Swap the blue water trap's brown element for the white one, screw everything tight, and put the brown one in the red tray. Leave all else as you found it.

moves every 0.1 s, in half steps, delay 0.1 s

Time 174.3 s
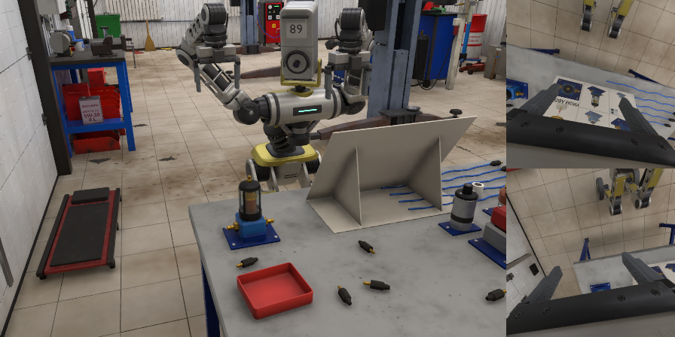C524 R470574567500600500595500531110e442553624 L566579556500600500595500531110e588553618

hold
R500496500 L500496500
R500486500e500486500 L500486500e500486500
R500472500e498470501 L500472500e501468502
R500460500e500460500 L500458500e500460500
R500450500e504456499 L500450500e496464495
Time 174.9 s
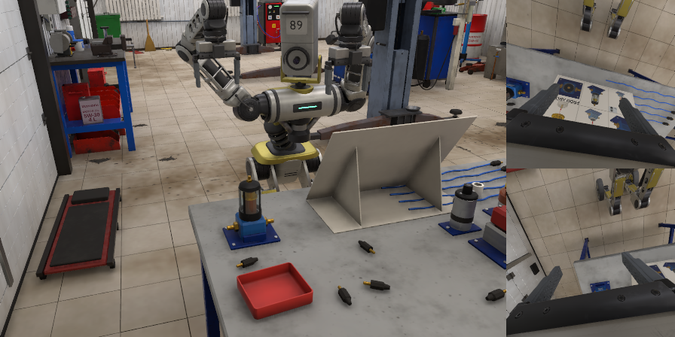C524 R470568567500600500595500531110e442547624 L566573556500600500595500531110e588547618

R500450500e504456499 L500452500e496466493
R500458500e502460499 L500458500e497464497
R500462500e500462500 L500462500e499462498
R500462500e500462500 L500462500e500462500
R500464500e498462501 L500464500e501460502
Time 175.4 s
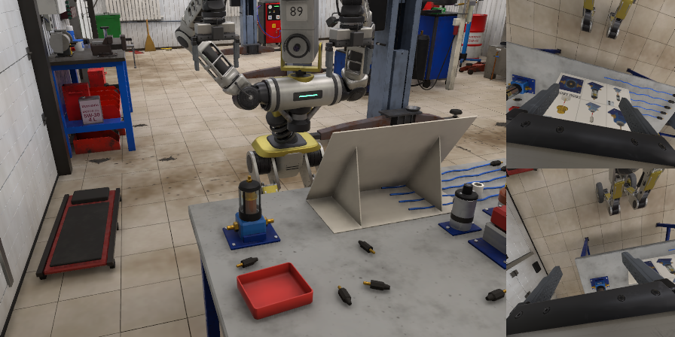C524 R470556567500600500595500531110e443536624 L566560556500600500595500531110e587537617

R500462500e500460500 L499462498e500460500
R500460500e500460500 L500460500e500460500
R500462500e500462500 L500462500e500460500
R500462500e498462501 L500462500e500460500
R500466500e498462501 L500464500e503458503
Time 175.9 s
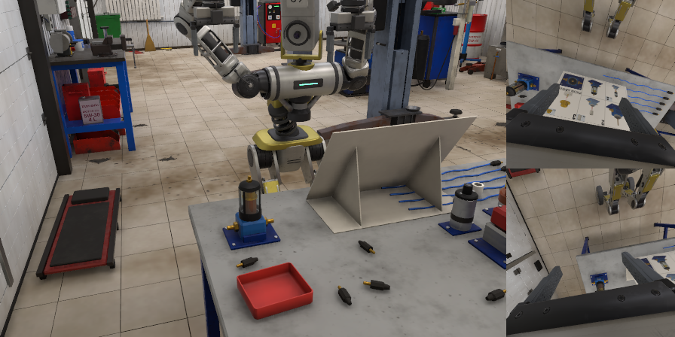C524 R470545567500600500595500531110e443525624 L566550556500600500595500531110e587526617

R500474500e494466502 L500474500e507454508
R500488500e494482502 L500488500e506472506
hold
hold
hold
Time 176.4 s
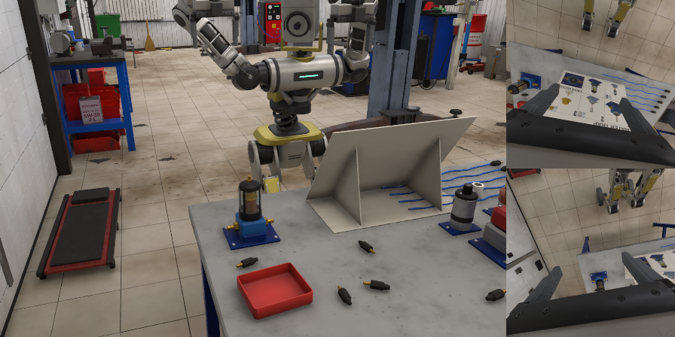C524 R470542567500600500595500531110e442521624 L566546556500600500595500531110e588520618

hold
L523512499502490501460
L547528498504476501460e554494504
L573542499507462504460e582498502
L587552498508454506487e596508500
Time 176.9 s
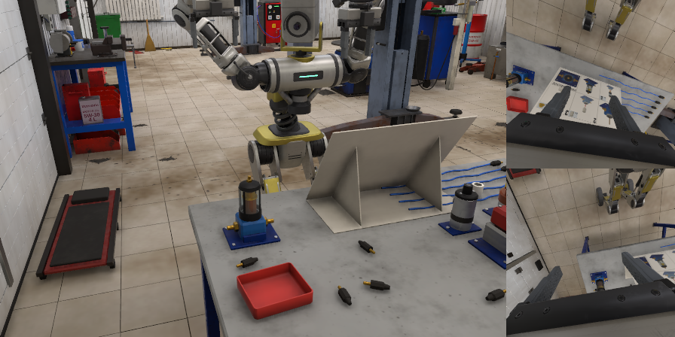C524 R470541567500600500595500531110e442521624 L576552556498600503589500546062e599519619

L596556498508450506500e597514502
L597558497509450508500e592522501
L599558497509450508500e589528504
L599558497507450508500e585534505
L599558497507450508500e584542508
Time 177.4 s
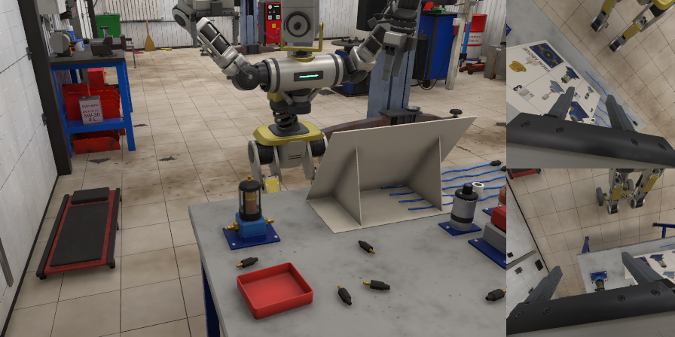C524 R470541567500600500595500531110e442521624 L603568555488599508557500582058e624526620

L599560497505450509500e576542510
L599560495505450509500e572546516
L597558495504450511500e565548515
L599558495502450512500e562552519
L599558495501448510500e556552520
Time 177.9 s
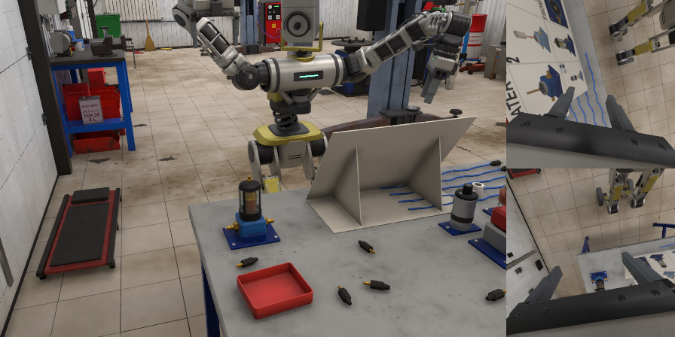C524 R470541567500600500595500531110e442521624 L630585554474597503511500599058e644540624

L599558495499448511500e552554520
L598560493499450511500e543554518
L596562485497450509500
L585566472497450509500
L563568447497450509500
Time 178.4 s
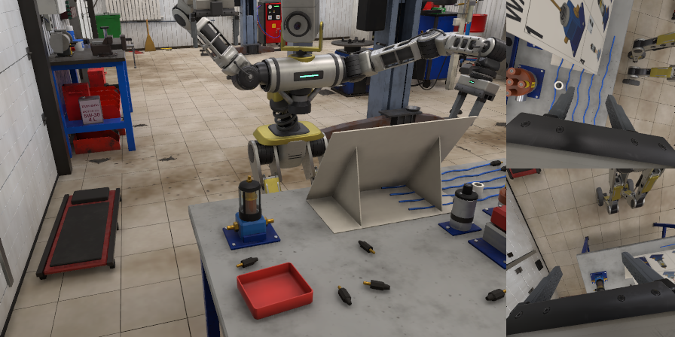C524 R470541567500600500595500531110e442521624 L657602550467593487463500593058e654554626

L539568421495450510500
L514568410492450509500
L500568410492450507500
L495572430492450507500
L497574455489450505500
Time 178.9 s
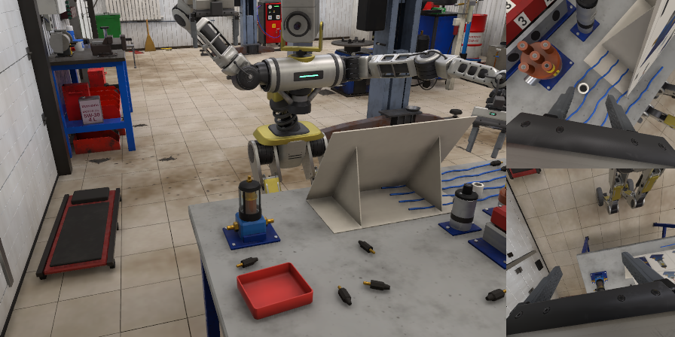C524 R470541567500600500595500531110e442521624 L662622529470589466424499565058e648568613

L499562477490460503500
L497546490493472504500
L496528495496484501500
L498512499
L498502501
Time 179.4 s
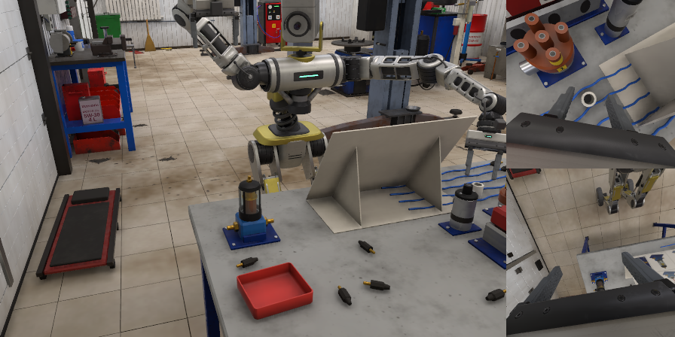C524 R470541567500600500595500531110e442521624 L661633526478587456411500545058e652570618

L500502500
hold
hold
hold
L499524502e499506496
L499548504e500520494
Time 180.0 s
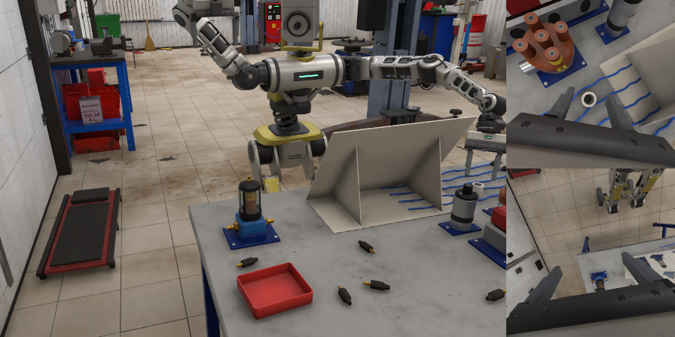C524 R470541567500600500595500531110e442521624 L662634526478587456411500545058e652571617

L501554502e498528494
L502544499e496526495
L500528500e496516495
L500512500500500500460
L500504500500500500460
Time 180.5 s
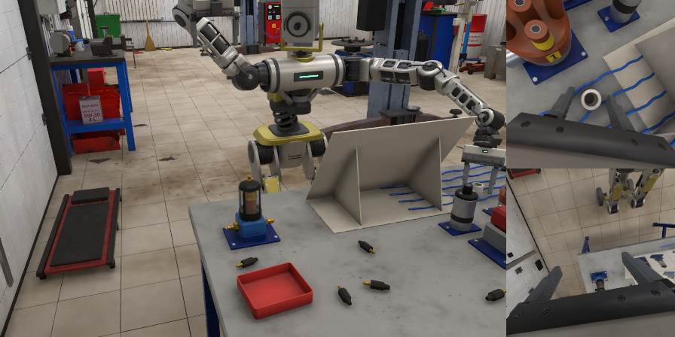C524 R470541567500600500595500531110e442521624 L662645526478587456411500545058e651576616

L500502500500500500460
L500500500500500500469
hold
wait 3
L500476500500502500500
L500448500500506500500
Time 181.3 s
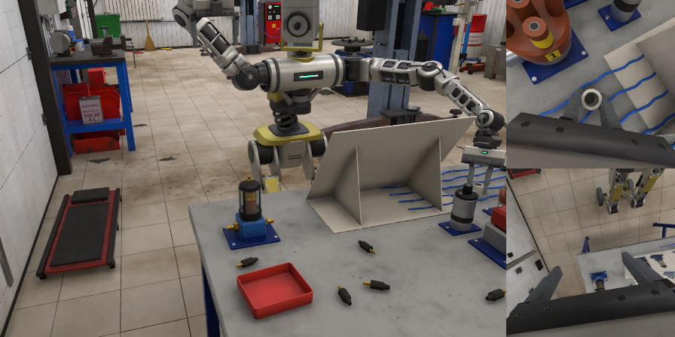C524 R470541567500600500595500531110e442521624 L661645526477587456411500546031e651577616

L500424506500508500500
L499414517500508500500
L497414539501510502500
L496420562501512502500
L494430581500510500500
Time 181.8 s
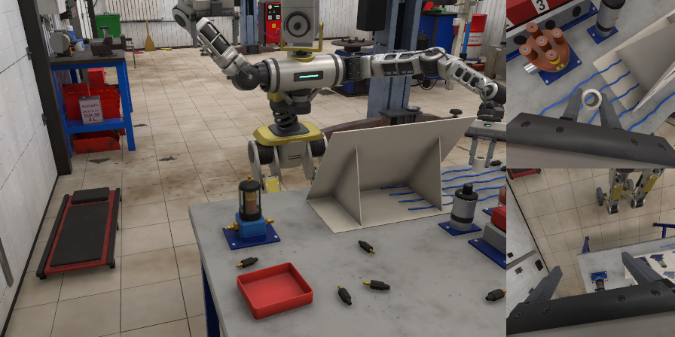C524 R470541567500600500595500531110e442521624 L661621534473587458416500554031e657563627

L486438590500510500500
L463438576501512502500e529482581
L440434550502512501500e516492552
L420438512502510499500e498480513
L408448480500510500500
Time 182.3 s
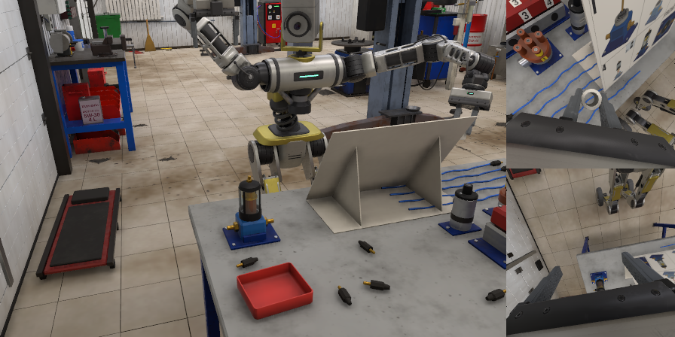C524 R470541567500600500595500531110e442521624 L651605551470587460421500561031e664558644

L402454461501512502500
L403456457501510502500
L404458454500510500500
L404456454500510500500e453468443
L409460457500510500500e450470446
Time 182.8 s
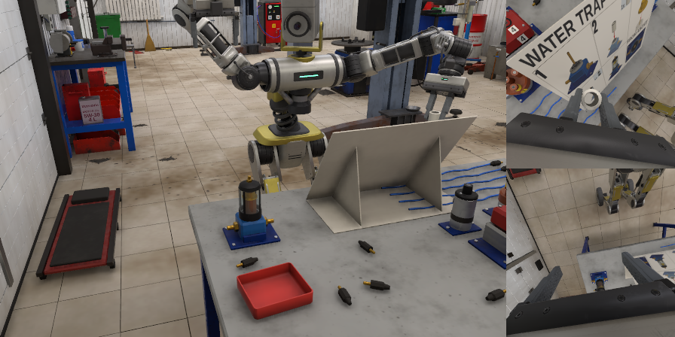C524 R470541567500600500595500531110e442521624 L625593540466587464427500568031e656550633

L417462463498510501500
L437472471498508501500
L459482481500506500500
L480490489
hold
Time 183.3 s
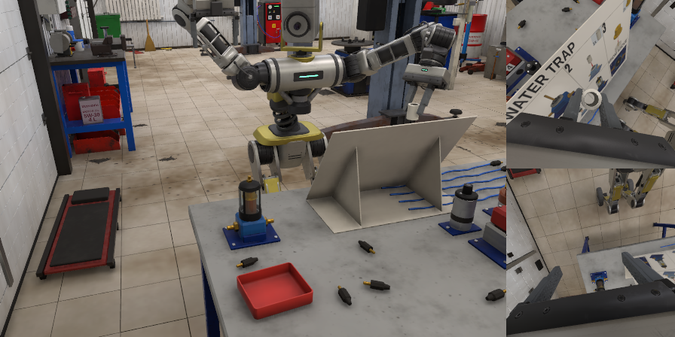C524 R470541567500600500595500531110e442521624 L607585532463587467433500574031e644544620

hold
hold
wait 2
B500500495
B500500486
B500500475
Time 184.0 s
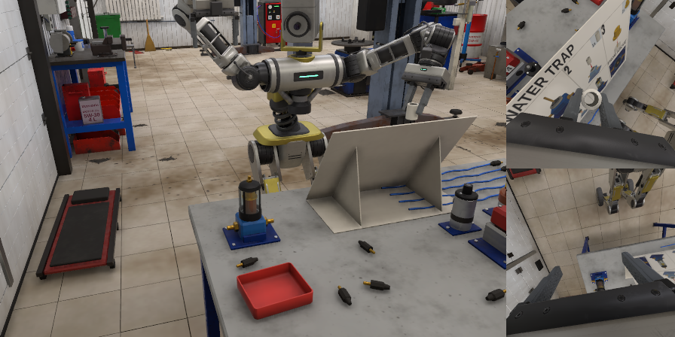C524 R469541568500600500595500530110e442521625 L607585531463587467433500574031e644544619

R498500501 L497500499 B500500465
R498500501 B500500456
R498500501 B500500448
R498500501 L498498501 B500500441
B500500435
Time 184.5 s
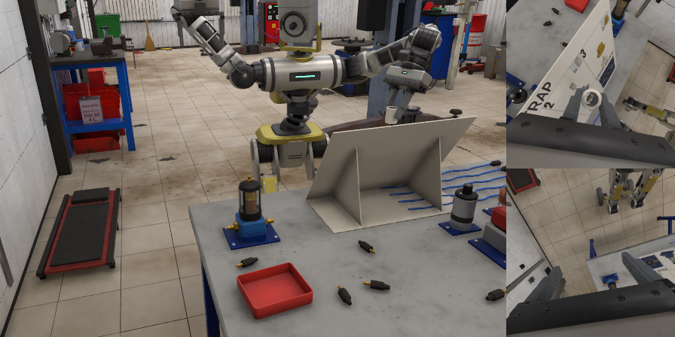C524 R455541580500600500599500514110e437521644 L584585521458587473446500584031e634544600

L498500501 B500500429
B500500425
B500500423
B500500422
B500500423
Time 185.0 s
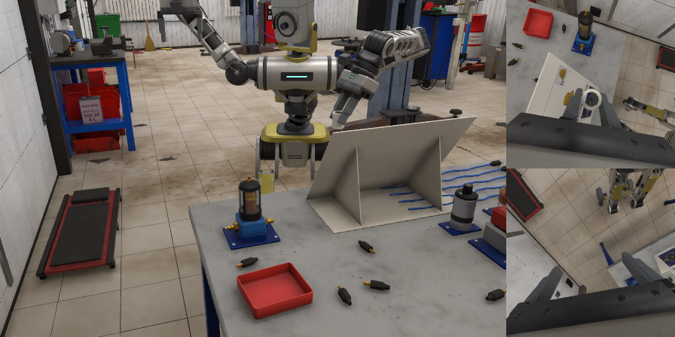C524 R437541604500600500599500489110e436521668 L548585515453587485469500595031e618544580

B500500424
B500500427
B500500431
B500500437
B500500443
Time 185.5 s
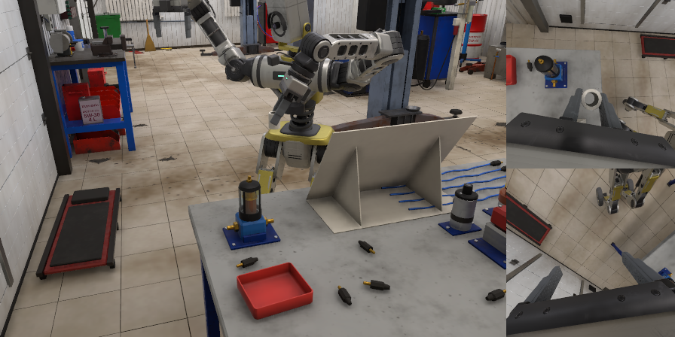C524 R425541638500600500591500459110e444521701 L502585519450587500500500600031e587544558

B500500451
B500500460
B500500469
B500500478
R501500498 L503500499 B500500489
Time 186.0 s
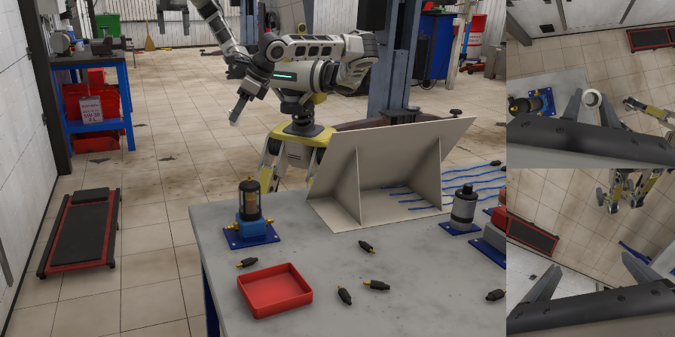C524 R423541656500600500583500445110e451521714 L480585526451587508516500599031e572544552

L503500497 B503500497
B510500500
R499500497 B522500499
B533500498
B543500497
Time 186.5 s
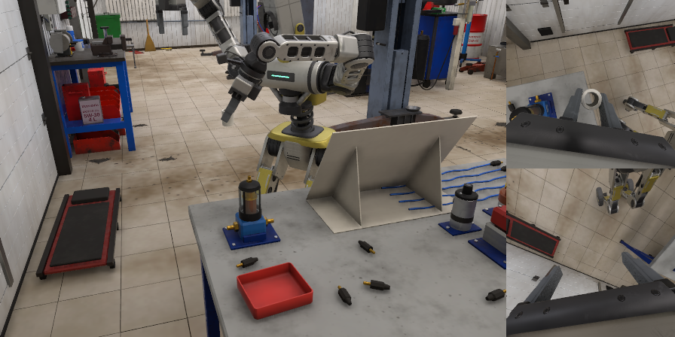C524 R421541654500600499583500444110e449521711 L477584523451587508517500599031e569544548

B551500497
B558500496
B562500496
B564499496
B564499496
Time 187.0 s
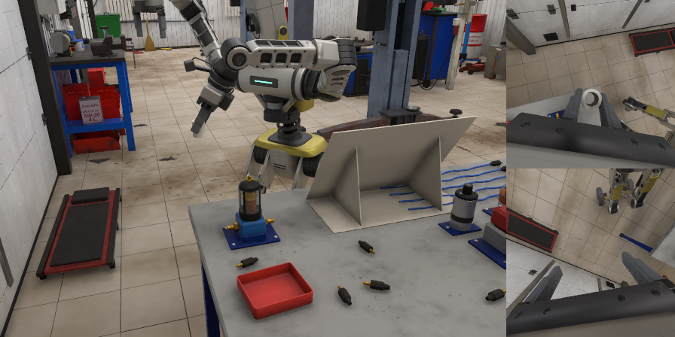C524 R402541628500600500582500442110e429521682 L456585497451587509518500598031e546544517

B563500496
B559500497
B553500497
B545500497
B536500498
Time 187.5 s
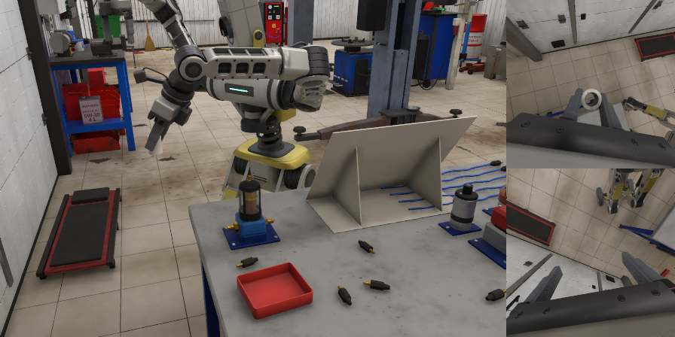C524 R383541603500600500581500441110e412521658 L435585471451587510520500598031e527544492

B525500499
B514500499
B505500501
B500500507
B499500518
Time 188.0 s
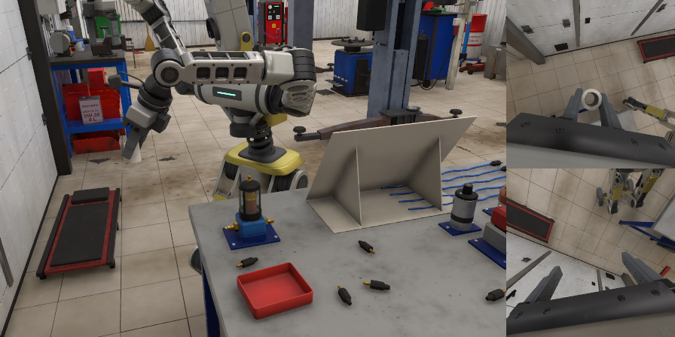C524 R377541596500600500581500441110e407521652 L429585464451587510520500598031e522544486

B500500529
R500500496 L503500499 B501500538
B501500547
B500500555
B500500562
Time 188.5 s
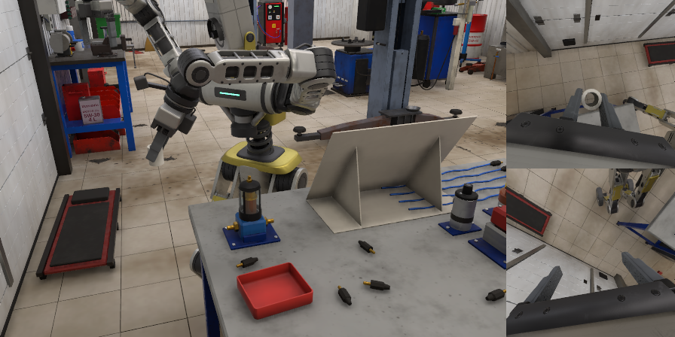C524 R378541582500600500587500451110e401521641 L446585457450587504508500600031e536544490

L503500499 B500500568
B500500572
R501500498 B500500575
B500500577
B500500578
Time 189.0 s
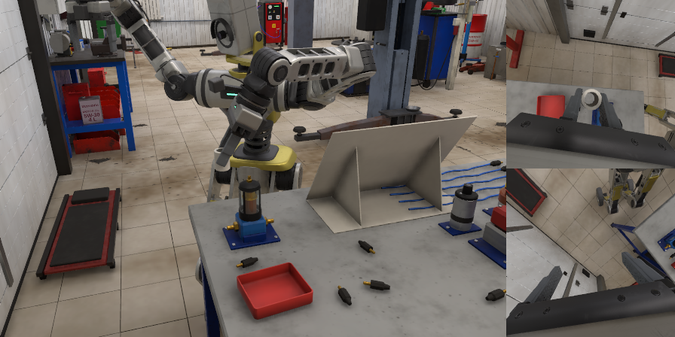C524 R387541549500600500598500479110e391520609 L488585450451587489479500598031e567544510

B500500577
B500500574
B500500570
B500500565
B500500558
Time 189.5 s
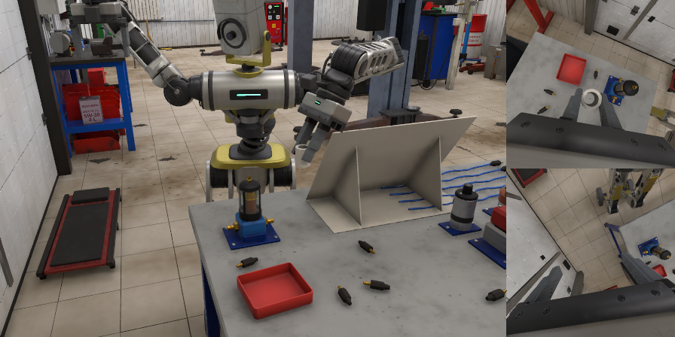C524 R402541523500600500600500505110e390520586 L526585453456587477454500589031e585544529

B500500551
R498500501 L497500499 B500500542
B500500533
B500500523
R498502501 B500500512
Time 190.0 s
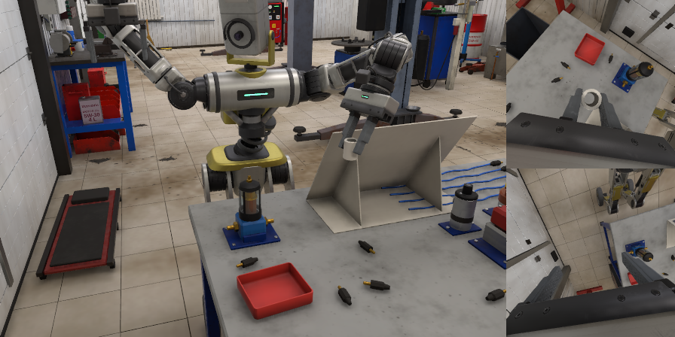C524 R418541507500600500597500524110e394521566 L552585462461587469438500578031e596544548

R497500503 L497500499
hold
R500500500
hold
hold
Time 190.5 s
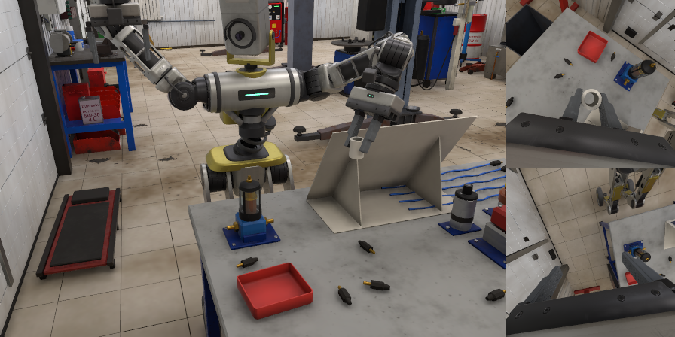C524 R418541507500600500597500525110e394521565 L553585463461587469437500578031e596544549

hold
E501501
E509516
E524545
E542577
E554601
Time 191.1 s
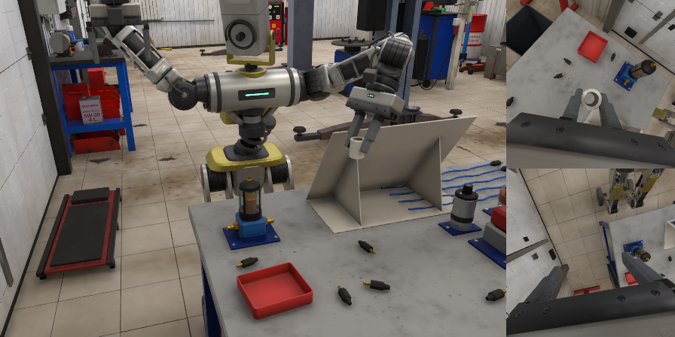C524 R418541507500600500597500525110e394521565 L553585463461587469437500578031e596544549

E558607
E550593
E533562
hold
hold
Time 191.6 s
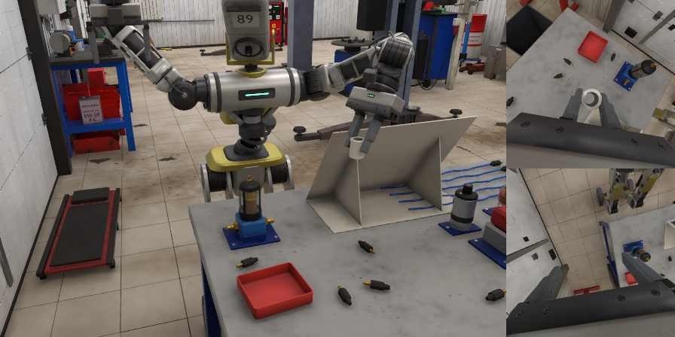C524 R418541507500600500597500525110e394521565 L553585463461587469437500578031e596544549

hold
hold
hold
hold
R494526506500500500468e474524497
R488556512e452546499
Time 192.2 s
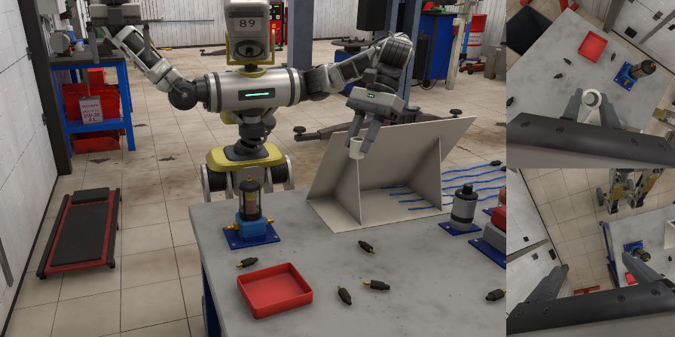C524 R418544507500600500597500525099e392523565 L554585463461587469437500578031e596544549

R480582517e446554516
R477600521e447560526
R477612523e445574524
R475614523e447584520
R475614523e455584521
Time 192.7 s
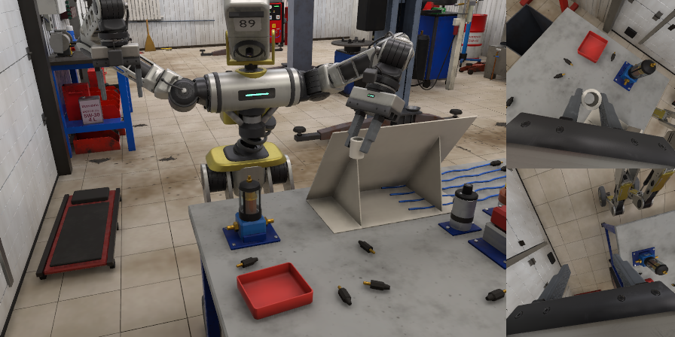C524 R412571513500600500597500525078e377542571 L553585463461587469437500578031e596545549

R477614525e469570535
R477614525e485546548
R475612525e494536554
R477614523
R483614521502502500500
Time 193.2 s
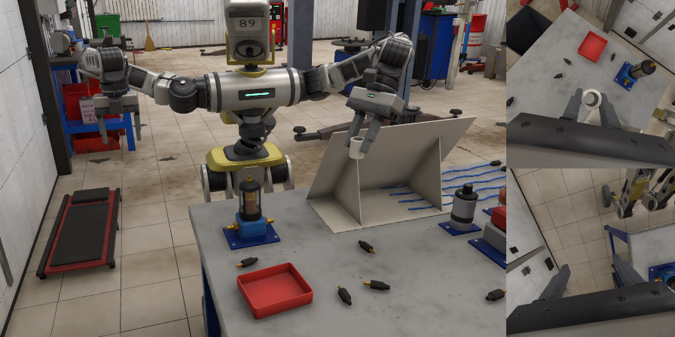C524 R405603519500600499597500525078e372555583 L553585463461587469437500578031e596545549

R502598512502512500500
R522576501500528500500
R536546489500562502500
R544518483500592502500
R549498479500600500500
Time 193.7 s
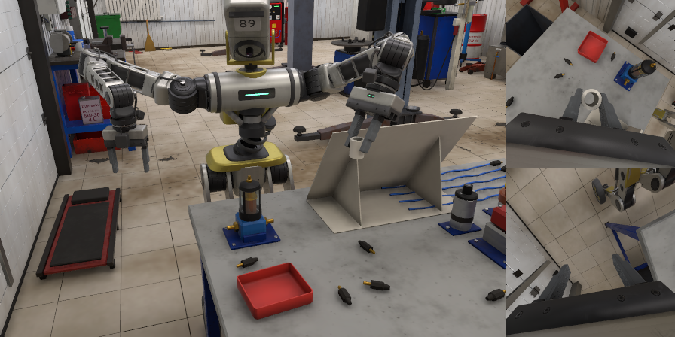C524 R410621519500600500600500491078e372555580 L553585463461587469437500578031e596544549

R555486474500598500500
R559480470500594500500e489544414
R563476468498590500500e493568400
R563472468498586500500e505594386
R561474470500584498500e520618377
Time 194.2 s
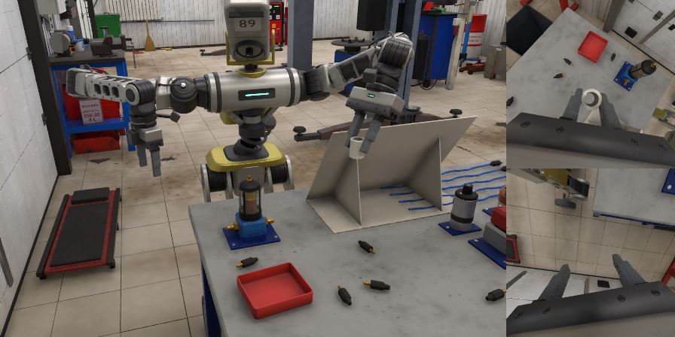C524 R428615510500600500548500412078e370571551 L553584463461587469437500578031e596544549

R557476470500582498500e544608379
R557474470500578500500e555572390
R557474472500576502500e551520410
R555478474500574502500e544486431
R559474472500582500500e548478435
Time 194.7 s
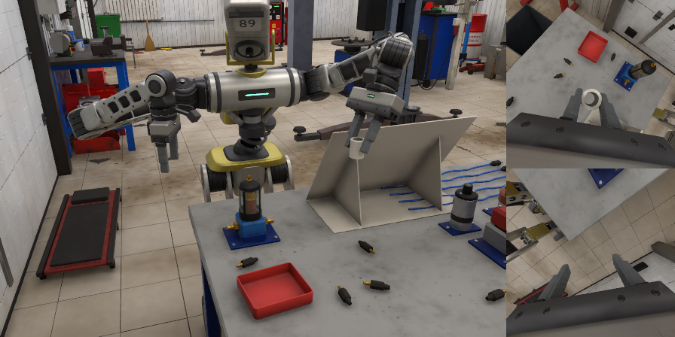C524 R442609503500600500483500401078e380586527 L553585463461587469437500578031e596544549

R571468466500596498500e558464432
R581466462500606500500e558436440 Le500498502
R583464460498610500500e553414454
R581464460498612500500e555400468
R579464460498612498500e561418472
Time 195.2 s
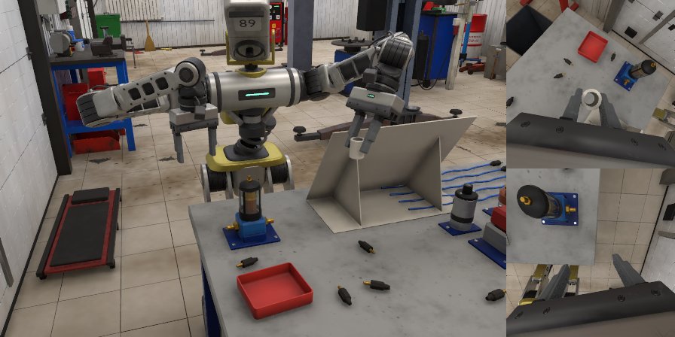C524 R465599492499600500406499467078e399566509 L553585463461587469437500578031e596544549

R581462460498612498500e573442470
R581464462500610498500e577442476
R579468462500608500500e576444484
R573474464498606500500
R561496470498590498500
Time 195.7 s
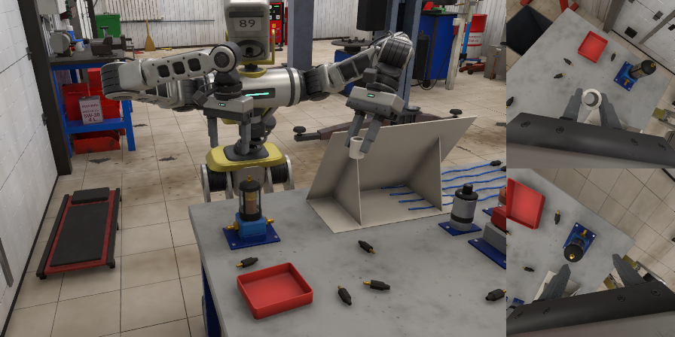C524 R487590482499600500424499565078e420551503 L553585463461587469437500578031e596544549

R549524477498566498500
R532544483500540500500
R516548492500516500500
R504538498
R502520502
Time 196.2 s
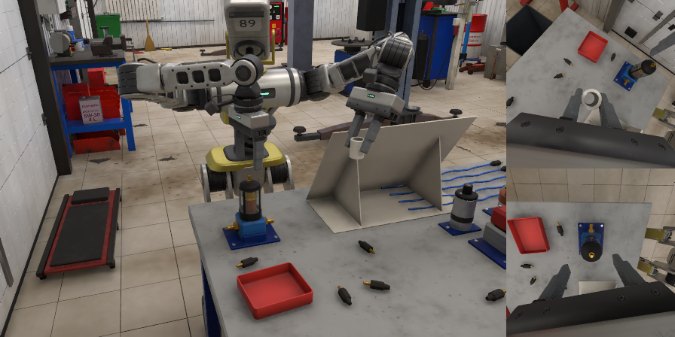C524 R494599478499600500450500587078e427553500 L553585463461587469437500578031e596544549

R502508502
R502504500
R500502500
hold
hold
hold
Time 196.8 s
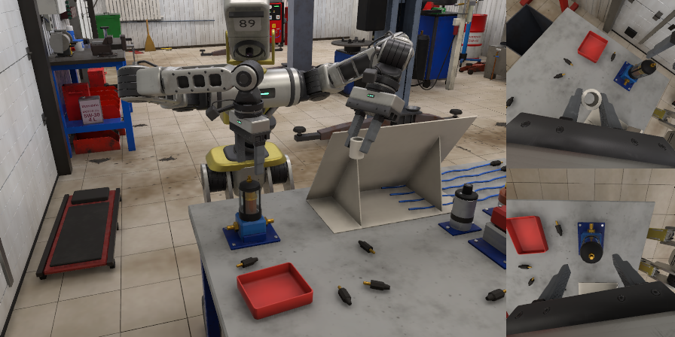C524 R495600478500600500450500586078e427554500 L553585463461587469437500578031e596544549

R500528502
R500558504
R498578502
R498582500
R500572502
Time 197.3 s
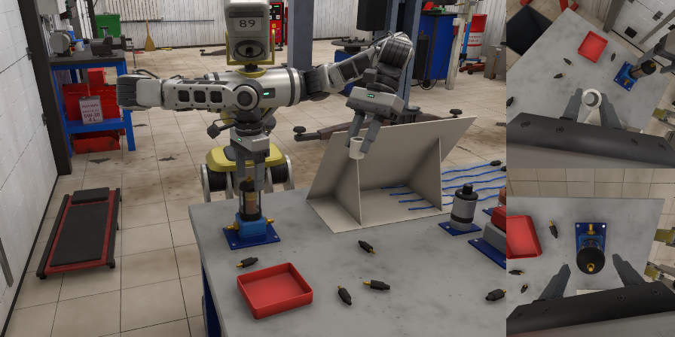C524 R495616479500600500450500586078e425561498 L553585463461587469437500578031e596544549

R500556502
R500532500
R500514498500500498460
R500504500500500500460
R500500500500500500460
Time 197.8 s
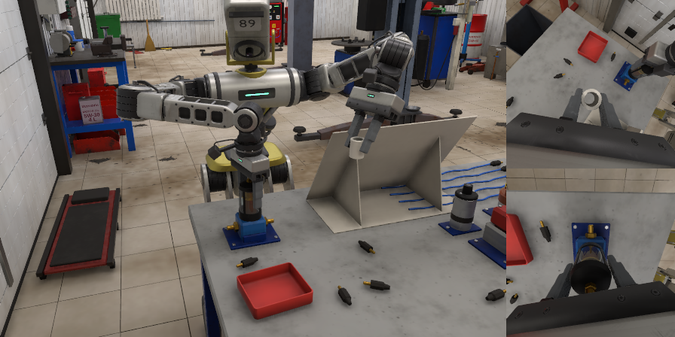C524 R495624479500600500450500586055e425565497 L553585463461587469437500578031e596544549

R500500500500500500490
R500500500500500500490
R500500500500500500490
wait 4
R500500500500476500500
R500500500500446500500
R500500500500420500500e500500500
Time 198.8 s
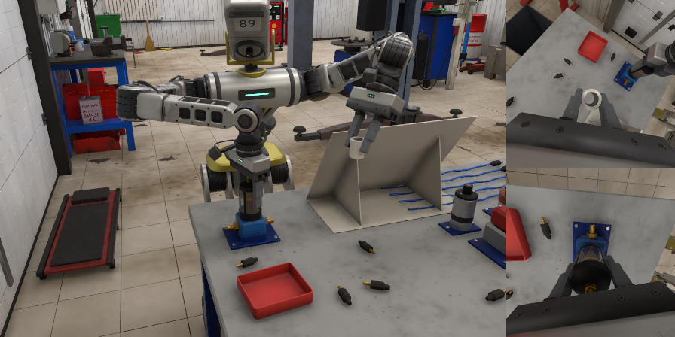C524 R495624479500600500434500575055e425565497 L553585463461587469437500578031e596544549

R500500500500402500500
R502500500500392500500
R502500500500392500500
R502500500500394500500
R502500500500392500500
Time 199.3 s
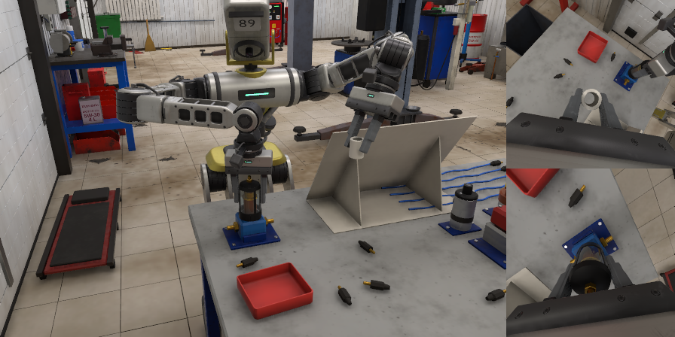C524 R494624479500600500401500487055e425567497 L553585463461587469437500578031e596544549

R502500500500392500500
R504500500500392500500
R504500500500392500500e500500500
R504500500500394500500
R504500500500394500500
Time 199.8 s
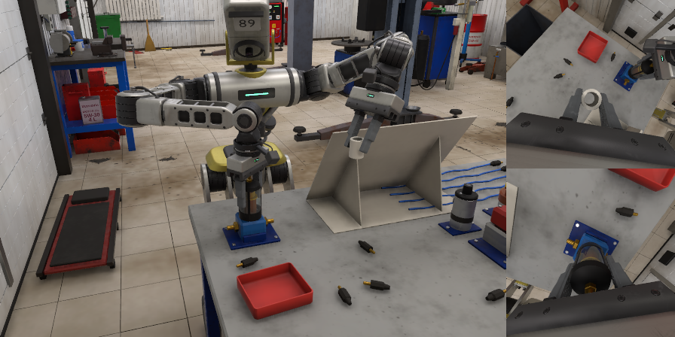C524 R494624479500600500451500413055e424568497 L553584463461587469437500578031e596544549

R504500500500392500500
R504500502500392500500
R504500502500392500500
R504500502500392500500
R504500502500392500500
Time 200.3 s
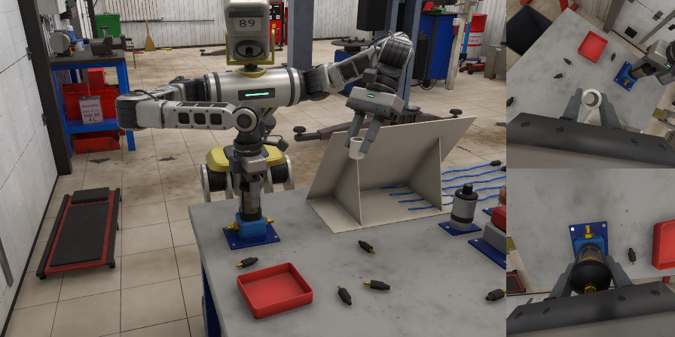C524 R494624478500600500557500418055e424571497 L553585463461587469437500578031e596544549

R504500502500392500500e502496500
R504500504500394500500
R504500504500394500500
R504500504500392500500
R502500504500392500500
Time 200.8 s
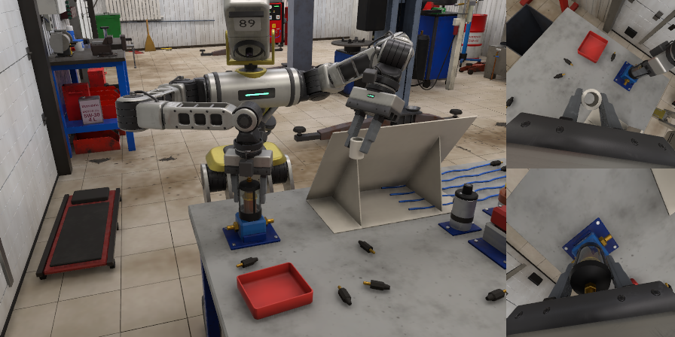C524 R494624478500600500600500506055e424571497 L553585463461587469437500578031e596544549

R502500504500392500500
R502500504500392500500
R502500504500396500500
R502500504500416500500
R500500502500442500500
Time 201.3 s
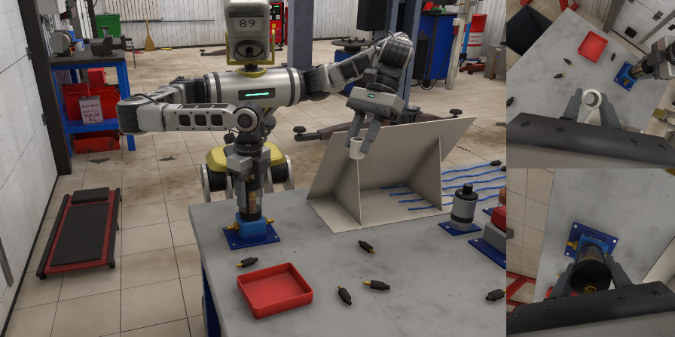C524 R495624478500600500553500585055e425573496 L553585463461587469437500578031e596544549

R500500502500470500500
R500500502500490500500
hold
hold
R500500502500506500511
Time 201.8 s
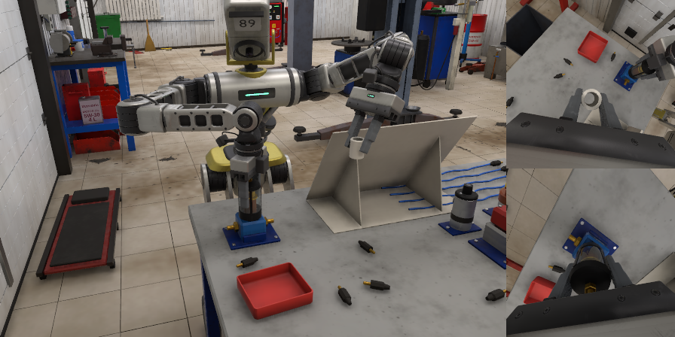C524 R495624478500600500541500591055e425573496 L553585463461587469437500578031e596544549

R500500500500518500500
R500500500500552500500e502494500
R500500500500588500500
R500498500500604500500
R500498500500606500500
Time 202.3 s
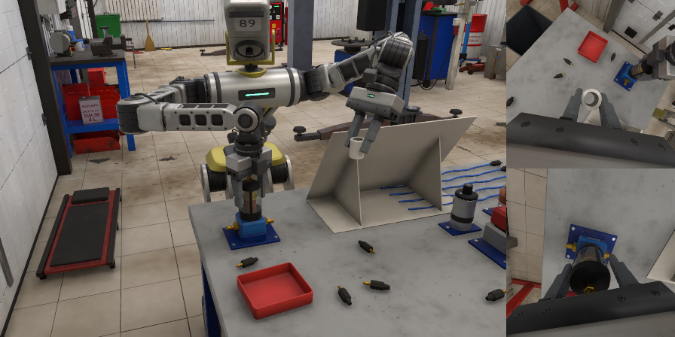C524 R495624479500600500579500561066e425572496 L553585463461587469437500578031e596544549

R500500498500606500500e502492500
R500500498500606500500
R500500500500606500500
R500502502500606500500
R500500500500606500500
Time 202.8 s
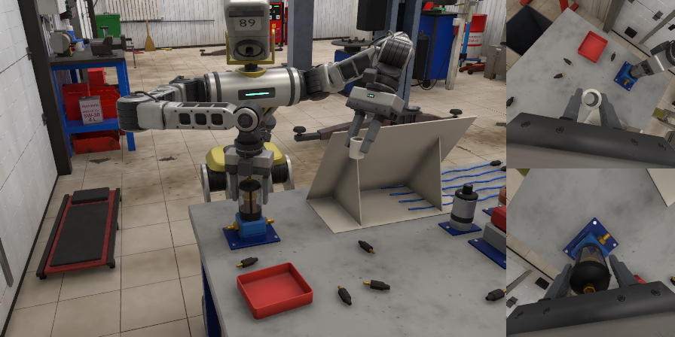C524 R495624478500600500590500456066e425571497 L553585463461587469437500578031e596544549

R500500500500606500500e498488502
R500500500500606500500
R500500500500606500500
R500500500500606500500
R500500500500606500500
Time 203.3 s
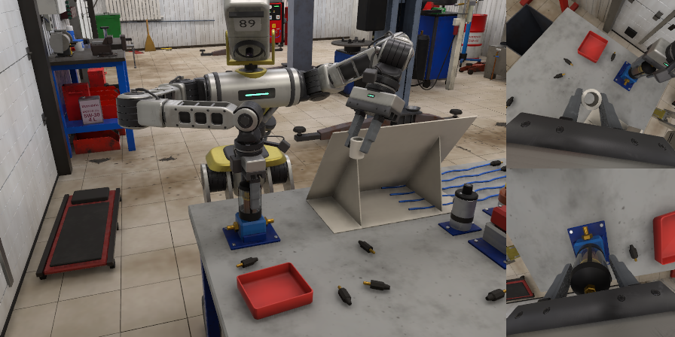C524 R495624478500600500510500400066e425569497 L553585463461587469437500578031e596544549

R500500500500606500500
R500500500500606500500
R500500500500606500500
R500500500500608500500e500488502
R500500500500608500500
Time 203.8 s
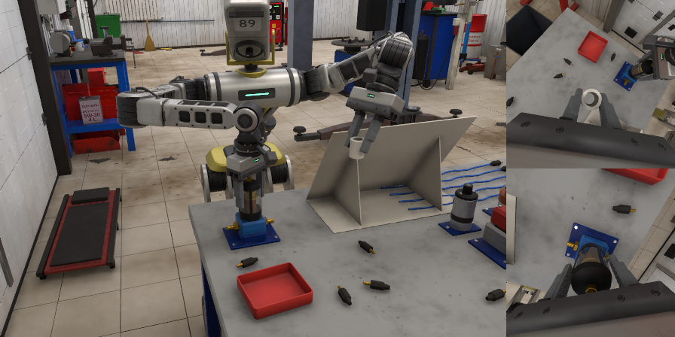C524 R495624478501600500420500440066e425568497 L553585463461587469437500578031e596544549

R500498500500606500500
R500498500500606500500
R500500500500602500500
R500502500500578500500
R500500500500552502460
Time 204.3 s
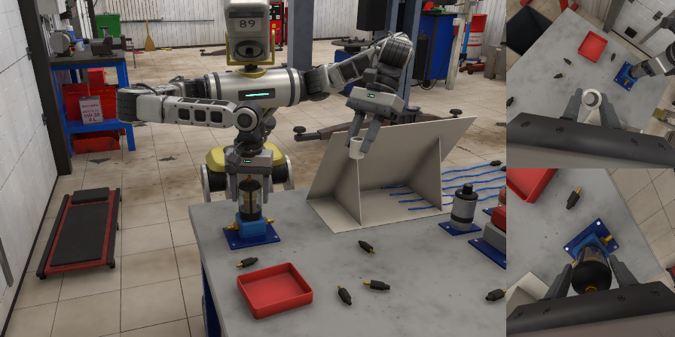C524 R495624478501600500404501527066e425566497 L553585463461587469437500578031e596544549

R500500500500528502460
R500500500500508500460
R500500500500478500500
R502500500500448498460
R502500500500418498490e498500500
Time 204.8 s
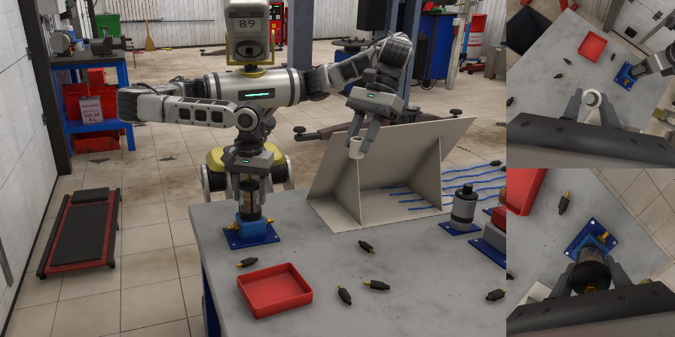C524 R494624478500600500402500522055e425566497 L553585463461587469437500578031e595544549

R502500500500398498490
R502500500500388498490
R502500500500386500500
R502500500502388500500
R502500500502388500500
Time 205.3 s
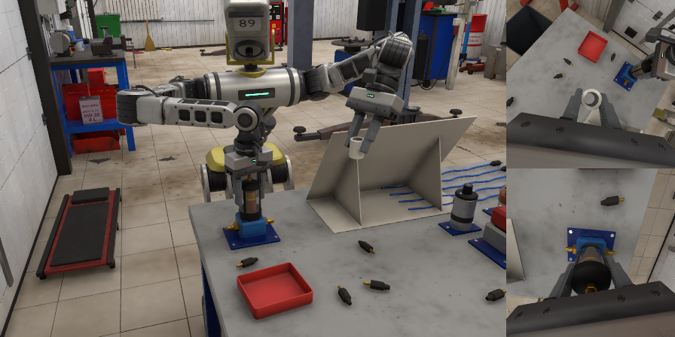C524 R494624478500600499431500427055e425568497 L553585463461587469437500578031e596544549

R502500500502388500500
R502500500502388500500e500500500
R502500500502388500500
R502500500502388500500
R502500500502388500500
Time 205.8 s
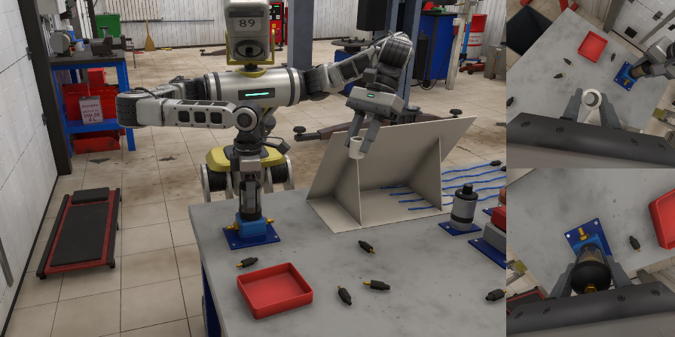C524 R494624478501600499531499405055e424569497 L553585463461587469437500578031e596544549

R502500500502388500500
R502500500502388500500
R502500500500388500500
R502500500500388502500
R502500500500388502500e502498500
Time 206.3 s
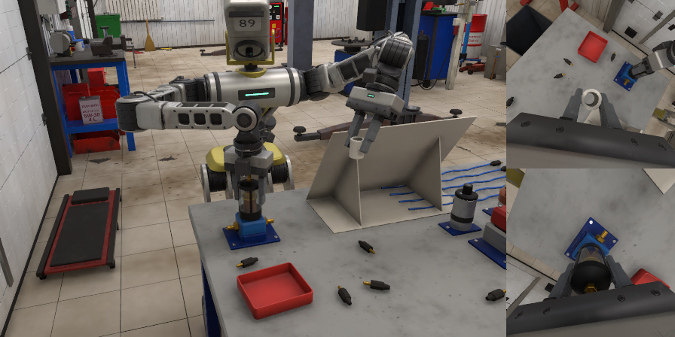C524 R494623478501600500598499481055e424572497 L553585463461587469437500578031e596544549

R502500500500388502500
R502500500500388502500
R502500500500388500500
R502500500500392500500
R502500500500412500500
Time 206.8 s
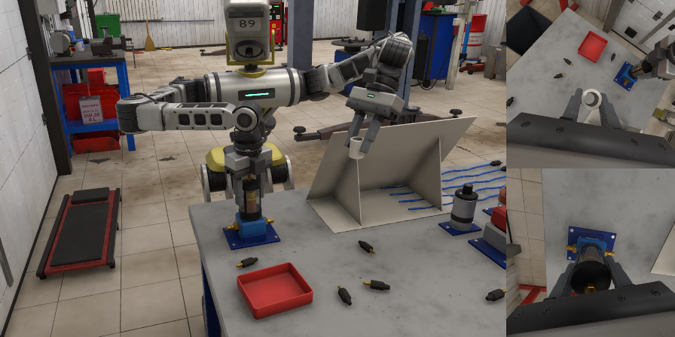C524 R494623478500600500565499576055e425573497 L553584463461587469437500578031e596544549

R502500500500438500500
R502500500500468500500
hold
hold
R502500500500506500511
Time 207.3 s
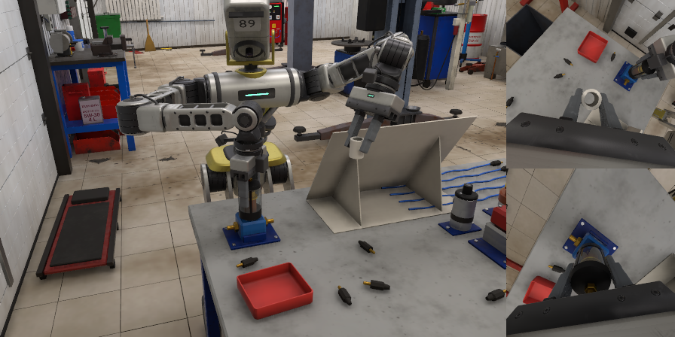C524 R494623478500600500540500592055e425573496 L553585463461587469437500578031e596544549

R500500500500518500500
R500500500500552500500
R500500500500588500500e502492500
R500500500500604502500
R500500500500606500500
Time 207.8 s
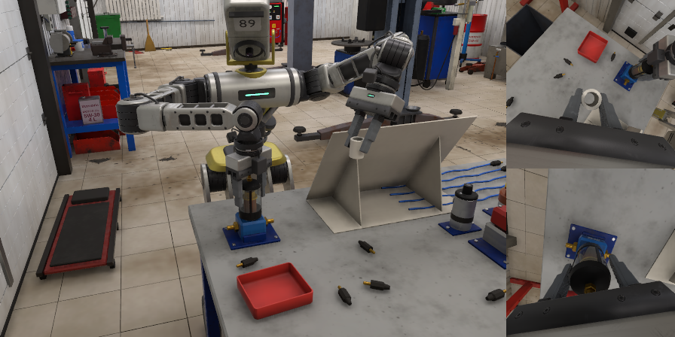C524 R495623478500600500584500554066e425572496 L553584463461587469437500578031e596544549

R500500500500606500500
R498500500500608500500
R500500500500608500500e498488502
R500500500500606500500
R500498500500606500500
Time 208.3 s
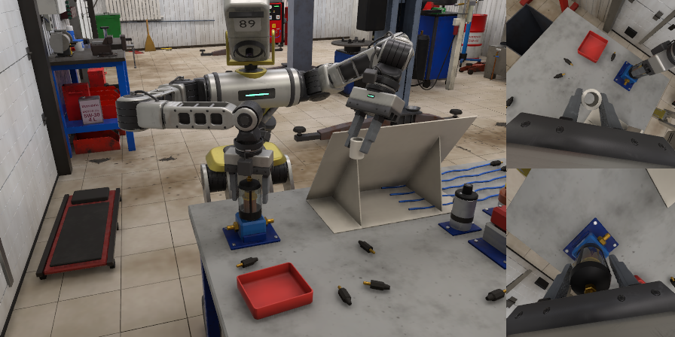C524 R495623479500600500590500457066e425570497 L553585463461587469437500578031e596545549

R500500500500606500500
R500502500500606500500
R500500500500608500500
R500500500500608500500
R500500500500606500500
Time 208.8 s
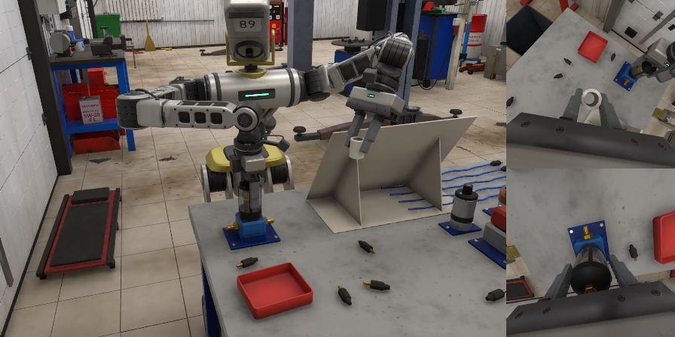C524 R494623478500600500510500400066e424570497 L553585463461587469437500578031e595544549

R500500500500606500500e502490500
R500500500500606500500
R500500500500606500500
R500500500500606500500
R500498500500608500500
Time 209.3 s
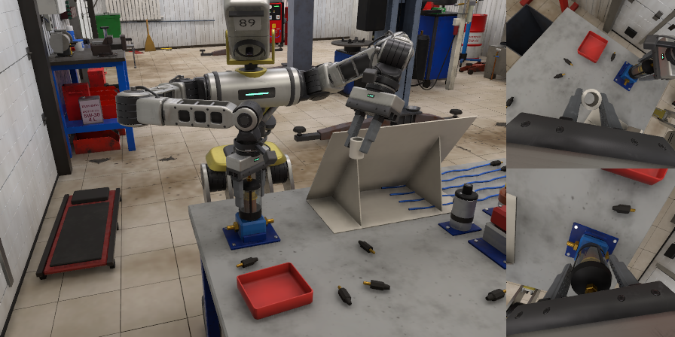C524 R494623478500600500421500439066e424568497 L553585463461587469437500578031e596544549

R500500500500608500500e502488502
R500500500500606500500
R500500500500602500500
R500500500500578500500
R500500500500552500460
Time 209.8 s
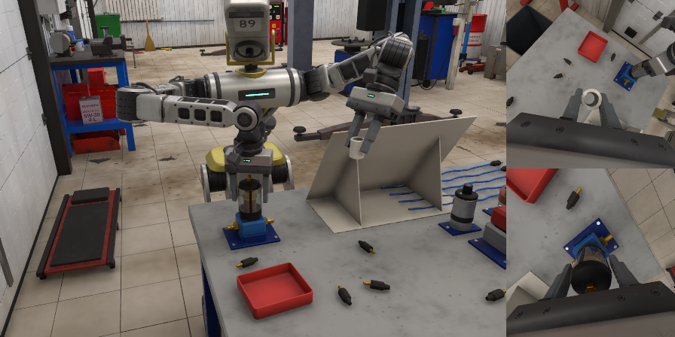C524 R494623478501600500404501527066e425566497 L553585463461587469437500578031e596544549

R500500500500530500460
R500500500500508500460
R500500500500478500490
R500500500500448500490
R500500500500418500490
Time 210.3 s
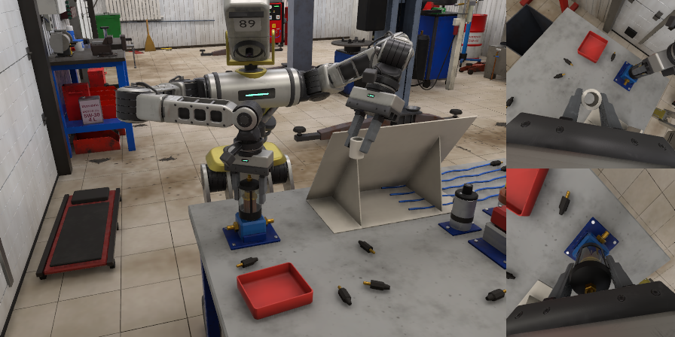C524 R494623478500600500402500522055e424566497 L553585463461587469437500578031e596544549

R500500500500398500500
R500500500500390500500e500500500
R500500500500388500500
R502500500500388500500
R502500500500388500500
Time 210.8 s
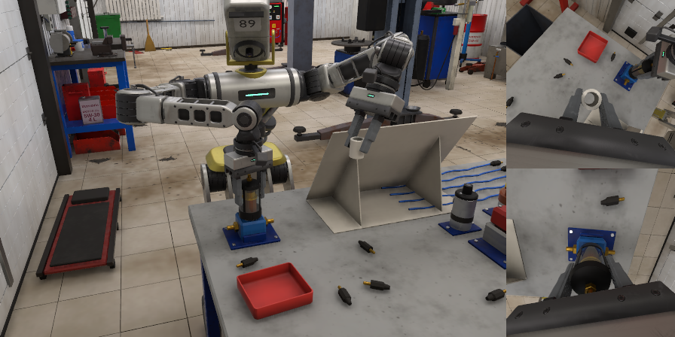C524 R494623478500600500431500428055e424568497 L553585463461587469437500578031e596544549

R502500500500388500500
R502500500500388500500
R502500500500388500500
R502500500500388500500
R502500500500388500500e500500500
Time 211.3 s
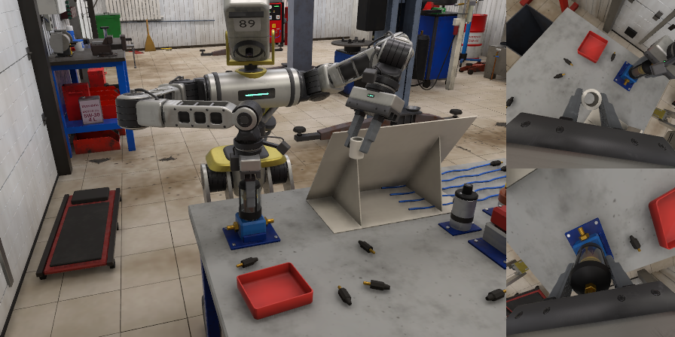C524 R494623478500600500530500405055e424570497 L553585463461587469437500578031e596544549

R502500500500386500500
R502500500500386500500
R502500500500388500500
R502500500500388500500
R502500500500388500500
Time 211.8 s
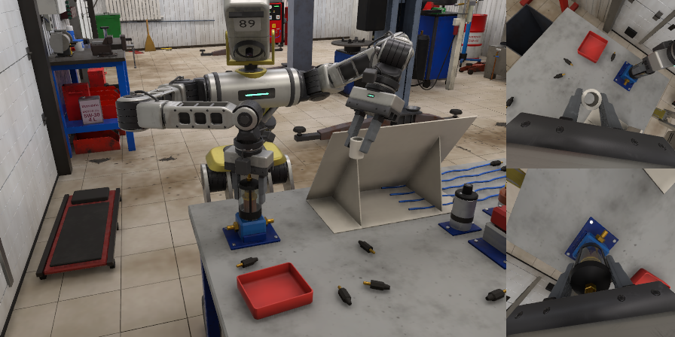C524 R494623478500600500598500481055e425571497 L553585463461587469437500578031e596544549

R502500500500388500500
R502500500500388500500e500498500
R502500500500388500500
R502500500500392500500
R500500500500412500500
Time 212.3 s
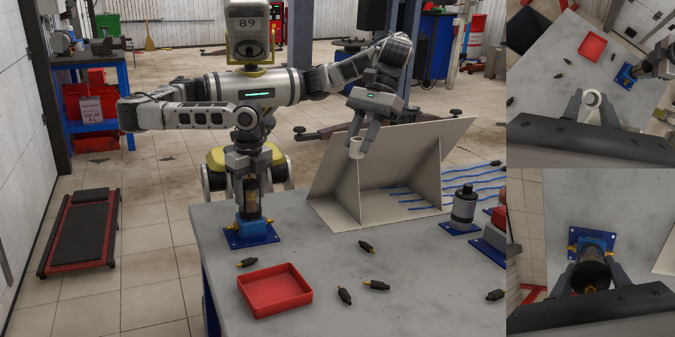C524 R494623478500600500565500576055e425572496 L553585463461587469437500578031e596544549

R500500500500438500500
R500500500500468500500
hold
hold
R500500500500506500511
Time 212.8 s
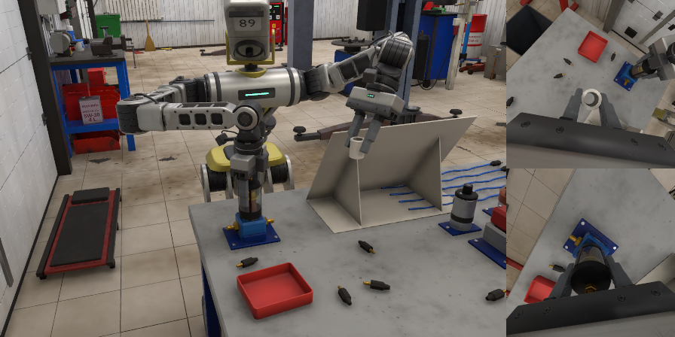C524 R494623478500600500540500592055e425573496 L553585463461587469437500578031e596544549

R500500500500518500500
R500500500500552500500
R500500500500586500500
R500500500500602500500e502494500
R500500500500606500500
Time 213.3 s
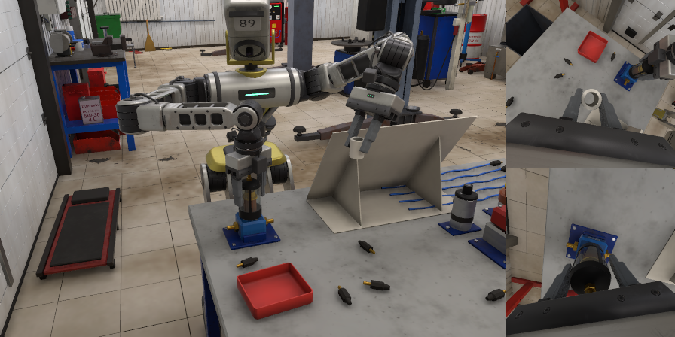C524 R494623478500600500584500555066e425572496 L553585463461587469437500578031e596544549

R500500500500608500500
R500500500500608500500
R500500500500606500500e496490502
R500500500500606498500
R500500500500606500500
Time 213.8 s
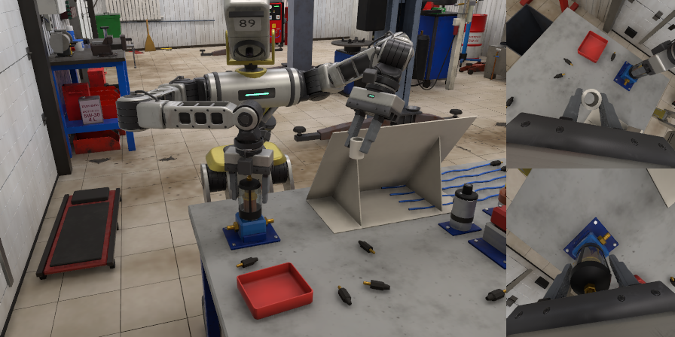C524 R494623478500600500590500457066e424570497 L553585463461587469437500578031e596544549

R500500500500606500500
R500500500500606500500
R500500500500608500500
R500500500500608500500e498488502
R500500500500606500500
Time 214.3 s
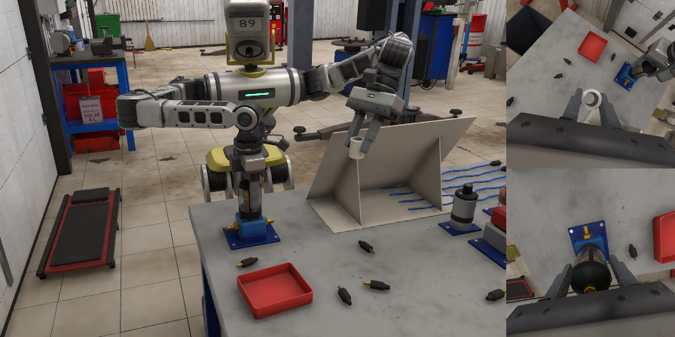C524 R494623478500600500510500401066e424569497 L553585463461587469437500578031e596544549

R500498500500606500500
R500500500500606500500
R500500500500606500500
R500500500500606500500
R500500500500606500500
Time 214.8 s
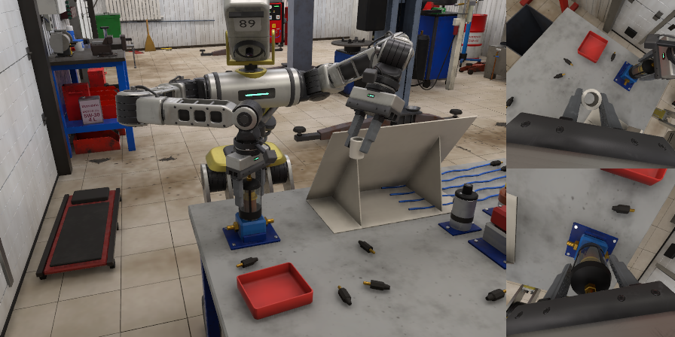C524 R494623478500600500421500439066e424568497 L553585463461587469437500578031e596544549

R500500500500606500500
R500500500500608500500e502484502
R500500500500602500500
R500500500500578500500
R500500500500552500460
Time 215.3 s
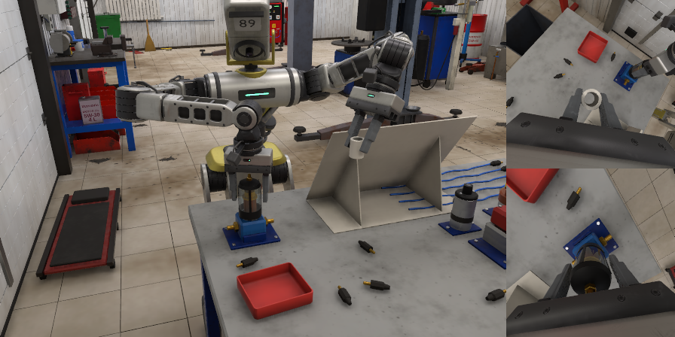C524 R494623478501600500404501527066e424565497 L553585463461587469437500578031e596544549

R500500500500530500460
R500500500500508500490
R500500500500478500490
R500500500500448500490
R500498500500418500500
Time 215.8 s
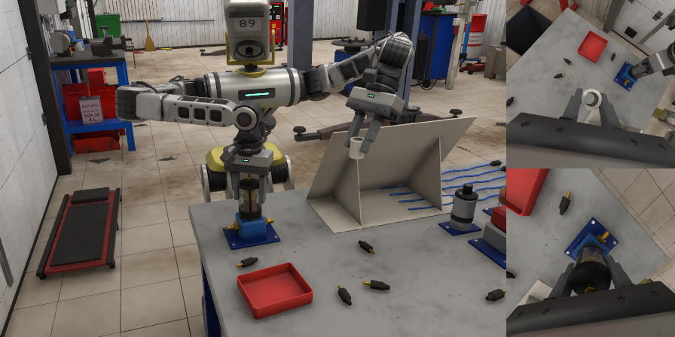C524 R494623478501600500402501521055e424565497 L553585463461587469437500578031e596544549

R500498500500398500500
R500498500500390500500
R500498500500388500500
R500498500500388500500
R500498500500388500500e500500500
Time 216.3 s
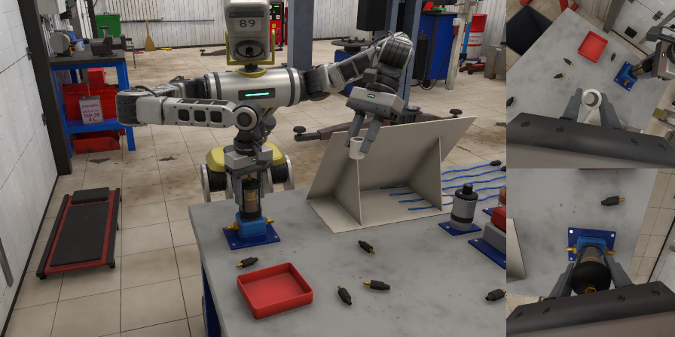C524 R494623478501600500424500435055e424568497 L553585463461587469437500578031e596544549

R500498500500388500500
R500498500500388500500
R500498500500388500500
R500498500500388500500
R500498500500388500500
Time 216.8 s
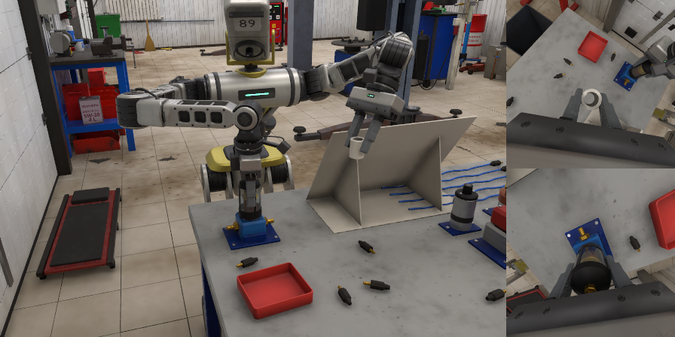C524 R494623478500600500531500405055e425570497 L553585463461587469437500578031e596544549

R500498500500388500500
R500498500500388500500e500500500
R500498500500388500500
R500498500500388500500
R500498500500388500500
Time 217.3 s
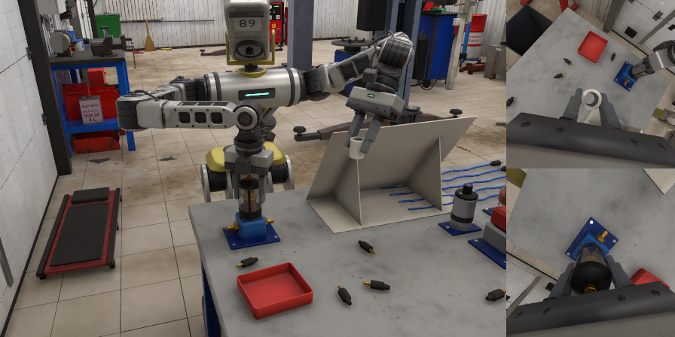C524 R494623479500600500598500482055e425571497 L553585463461587469437500578031e596544549

R500498500500388500500
R500496500500388500500
R500496500502388500500e500500500
R500494500502392500500
R502494500502412500500
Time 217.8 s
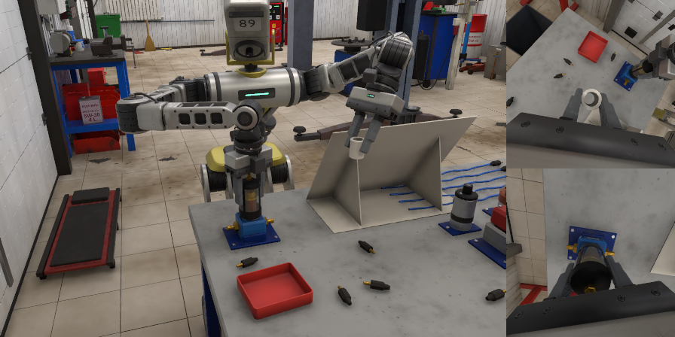C524 R494622478500600500564500577055e424572497 L553585463461587469437500578031e596544549

R500498500500438500500
R500500500500468500500
hold
hold
R500476500500520500500
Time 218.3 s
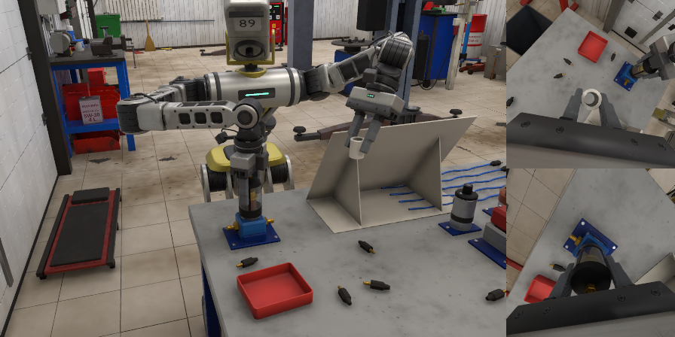C524 R494622478500600500540500592055e425572496 L553585463461587469437500578031e596544549

R500448500500542500500
R500426500500566500500
R500414502500584500500e504446508
R496414508500590500500
R490428516500592500500
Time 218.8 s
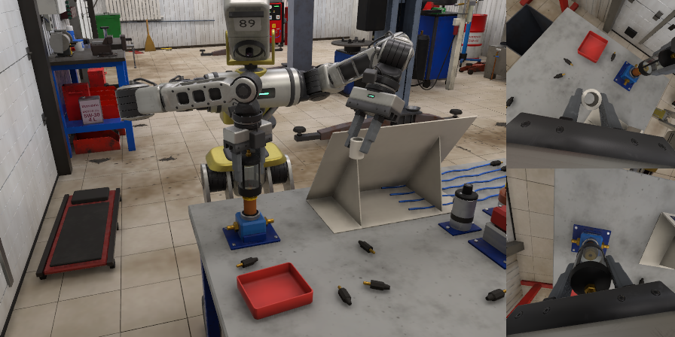C524 R494604479501600500583499556055e426564497 L553585463461587469437500578031e596544549

R481470535500594500500
R472512555500594500500
R466544569500592500500
R462560577502592500500e448512516
R460568579502594500500e449512518
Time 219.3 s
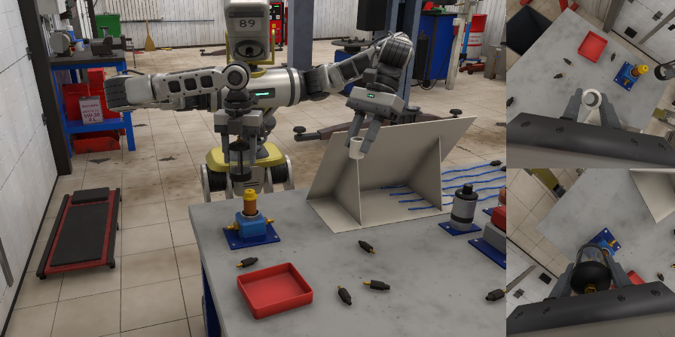C524 R486606495500600499593499464055e415560502 L553585463461587469437500578031e596544549

R460568577502594500500e454514517
R466572565502594500500e466518513
R475576549502594500500
R487578528500592500500
R494576512500590500500
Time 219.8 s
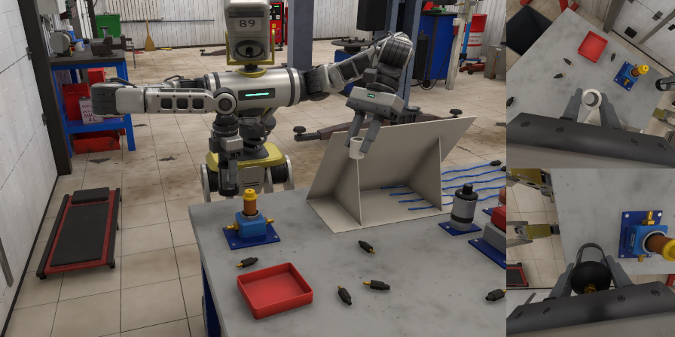C524 R478627510500600500530500405055e407566504 L553585463461587469437500578031e596544549

R498562504500574500500
R500544500500552500500
R500530500500528500500
R500522500
R500512500
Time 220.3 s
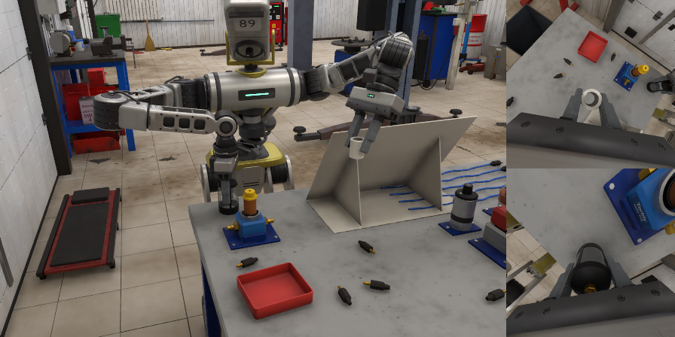C524 R478639510500600500488500401055e407572503 L553585463461587469437500578031e596544549

hold
hold
R500502500500500500522
hold
hold
hold
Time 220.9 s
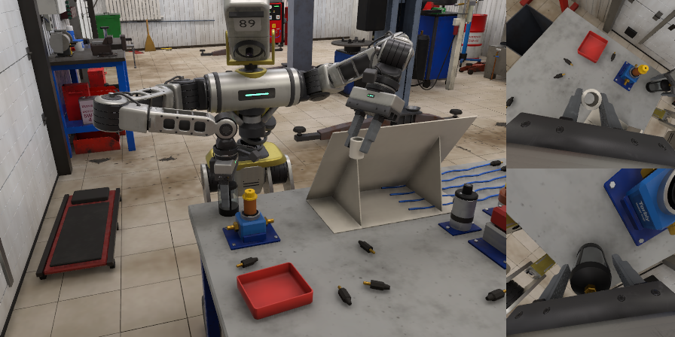C524 R478640510500600500489500401077e407573503 L553585463461587469437500578031e596544549

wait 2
R500478500500520500500e500482502
R500456500500544500500
R500436498500570500500
R500422498500590500471
R500416498500596500500e498452512
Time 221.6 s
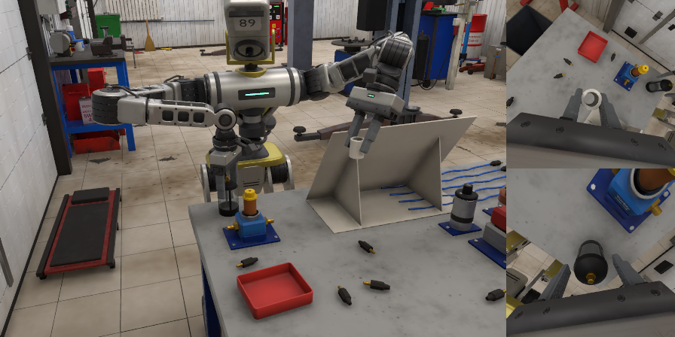C524 R478629510500600500450500413077e406566504 L553585463461587469437500578031e596544549

R502416496500598502500e502448512
R511422478500598502500e512452508
R523432457500598500500e522460501
R534452435500598500500e534468493
R542472419500596500500e546476487
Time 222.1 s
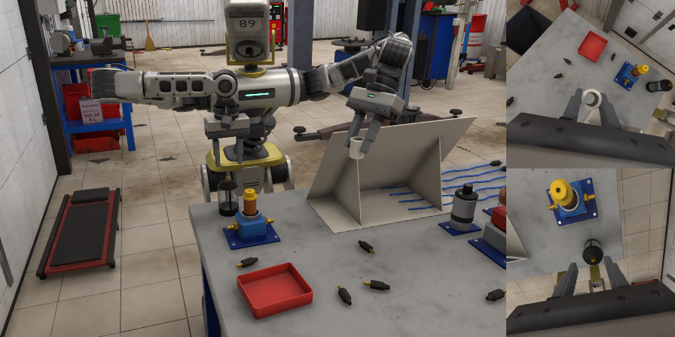C524 R482607503500600500401500489048e411553506 L553584463461587469437500578031e596544549

R543484413500596500500e554482484
R543490415500598500500e556486484
R536508427500598500500e550492487
R528530443498598500500
R517550463498598500500
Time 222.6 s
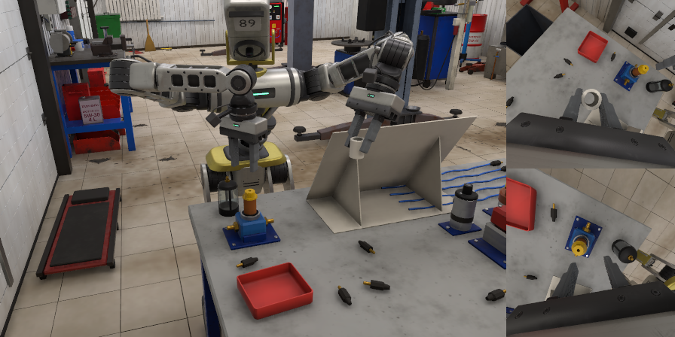C524 R493606482500600501432500574048e424550502 L553585463461587469437500578031e596544549

R508558484498594500500
R502552496500576500500
R500538500500554500500
R500524500500530500500
R500510500500510500460
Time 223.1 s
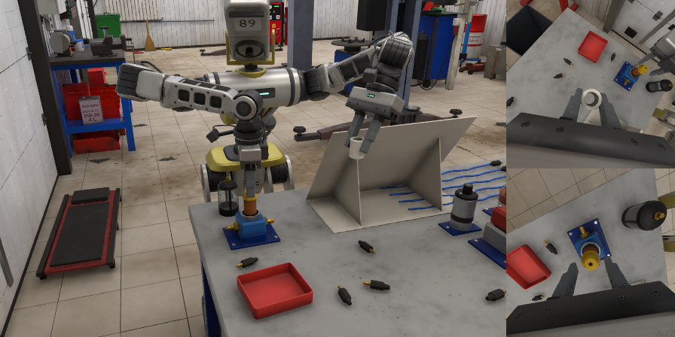C524 R494618478500600500496500600048e426553500 L553585463461587469437500578031e596544549

R500504500500500500460
R500502500500498500469
hold
hold
hold
R500500500498474500500
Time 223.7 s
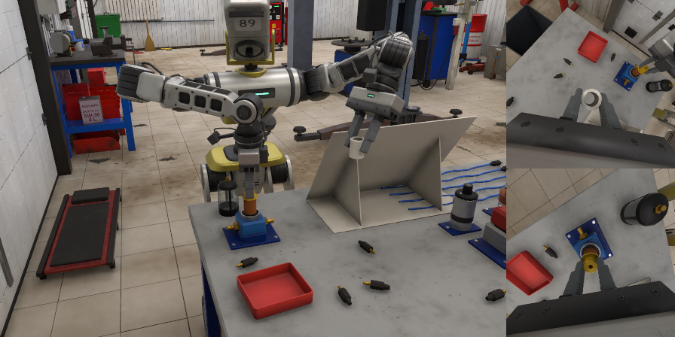C524 R494619478500600501498499600024e427554500 L553585463461587469437500578031e596544549

R500500500498446500500
R500500500500420500500
R500500500500402500500
R500500500500394498500
R500500500500392498500e496508498
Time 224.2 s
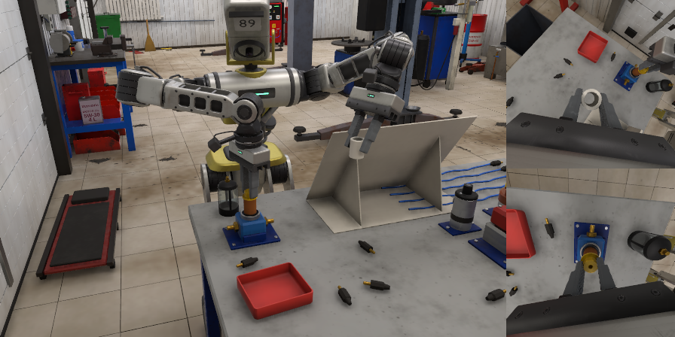C524 R494619479500600500428500570024e426557499 L553585463461587469437500578031e596544549

R500500500500392500500
R500500498500392500500
R500500498500392500500
R500500498500392500500
R500500498500392500500
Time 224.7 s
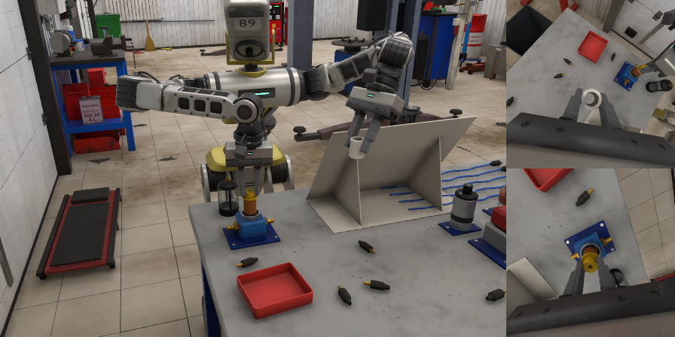C524 R494619479500600500403500474024e425560498 L553585463461587469437500578031e596544549

R500500500500392500500
R500500500500392500500e498504500
R502500500500392500500
R502500500500392500500
R502500500502392500500
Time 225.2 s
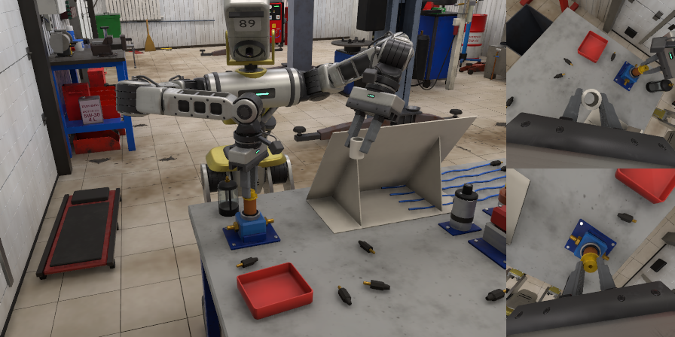C524 R494619478500600500473500404024e425563498 L553585463461587469437500578031e596544549

R502500500502392500500
R502500500500392498500
R502500500502392498500e496504500
R502500500502392500500
R502500500500392500500
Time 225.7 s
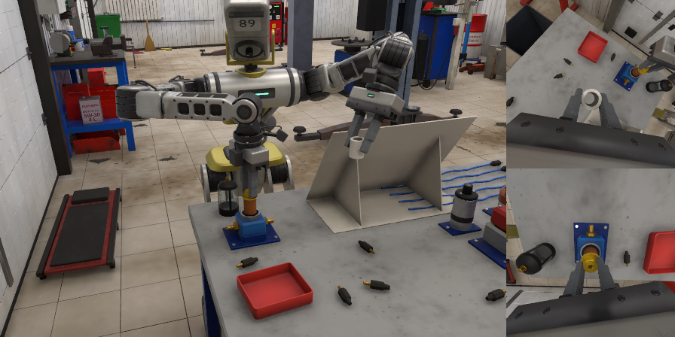C524 R494619478500600500568500427024e425565497 L553584463461587469437500578031e596544549

R500500500500392500500
R500500500500392500500
R500500500500392500500
R500500500500392500500
R500500500500392500500e500502500
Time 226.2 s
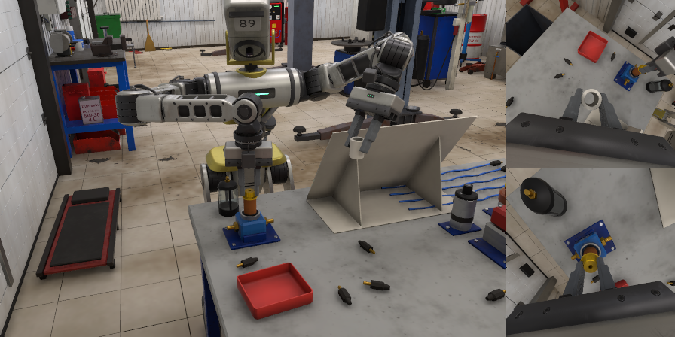C524 R494619478500600500598500521024e425568497 L553585463461587469437500578031e596544549

R500500500500392500500
R500500500500396500500
R500500500500416500500
R500500500500442500500
R500500500500470500500
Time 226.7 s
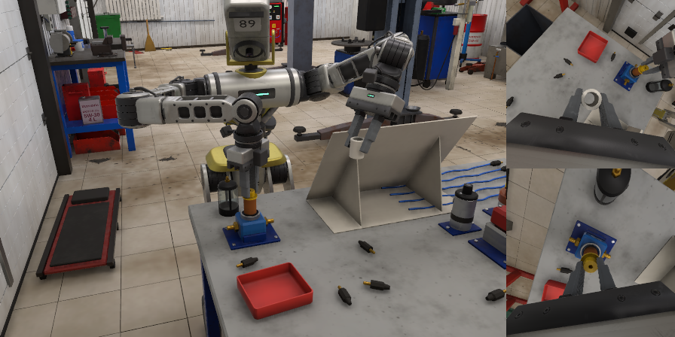C524 R494619478500600500549500587024e425569497 L553585463461587469437500578031e596544549

R500500500500490500500
hold
hold
R500502500500506500510
R500502500500518500500
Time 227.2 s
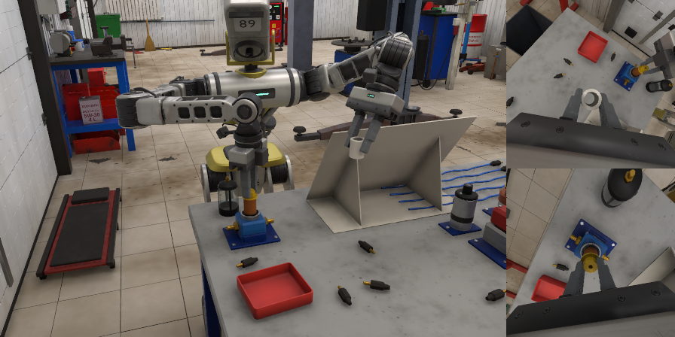C524 R494619478500600500547500588034e425569497 L553585463461587469437500578031e596544549

R500500500500556500500
R500500500500592500500e498486502
R500500500500608500500
R500498500500610500500
R500500500500612500500
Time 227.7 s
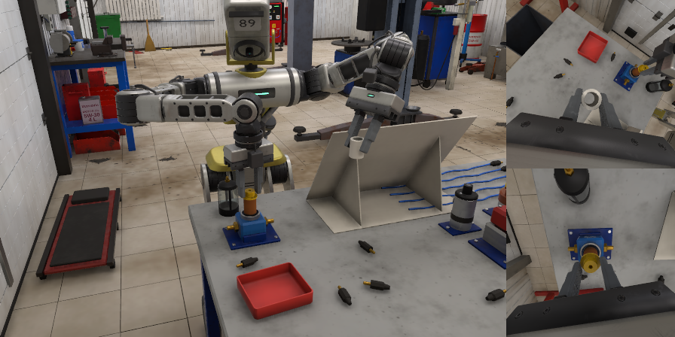C524 R494619478500600500596500527034e425567497 L553585463461587469437500578031e596544549

R500500500500612500500
R500500500500612500500
R500500500500612500500
R500500500500612500500e500488502
R500500500500612500500
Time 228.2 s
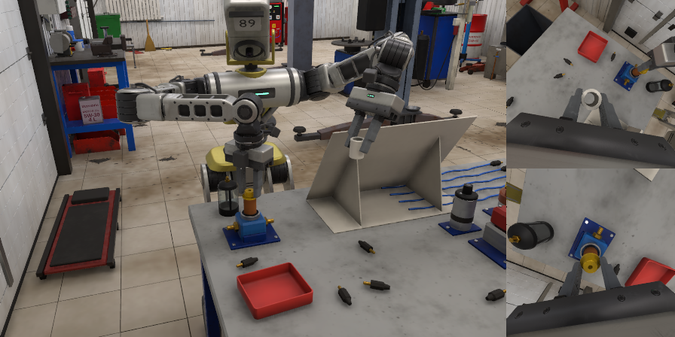C524 R494619478500600500570500428034e425565497 L553585463461587469437500578031e596544549

R500500500500612500500
R500500500500612500500
R500500500500610500500e502488502
R500500500500610500500
R500500500498612500500
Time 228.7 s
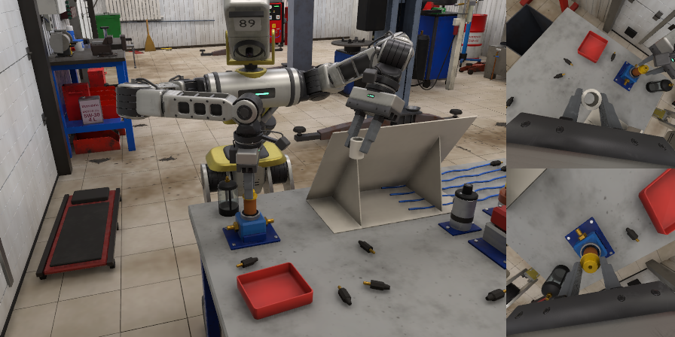C524 R494619478500600500471500404034e425563498 L553585463461587469437500578031e596544549

R500500500498612500500
R500498500500612500500e500484504
R500500500500612500500
R500500500500612500500
R500500502500606500500
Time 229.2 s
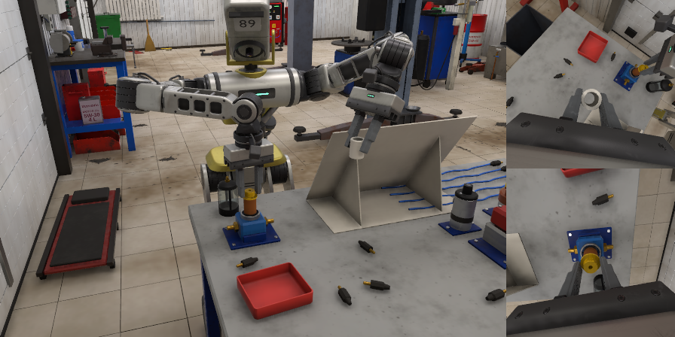C524 R494619478500600500402500479034e425560499 L553585463461587469437500578031e596544549

R500500500500582500500
R500500500500556500466
R500500500500532500500
R500500500500508500500
R500500500500478500500
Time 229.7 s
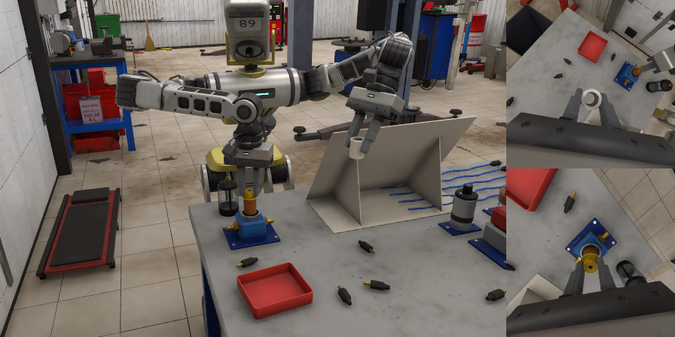C524 R494619478500600500403500526024e425559499 L553585463461587469437500578031e596544549

R500500500500450500500
R500500500500422500500
R500500500500400500500e500506498
R500500500500392500500
R500500500500392500500
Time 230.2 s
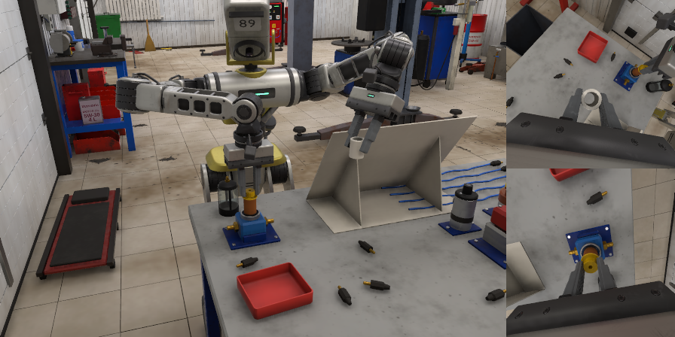C524 R494619478500600500408500461024e425560498 L553584463461587469437500578031e596544549

R500500500500392500500
R500500500500392500500
R500500500500392500500e498504500
R500500500500392500500
R500500500500392500500
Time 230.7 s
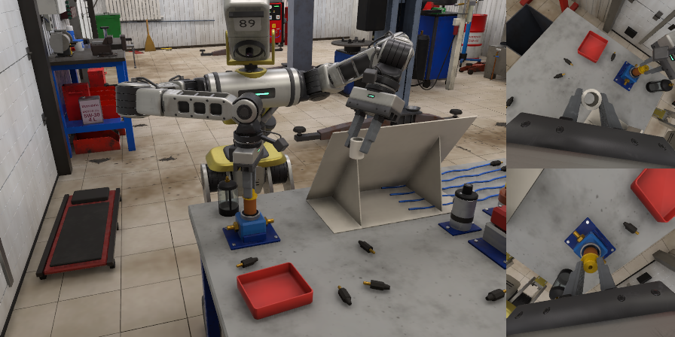C524 R494619478500600500497500400024e425563498 L553585463461587469437500578031e596544549

R500500500500392500500
R500500500500392500500
R500500500500390500500
R500500500500390500500
R500500500500392500500e500500500
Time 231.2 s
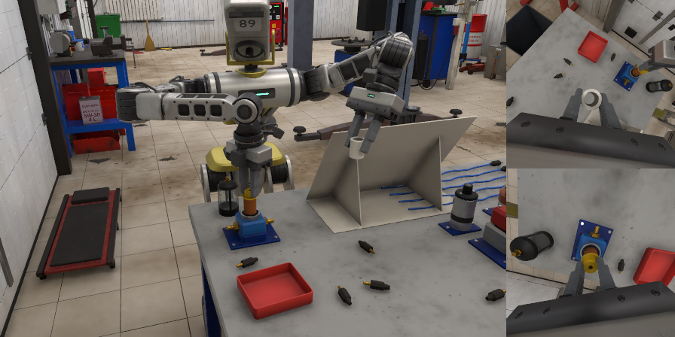C524 R494619479500600500585500447024e425567497 L553585463461587469437500578031e596544549

R500500500500392500500
R500500500500392500500
R500500500500392500500
R500500498500392500500
R500500500500392500500
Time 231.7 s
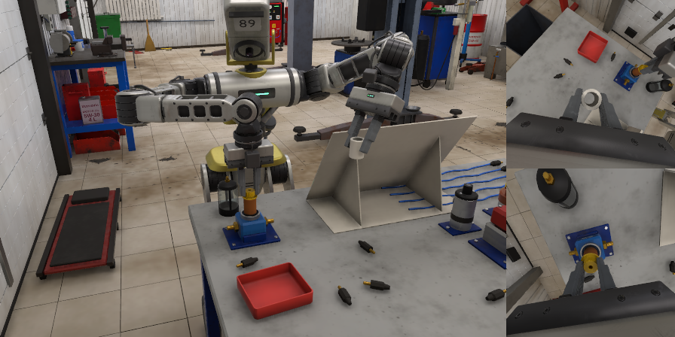C524 R494619479500600500589500545024e425568497 L553585463461587469437500578031e596544549

R500500500500396500500
R502500500500416500500
R502500500500440500500e502496500
R502500500500468500500
hold
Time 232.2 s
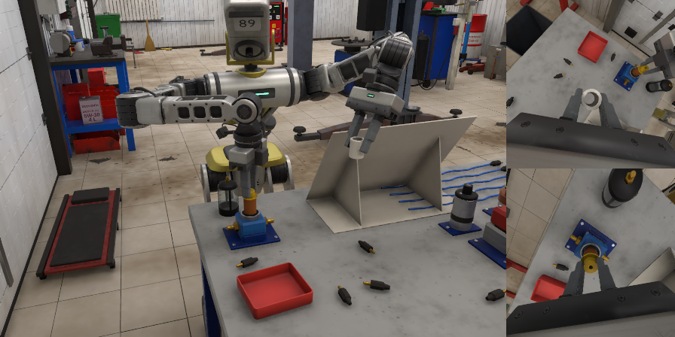C524 R494619478500600500541500591024e425569497 L553584463461587469437500578031e596544549

hold
R500500500500506500510
R500500500500518500500
R500500500500556500500
R500500500500594500500
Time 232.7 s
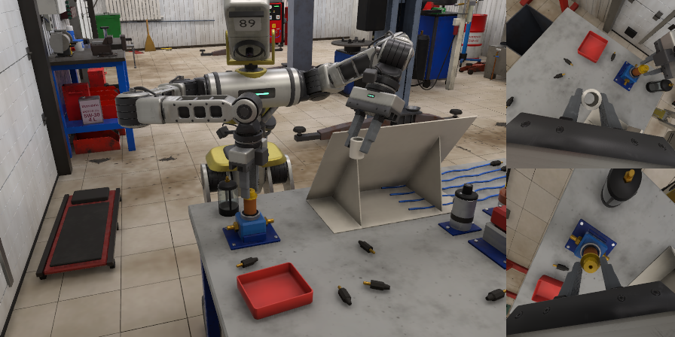C524 R494619478500600500558500581034e425569497 L553585463461587469437500578031e596544549

R500500500500610500500
R500500500500612500500
R500500500500612500500e500488502
R500500500500612500500
R500500500500614500500
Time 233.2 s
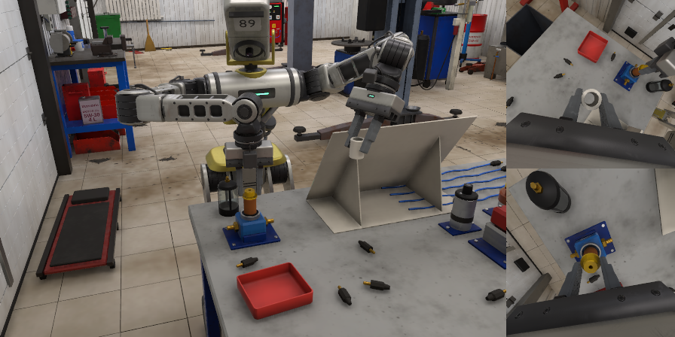C524 R494619478500600500600500500034e425567497 L553585463461587469437500578031e596544549

R500500500500614500500
R500500500500612500500
R500500500500612500500e500488502
R500500500500614500500
R500498500500614500500
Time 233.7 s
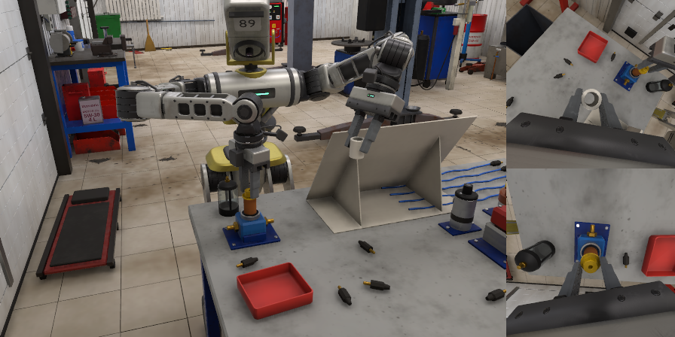C524 R494619478500600500547500412034e425565497 L553584463461587469437500578031e596544549

R500500500500614500500
R500500500500612500500
R500500500500612500500e498484504
R500500500500614500500
R500500500500614500500
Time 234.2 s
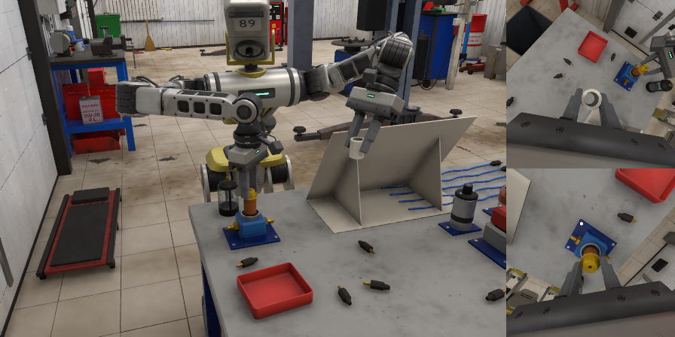C524 R494619478500600500435500424034e425561498 L553585463461587469437500578031e596544549

R500500500500612500500
R500500500498612500500
R500500500500608502500
R500500500500584500500
R500500500500556500466
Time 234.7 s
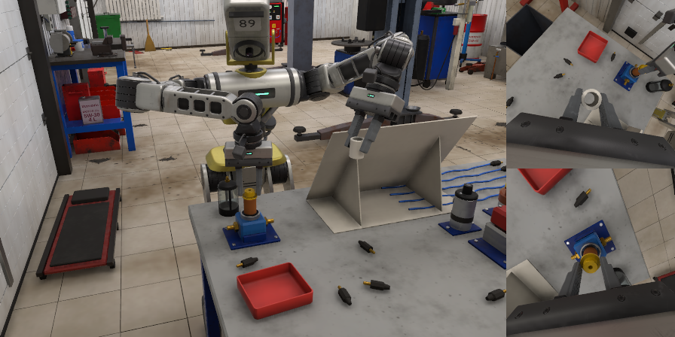C524 R494619478500600500401500512034e425559499 L553585463461587469437500578031e596544549

R500500500500530500500e502490502
hold
R500500500500480500500
R500500500500450500500
R500500500500420500500
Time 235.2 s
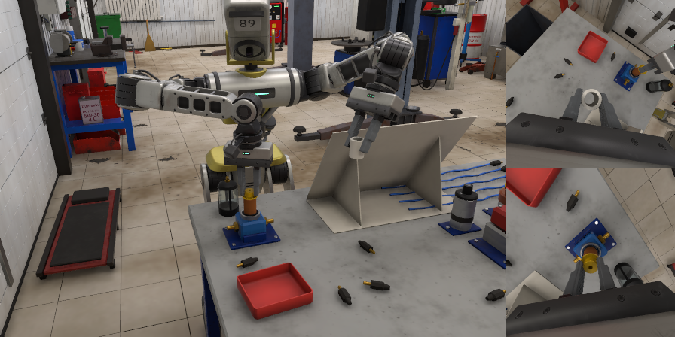C524 R494619478500600500400500508024e425559499 L553585463461587469437500578031e596544549

R500500500500400500500
R500500500500394500500
R500500500500392500500
R500500500500392500500e498504500
R500500500500392500500
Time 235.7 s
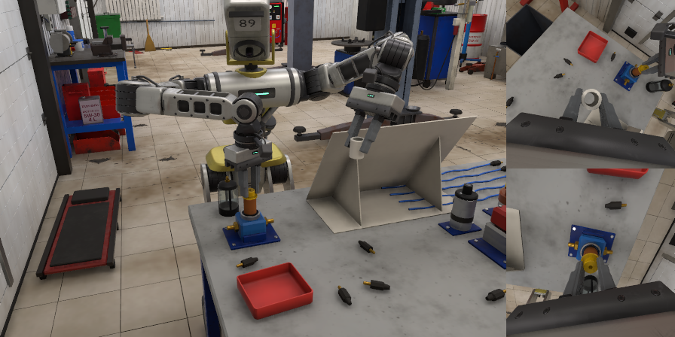C524 R494619478500600500439500420024e425562498 L553585463461587469437500578031e596544549

R500500500500392500500
R500500500500392500500
R500500500500392500500
R500500500500392500500
R500500500500392500500
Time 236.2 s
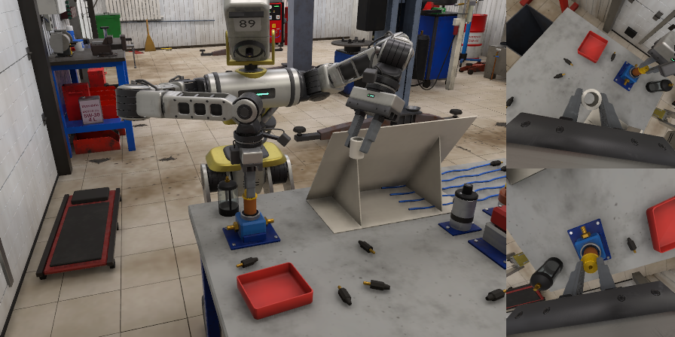C524 R494619478500600500537500407024e425565497 L553585463461587469437500578031e596544549

R500500500500390500500e498502500
R500500500500390500500
R500500500500392500500
R500500500500392500500
R500500500500392500500
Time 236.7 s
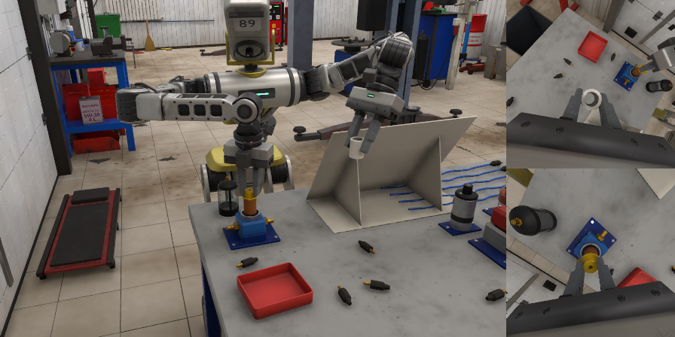C524 R494619479500600500599500485024e425567497 L553585463461587469437500578031e596544549

R500500500500392500500
R500500500500392500500
R500500500500392500500e500500500
R500500500500396500500
R500500500500416500500
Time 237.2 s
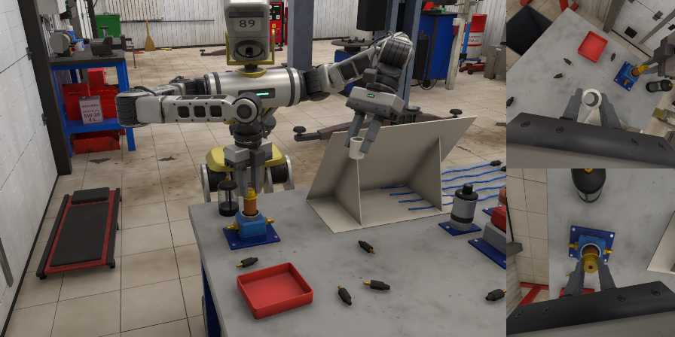C524 R494619479500600500571500570024e424568497 L553585463461587469437500578031e596544549

R500500500500440500500
R500500500500468500500
hold
hold
R500500500500506500510
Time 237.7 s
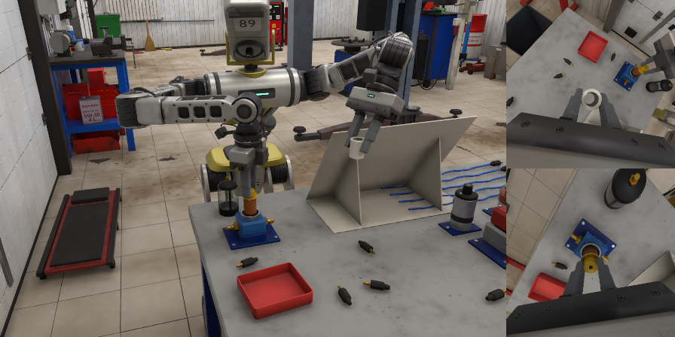C524 R494619478500600500540500591024e424569497 L553585463461587469437500578031e596544549

R500500500500518500500
R500500500500554500500
R500500500500592500500
R500500500500610500500
R500500500502612500500e500486502
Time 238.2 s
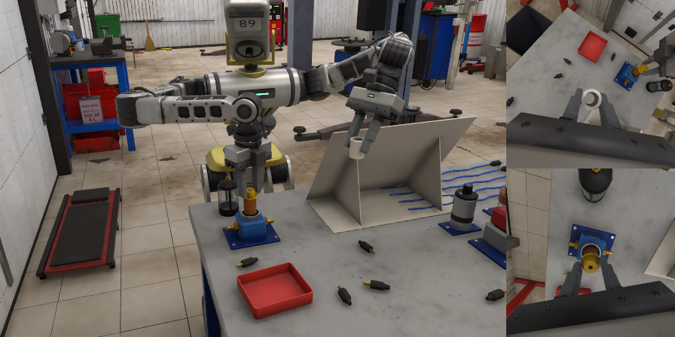C524 R494619478500600500580500560034e424569497 L553585463461587469437500578031e596544549

R500500500502612500500
R502498500500614500500
R500500500500614500500
R500500500500614500500
R500500500500614500500
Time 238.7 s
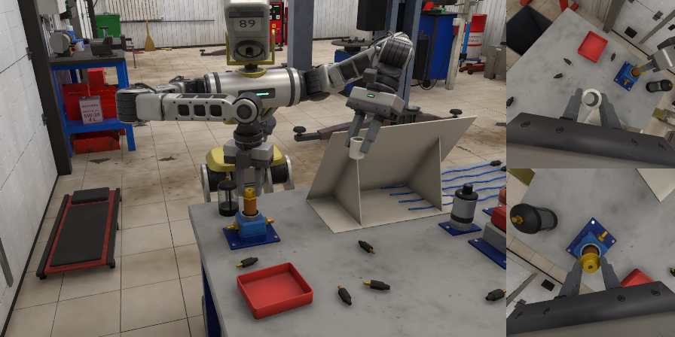C524 R494619478500600500591500458034e425566497 L553585463461587469437500578031e596544549

R500500500500612500500
R500500500500612500500e500486502
R500500500500614500500
R500500500500614500500
R500500500500612502500
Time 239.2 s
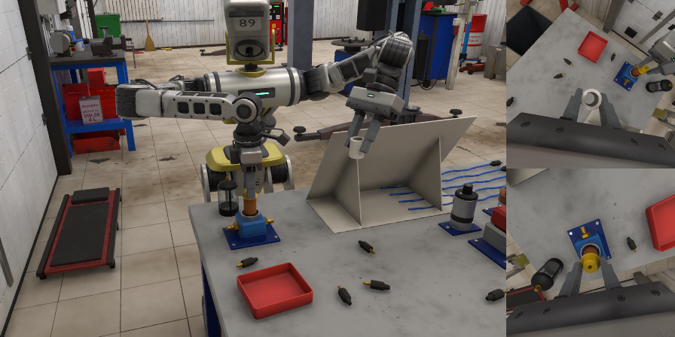C524 R494619478501600500494500400034e425564498 L553585463461587469437500578031e596544549

R500500500500612500500
R500500500500614500500e500484504
R500500500500614500500
R500498500500612500500
R500500500500612500500
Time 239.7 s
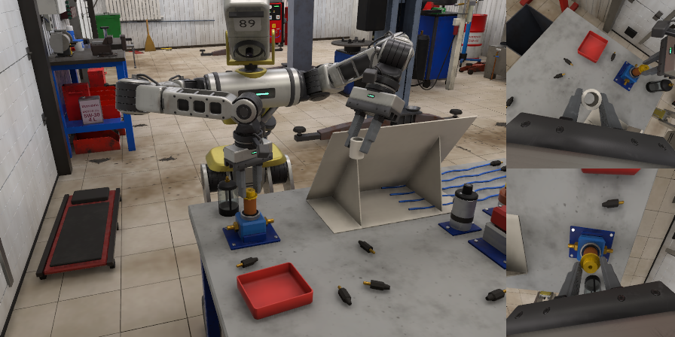C524 R494619478500600500414500449034e425561498 L553585463461587469437500578031e596544549

R500500500500608500500
R500500500500584502500
R500500500500556502466
R500500500500530500500
hold
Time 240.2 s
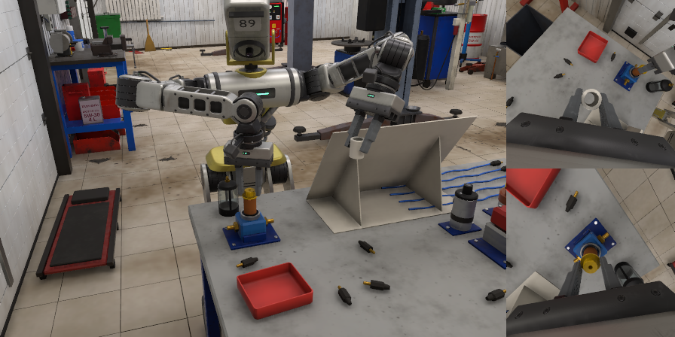C524 R494619478500600500403500525024e425559499 L553585463461587469437500578031e596544549

R500500500500480500500
R500500500500450500500
R500500500500420498500e498502500
R500500500500400498500
R500500500500394500500
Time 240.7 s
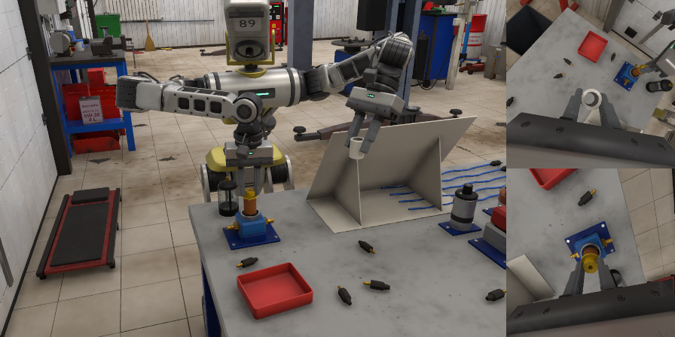C524 R494619478500600500402500480024e425559499 L553585463461587469437500578031e596544549

R500500500500392500500
R500500500500392500500
R500500500500392500500
R500500500500392500500
R500500500500392500500e496504500
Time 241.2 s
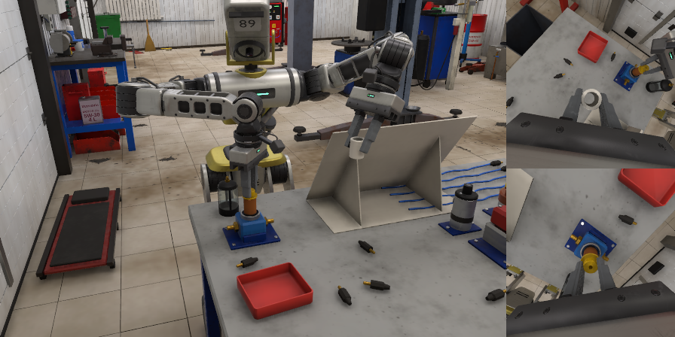C524 R494619478500600500477500403024e425564498 L553585463461587469437500578031e596544549

R500500500502392500500
R500500500500390500500
R500500500500390500500
R500500500500392500500
R500500500500392500500
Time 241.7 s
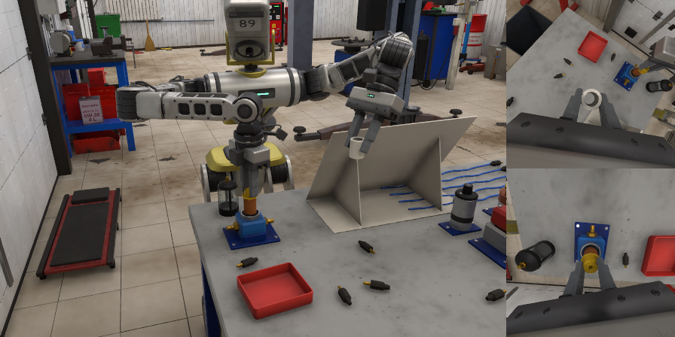C524 R494618479500600500572500431024e425566497 L553585463461587469437500578031e596544549

R500500500500392500500e498502500
R500500500500392500500
R500500498500392500500
R500498498500392500500
R500498498500392500500
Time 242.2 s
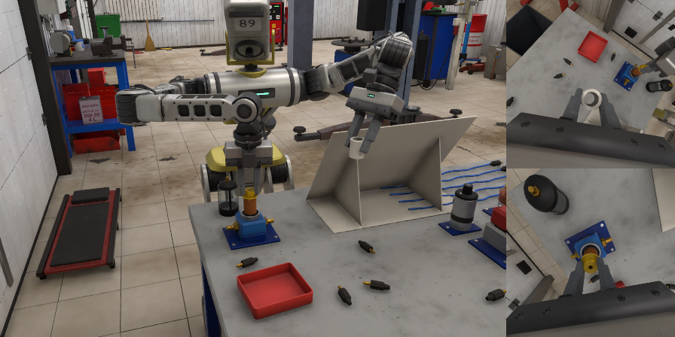C524 R494618479500600500596500526024e425568497 L553585463461587469437500578031e596544549

R500496500500392500500
R500494500500396500500
R500494500500414500500e502496500
R500498500500440500500
R502500500500470500500
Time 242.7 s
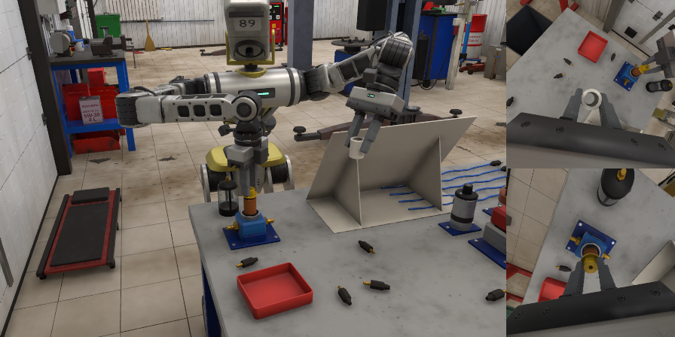C524 R494618478500600500548500588024e424569497 L553584463461587469437500578031e596544549

R500500500500490500500
hold
hold
R500474500
R502450504
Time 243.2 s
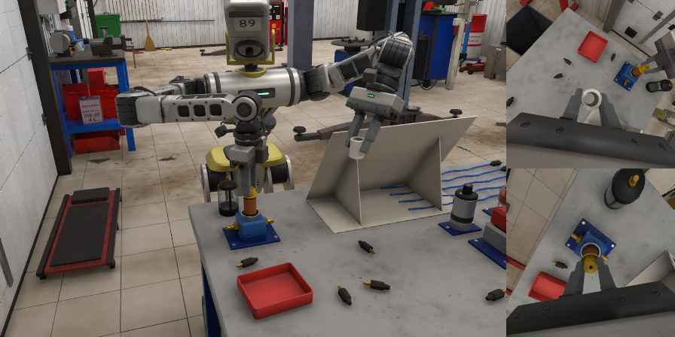C524 R494615478501600500540500592024e425568497 L553585463461587469437500578031e596544549

R511452522
R521472543
R530510563
R536546579
R539564585
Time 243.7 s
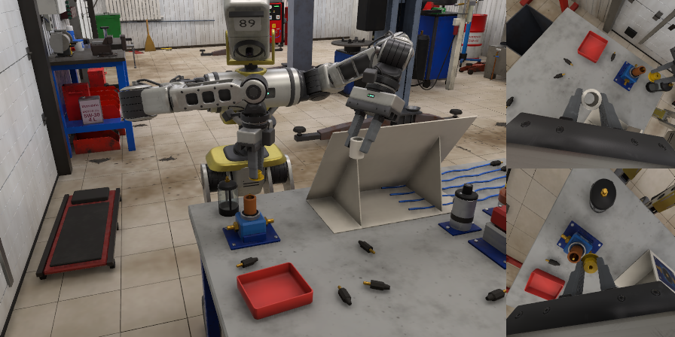C524 R501613492500600499540500592024e429566496 L553585463461587469437500578031e596544549

R541568585
R536572577e542524493
R530574563
R519578539
R509582518
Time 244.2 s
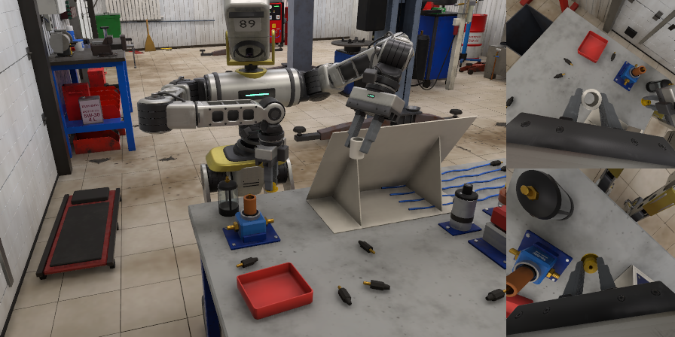C524 R509634510500600500540500592024e439574494 L553585463461587469437500578031e596544549

R502570506
R500552502
R500536500
R500524500
R500512500
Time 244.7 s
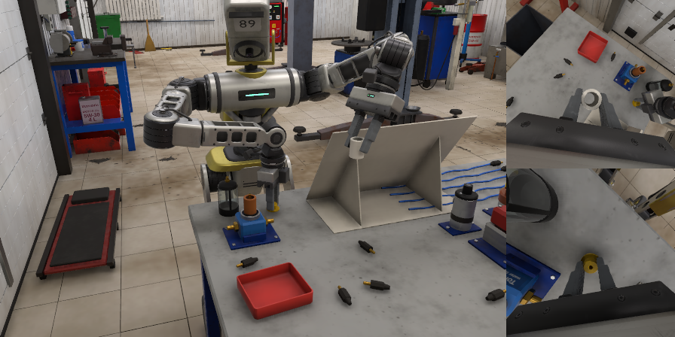C524 R510647511500600500540500592024e440582494 L553585463461587469437500578031e596544549

hold
hold
R500502500500500500522
hold
hold
hold
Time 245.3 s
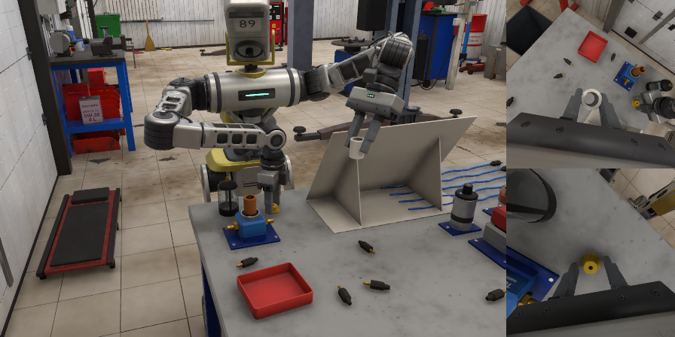C524 R510648511500600500540500592046e440582494 L553585463461587469437500578031e596544549

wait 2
R500486498502518502504
R500472498502538506500
R498460500504558508500
R498452500506574508500
R496446492508580508500
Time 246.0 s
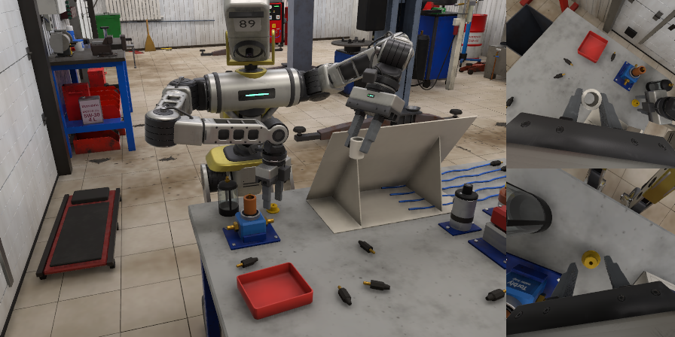C524 R509641511497600503568500573050e441578494 L553585463461587469437500578031e596544549

R492444486510582506500
R487444476512582504500e474470503
R485446466512582502500
R481450457512582502500
R479456453512580500500
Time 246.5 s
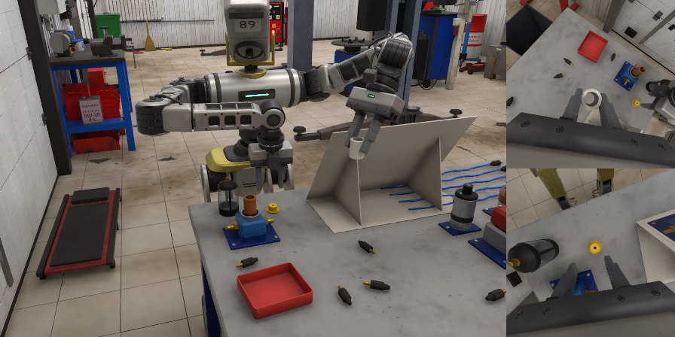C524 R506626505500599516600499503050e433572495 L553585463461587469437500578031e595545549

R479458451510580498500
R478458449510582496500
R478458449510582494500
R478460449510580494500
R479462451508580492500e452482517
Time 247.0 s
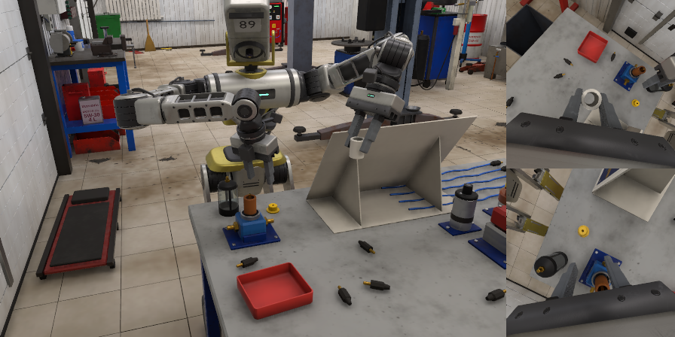C524 R500614491519596519573500431050e419569498 L553585463461587469437500578031e595545549

R481470453506582492500e453482519
R485488460504582490500
R487508466502582490500
R491526476502582490500
R496538486500580488500
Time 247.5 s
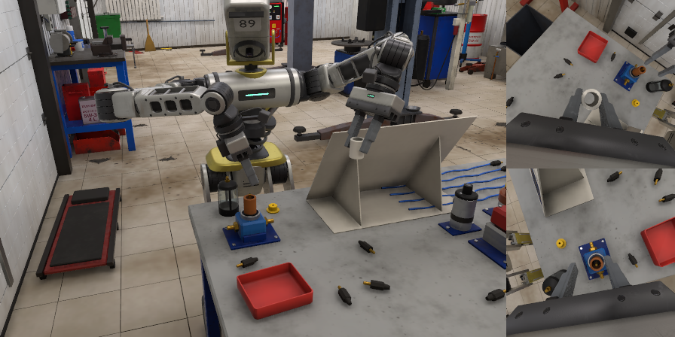C524 R496611479536593501502500400050e407568504 L553585463461587469437500578031e596544549

R498544492498580488500
R500544496496582490500
R500542496494584490500
R500538498492580490500e520500489
R498530498494564494500
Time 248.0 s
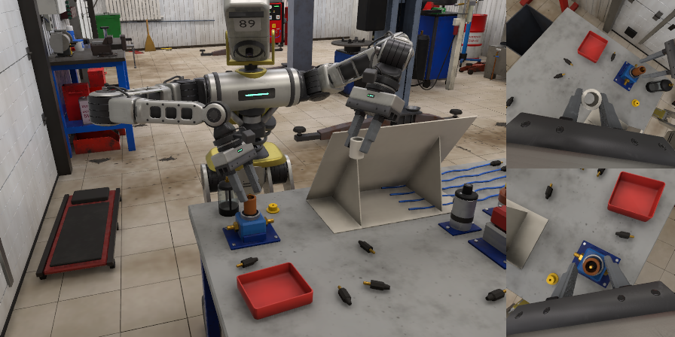C524 R495622477534589468432500427050e406570504 L553585463461587469437500578031e596544549

R498520496496546496500
R498514498498526498500
R500508500500510500460
R500504500500502500460
R500502500500500500465
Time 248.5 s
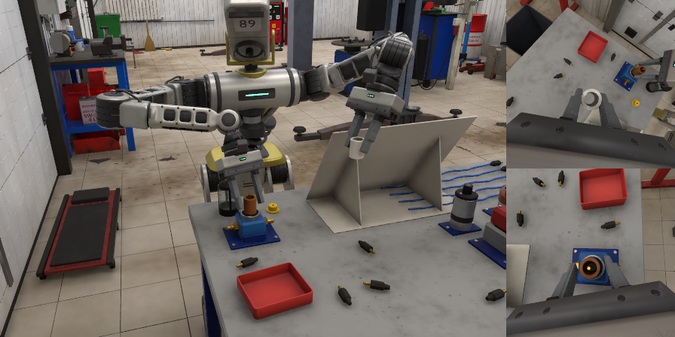C524 R495627477525587457413500450031e410571502 L553585463461587469437500578031e596544549

hold
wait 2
R500478500500502500500
R500450500500506500500
R500424500500510500500
R498412496500512500500e506452506 L496500502
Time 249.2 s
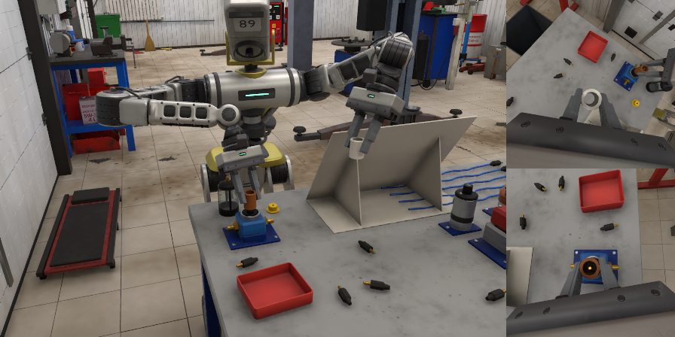C524 R495619477524587456412500453031e410566502 L553585463461587469437500578031e596544549

R487412482500514500500 L476506505500496500500
R475424465500514500500 L452512511500490500500
R458454439500514500500 L423518518500486500500
R446482418500514500500 L403520523500482500500
R437498408500514500500 L393522523500482500500
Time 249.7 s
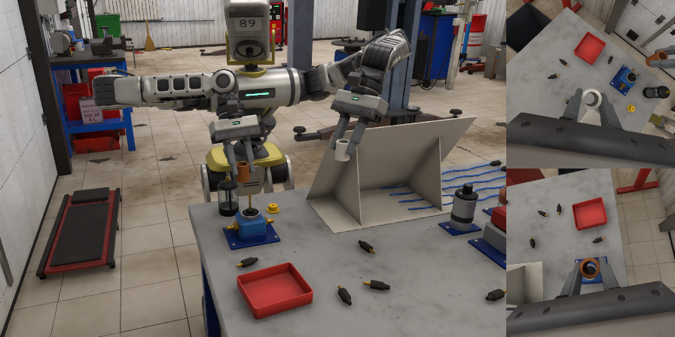C524 R488601467518587453406500465031e407561505 L540588466464587466431500572031e592540549

R435504406500514500500 L391524525500482500500
R435504406498516500500 L391526527500480500500
R435504408498516500500 L391526527500480500500e420454490
R435506408498514500500 L393526525500480500500e406456491
R437506406498514500500 L397530525500480502500
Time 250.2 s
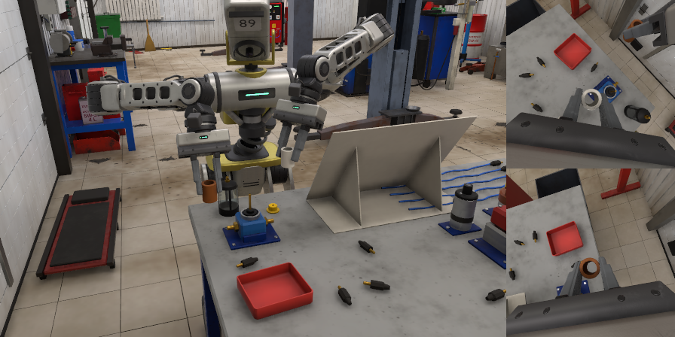C524 R470602441511587452402501478030e404564506 L510595473472587460419500558031e572529545

R441504410498514502500 L419548520500480502500
R448504420498514500500e522498487 L446562514498480500500
R460502439498512500500 L470558507500484500500
R473500459498508500500 L490542502500490502500
R487500478 L500524500
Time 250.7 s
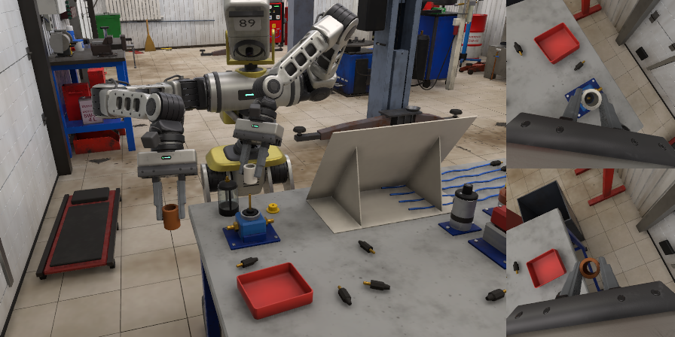C524 R456603420505587450400501490030e409565503 L493608477479587455410500543031e553526543

R498500494 L502508500500498500500
hold
hold
L500520500
L498542502
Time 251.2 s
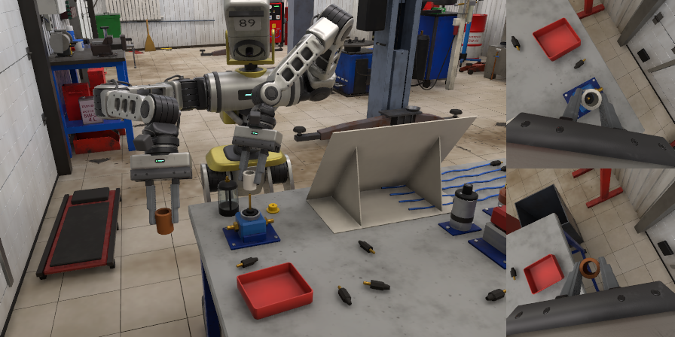C524 R455603418505586450400500491030e409565503 L494611477479587455409500542031e551526543

L500556502e483520482
L500556500e493528476
L500546500e497526480
L500532500e498518486
L500524500e500514488
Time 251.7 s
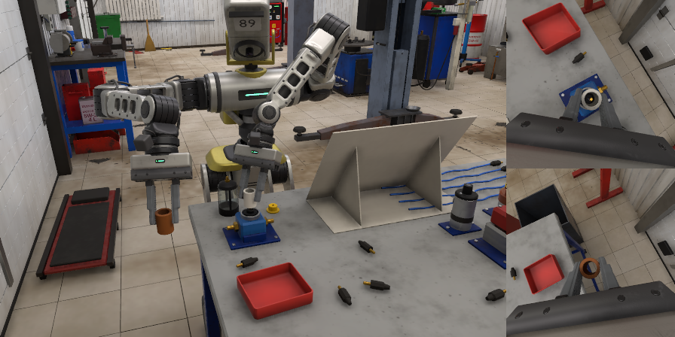C524 R455603418505586450400500491031e409565503 L494624477479587455409500542031e549532538

L500520500e500512490
Le500508496
L500504500
hold
hold
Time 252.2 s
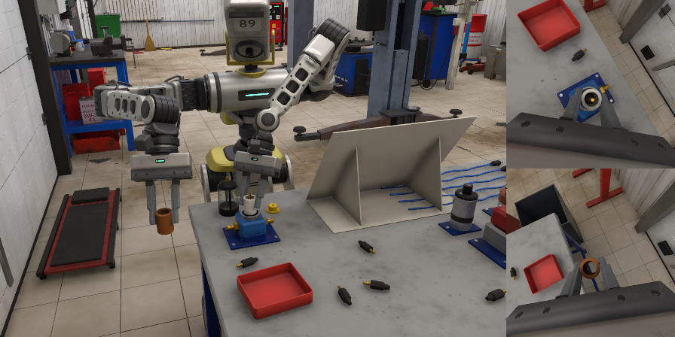C524 R455603419505586450400500491031e409565503 L494627477479587455409500542031e549534537

L500504500500500500522
hold
hold
hold
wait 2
L500476500504490498500e520502497
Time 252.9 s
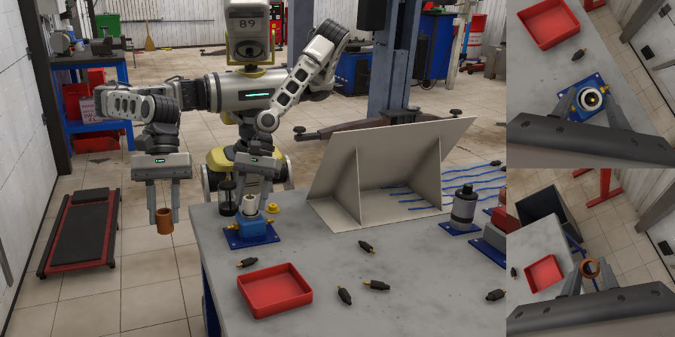C524 R455603418505586450400500491031e409565503 L494628477479587455409500542053e549534537

L502448500510480496495e526498499
R500500500 L504428500516468496500e510488510
L506422508520458493500e492482514
L511446526522456495500e488480514
L519482543522456497500e490482514
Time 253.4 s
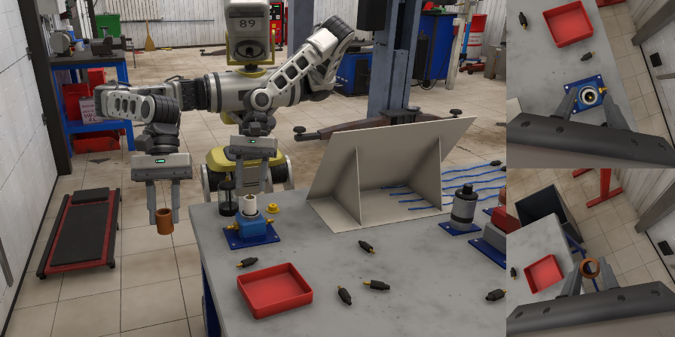C524 R455603418505586450400500491031e409565503 L495612479494593463401500515048e550531539

L530526559522456499500e494490508
L534558569524454501500e500498504
L536574575524454503500
L536576577522456505500
L534572573520456507500
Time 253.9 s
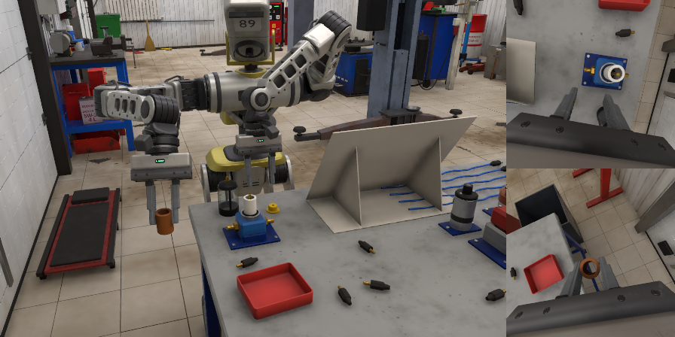C524 R455603418505586450400500491031e409565503 L503624497505599484404500472048e551530540

L532566567520456509500
L524552551516464510500
L515534536512476506500
L507518520506488502500
L500508506
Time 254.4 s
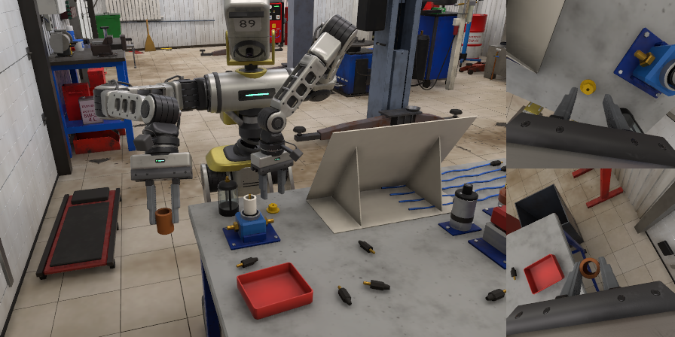C524 R455603418505586450400500491031e409565503 L510637510501600499417500444048e554532538

L500504500500500500500
L500504500
hold
hold
hold
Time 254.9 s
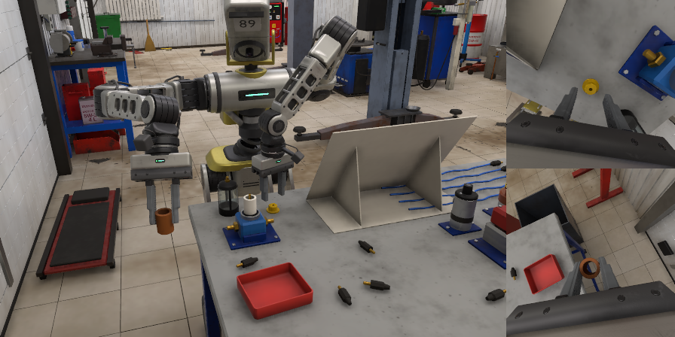C524 R455603418505586450400500491030e409565503 L510639511500600500418500443048e554533538

L500518500
L500536498
L500538498e495526480
L500532500e505526482
L500520500
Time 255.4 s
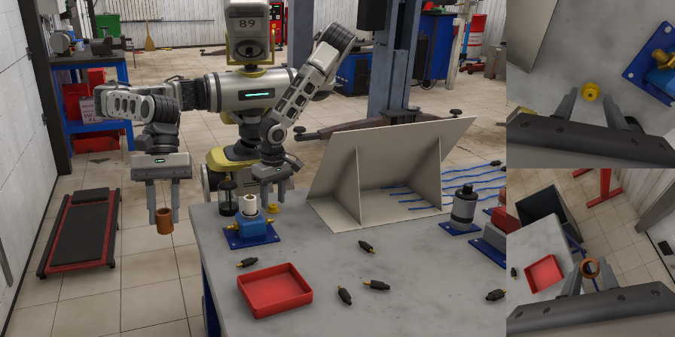C524 R455603418505586450400500491031e409565503 L510646511500600500418500443048e553538534

L500510500500500500460
L500504500500500500460
L500500500500500500460
L500500500500500500476
hold
hold
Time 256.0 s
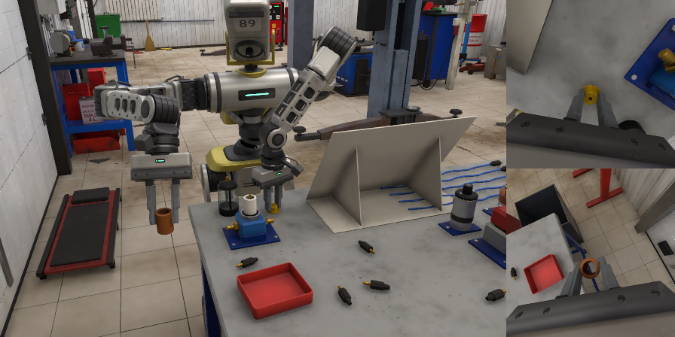C524 R455603418505586450400500491031e409565503 L510648511500600500418500443024e552539533

L500472500500482500500
L500442500500462500500
L500418498500440500500
L496406492500424500500
L487406476500418500500
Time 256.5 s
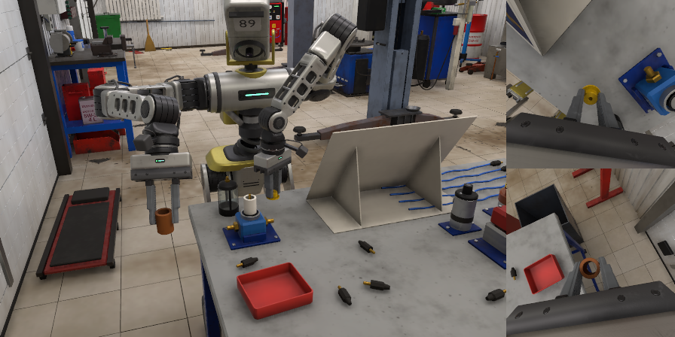C524 R455603418505586450400500491031e409565503 L509631510500600499450500414024e554528541

L479412457502416500500
L466430431502416502500e468498501
L457450411500418500500e463528473
L453470401500418500500e459552455
L453484403498420500500e458566449
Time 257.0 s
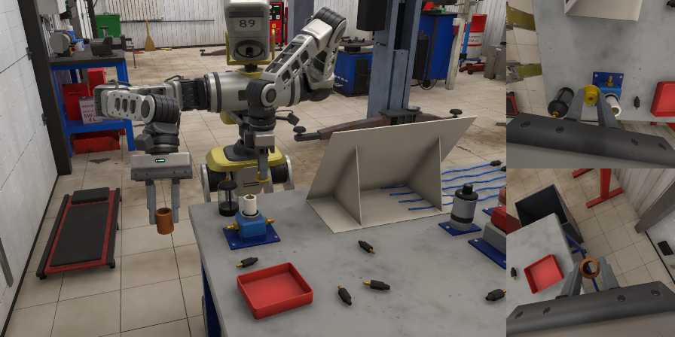C524 R455603418505586450400500491031e409565503 L500614490500600501527501404024e545531539

L464492425498434500500e469564457
L478498449498454500500e475546473
L489502472498476500500e484524488
L496506490498492500500
L498506498
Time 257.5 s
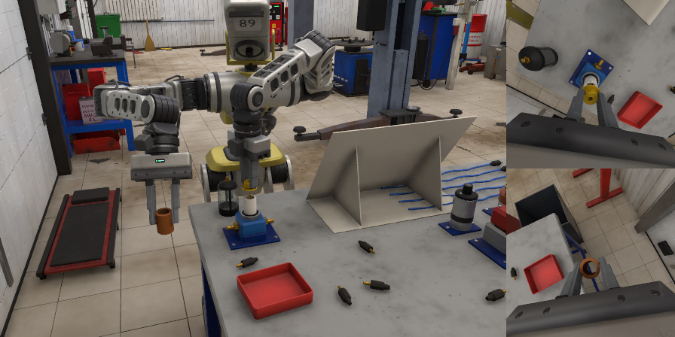C524 R455603418505586450400500491031e409565503 L494613478500600500561500420024e539541533

hold
hold
hold
L502510502
L502520502500504500500
L502518502500518500500
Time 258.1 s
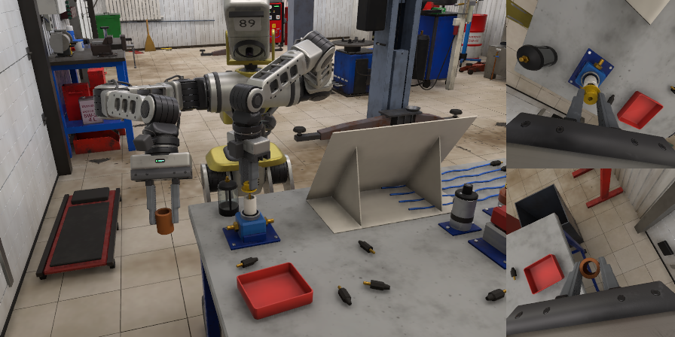C524 R455603418505586450400500491031e409565503 L494614478500600500561500420024e539541532

L502510500500536500500e518518487
L500508500500552500500e522522485
L502508498500562500500
L500508498500572500500
L500506498500582500500
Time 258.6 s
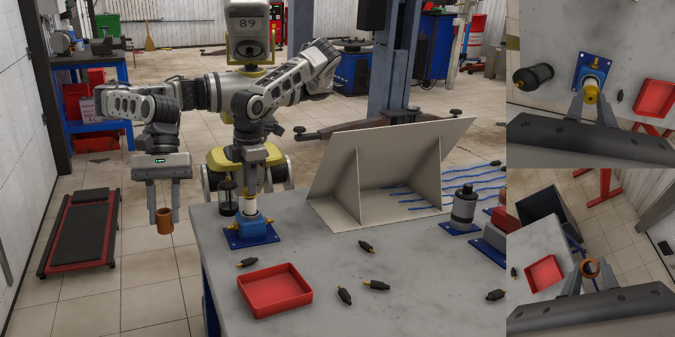C524 R455603418505586450400500491031e409565503 L494618479500600500520500402024e543547529

L500506498500592500500
L500504498498598500500
L500504498498602500500
L500504498500606500500
L500504498500608500500
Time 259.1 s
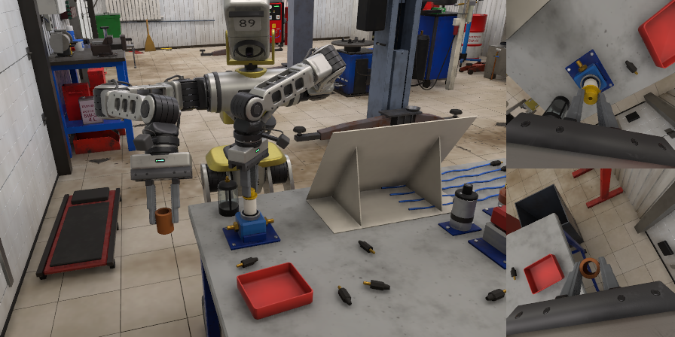C524 R455603419505586450400500491030e409565503 L494618479500600500442500418024e545550528

L500504498500608500500
L500504498500608500500
L500504498500608500500
L500502498500608500500
L500502498500608500500
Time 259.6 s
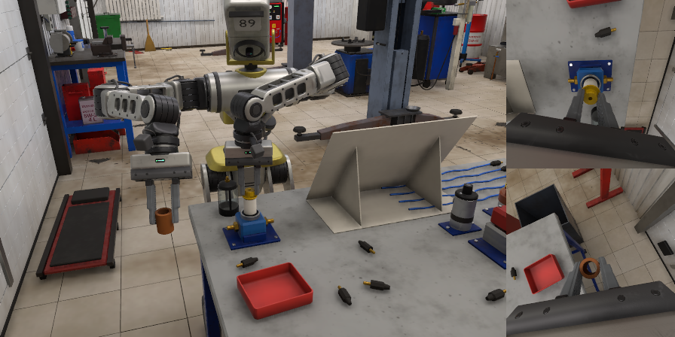C524 R455603419505586450400500491031e409565503 L494619478500600500400500508024e548555526

L500502498500608500500e502508498
L500502498500606500500
L500502498500606498500
L500502500500608500500
L500502500500608500500
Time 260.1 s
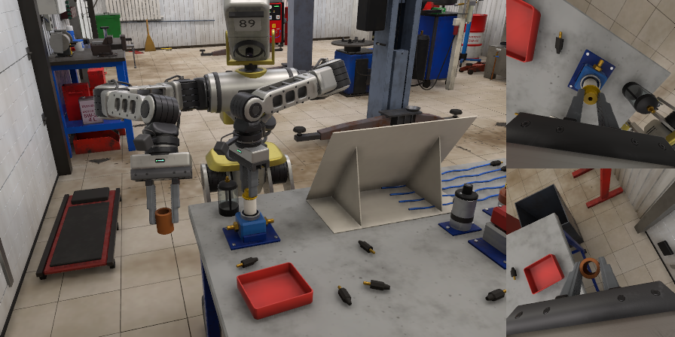C524 R455603419505586450400500491031e409565503 L494619479500600500465500594024e549559525

L500502500500608500500
L500502498500608500500
L500502498500608500500
L502502498500608500500
L502502498500608500500
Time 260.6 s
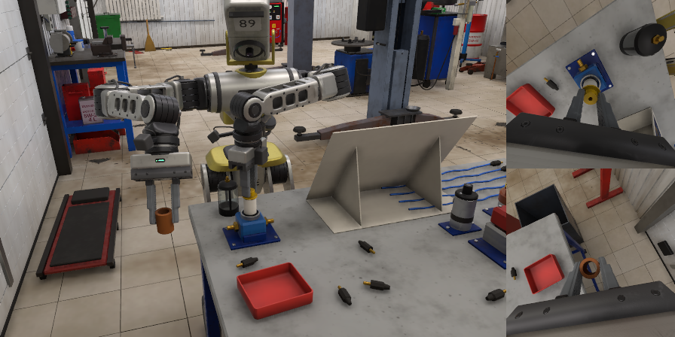C524 R455603419505586450400500491031e409565503 L494619479500600500562500578024e550562524

L502502498500608500500
L502502498500608500500
L502502498500606500500
L502502498500602500500
L500502498500584500500
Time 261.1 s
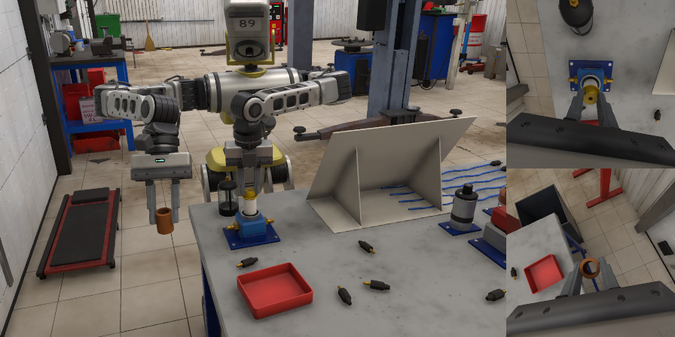C524 R455603419505586450400500491031e409565503 L494619479500600500599500488024e551565523

L500502498500560500500e500494502
L500502498500532500500
hold
hold
L500502498500494500510
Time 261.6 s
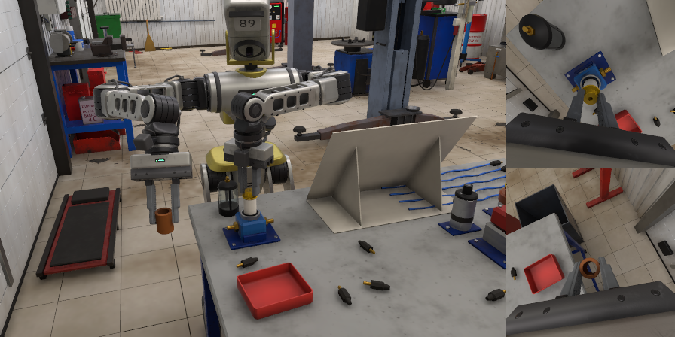C524 R455603419505586450400500491031e409565503 L494619479500600500587500451024e551564523

L500500498500480500500
L500500500500442500500
L500498500498406500500
L500500500500390500500
L498500500500386500500
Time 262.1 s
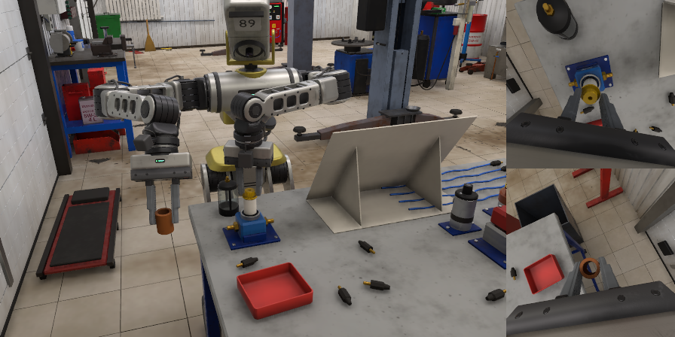C524 R455603418505586450400500491031e409565503 L494619478500600500600500491034e551563523

L498500500500386500500
L500500500500386500500
L500500500500386502500
L500500500498386502500
L502500500500386500500
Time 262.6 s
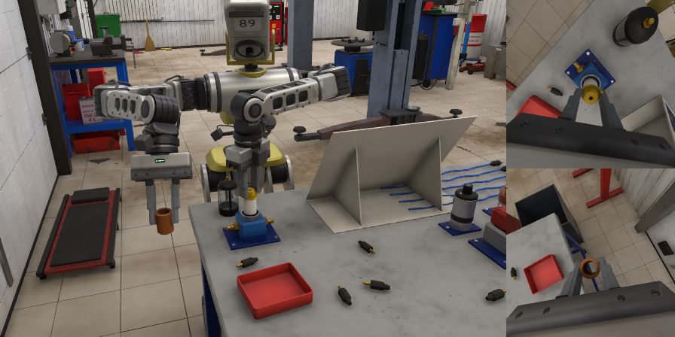C524 R455603418505586450400500491031e409565503 L494619478500600500545500589034e550560524

L500500500500386500500
L500500500500384500500
L500498502500384500500e494482504
L500498500500386500500
L498500500500386500500
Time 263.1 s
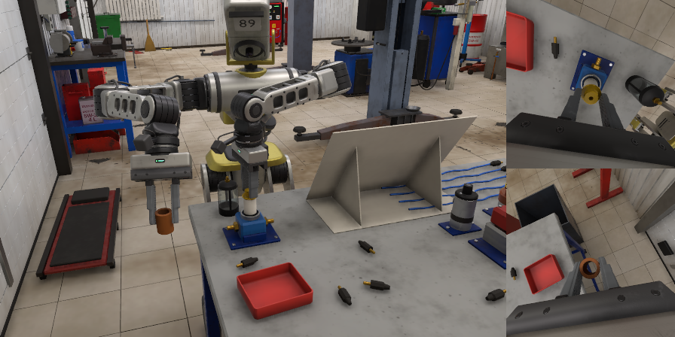C524 R455603418505586450400500491031e409565503 L494619479500600500450500586034e549558525

L500500500500386500500
L500500500500386500500
L500500500498386500500
L500500500498386500500e490478508
L500500500500386500500
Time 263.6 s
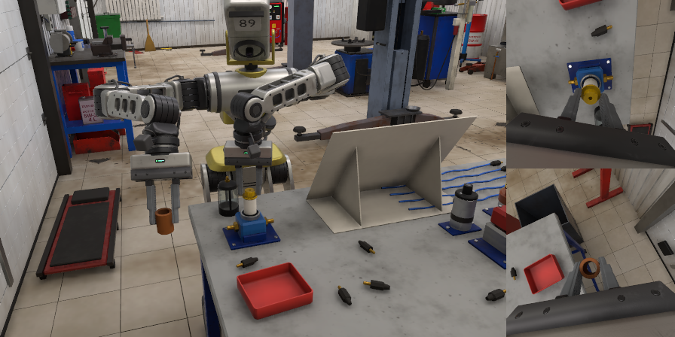C524 R455603418505586450400500491031e409565503 L494619479500600500401500485034e547553526

L500500500500390500500
L500500500500414500500
L500500500500444502466
L500500500500470500500
L500500500500492500500
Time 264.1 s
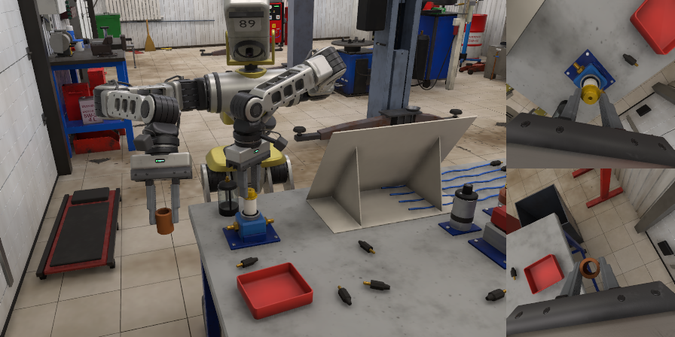C524 R455603418505586450400500491031e409565503 L494619479500600500441500419024e545550528

L500500500500522500500
L500500500500554500500
L500500500500584500500
L500500500500606500500
L500500500500614500500
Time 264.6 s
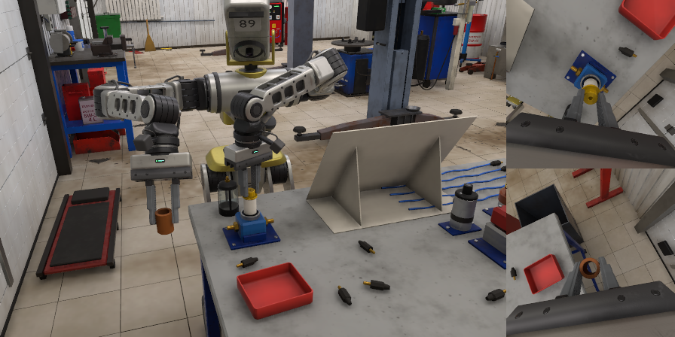C524 R455603418505586450400500491031e409565503 L494619479500600500411500454024e547553526

L500500500500614500500
L500500500500614498500
L500500500500616498500
L500500500500616500500
L502500500500614500500e502506496
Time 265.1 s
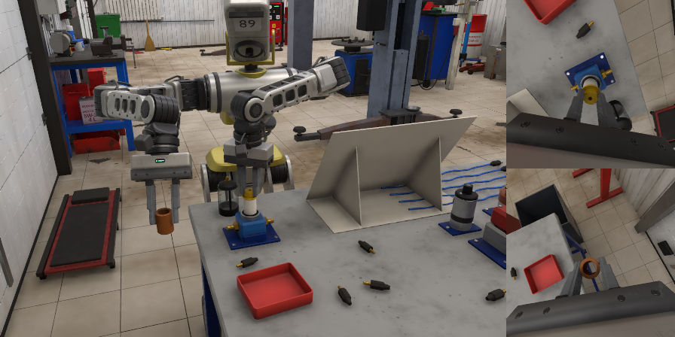C524 R455603418505586450400500491031e409565503 L494619479500600500419500558024e549557525

L502500500500614498500
L502500500500616498500
L502500500500616500500
L502500500500614500500
L502500500500614500500
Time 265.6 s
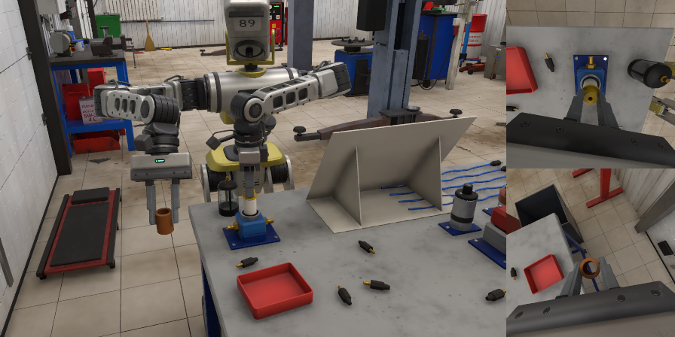C524 R455603418505586450400500491031e409565503 L494619479500600500504500600024e550559524

L502500500500616500500
L502500498500616500500
L502500498500616500500
L502500498500614500500
L502500498500614500500
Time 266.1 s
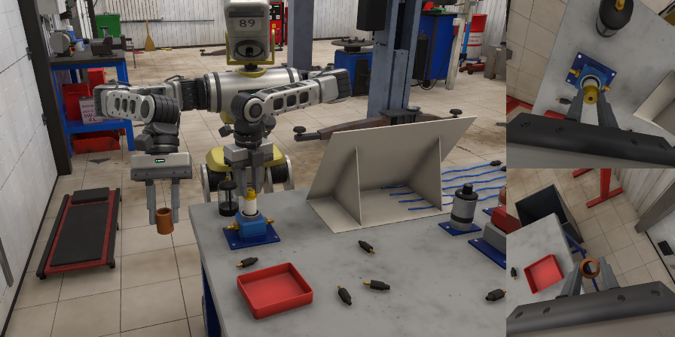C524 R455603419505586450400500491031e409565503 L494619479500600500595500531024e551564523

L500500498500616500500
L500500498500612500500
L500500498498588500500
L500500498498562500500
L500500498500534500500
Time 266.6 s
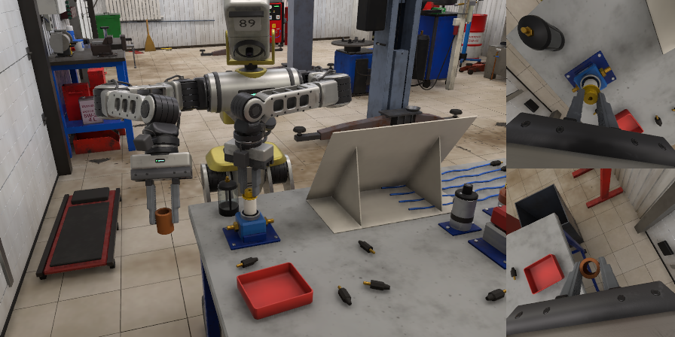C524 R455603418505586450400500491031e409565503 L494619479500600500580500440024e551566523

hold
hold
L500500498500494500510
L500500498500480500500
L500500500500444500500e498488502
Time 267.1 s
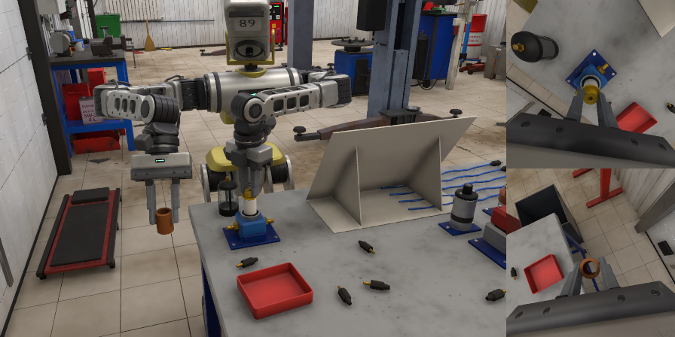C524 R455603418505586450400500491031e409565503 L494619478500600500576500435034e551566523

L498500502500410500500
L498500502500394500500
L500500500500392500500
L500500500500392500500
L498500500500390500500
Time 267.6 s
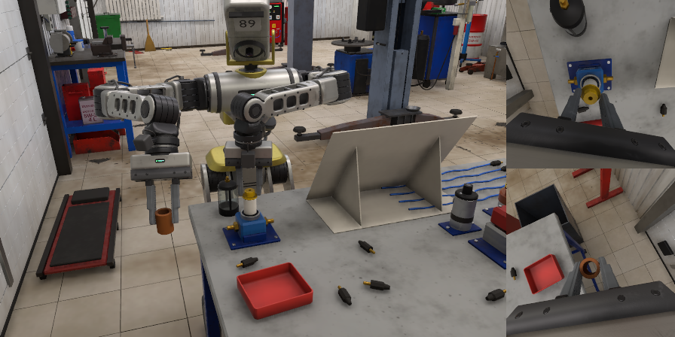C524 R455603418505586450400500491031e409565503 L494619479500600500598500518034e551563524

L500500500500390500500
L502500500500390500500
L500500500500390500500
L500500500498390500500
L500500500498390500500e498482504
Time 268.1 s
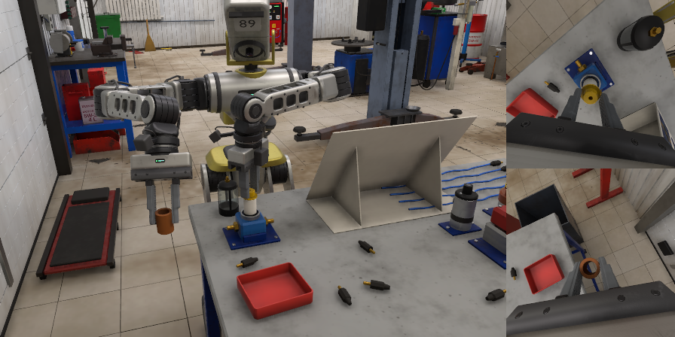C524 R455603418505586450400500491031e409565503 L494619479500600500534500594034e550561524

L500498500500390502500
L500500500500390502500
L500500500500390500500
L500500500500392500500
L500500500500392500500
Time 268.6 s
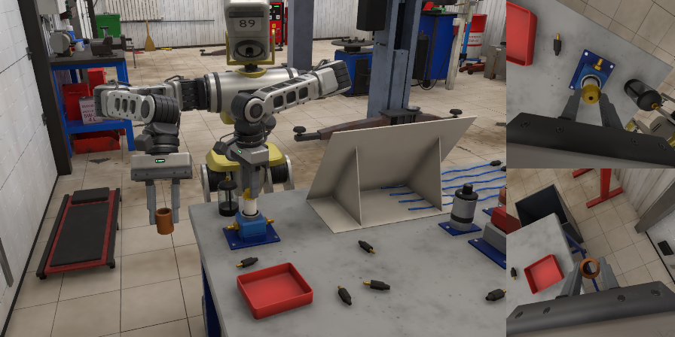C524 R455603418505586450400500491031e409565503 L494619479500600500435500576034e549557525

L500500500500390500500
L500500500500390500500
L500500500500390500500e490480506
L500500500500390500500
L500498500500390500500
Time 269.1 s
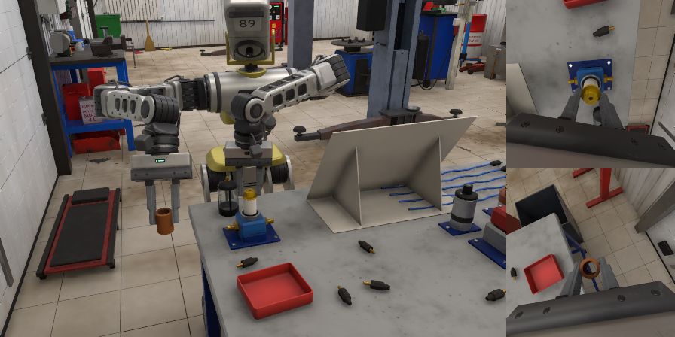C524 R455603418505586450400500491031e409565503 L494619479500600500402500481034e547553526

L500500500500396500500
L500500500500420500500
L500500500500446500466
L500500500500470500500
L500500500500492500500
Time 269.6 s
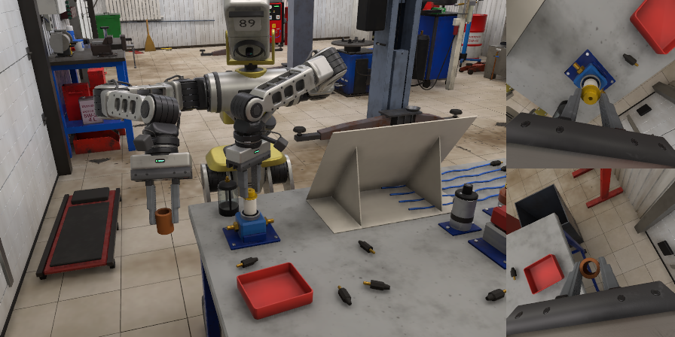C524 R455603418505586450400500491031e409565503 L494619478500600500439500421032e546551527

L500500500500522500500
L500500500500554500500
L500500500500584500500
L500500500500606500500
L500500502500614500500
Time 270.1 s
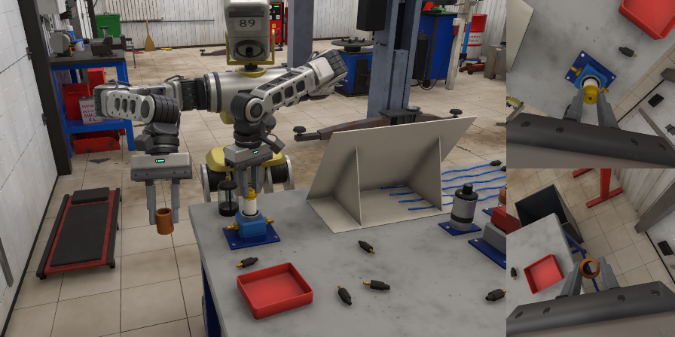C524 R455603418505586450400500491031e409565503 L494619478500600500411500454024e547553526

L500500502500614500500
L500500502500614500500
L500500502500616500500
L500500502500616500500
L502500502500616498500e502508498
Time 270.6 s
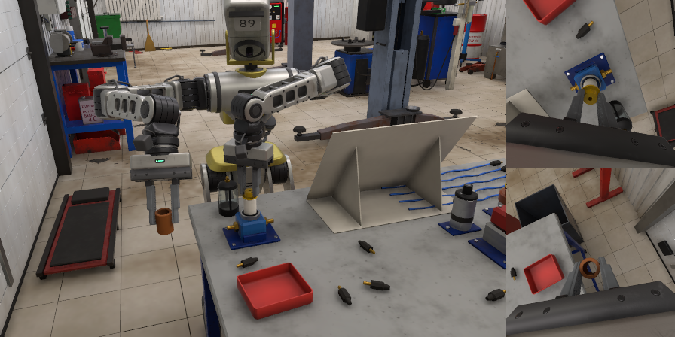C524 R455603418505586450400500491031e409565503 L494619478500600500419500559024e549558525

L502500500500616498500
L502500500500614498500
L502500500500614500500
L502500500500616500500
L502500500500616500500
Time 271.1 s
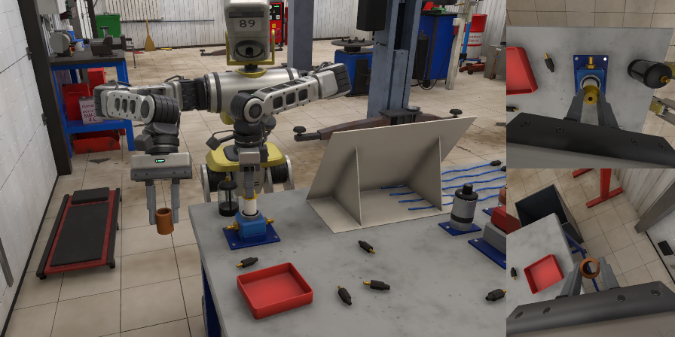C524 R455603418505586450400500491031e409565503 L494619479500600500516500599024e550561524

L502500500500614500500
L502500500500614500500
L502500498500616500500
L502500498500616500500
L502500498498614500500
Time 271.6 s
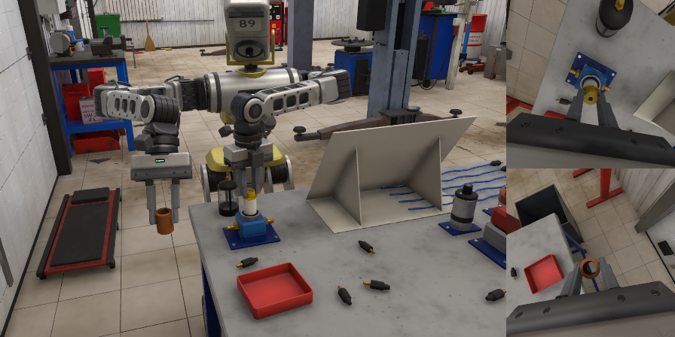C524 R455603419505586450400500491031e409565503 L494619479500600500595500530024e551564523

L502500498498614500500e500500498
L500500498500612500500
L500500498500590500500
L500500498500562500500
L500500498500534500500
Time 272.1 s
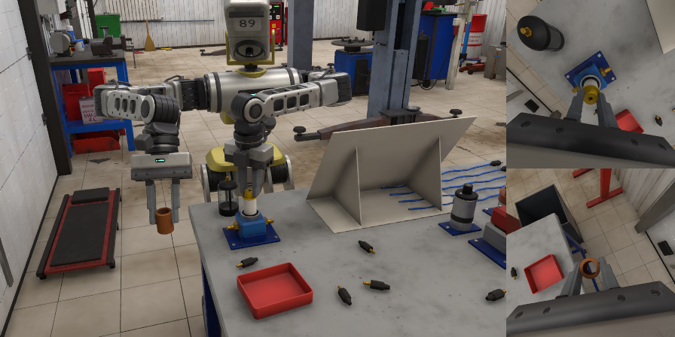C524 R455603418505586450400500491031e409565503 L494619479500600500580500440024e551565523

hold
hold
L500500498500492500510
L500500498500480500500
L500500500500446500500
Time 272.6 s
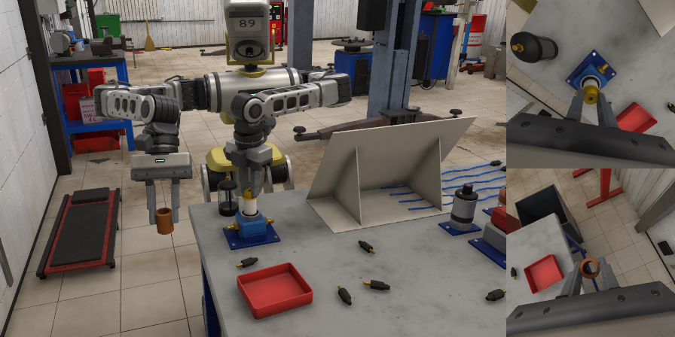C524 R455603419505586450400500491031e409565503 L494619479500600500575500433032e551565523

L498500502500410500500
L498500500500394500500
L498500500500392500500
L500500500500390500500
L500500500498390500500
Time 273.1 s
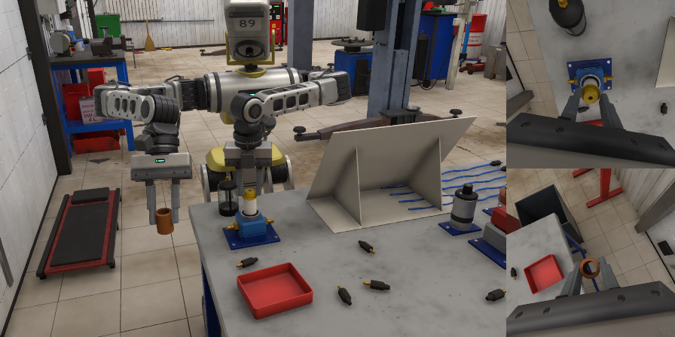C524 R455603418505586450400500491031e409565503 L494619479500600500600500507034e551564523

L500500500498390500500
L500500500500390502500e500484504
L500500500500390502500
L500500500500390500500
L500500502500390500500
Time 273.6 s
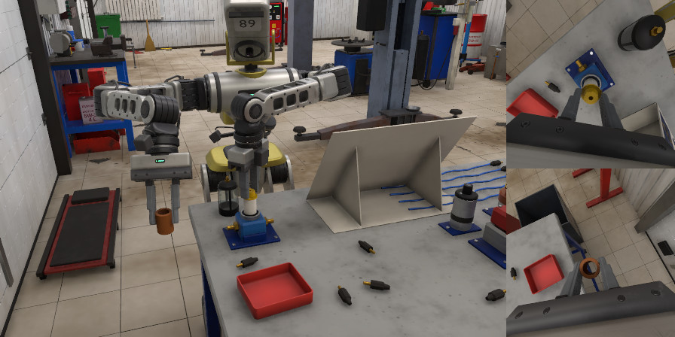C524 R455603418505586450400500491031e409565503 L494619479500600500534500594034e550560524

L500500500500390500500
L500500500500390500500
L500498500498390500500
L500500500498390500500
L500500500500390502500
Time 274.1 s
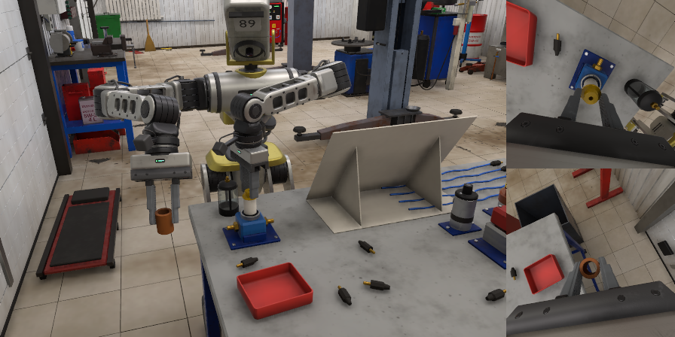C524 R455603418505586450400500491031e409565503 L494619479500600500435500576034e549557525

L500500500500390502500
L500500500500390500500e492480506
L500500500500392500500
L500498500500392500500
L500500500500390500500
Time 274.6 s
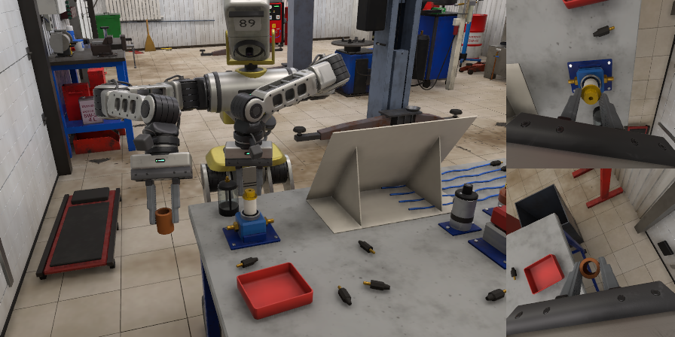C524 R455603418505586450400500491031e409565503 L494619479500600500402500482034e548553526

L500500500500394500500
L500500500500418500500
L500500500500446500466
L500500500500470500500
L500500500500492500500
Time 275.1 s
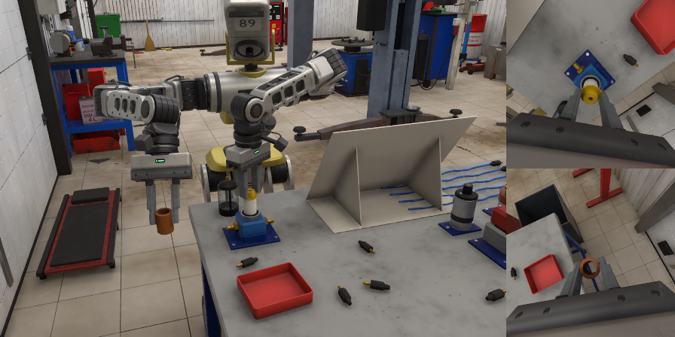C524 R455603418505586450400500491031e409565503 L494619479500600500441500419024e546551527

L500500500500524500500
L500500500500554500500
L500500500500582500500
L500500502500604500500
L500500502500612500500
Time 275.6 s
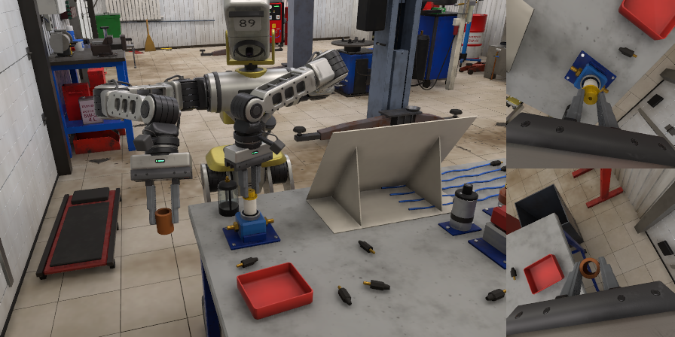C524 R455603418505586450400500491031e409565503 L494619478500600500411500454024e548553526

L500500502500614500500
L500500502500614500500
L500500502500614498500
L502500502500614498500e502508498
L502500502500614498500
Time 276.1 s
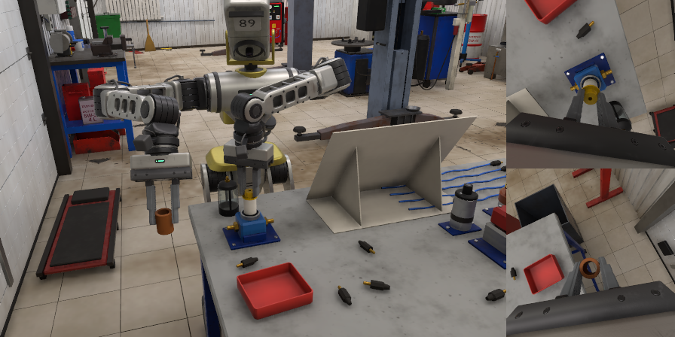C524 R455603418505586450400500491031e409565503 L494619478500600500418500557024e549557525

L502500502500612498500
L502500502500612498500
L502500500500614498500
L502500500500614498500
L502500500500614498500
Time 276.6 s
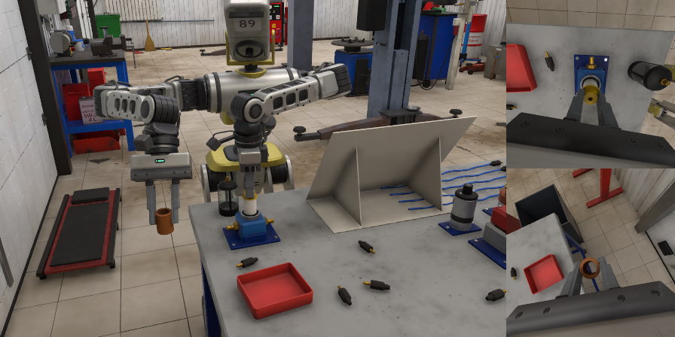C524 R455603418505586450400500491031e409565503 L494619479500600500512500599024e550561524

L502500500500614500500
L502500500500614500500
L502500500500610500500
L502500498500598498500
L502500498500582498500
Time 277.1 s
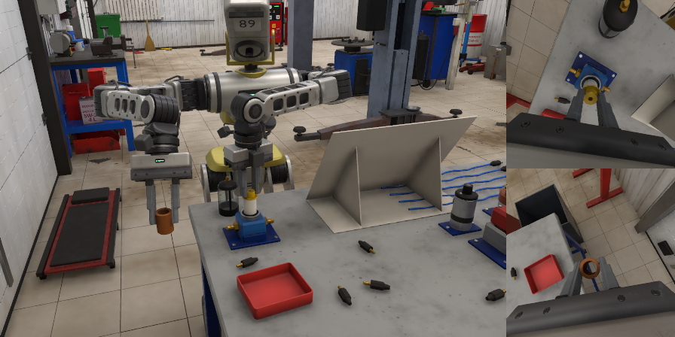C524 R455603418505586450400500491031e409565503 L494619479500600500593500538024e551564523

L502500498500568500500
L502500498500558500500
L502500498500548500500
L500500500500542500500e498494500
L500500500500536498500
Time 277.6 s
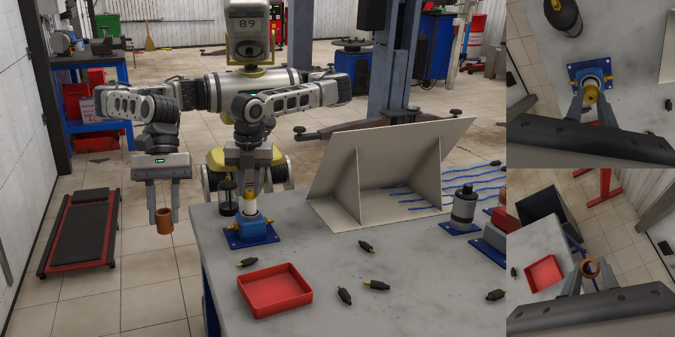C524 R455603418505586450400500491031e409565503 L494619479499600500598501482024e551565523

L500500500500530498500
L502500502500518500500
hold
hold
L502500500500500500522
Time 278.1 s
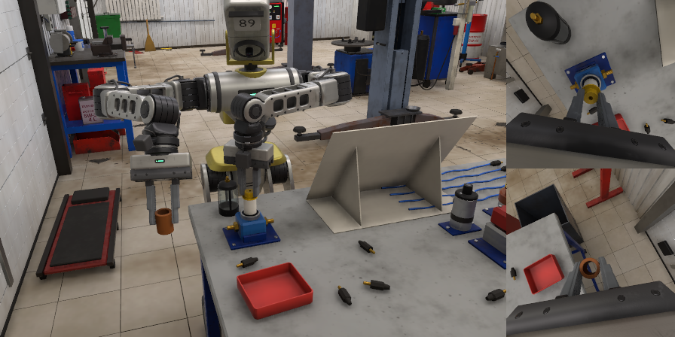C524 R455603418505586450400500491031e409565503 L494619479500600500594500465024e551564523

hold
hold
L498500502
hold
hold
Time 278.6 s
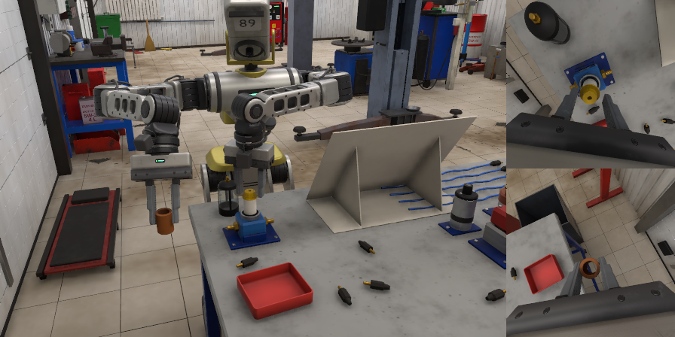C524 R455603418505586450400500491031e409565503 L494619479500600500594500465046e551564523

hold
L500486500500478500532
L500472500500454500500
L498458502500428500500
L496450506500408500500
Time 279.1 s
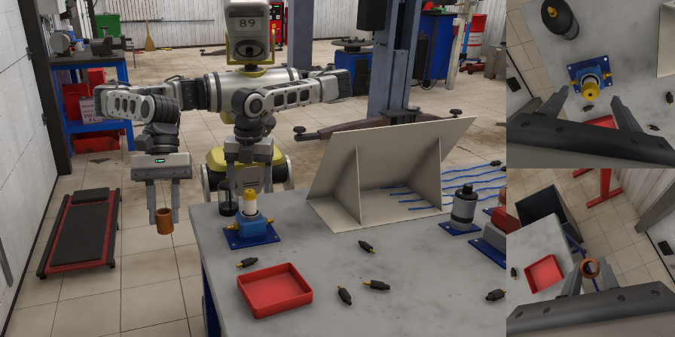C524 R455603418505586450400500491031e409565503 L494615479500600500599500489078e551563524

L491454518500400500500
L485464532500398500500
L477484545500398500500
L472506555500398500500
L468518563500398500500e502476510
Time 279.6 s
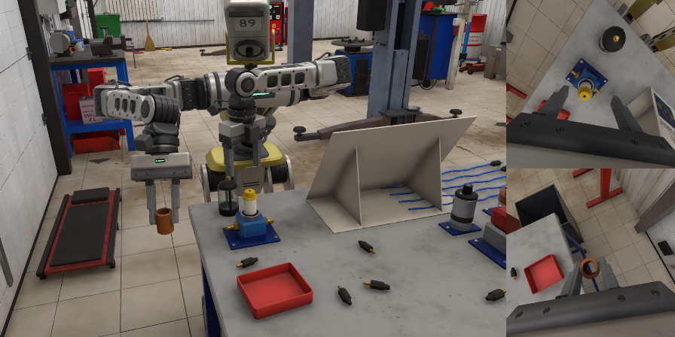C524 R455603418505586450400500491031e409565503 L489607489500600500559500581078e551554526

L466520565500398502500e496474510
L468522563500396502500e490474510
L470522559502396502500
L474518553502398500500
L479514543500402500500
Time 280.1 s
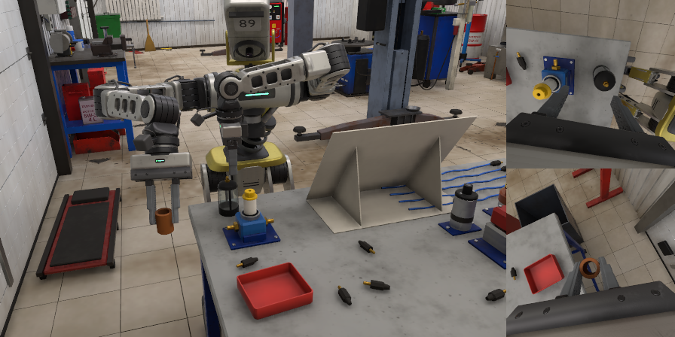C524 R455603418505586450400500491031e409565503 L481613505500600500466500594078e548547529

L483510531500420500500
L489508520500442502500
L494506512500468502500
L500506506
hold
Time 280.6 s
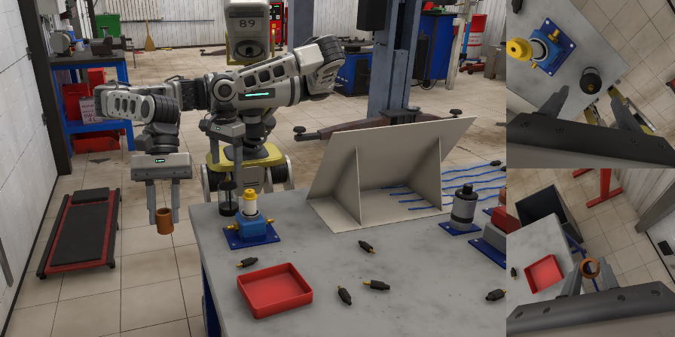C524 R455603418505586450400500491031e409565503 L478615511500600500428500569078e546543531

L502502500
hold
hold
hold
L500530500
L498560500
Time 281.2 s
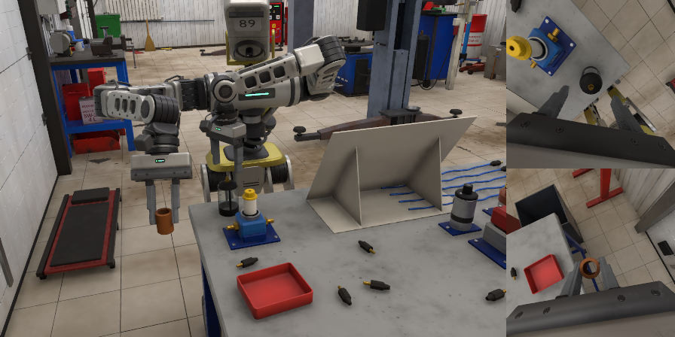C524 R455603419505586450400500491031e409565503 L478618511499600500428500569078e546545530

L498578500
L500582500
L502574500
L502558500
L500534500
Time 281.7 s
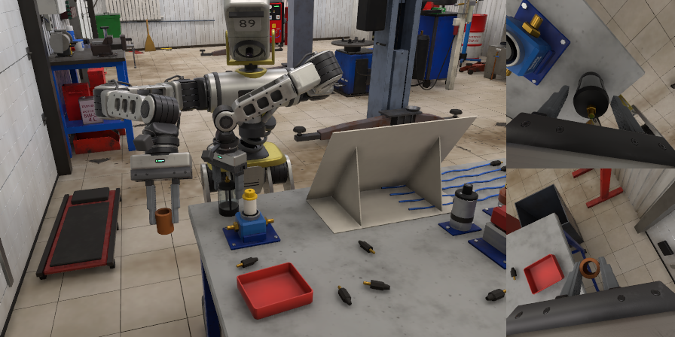C524 R455603418505586450400500491031e409565503 L478638511500600500428500569078e543554526

L500512500500500500460
L500502498500500500460
L500500500500500500460
L500500500500500500490
L500500500500500500490
L500500500500500500490
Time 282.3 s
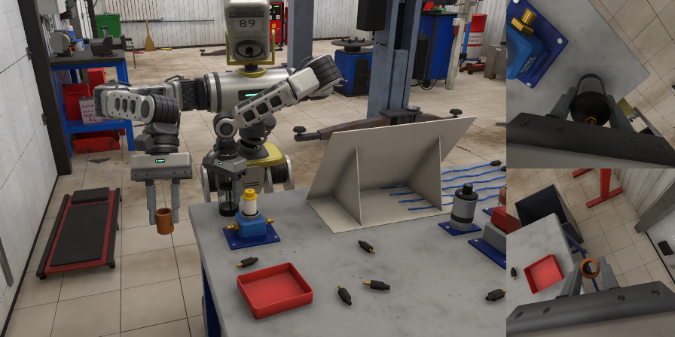C524 R455603418505586450400500491031e409565503 L478639511500600500428500569055e542555526

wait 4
L500480500500476500500
L500456500500450500500e496460514
L500436500500422498500
L500424500500402498500
L500416500500392500500
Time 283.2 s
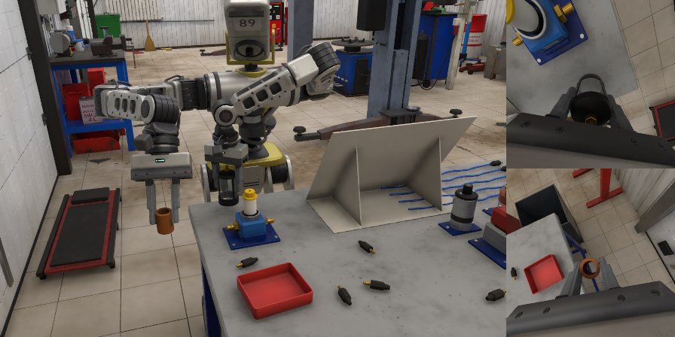C524 R455603418505586450400500491031e409565503 L478626511501600500402501520055e542544530

L502414496500390502500
L506416488500390500500
L511422476500390500500
L521434457500392500500
L532448439500392500500
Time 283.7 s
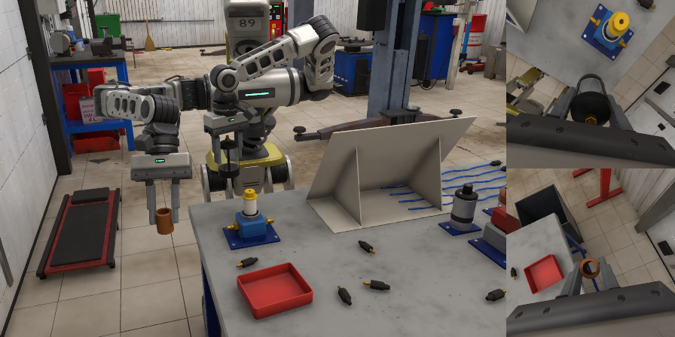C524 R455603419505586450400500491031e409565503 L481605505500600500434500425055e542531539

L538470423500390500500
L541490415500390500500e494520486
L542504419500392500500e493530478
L538508427500396500500e487528480
L526506445498414500500e493528480
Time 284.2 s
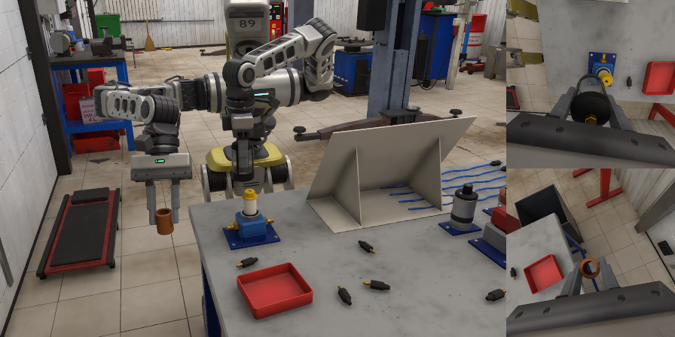C524 R455603418505586450400500491031e409565503 L492601484500600501531501405055e539535536

L517504463498440498500e498522484
L509502482498468498500
hold
hold
hold
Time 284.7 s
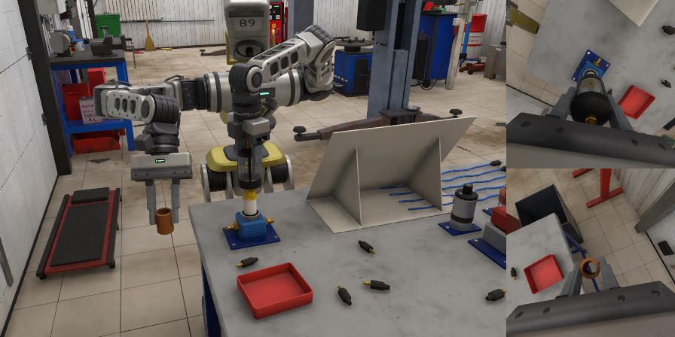C524 R455603418505586450400500491031e409565503 L494602479501600500557499418055e539538535

L500520500
L500544500
L500562500
L500566500
L500558500
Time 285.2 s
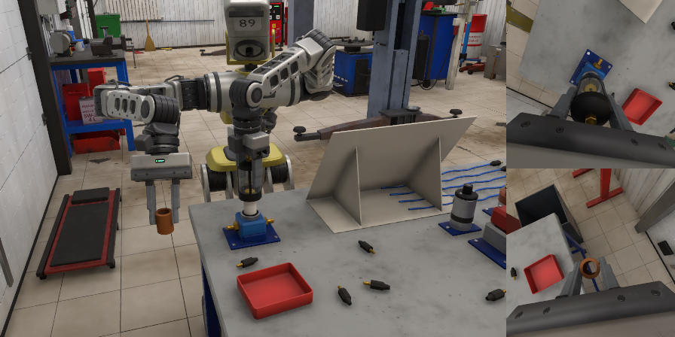C524 R455603418505586450400500491031e409565503 L494614479501600500557499418055e539542532

L500546500500502500500
L500528500500518500500e512522488
L500514500500538500500e518522487
L502506500500556500500
L500506500500568500500
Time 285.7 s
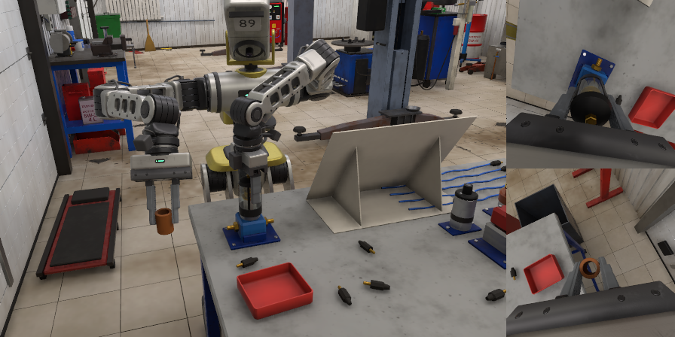C524 R455603418505586450400500491031e409565503 L494622479500600500539499408055e541546529

L500506500500578500500
L500506502500588500500
L500504502500596500500
L502502502500604500500
L502502502500610500500
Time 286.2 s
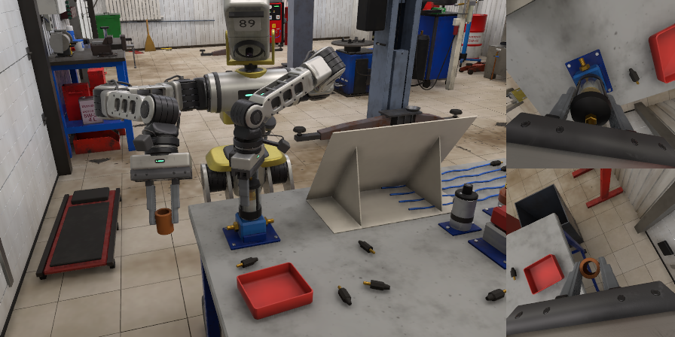C524 R455603418505586450400500491031e409565503 L494623479500600500449500414055e546552527

L502502502500614500500
L502502500500616500500
L502502500500616500500
L502502500500614500500
L502502500500614500500
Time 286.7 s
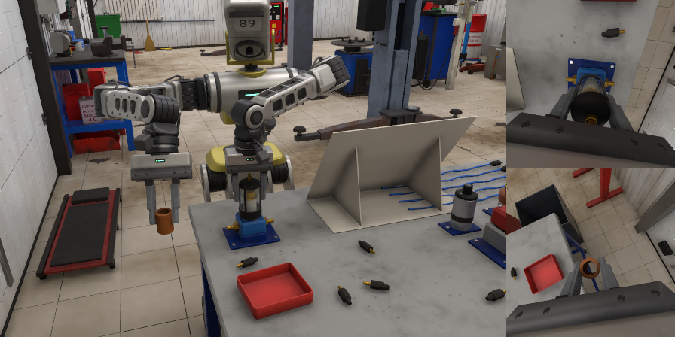C524 R455603418505586450400500491031e409565503 L494623479499600500400499505055e549557525

L502502500500614500500
L502502500500614500500e504508498
L502500500500616500500
L502500500500616500500
L502500500500614500500
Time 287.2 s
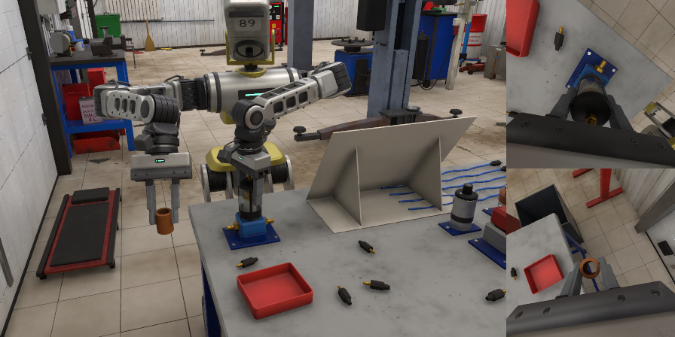C524 R455603418505586450400500491031e409565503 L494623479500600501460499591055e550560524

L502500500500614500500
L500500500500616500500
L500500500500616500500
L500500500500614500500
L500500500500614500500
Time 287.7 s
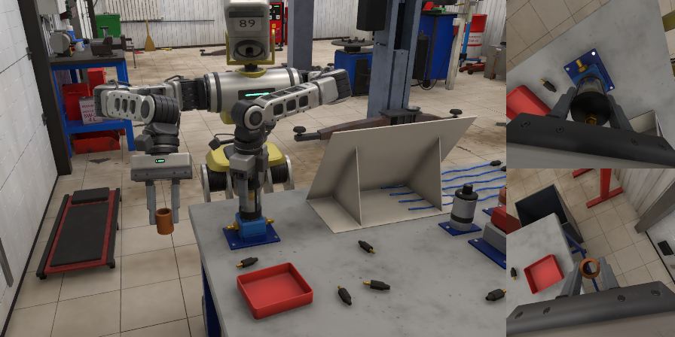C524 R455603418505586450400500491031e409565503 L494623479500600501563499578055e550564523

L500500500500616500500
L500500500500616500500
L500500500500616500500
L500500500500610500500
L500500500500588500500
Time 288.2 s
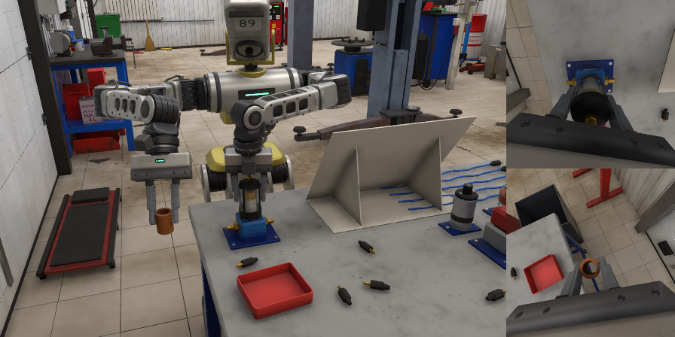C524 R455603418505586450400500491031e409565503 L494623478500600500600500490055e551566523

L500500502500564500500
L500500502500534500500
hold
hold
L500500500500494500511
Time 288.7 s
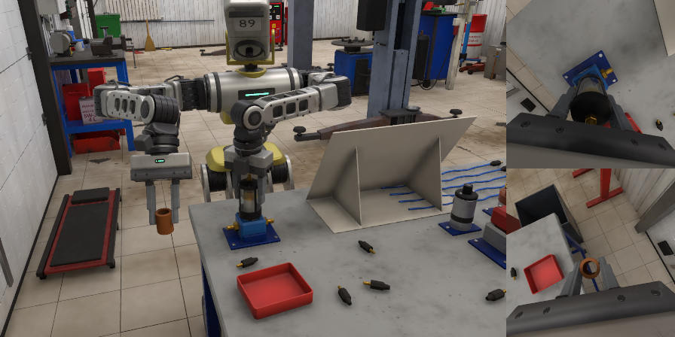C524 R455603418505586450400500491031e409565503 L494623478500600500588500452055e551567523

L500500500500482500500
L500498500500446500500e498488502
L500498500500408500500
L500500500500390500500
L500500500500388500500
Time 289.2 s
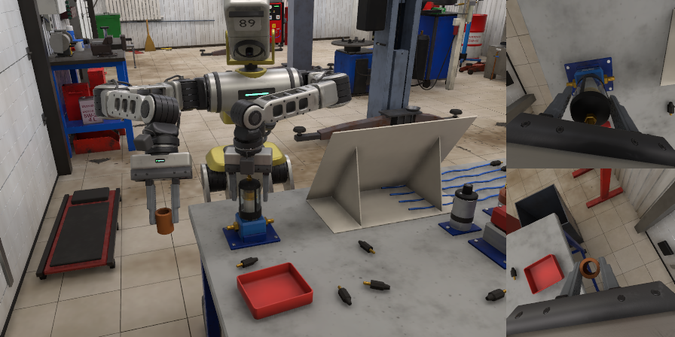C524 R455603418505586450400500491031e409565503 L494623479500600500599499512066e550565523

L500500500500388500500
L498500500500388500500
L500500500500388500500
L500500500498388500500
L500500500498386500500e500484504
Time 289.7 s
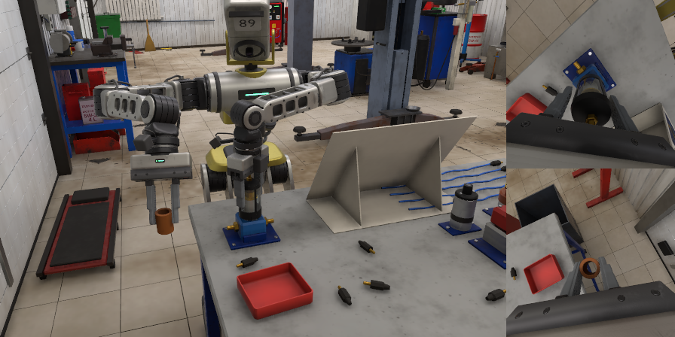C524 R455603418505586450400500491031e409565503 L494623479500600500537499593066e550563523

L500500500500386500500
L500500500500388500500
L500500500500388500500
L500500502500388502500
L500500500500388500500
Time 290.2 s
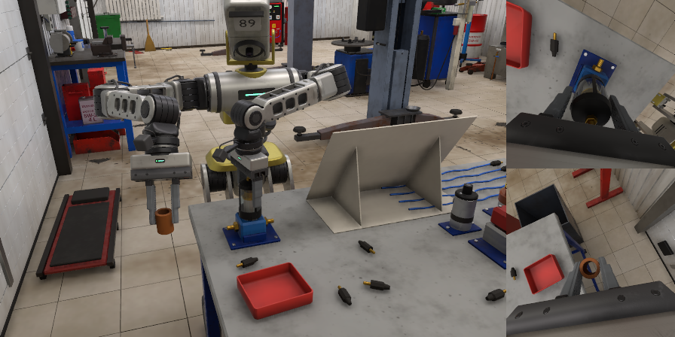C524 R455603418505586450400500491031e409565503 L494623479500600501435499576066e550560524

L500498500500388500500e492478506
L500498500500388500500
L500500500500388500500
L500502500500388500500
L500500500500388500500
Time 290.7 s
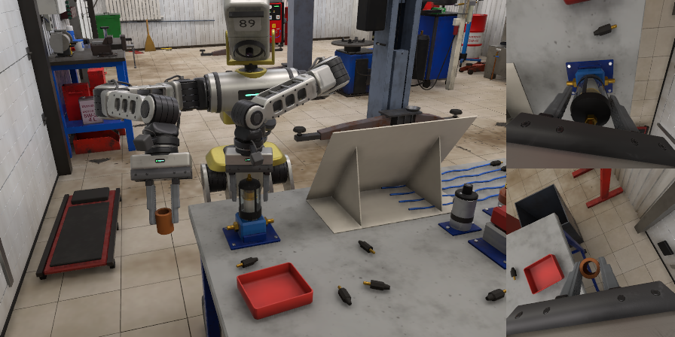C524 R455603418505586450400500491031e409565503 L494623479499600500402499480066e548555526

L500500500500392500500
L500500500500416500500
L500500500500444500460
L500500500500470500460
L500500500500492500460
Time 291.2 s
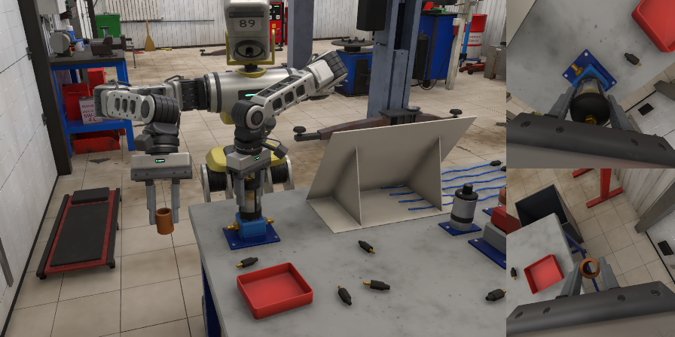C524 R455603418505586450400500491031e409565503 L494623478499600500437499422055e546553526

L498500500500522500490
L498500500500554500490
L498500500500584500490
L500500500500604500500
L500500500500612500500
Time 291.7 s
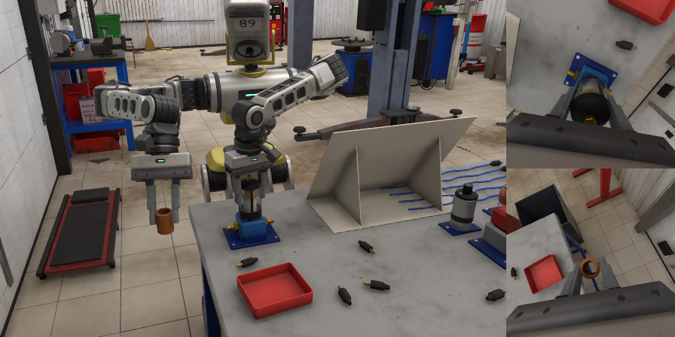C524 R455603418505586450400500491031e409565503 L494623478499600500405499470055e548555526

L500500500500614498500
L500500500500614500500
L500500500500614500500
L500500500500614500500
L502500500500614500500
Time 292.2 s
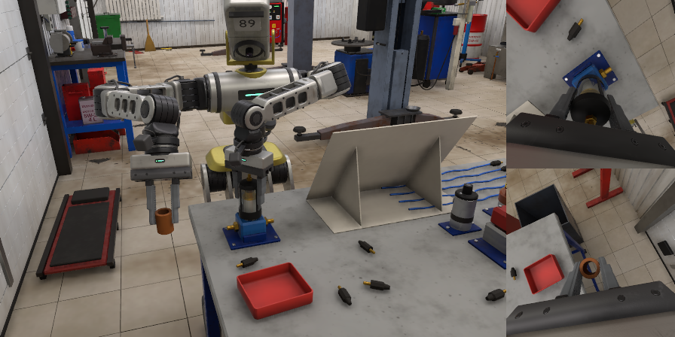C524 R455603418505586450400500491031e409565503 L494623479499600501429499571055e549560524

L502500500500614500500e500504498
L502500500500614500500
L502500500500614500500
L502500500500614500500
L502500498500614500500
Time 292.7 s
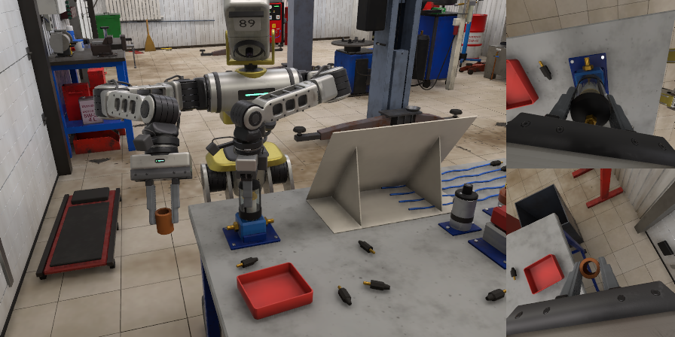C524 R455603418505586450400500491031e409565503 L494623479500600501530499595055e550563524

L502500498500612500500
L502500498500612500500
L502500498500614500500
L502500498500614500500
L500500498500614500500
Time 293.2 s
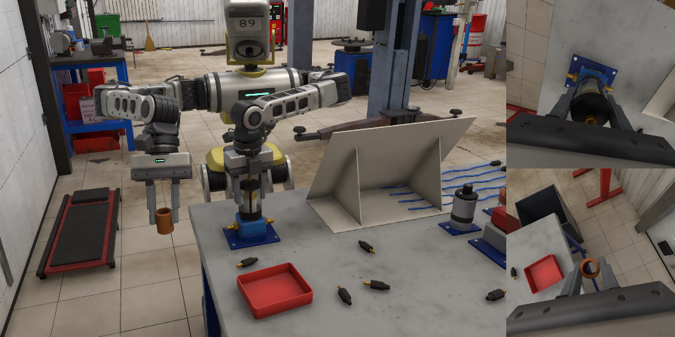C524 R455603419505586450400500491031e409565503 L494623479500600500598500518055e551566523

L500500498500614500500
L500500498500610500500
L500500498500588500500
L500500498500562500500
L500500498500534500500
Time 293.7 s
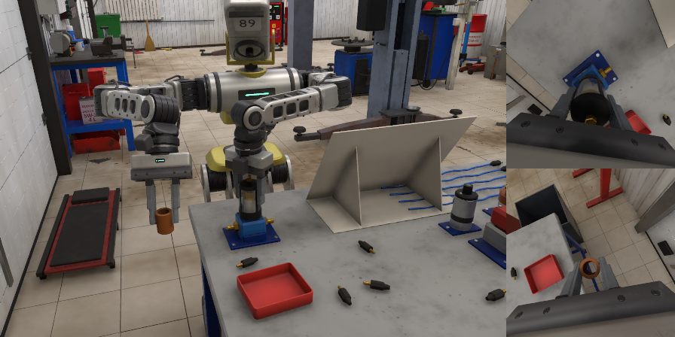C524 R455603418505586450400500491031e409565503 L494623479500600500576500435055e551568523

hold
hold
L500500498500494500511
L500500500500482500500
L500500500500446500500
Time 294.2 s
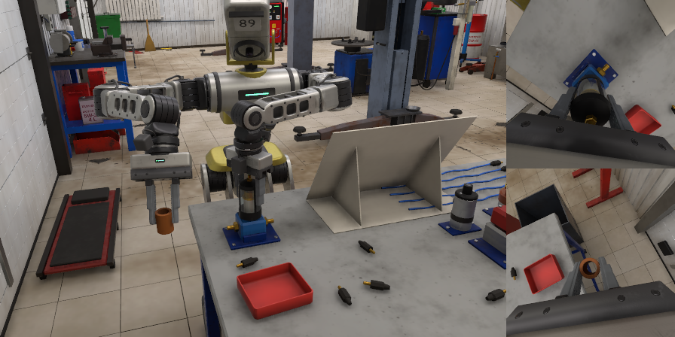C524 R455603418505586450400500491031e409565503 L494623479500600500577500436066e552568523

L498500500500410500500
L498500500500394500500e498486504
L500500500500392500500
L500500500500392500500
L500500500500392500500
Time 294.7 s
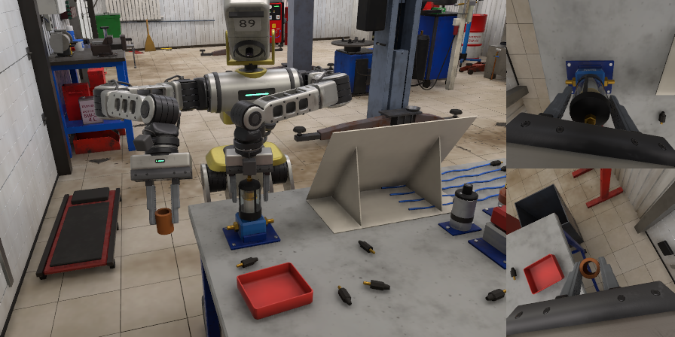C524 R455603418505586450400500491031e409565503 L494624479501600500597499525066e551565523

L500500500500392500500
L500500502500392502500
L500500500500390500500
L500498500500390500500
L498498500498392500500
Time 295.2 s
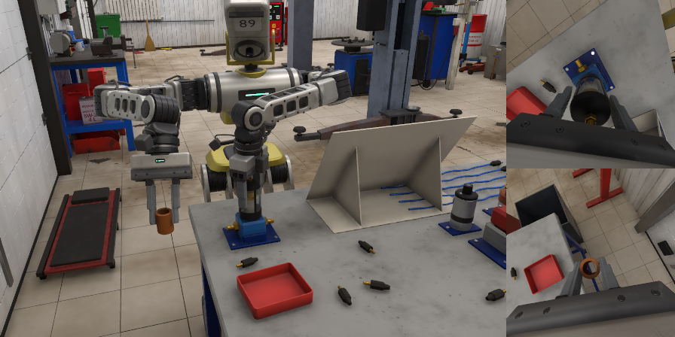C524 R455603418505586450400500491031e409565503 L494623479500600501527499596066e550563523

L502500500498392500500e498484502
L500502500500392500500
L500500500500392500500
L500500500500392500500
L500500500500392500500
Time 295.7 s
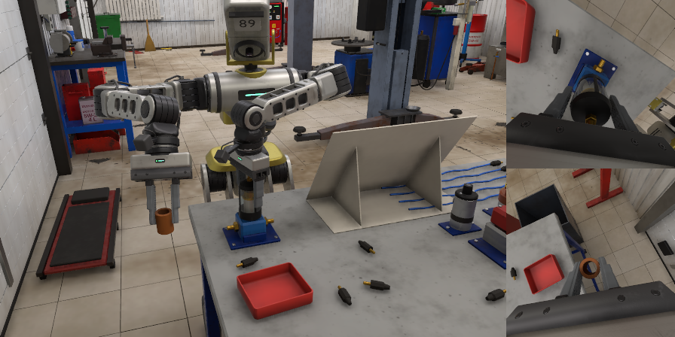C524 R455603418505586450400500491031e409565503 L494624479500600500431500572066e549560524

L500498500500392500500
L500500500500392500500e494480506
L500500500500392500500
L500500500498392500500
L500500500498390500500
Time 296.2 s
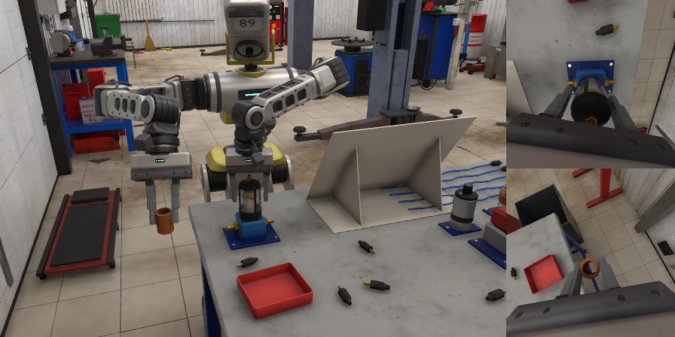C524 R455603418505586450400500491031e409565503 L494624479500600500403500478066e548555525

L500500500500396500500
L500500500500420500500
L500500500500446500460
L500500500500470500460
L500500502500492500460
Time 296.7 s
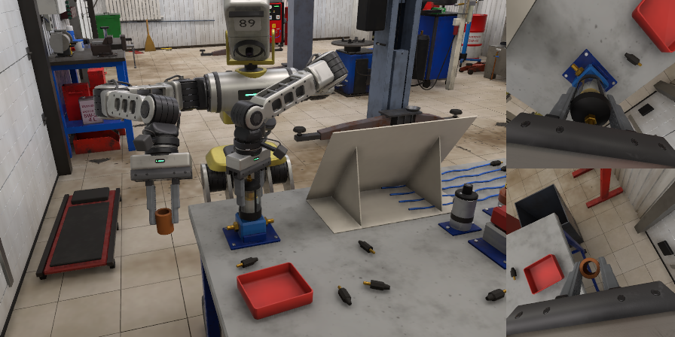C524 R455603418505586450400500491031e409565503 L494623479500600499437500422055e546553526

L500500502500524500490
L500500502500554500490
L500500502500582500490
L500500502502604500500
L500500502502614500500
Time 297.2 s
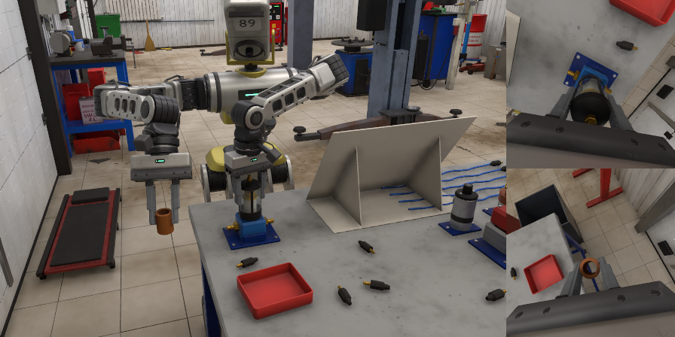C524 R455603418505586450400500491031e409565503 L494624479500600500405499469055e548556525

L502500502500616500500
L502500502500616500500
L502500502500614498500
L502500502500614498500
L502500502500614498500
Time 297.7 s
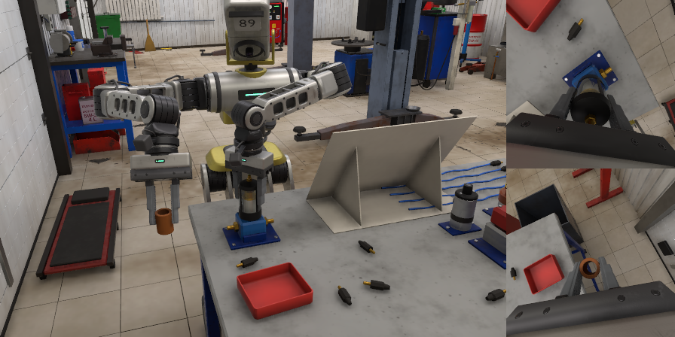C524 R455603418505586450400500491031e409565503 L494624479499600500429499571055e550560524

L502500500500614498500e500506500
L502500500500614498500
L502500500500614498500
L502500500500614498500
L502500500500614498500
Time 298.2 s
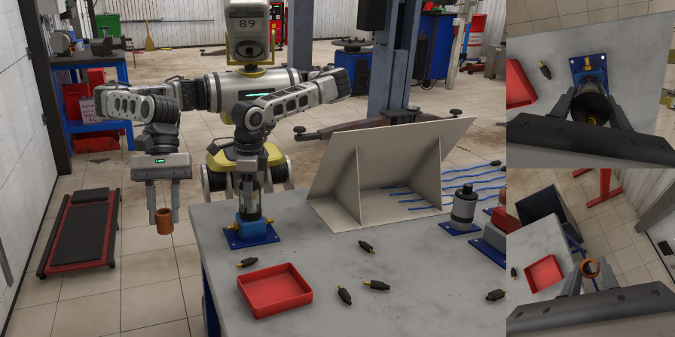C524 R455603418505586450400500491031e409565503 L494624479500600501530499595055e550563524

L502500500498614500500
L502500500498614500500
L502500500498614500500
L502500500498614500500
L502500500498614500500
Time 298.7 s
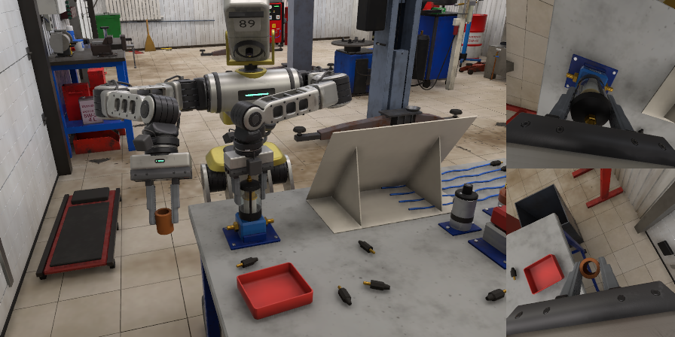C524 R455603418505586450400500491031e409565503 L494624479500600501598500518055e551566523

L502500500500614500500
L500500500500610500500
L500500500500588500500
L500500500500562500500
L500500500500532500500
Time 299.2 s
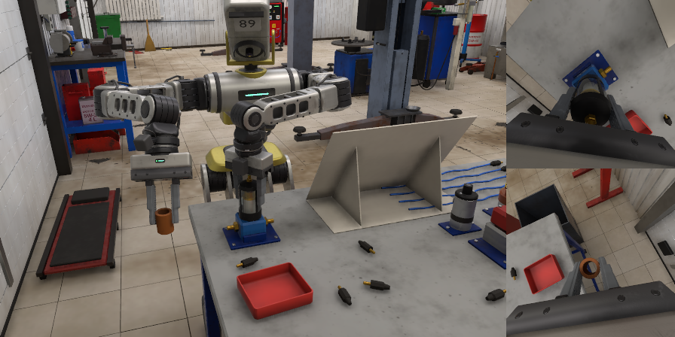C524 R455603418505586450400500491031e409565503 L494624479501600500576500435055e551568523

L500500500500510500500
hold
hold
L500500500500494500511
L500500500500482500500
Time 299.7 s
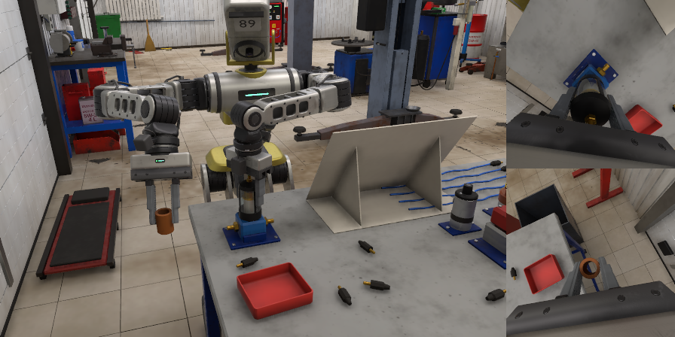C524 R455603418505586450400500491031e409565503 L494624479501600500574500433067e551568523

L500500500500446500500e500490502
L500500500500412500500
L500500500500396500500
L500500500500392500500
L500500500498392500500
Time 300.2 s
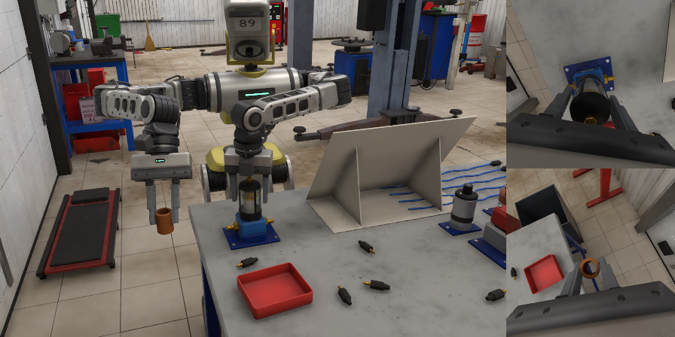C524 R455603418505586450400500491031e409565503 L494624479501600501600499505066e551566523

L500500500498392500500
L500500500500392500500
L500498500500390502500
L500500500500390500500
L500500500500392500500e496484504
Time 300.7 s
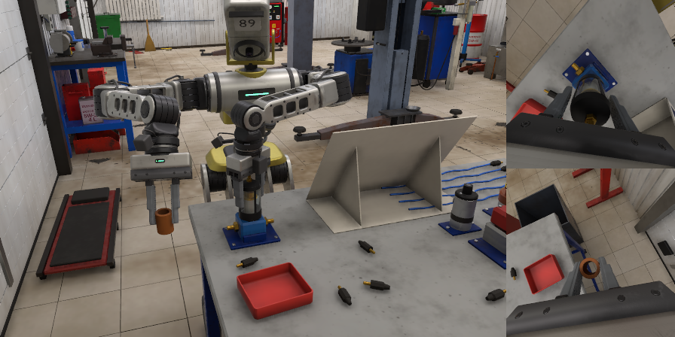C524 R455603418505586450400500491031e409565503 L494624479500600501546499589066e551564523

L500500500500392500500
L500500500500392500500
L500500500500392500500
L500500500500392500500
L500500500498392500500
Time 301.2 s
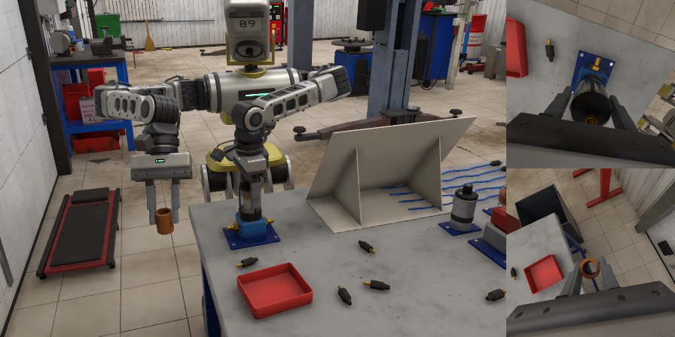C524 R455603418505586450400500491031e409565503 L494624479500600501447499585066e550561524

L500500500500392500500
L500498500500392500500
L500500500500392500500
L500500502500392500500e494482504
L500500500500392500500
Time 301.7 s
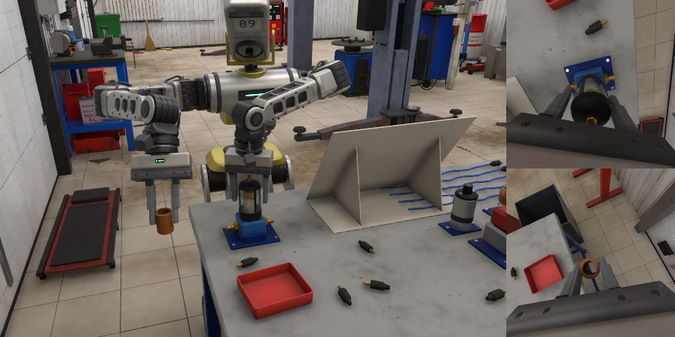C524 R455603418505586450400500491031e409565503 L494624479500600500400500498066e549557525

L500500500500392500500
L500500500500396500500
L500498500500418500500
L500500500500446500460
L500500500500472500460
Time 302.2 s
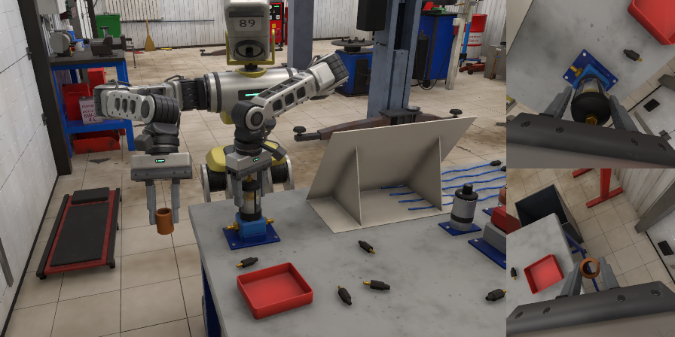C524 R455603418505586450400500491031e409565503 L494624479500600500434500425055e547554526

L500500500500492500460
L500500500500522500490
L500500500500552500490
L500500500500582500490
L500500500500602500500
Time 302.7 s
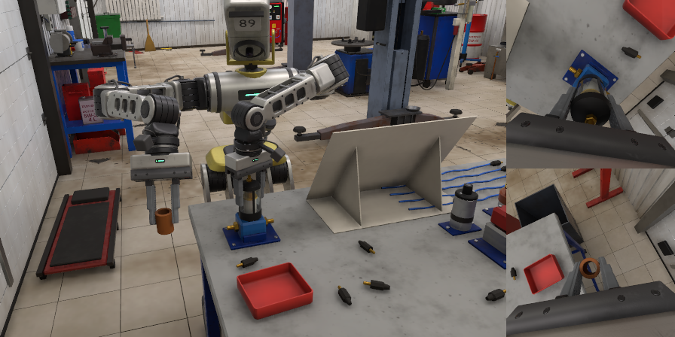C524 R455603418505586450400500491031e409565503 L494624479500600500413500451055e548556525

L500500500500610500500
L500500500500612500500
L500500502500612500500e504508498
L502500502500612500500
L502500500500614500500
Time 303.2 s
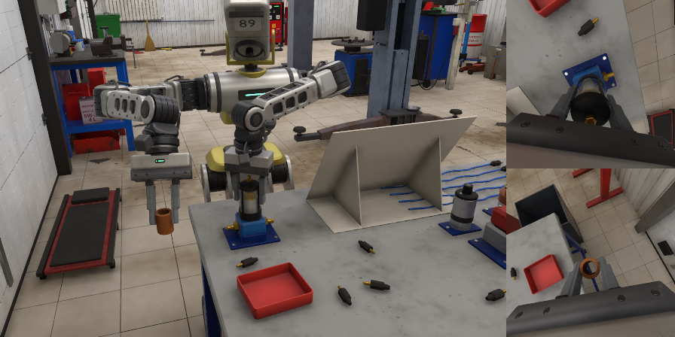C524 R455603418505586450400500491031e409565503 L494624479499600500414499552055e549559524

L502500500500614500500
L502500500500612500500
L502500500500612500500
L502500500500612500500
L502500500500612500500
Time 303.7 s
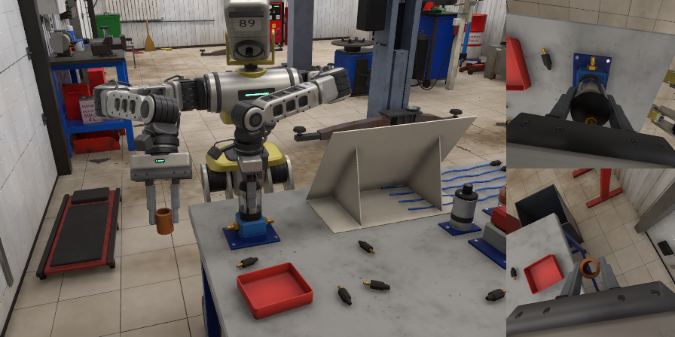C524 R455603418505586450400500491031e409565503 L494624479500600501495499600055e550562524

L502500500500612500500
L502500500500612500500
L502500500500612500500
L502500500500610500500
L502500500500596500500
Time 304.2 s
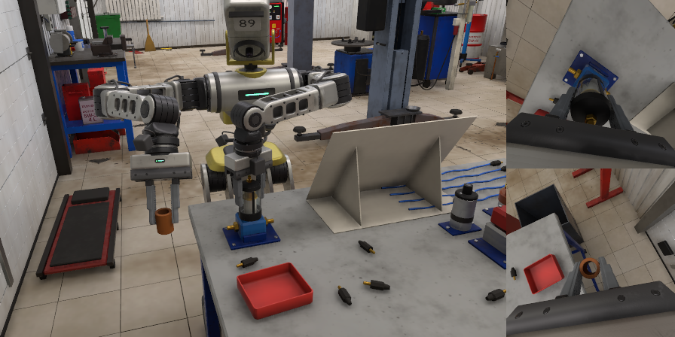C524 R455603418505586450400500491031e409565503 L494624479500600500590500544055e551566523

L502500500500580500500
L500500500500568500500
L500500500500558500500
L500500500500548500500
L500500500500542500500
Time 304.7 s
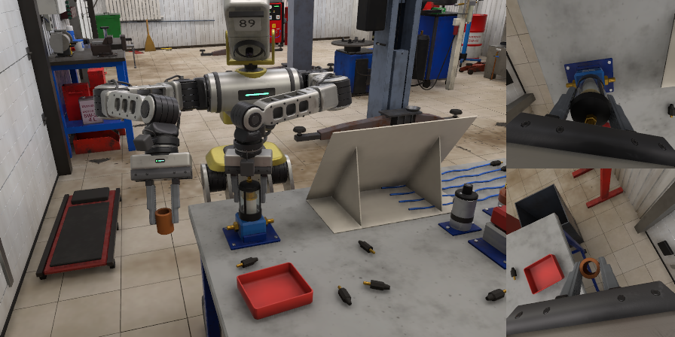C524 R455603418505586450400500491031e409565503 L494624479500600500599500488055e551567523

L500500500500536500500
L500500500500528500500
L500500500500518500500
hold
hold
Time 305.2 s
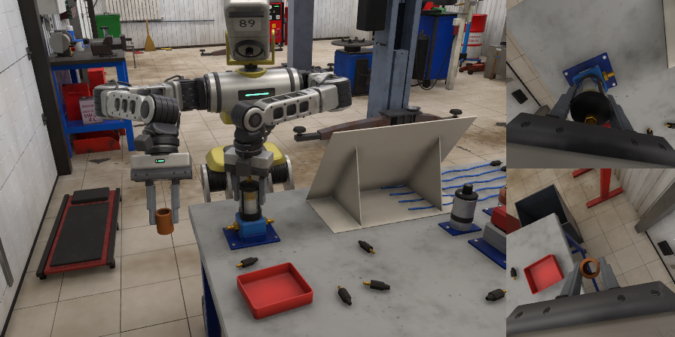C524 R455603418505586450400500491031e409565503 L494624478500600500594500466055e551568523

L502500502500506500522
hold
hold
hold
hold
hold
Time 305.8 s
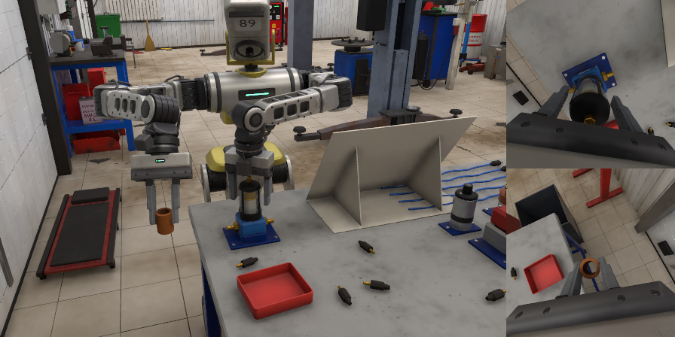C524 R455603418505586450400500491031e409565503 L494624479500600500593500464077e552568523

L500476500e496480502
L500448500
L498426500
R504500500 L498412502
R526506501500496500500 L504406504
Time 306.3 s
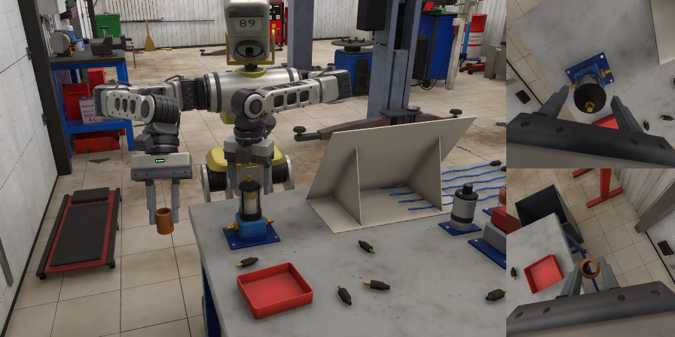C524 R455603418505586450400500491031e409565503 L494612479500600500593500463077e550559524

R554512502500492500500 L514408510
R586518501500488500500 L537414525
R606522503500486500500 L555422540
R616524505500484500500 L563430546
R618526504500482500500 L559438544
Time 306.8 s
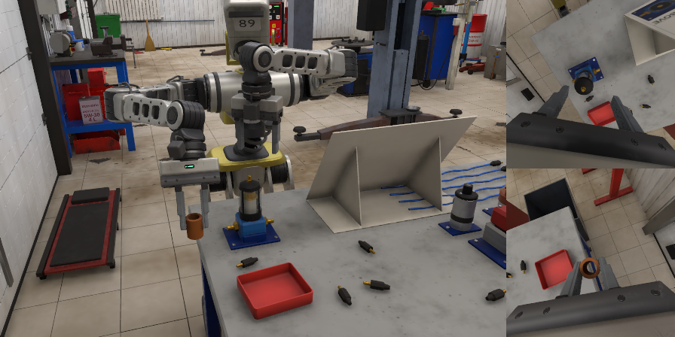C524 R473607419509587451402500483030e419566499 L501590484500600500593500463077e557550528

R618528505500482500500 L545454535
R612534505500484500500 L531472523
R590550503498484500500 L516486512
R562564502498484500500
R532560501500486498500
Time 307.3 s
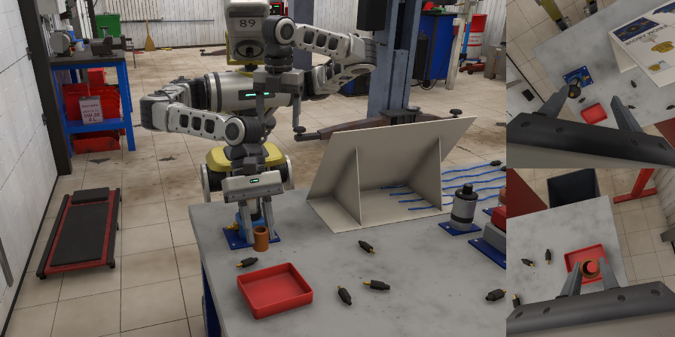C524 R503616420516587453406500467030e441571495 L512579492500600500593500463077e568545533

R512546500500490498500
R502526500
R498510500500498500500
hold
hold
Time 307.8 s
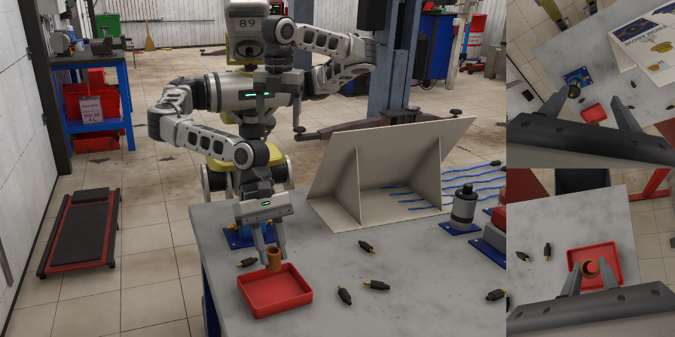C524 R507627420521587454409500460030e443577494 L512579492500600500593500463077e568545533

R500518502
R500538502
R500554500
R500558500
R500548500
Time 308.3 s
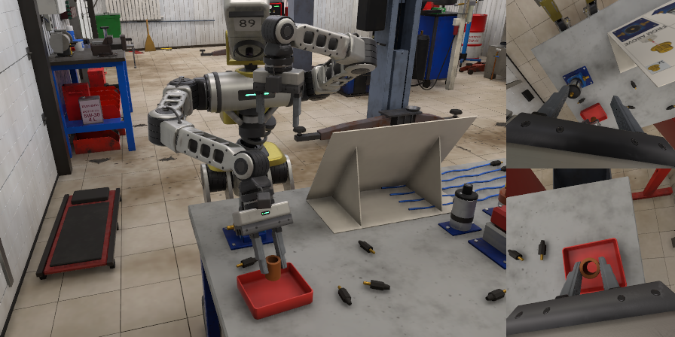C524 R507636420521587455409501460031e443582494 L512579492500600500593500463077e568545532

R500532500
R500524500
R500518500
R500510500
hold
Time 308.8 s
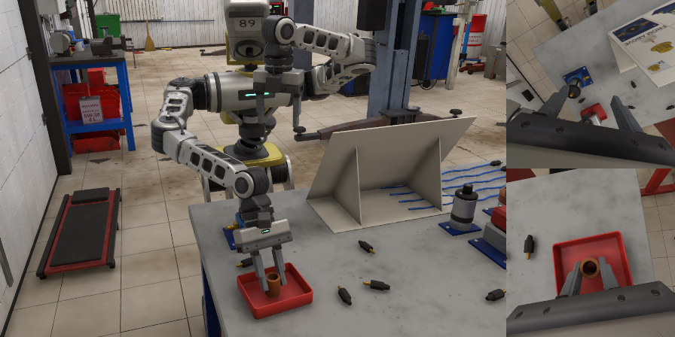C524 R507644420521587454408501460030e444585495 L512579492500600500593500463077e568545532

hold
R500502500500500500516
hold
R500502500
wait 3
R500478500
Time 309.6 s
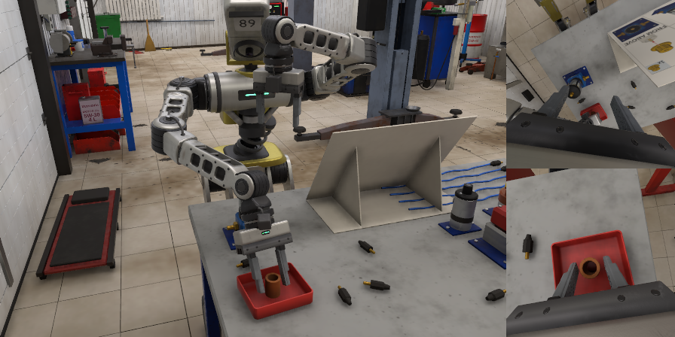C524 R507644420521586454408500460046e444585495 L512579492500600500593500463077e568545532

R500454500
R498432504e490456496
R492422512e478450499
R477424535e448458502
R462436557e424464506
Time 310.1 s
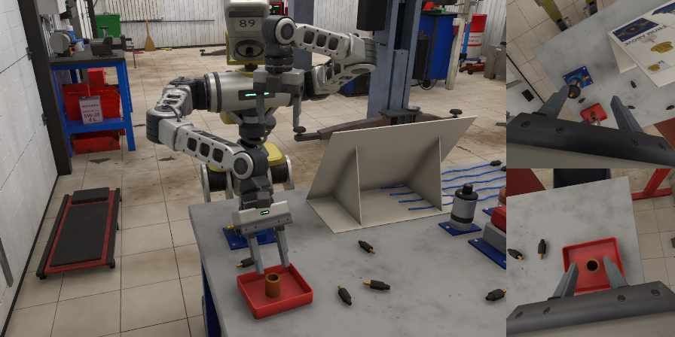C524 R506628423521586454409500460046e437575494 L512579492500600500593500463077e568545533

R456446565e420464512
R460456563
R469468549
R479480533
R490492516
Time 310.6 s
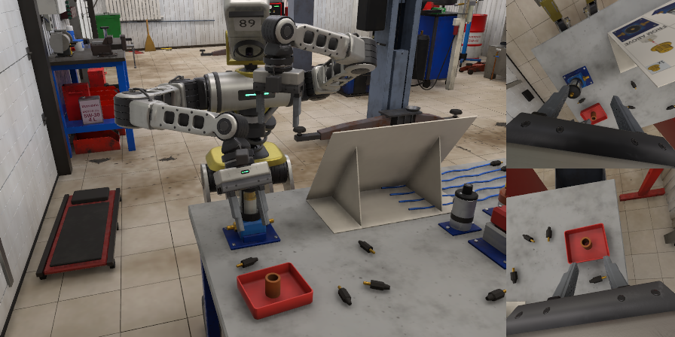C524 R496616438521586454409500460046e420568498 L512579492500600500593500463077e568545532

R498498506
hold
hold
hold
hold
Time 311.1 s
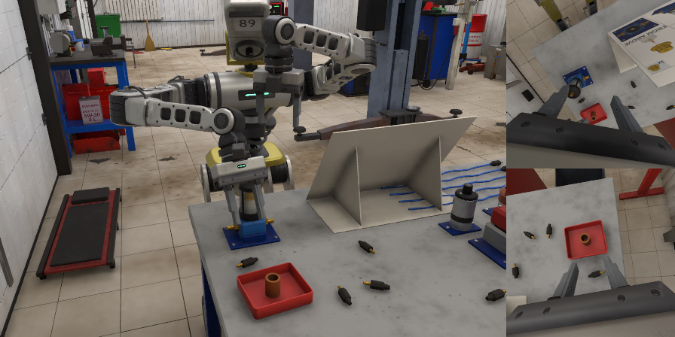C524 R495615440521586454408501460046e420568498 L512579492500600500593500463077e568545532

hold
hold
hold
hold
hold
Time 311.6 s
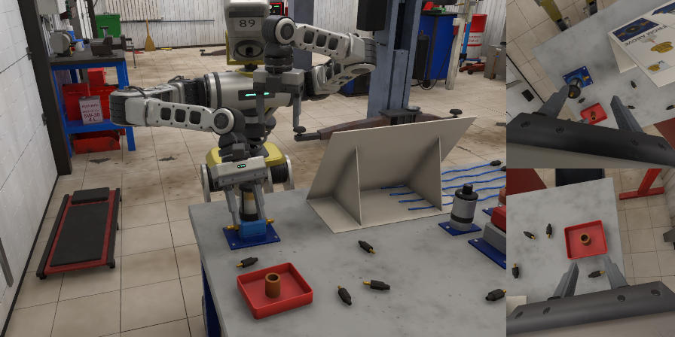C524 R495615439521586454409500460046e420568498 L512579492500600500593500463077e568545533

done
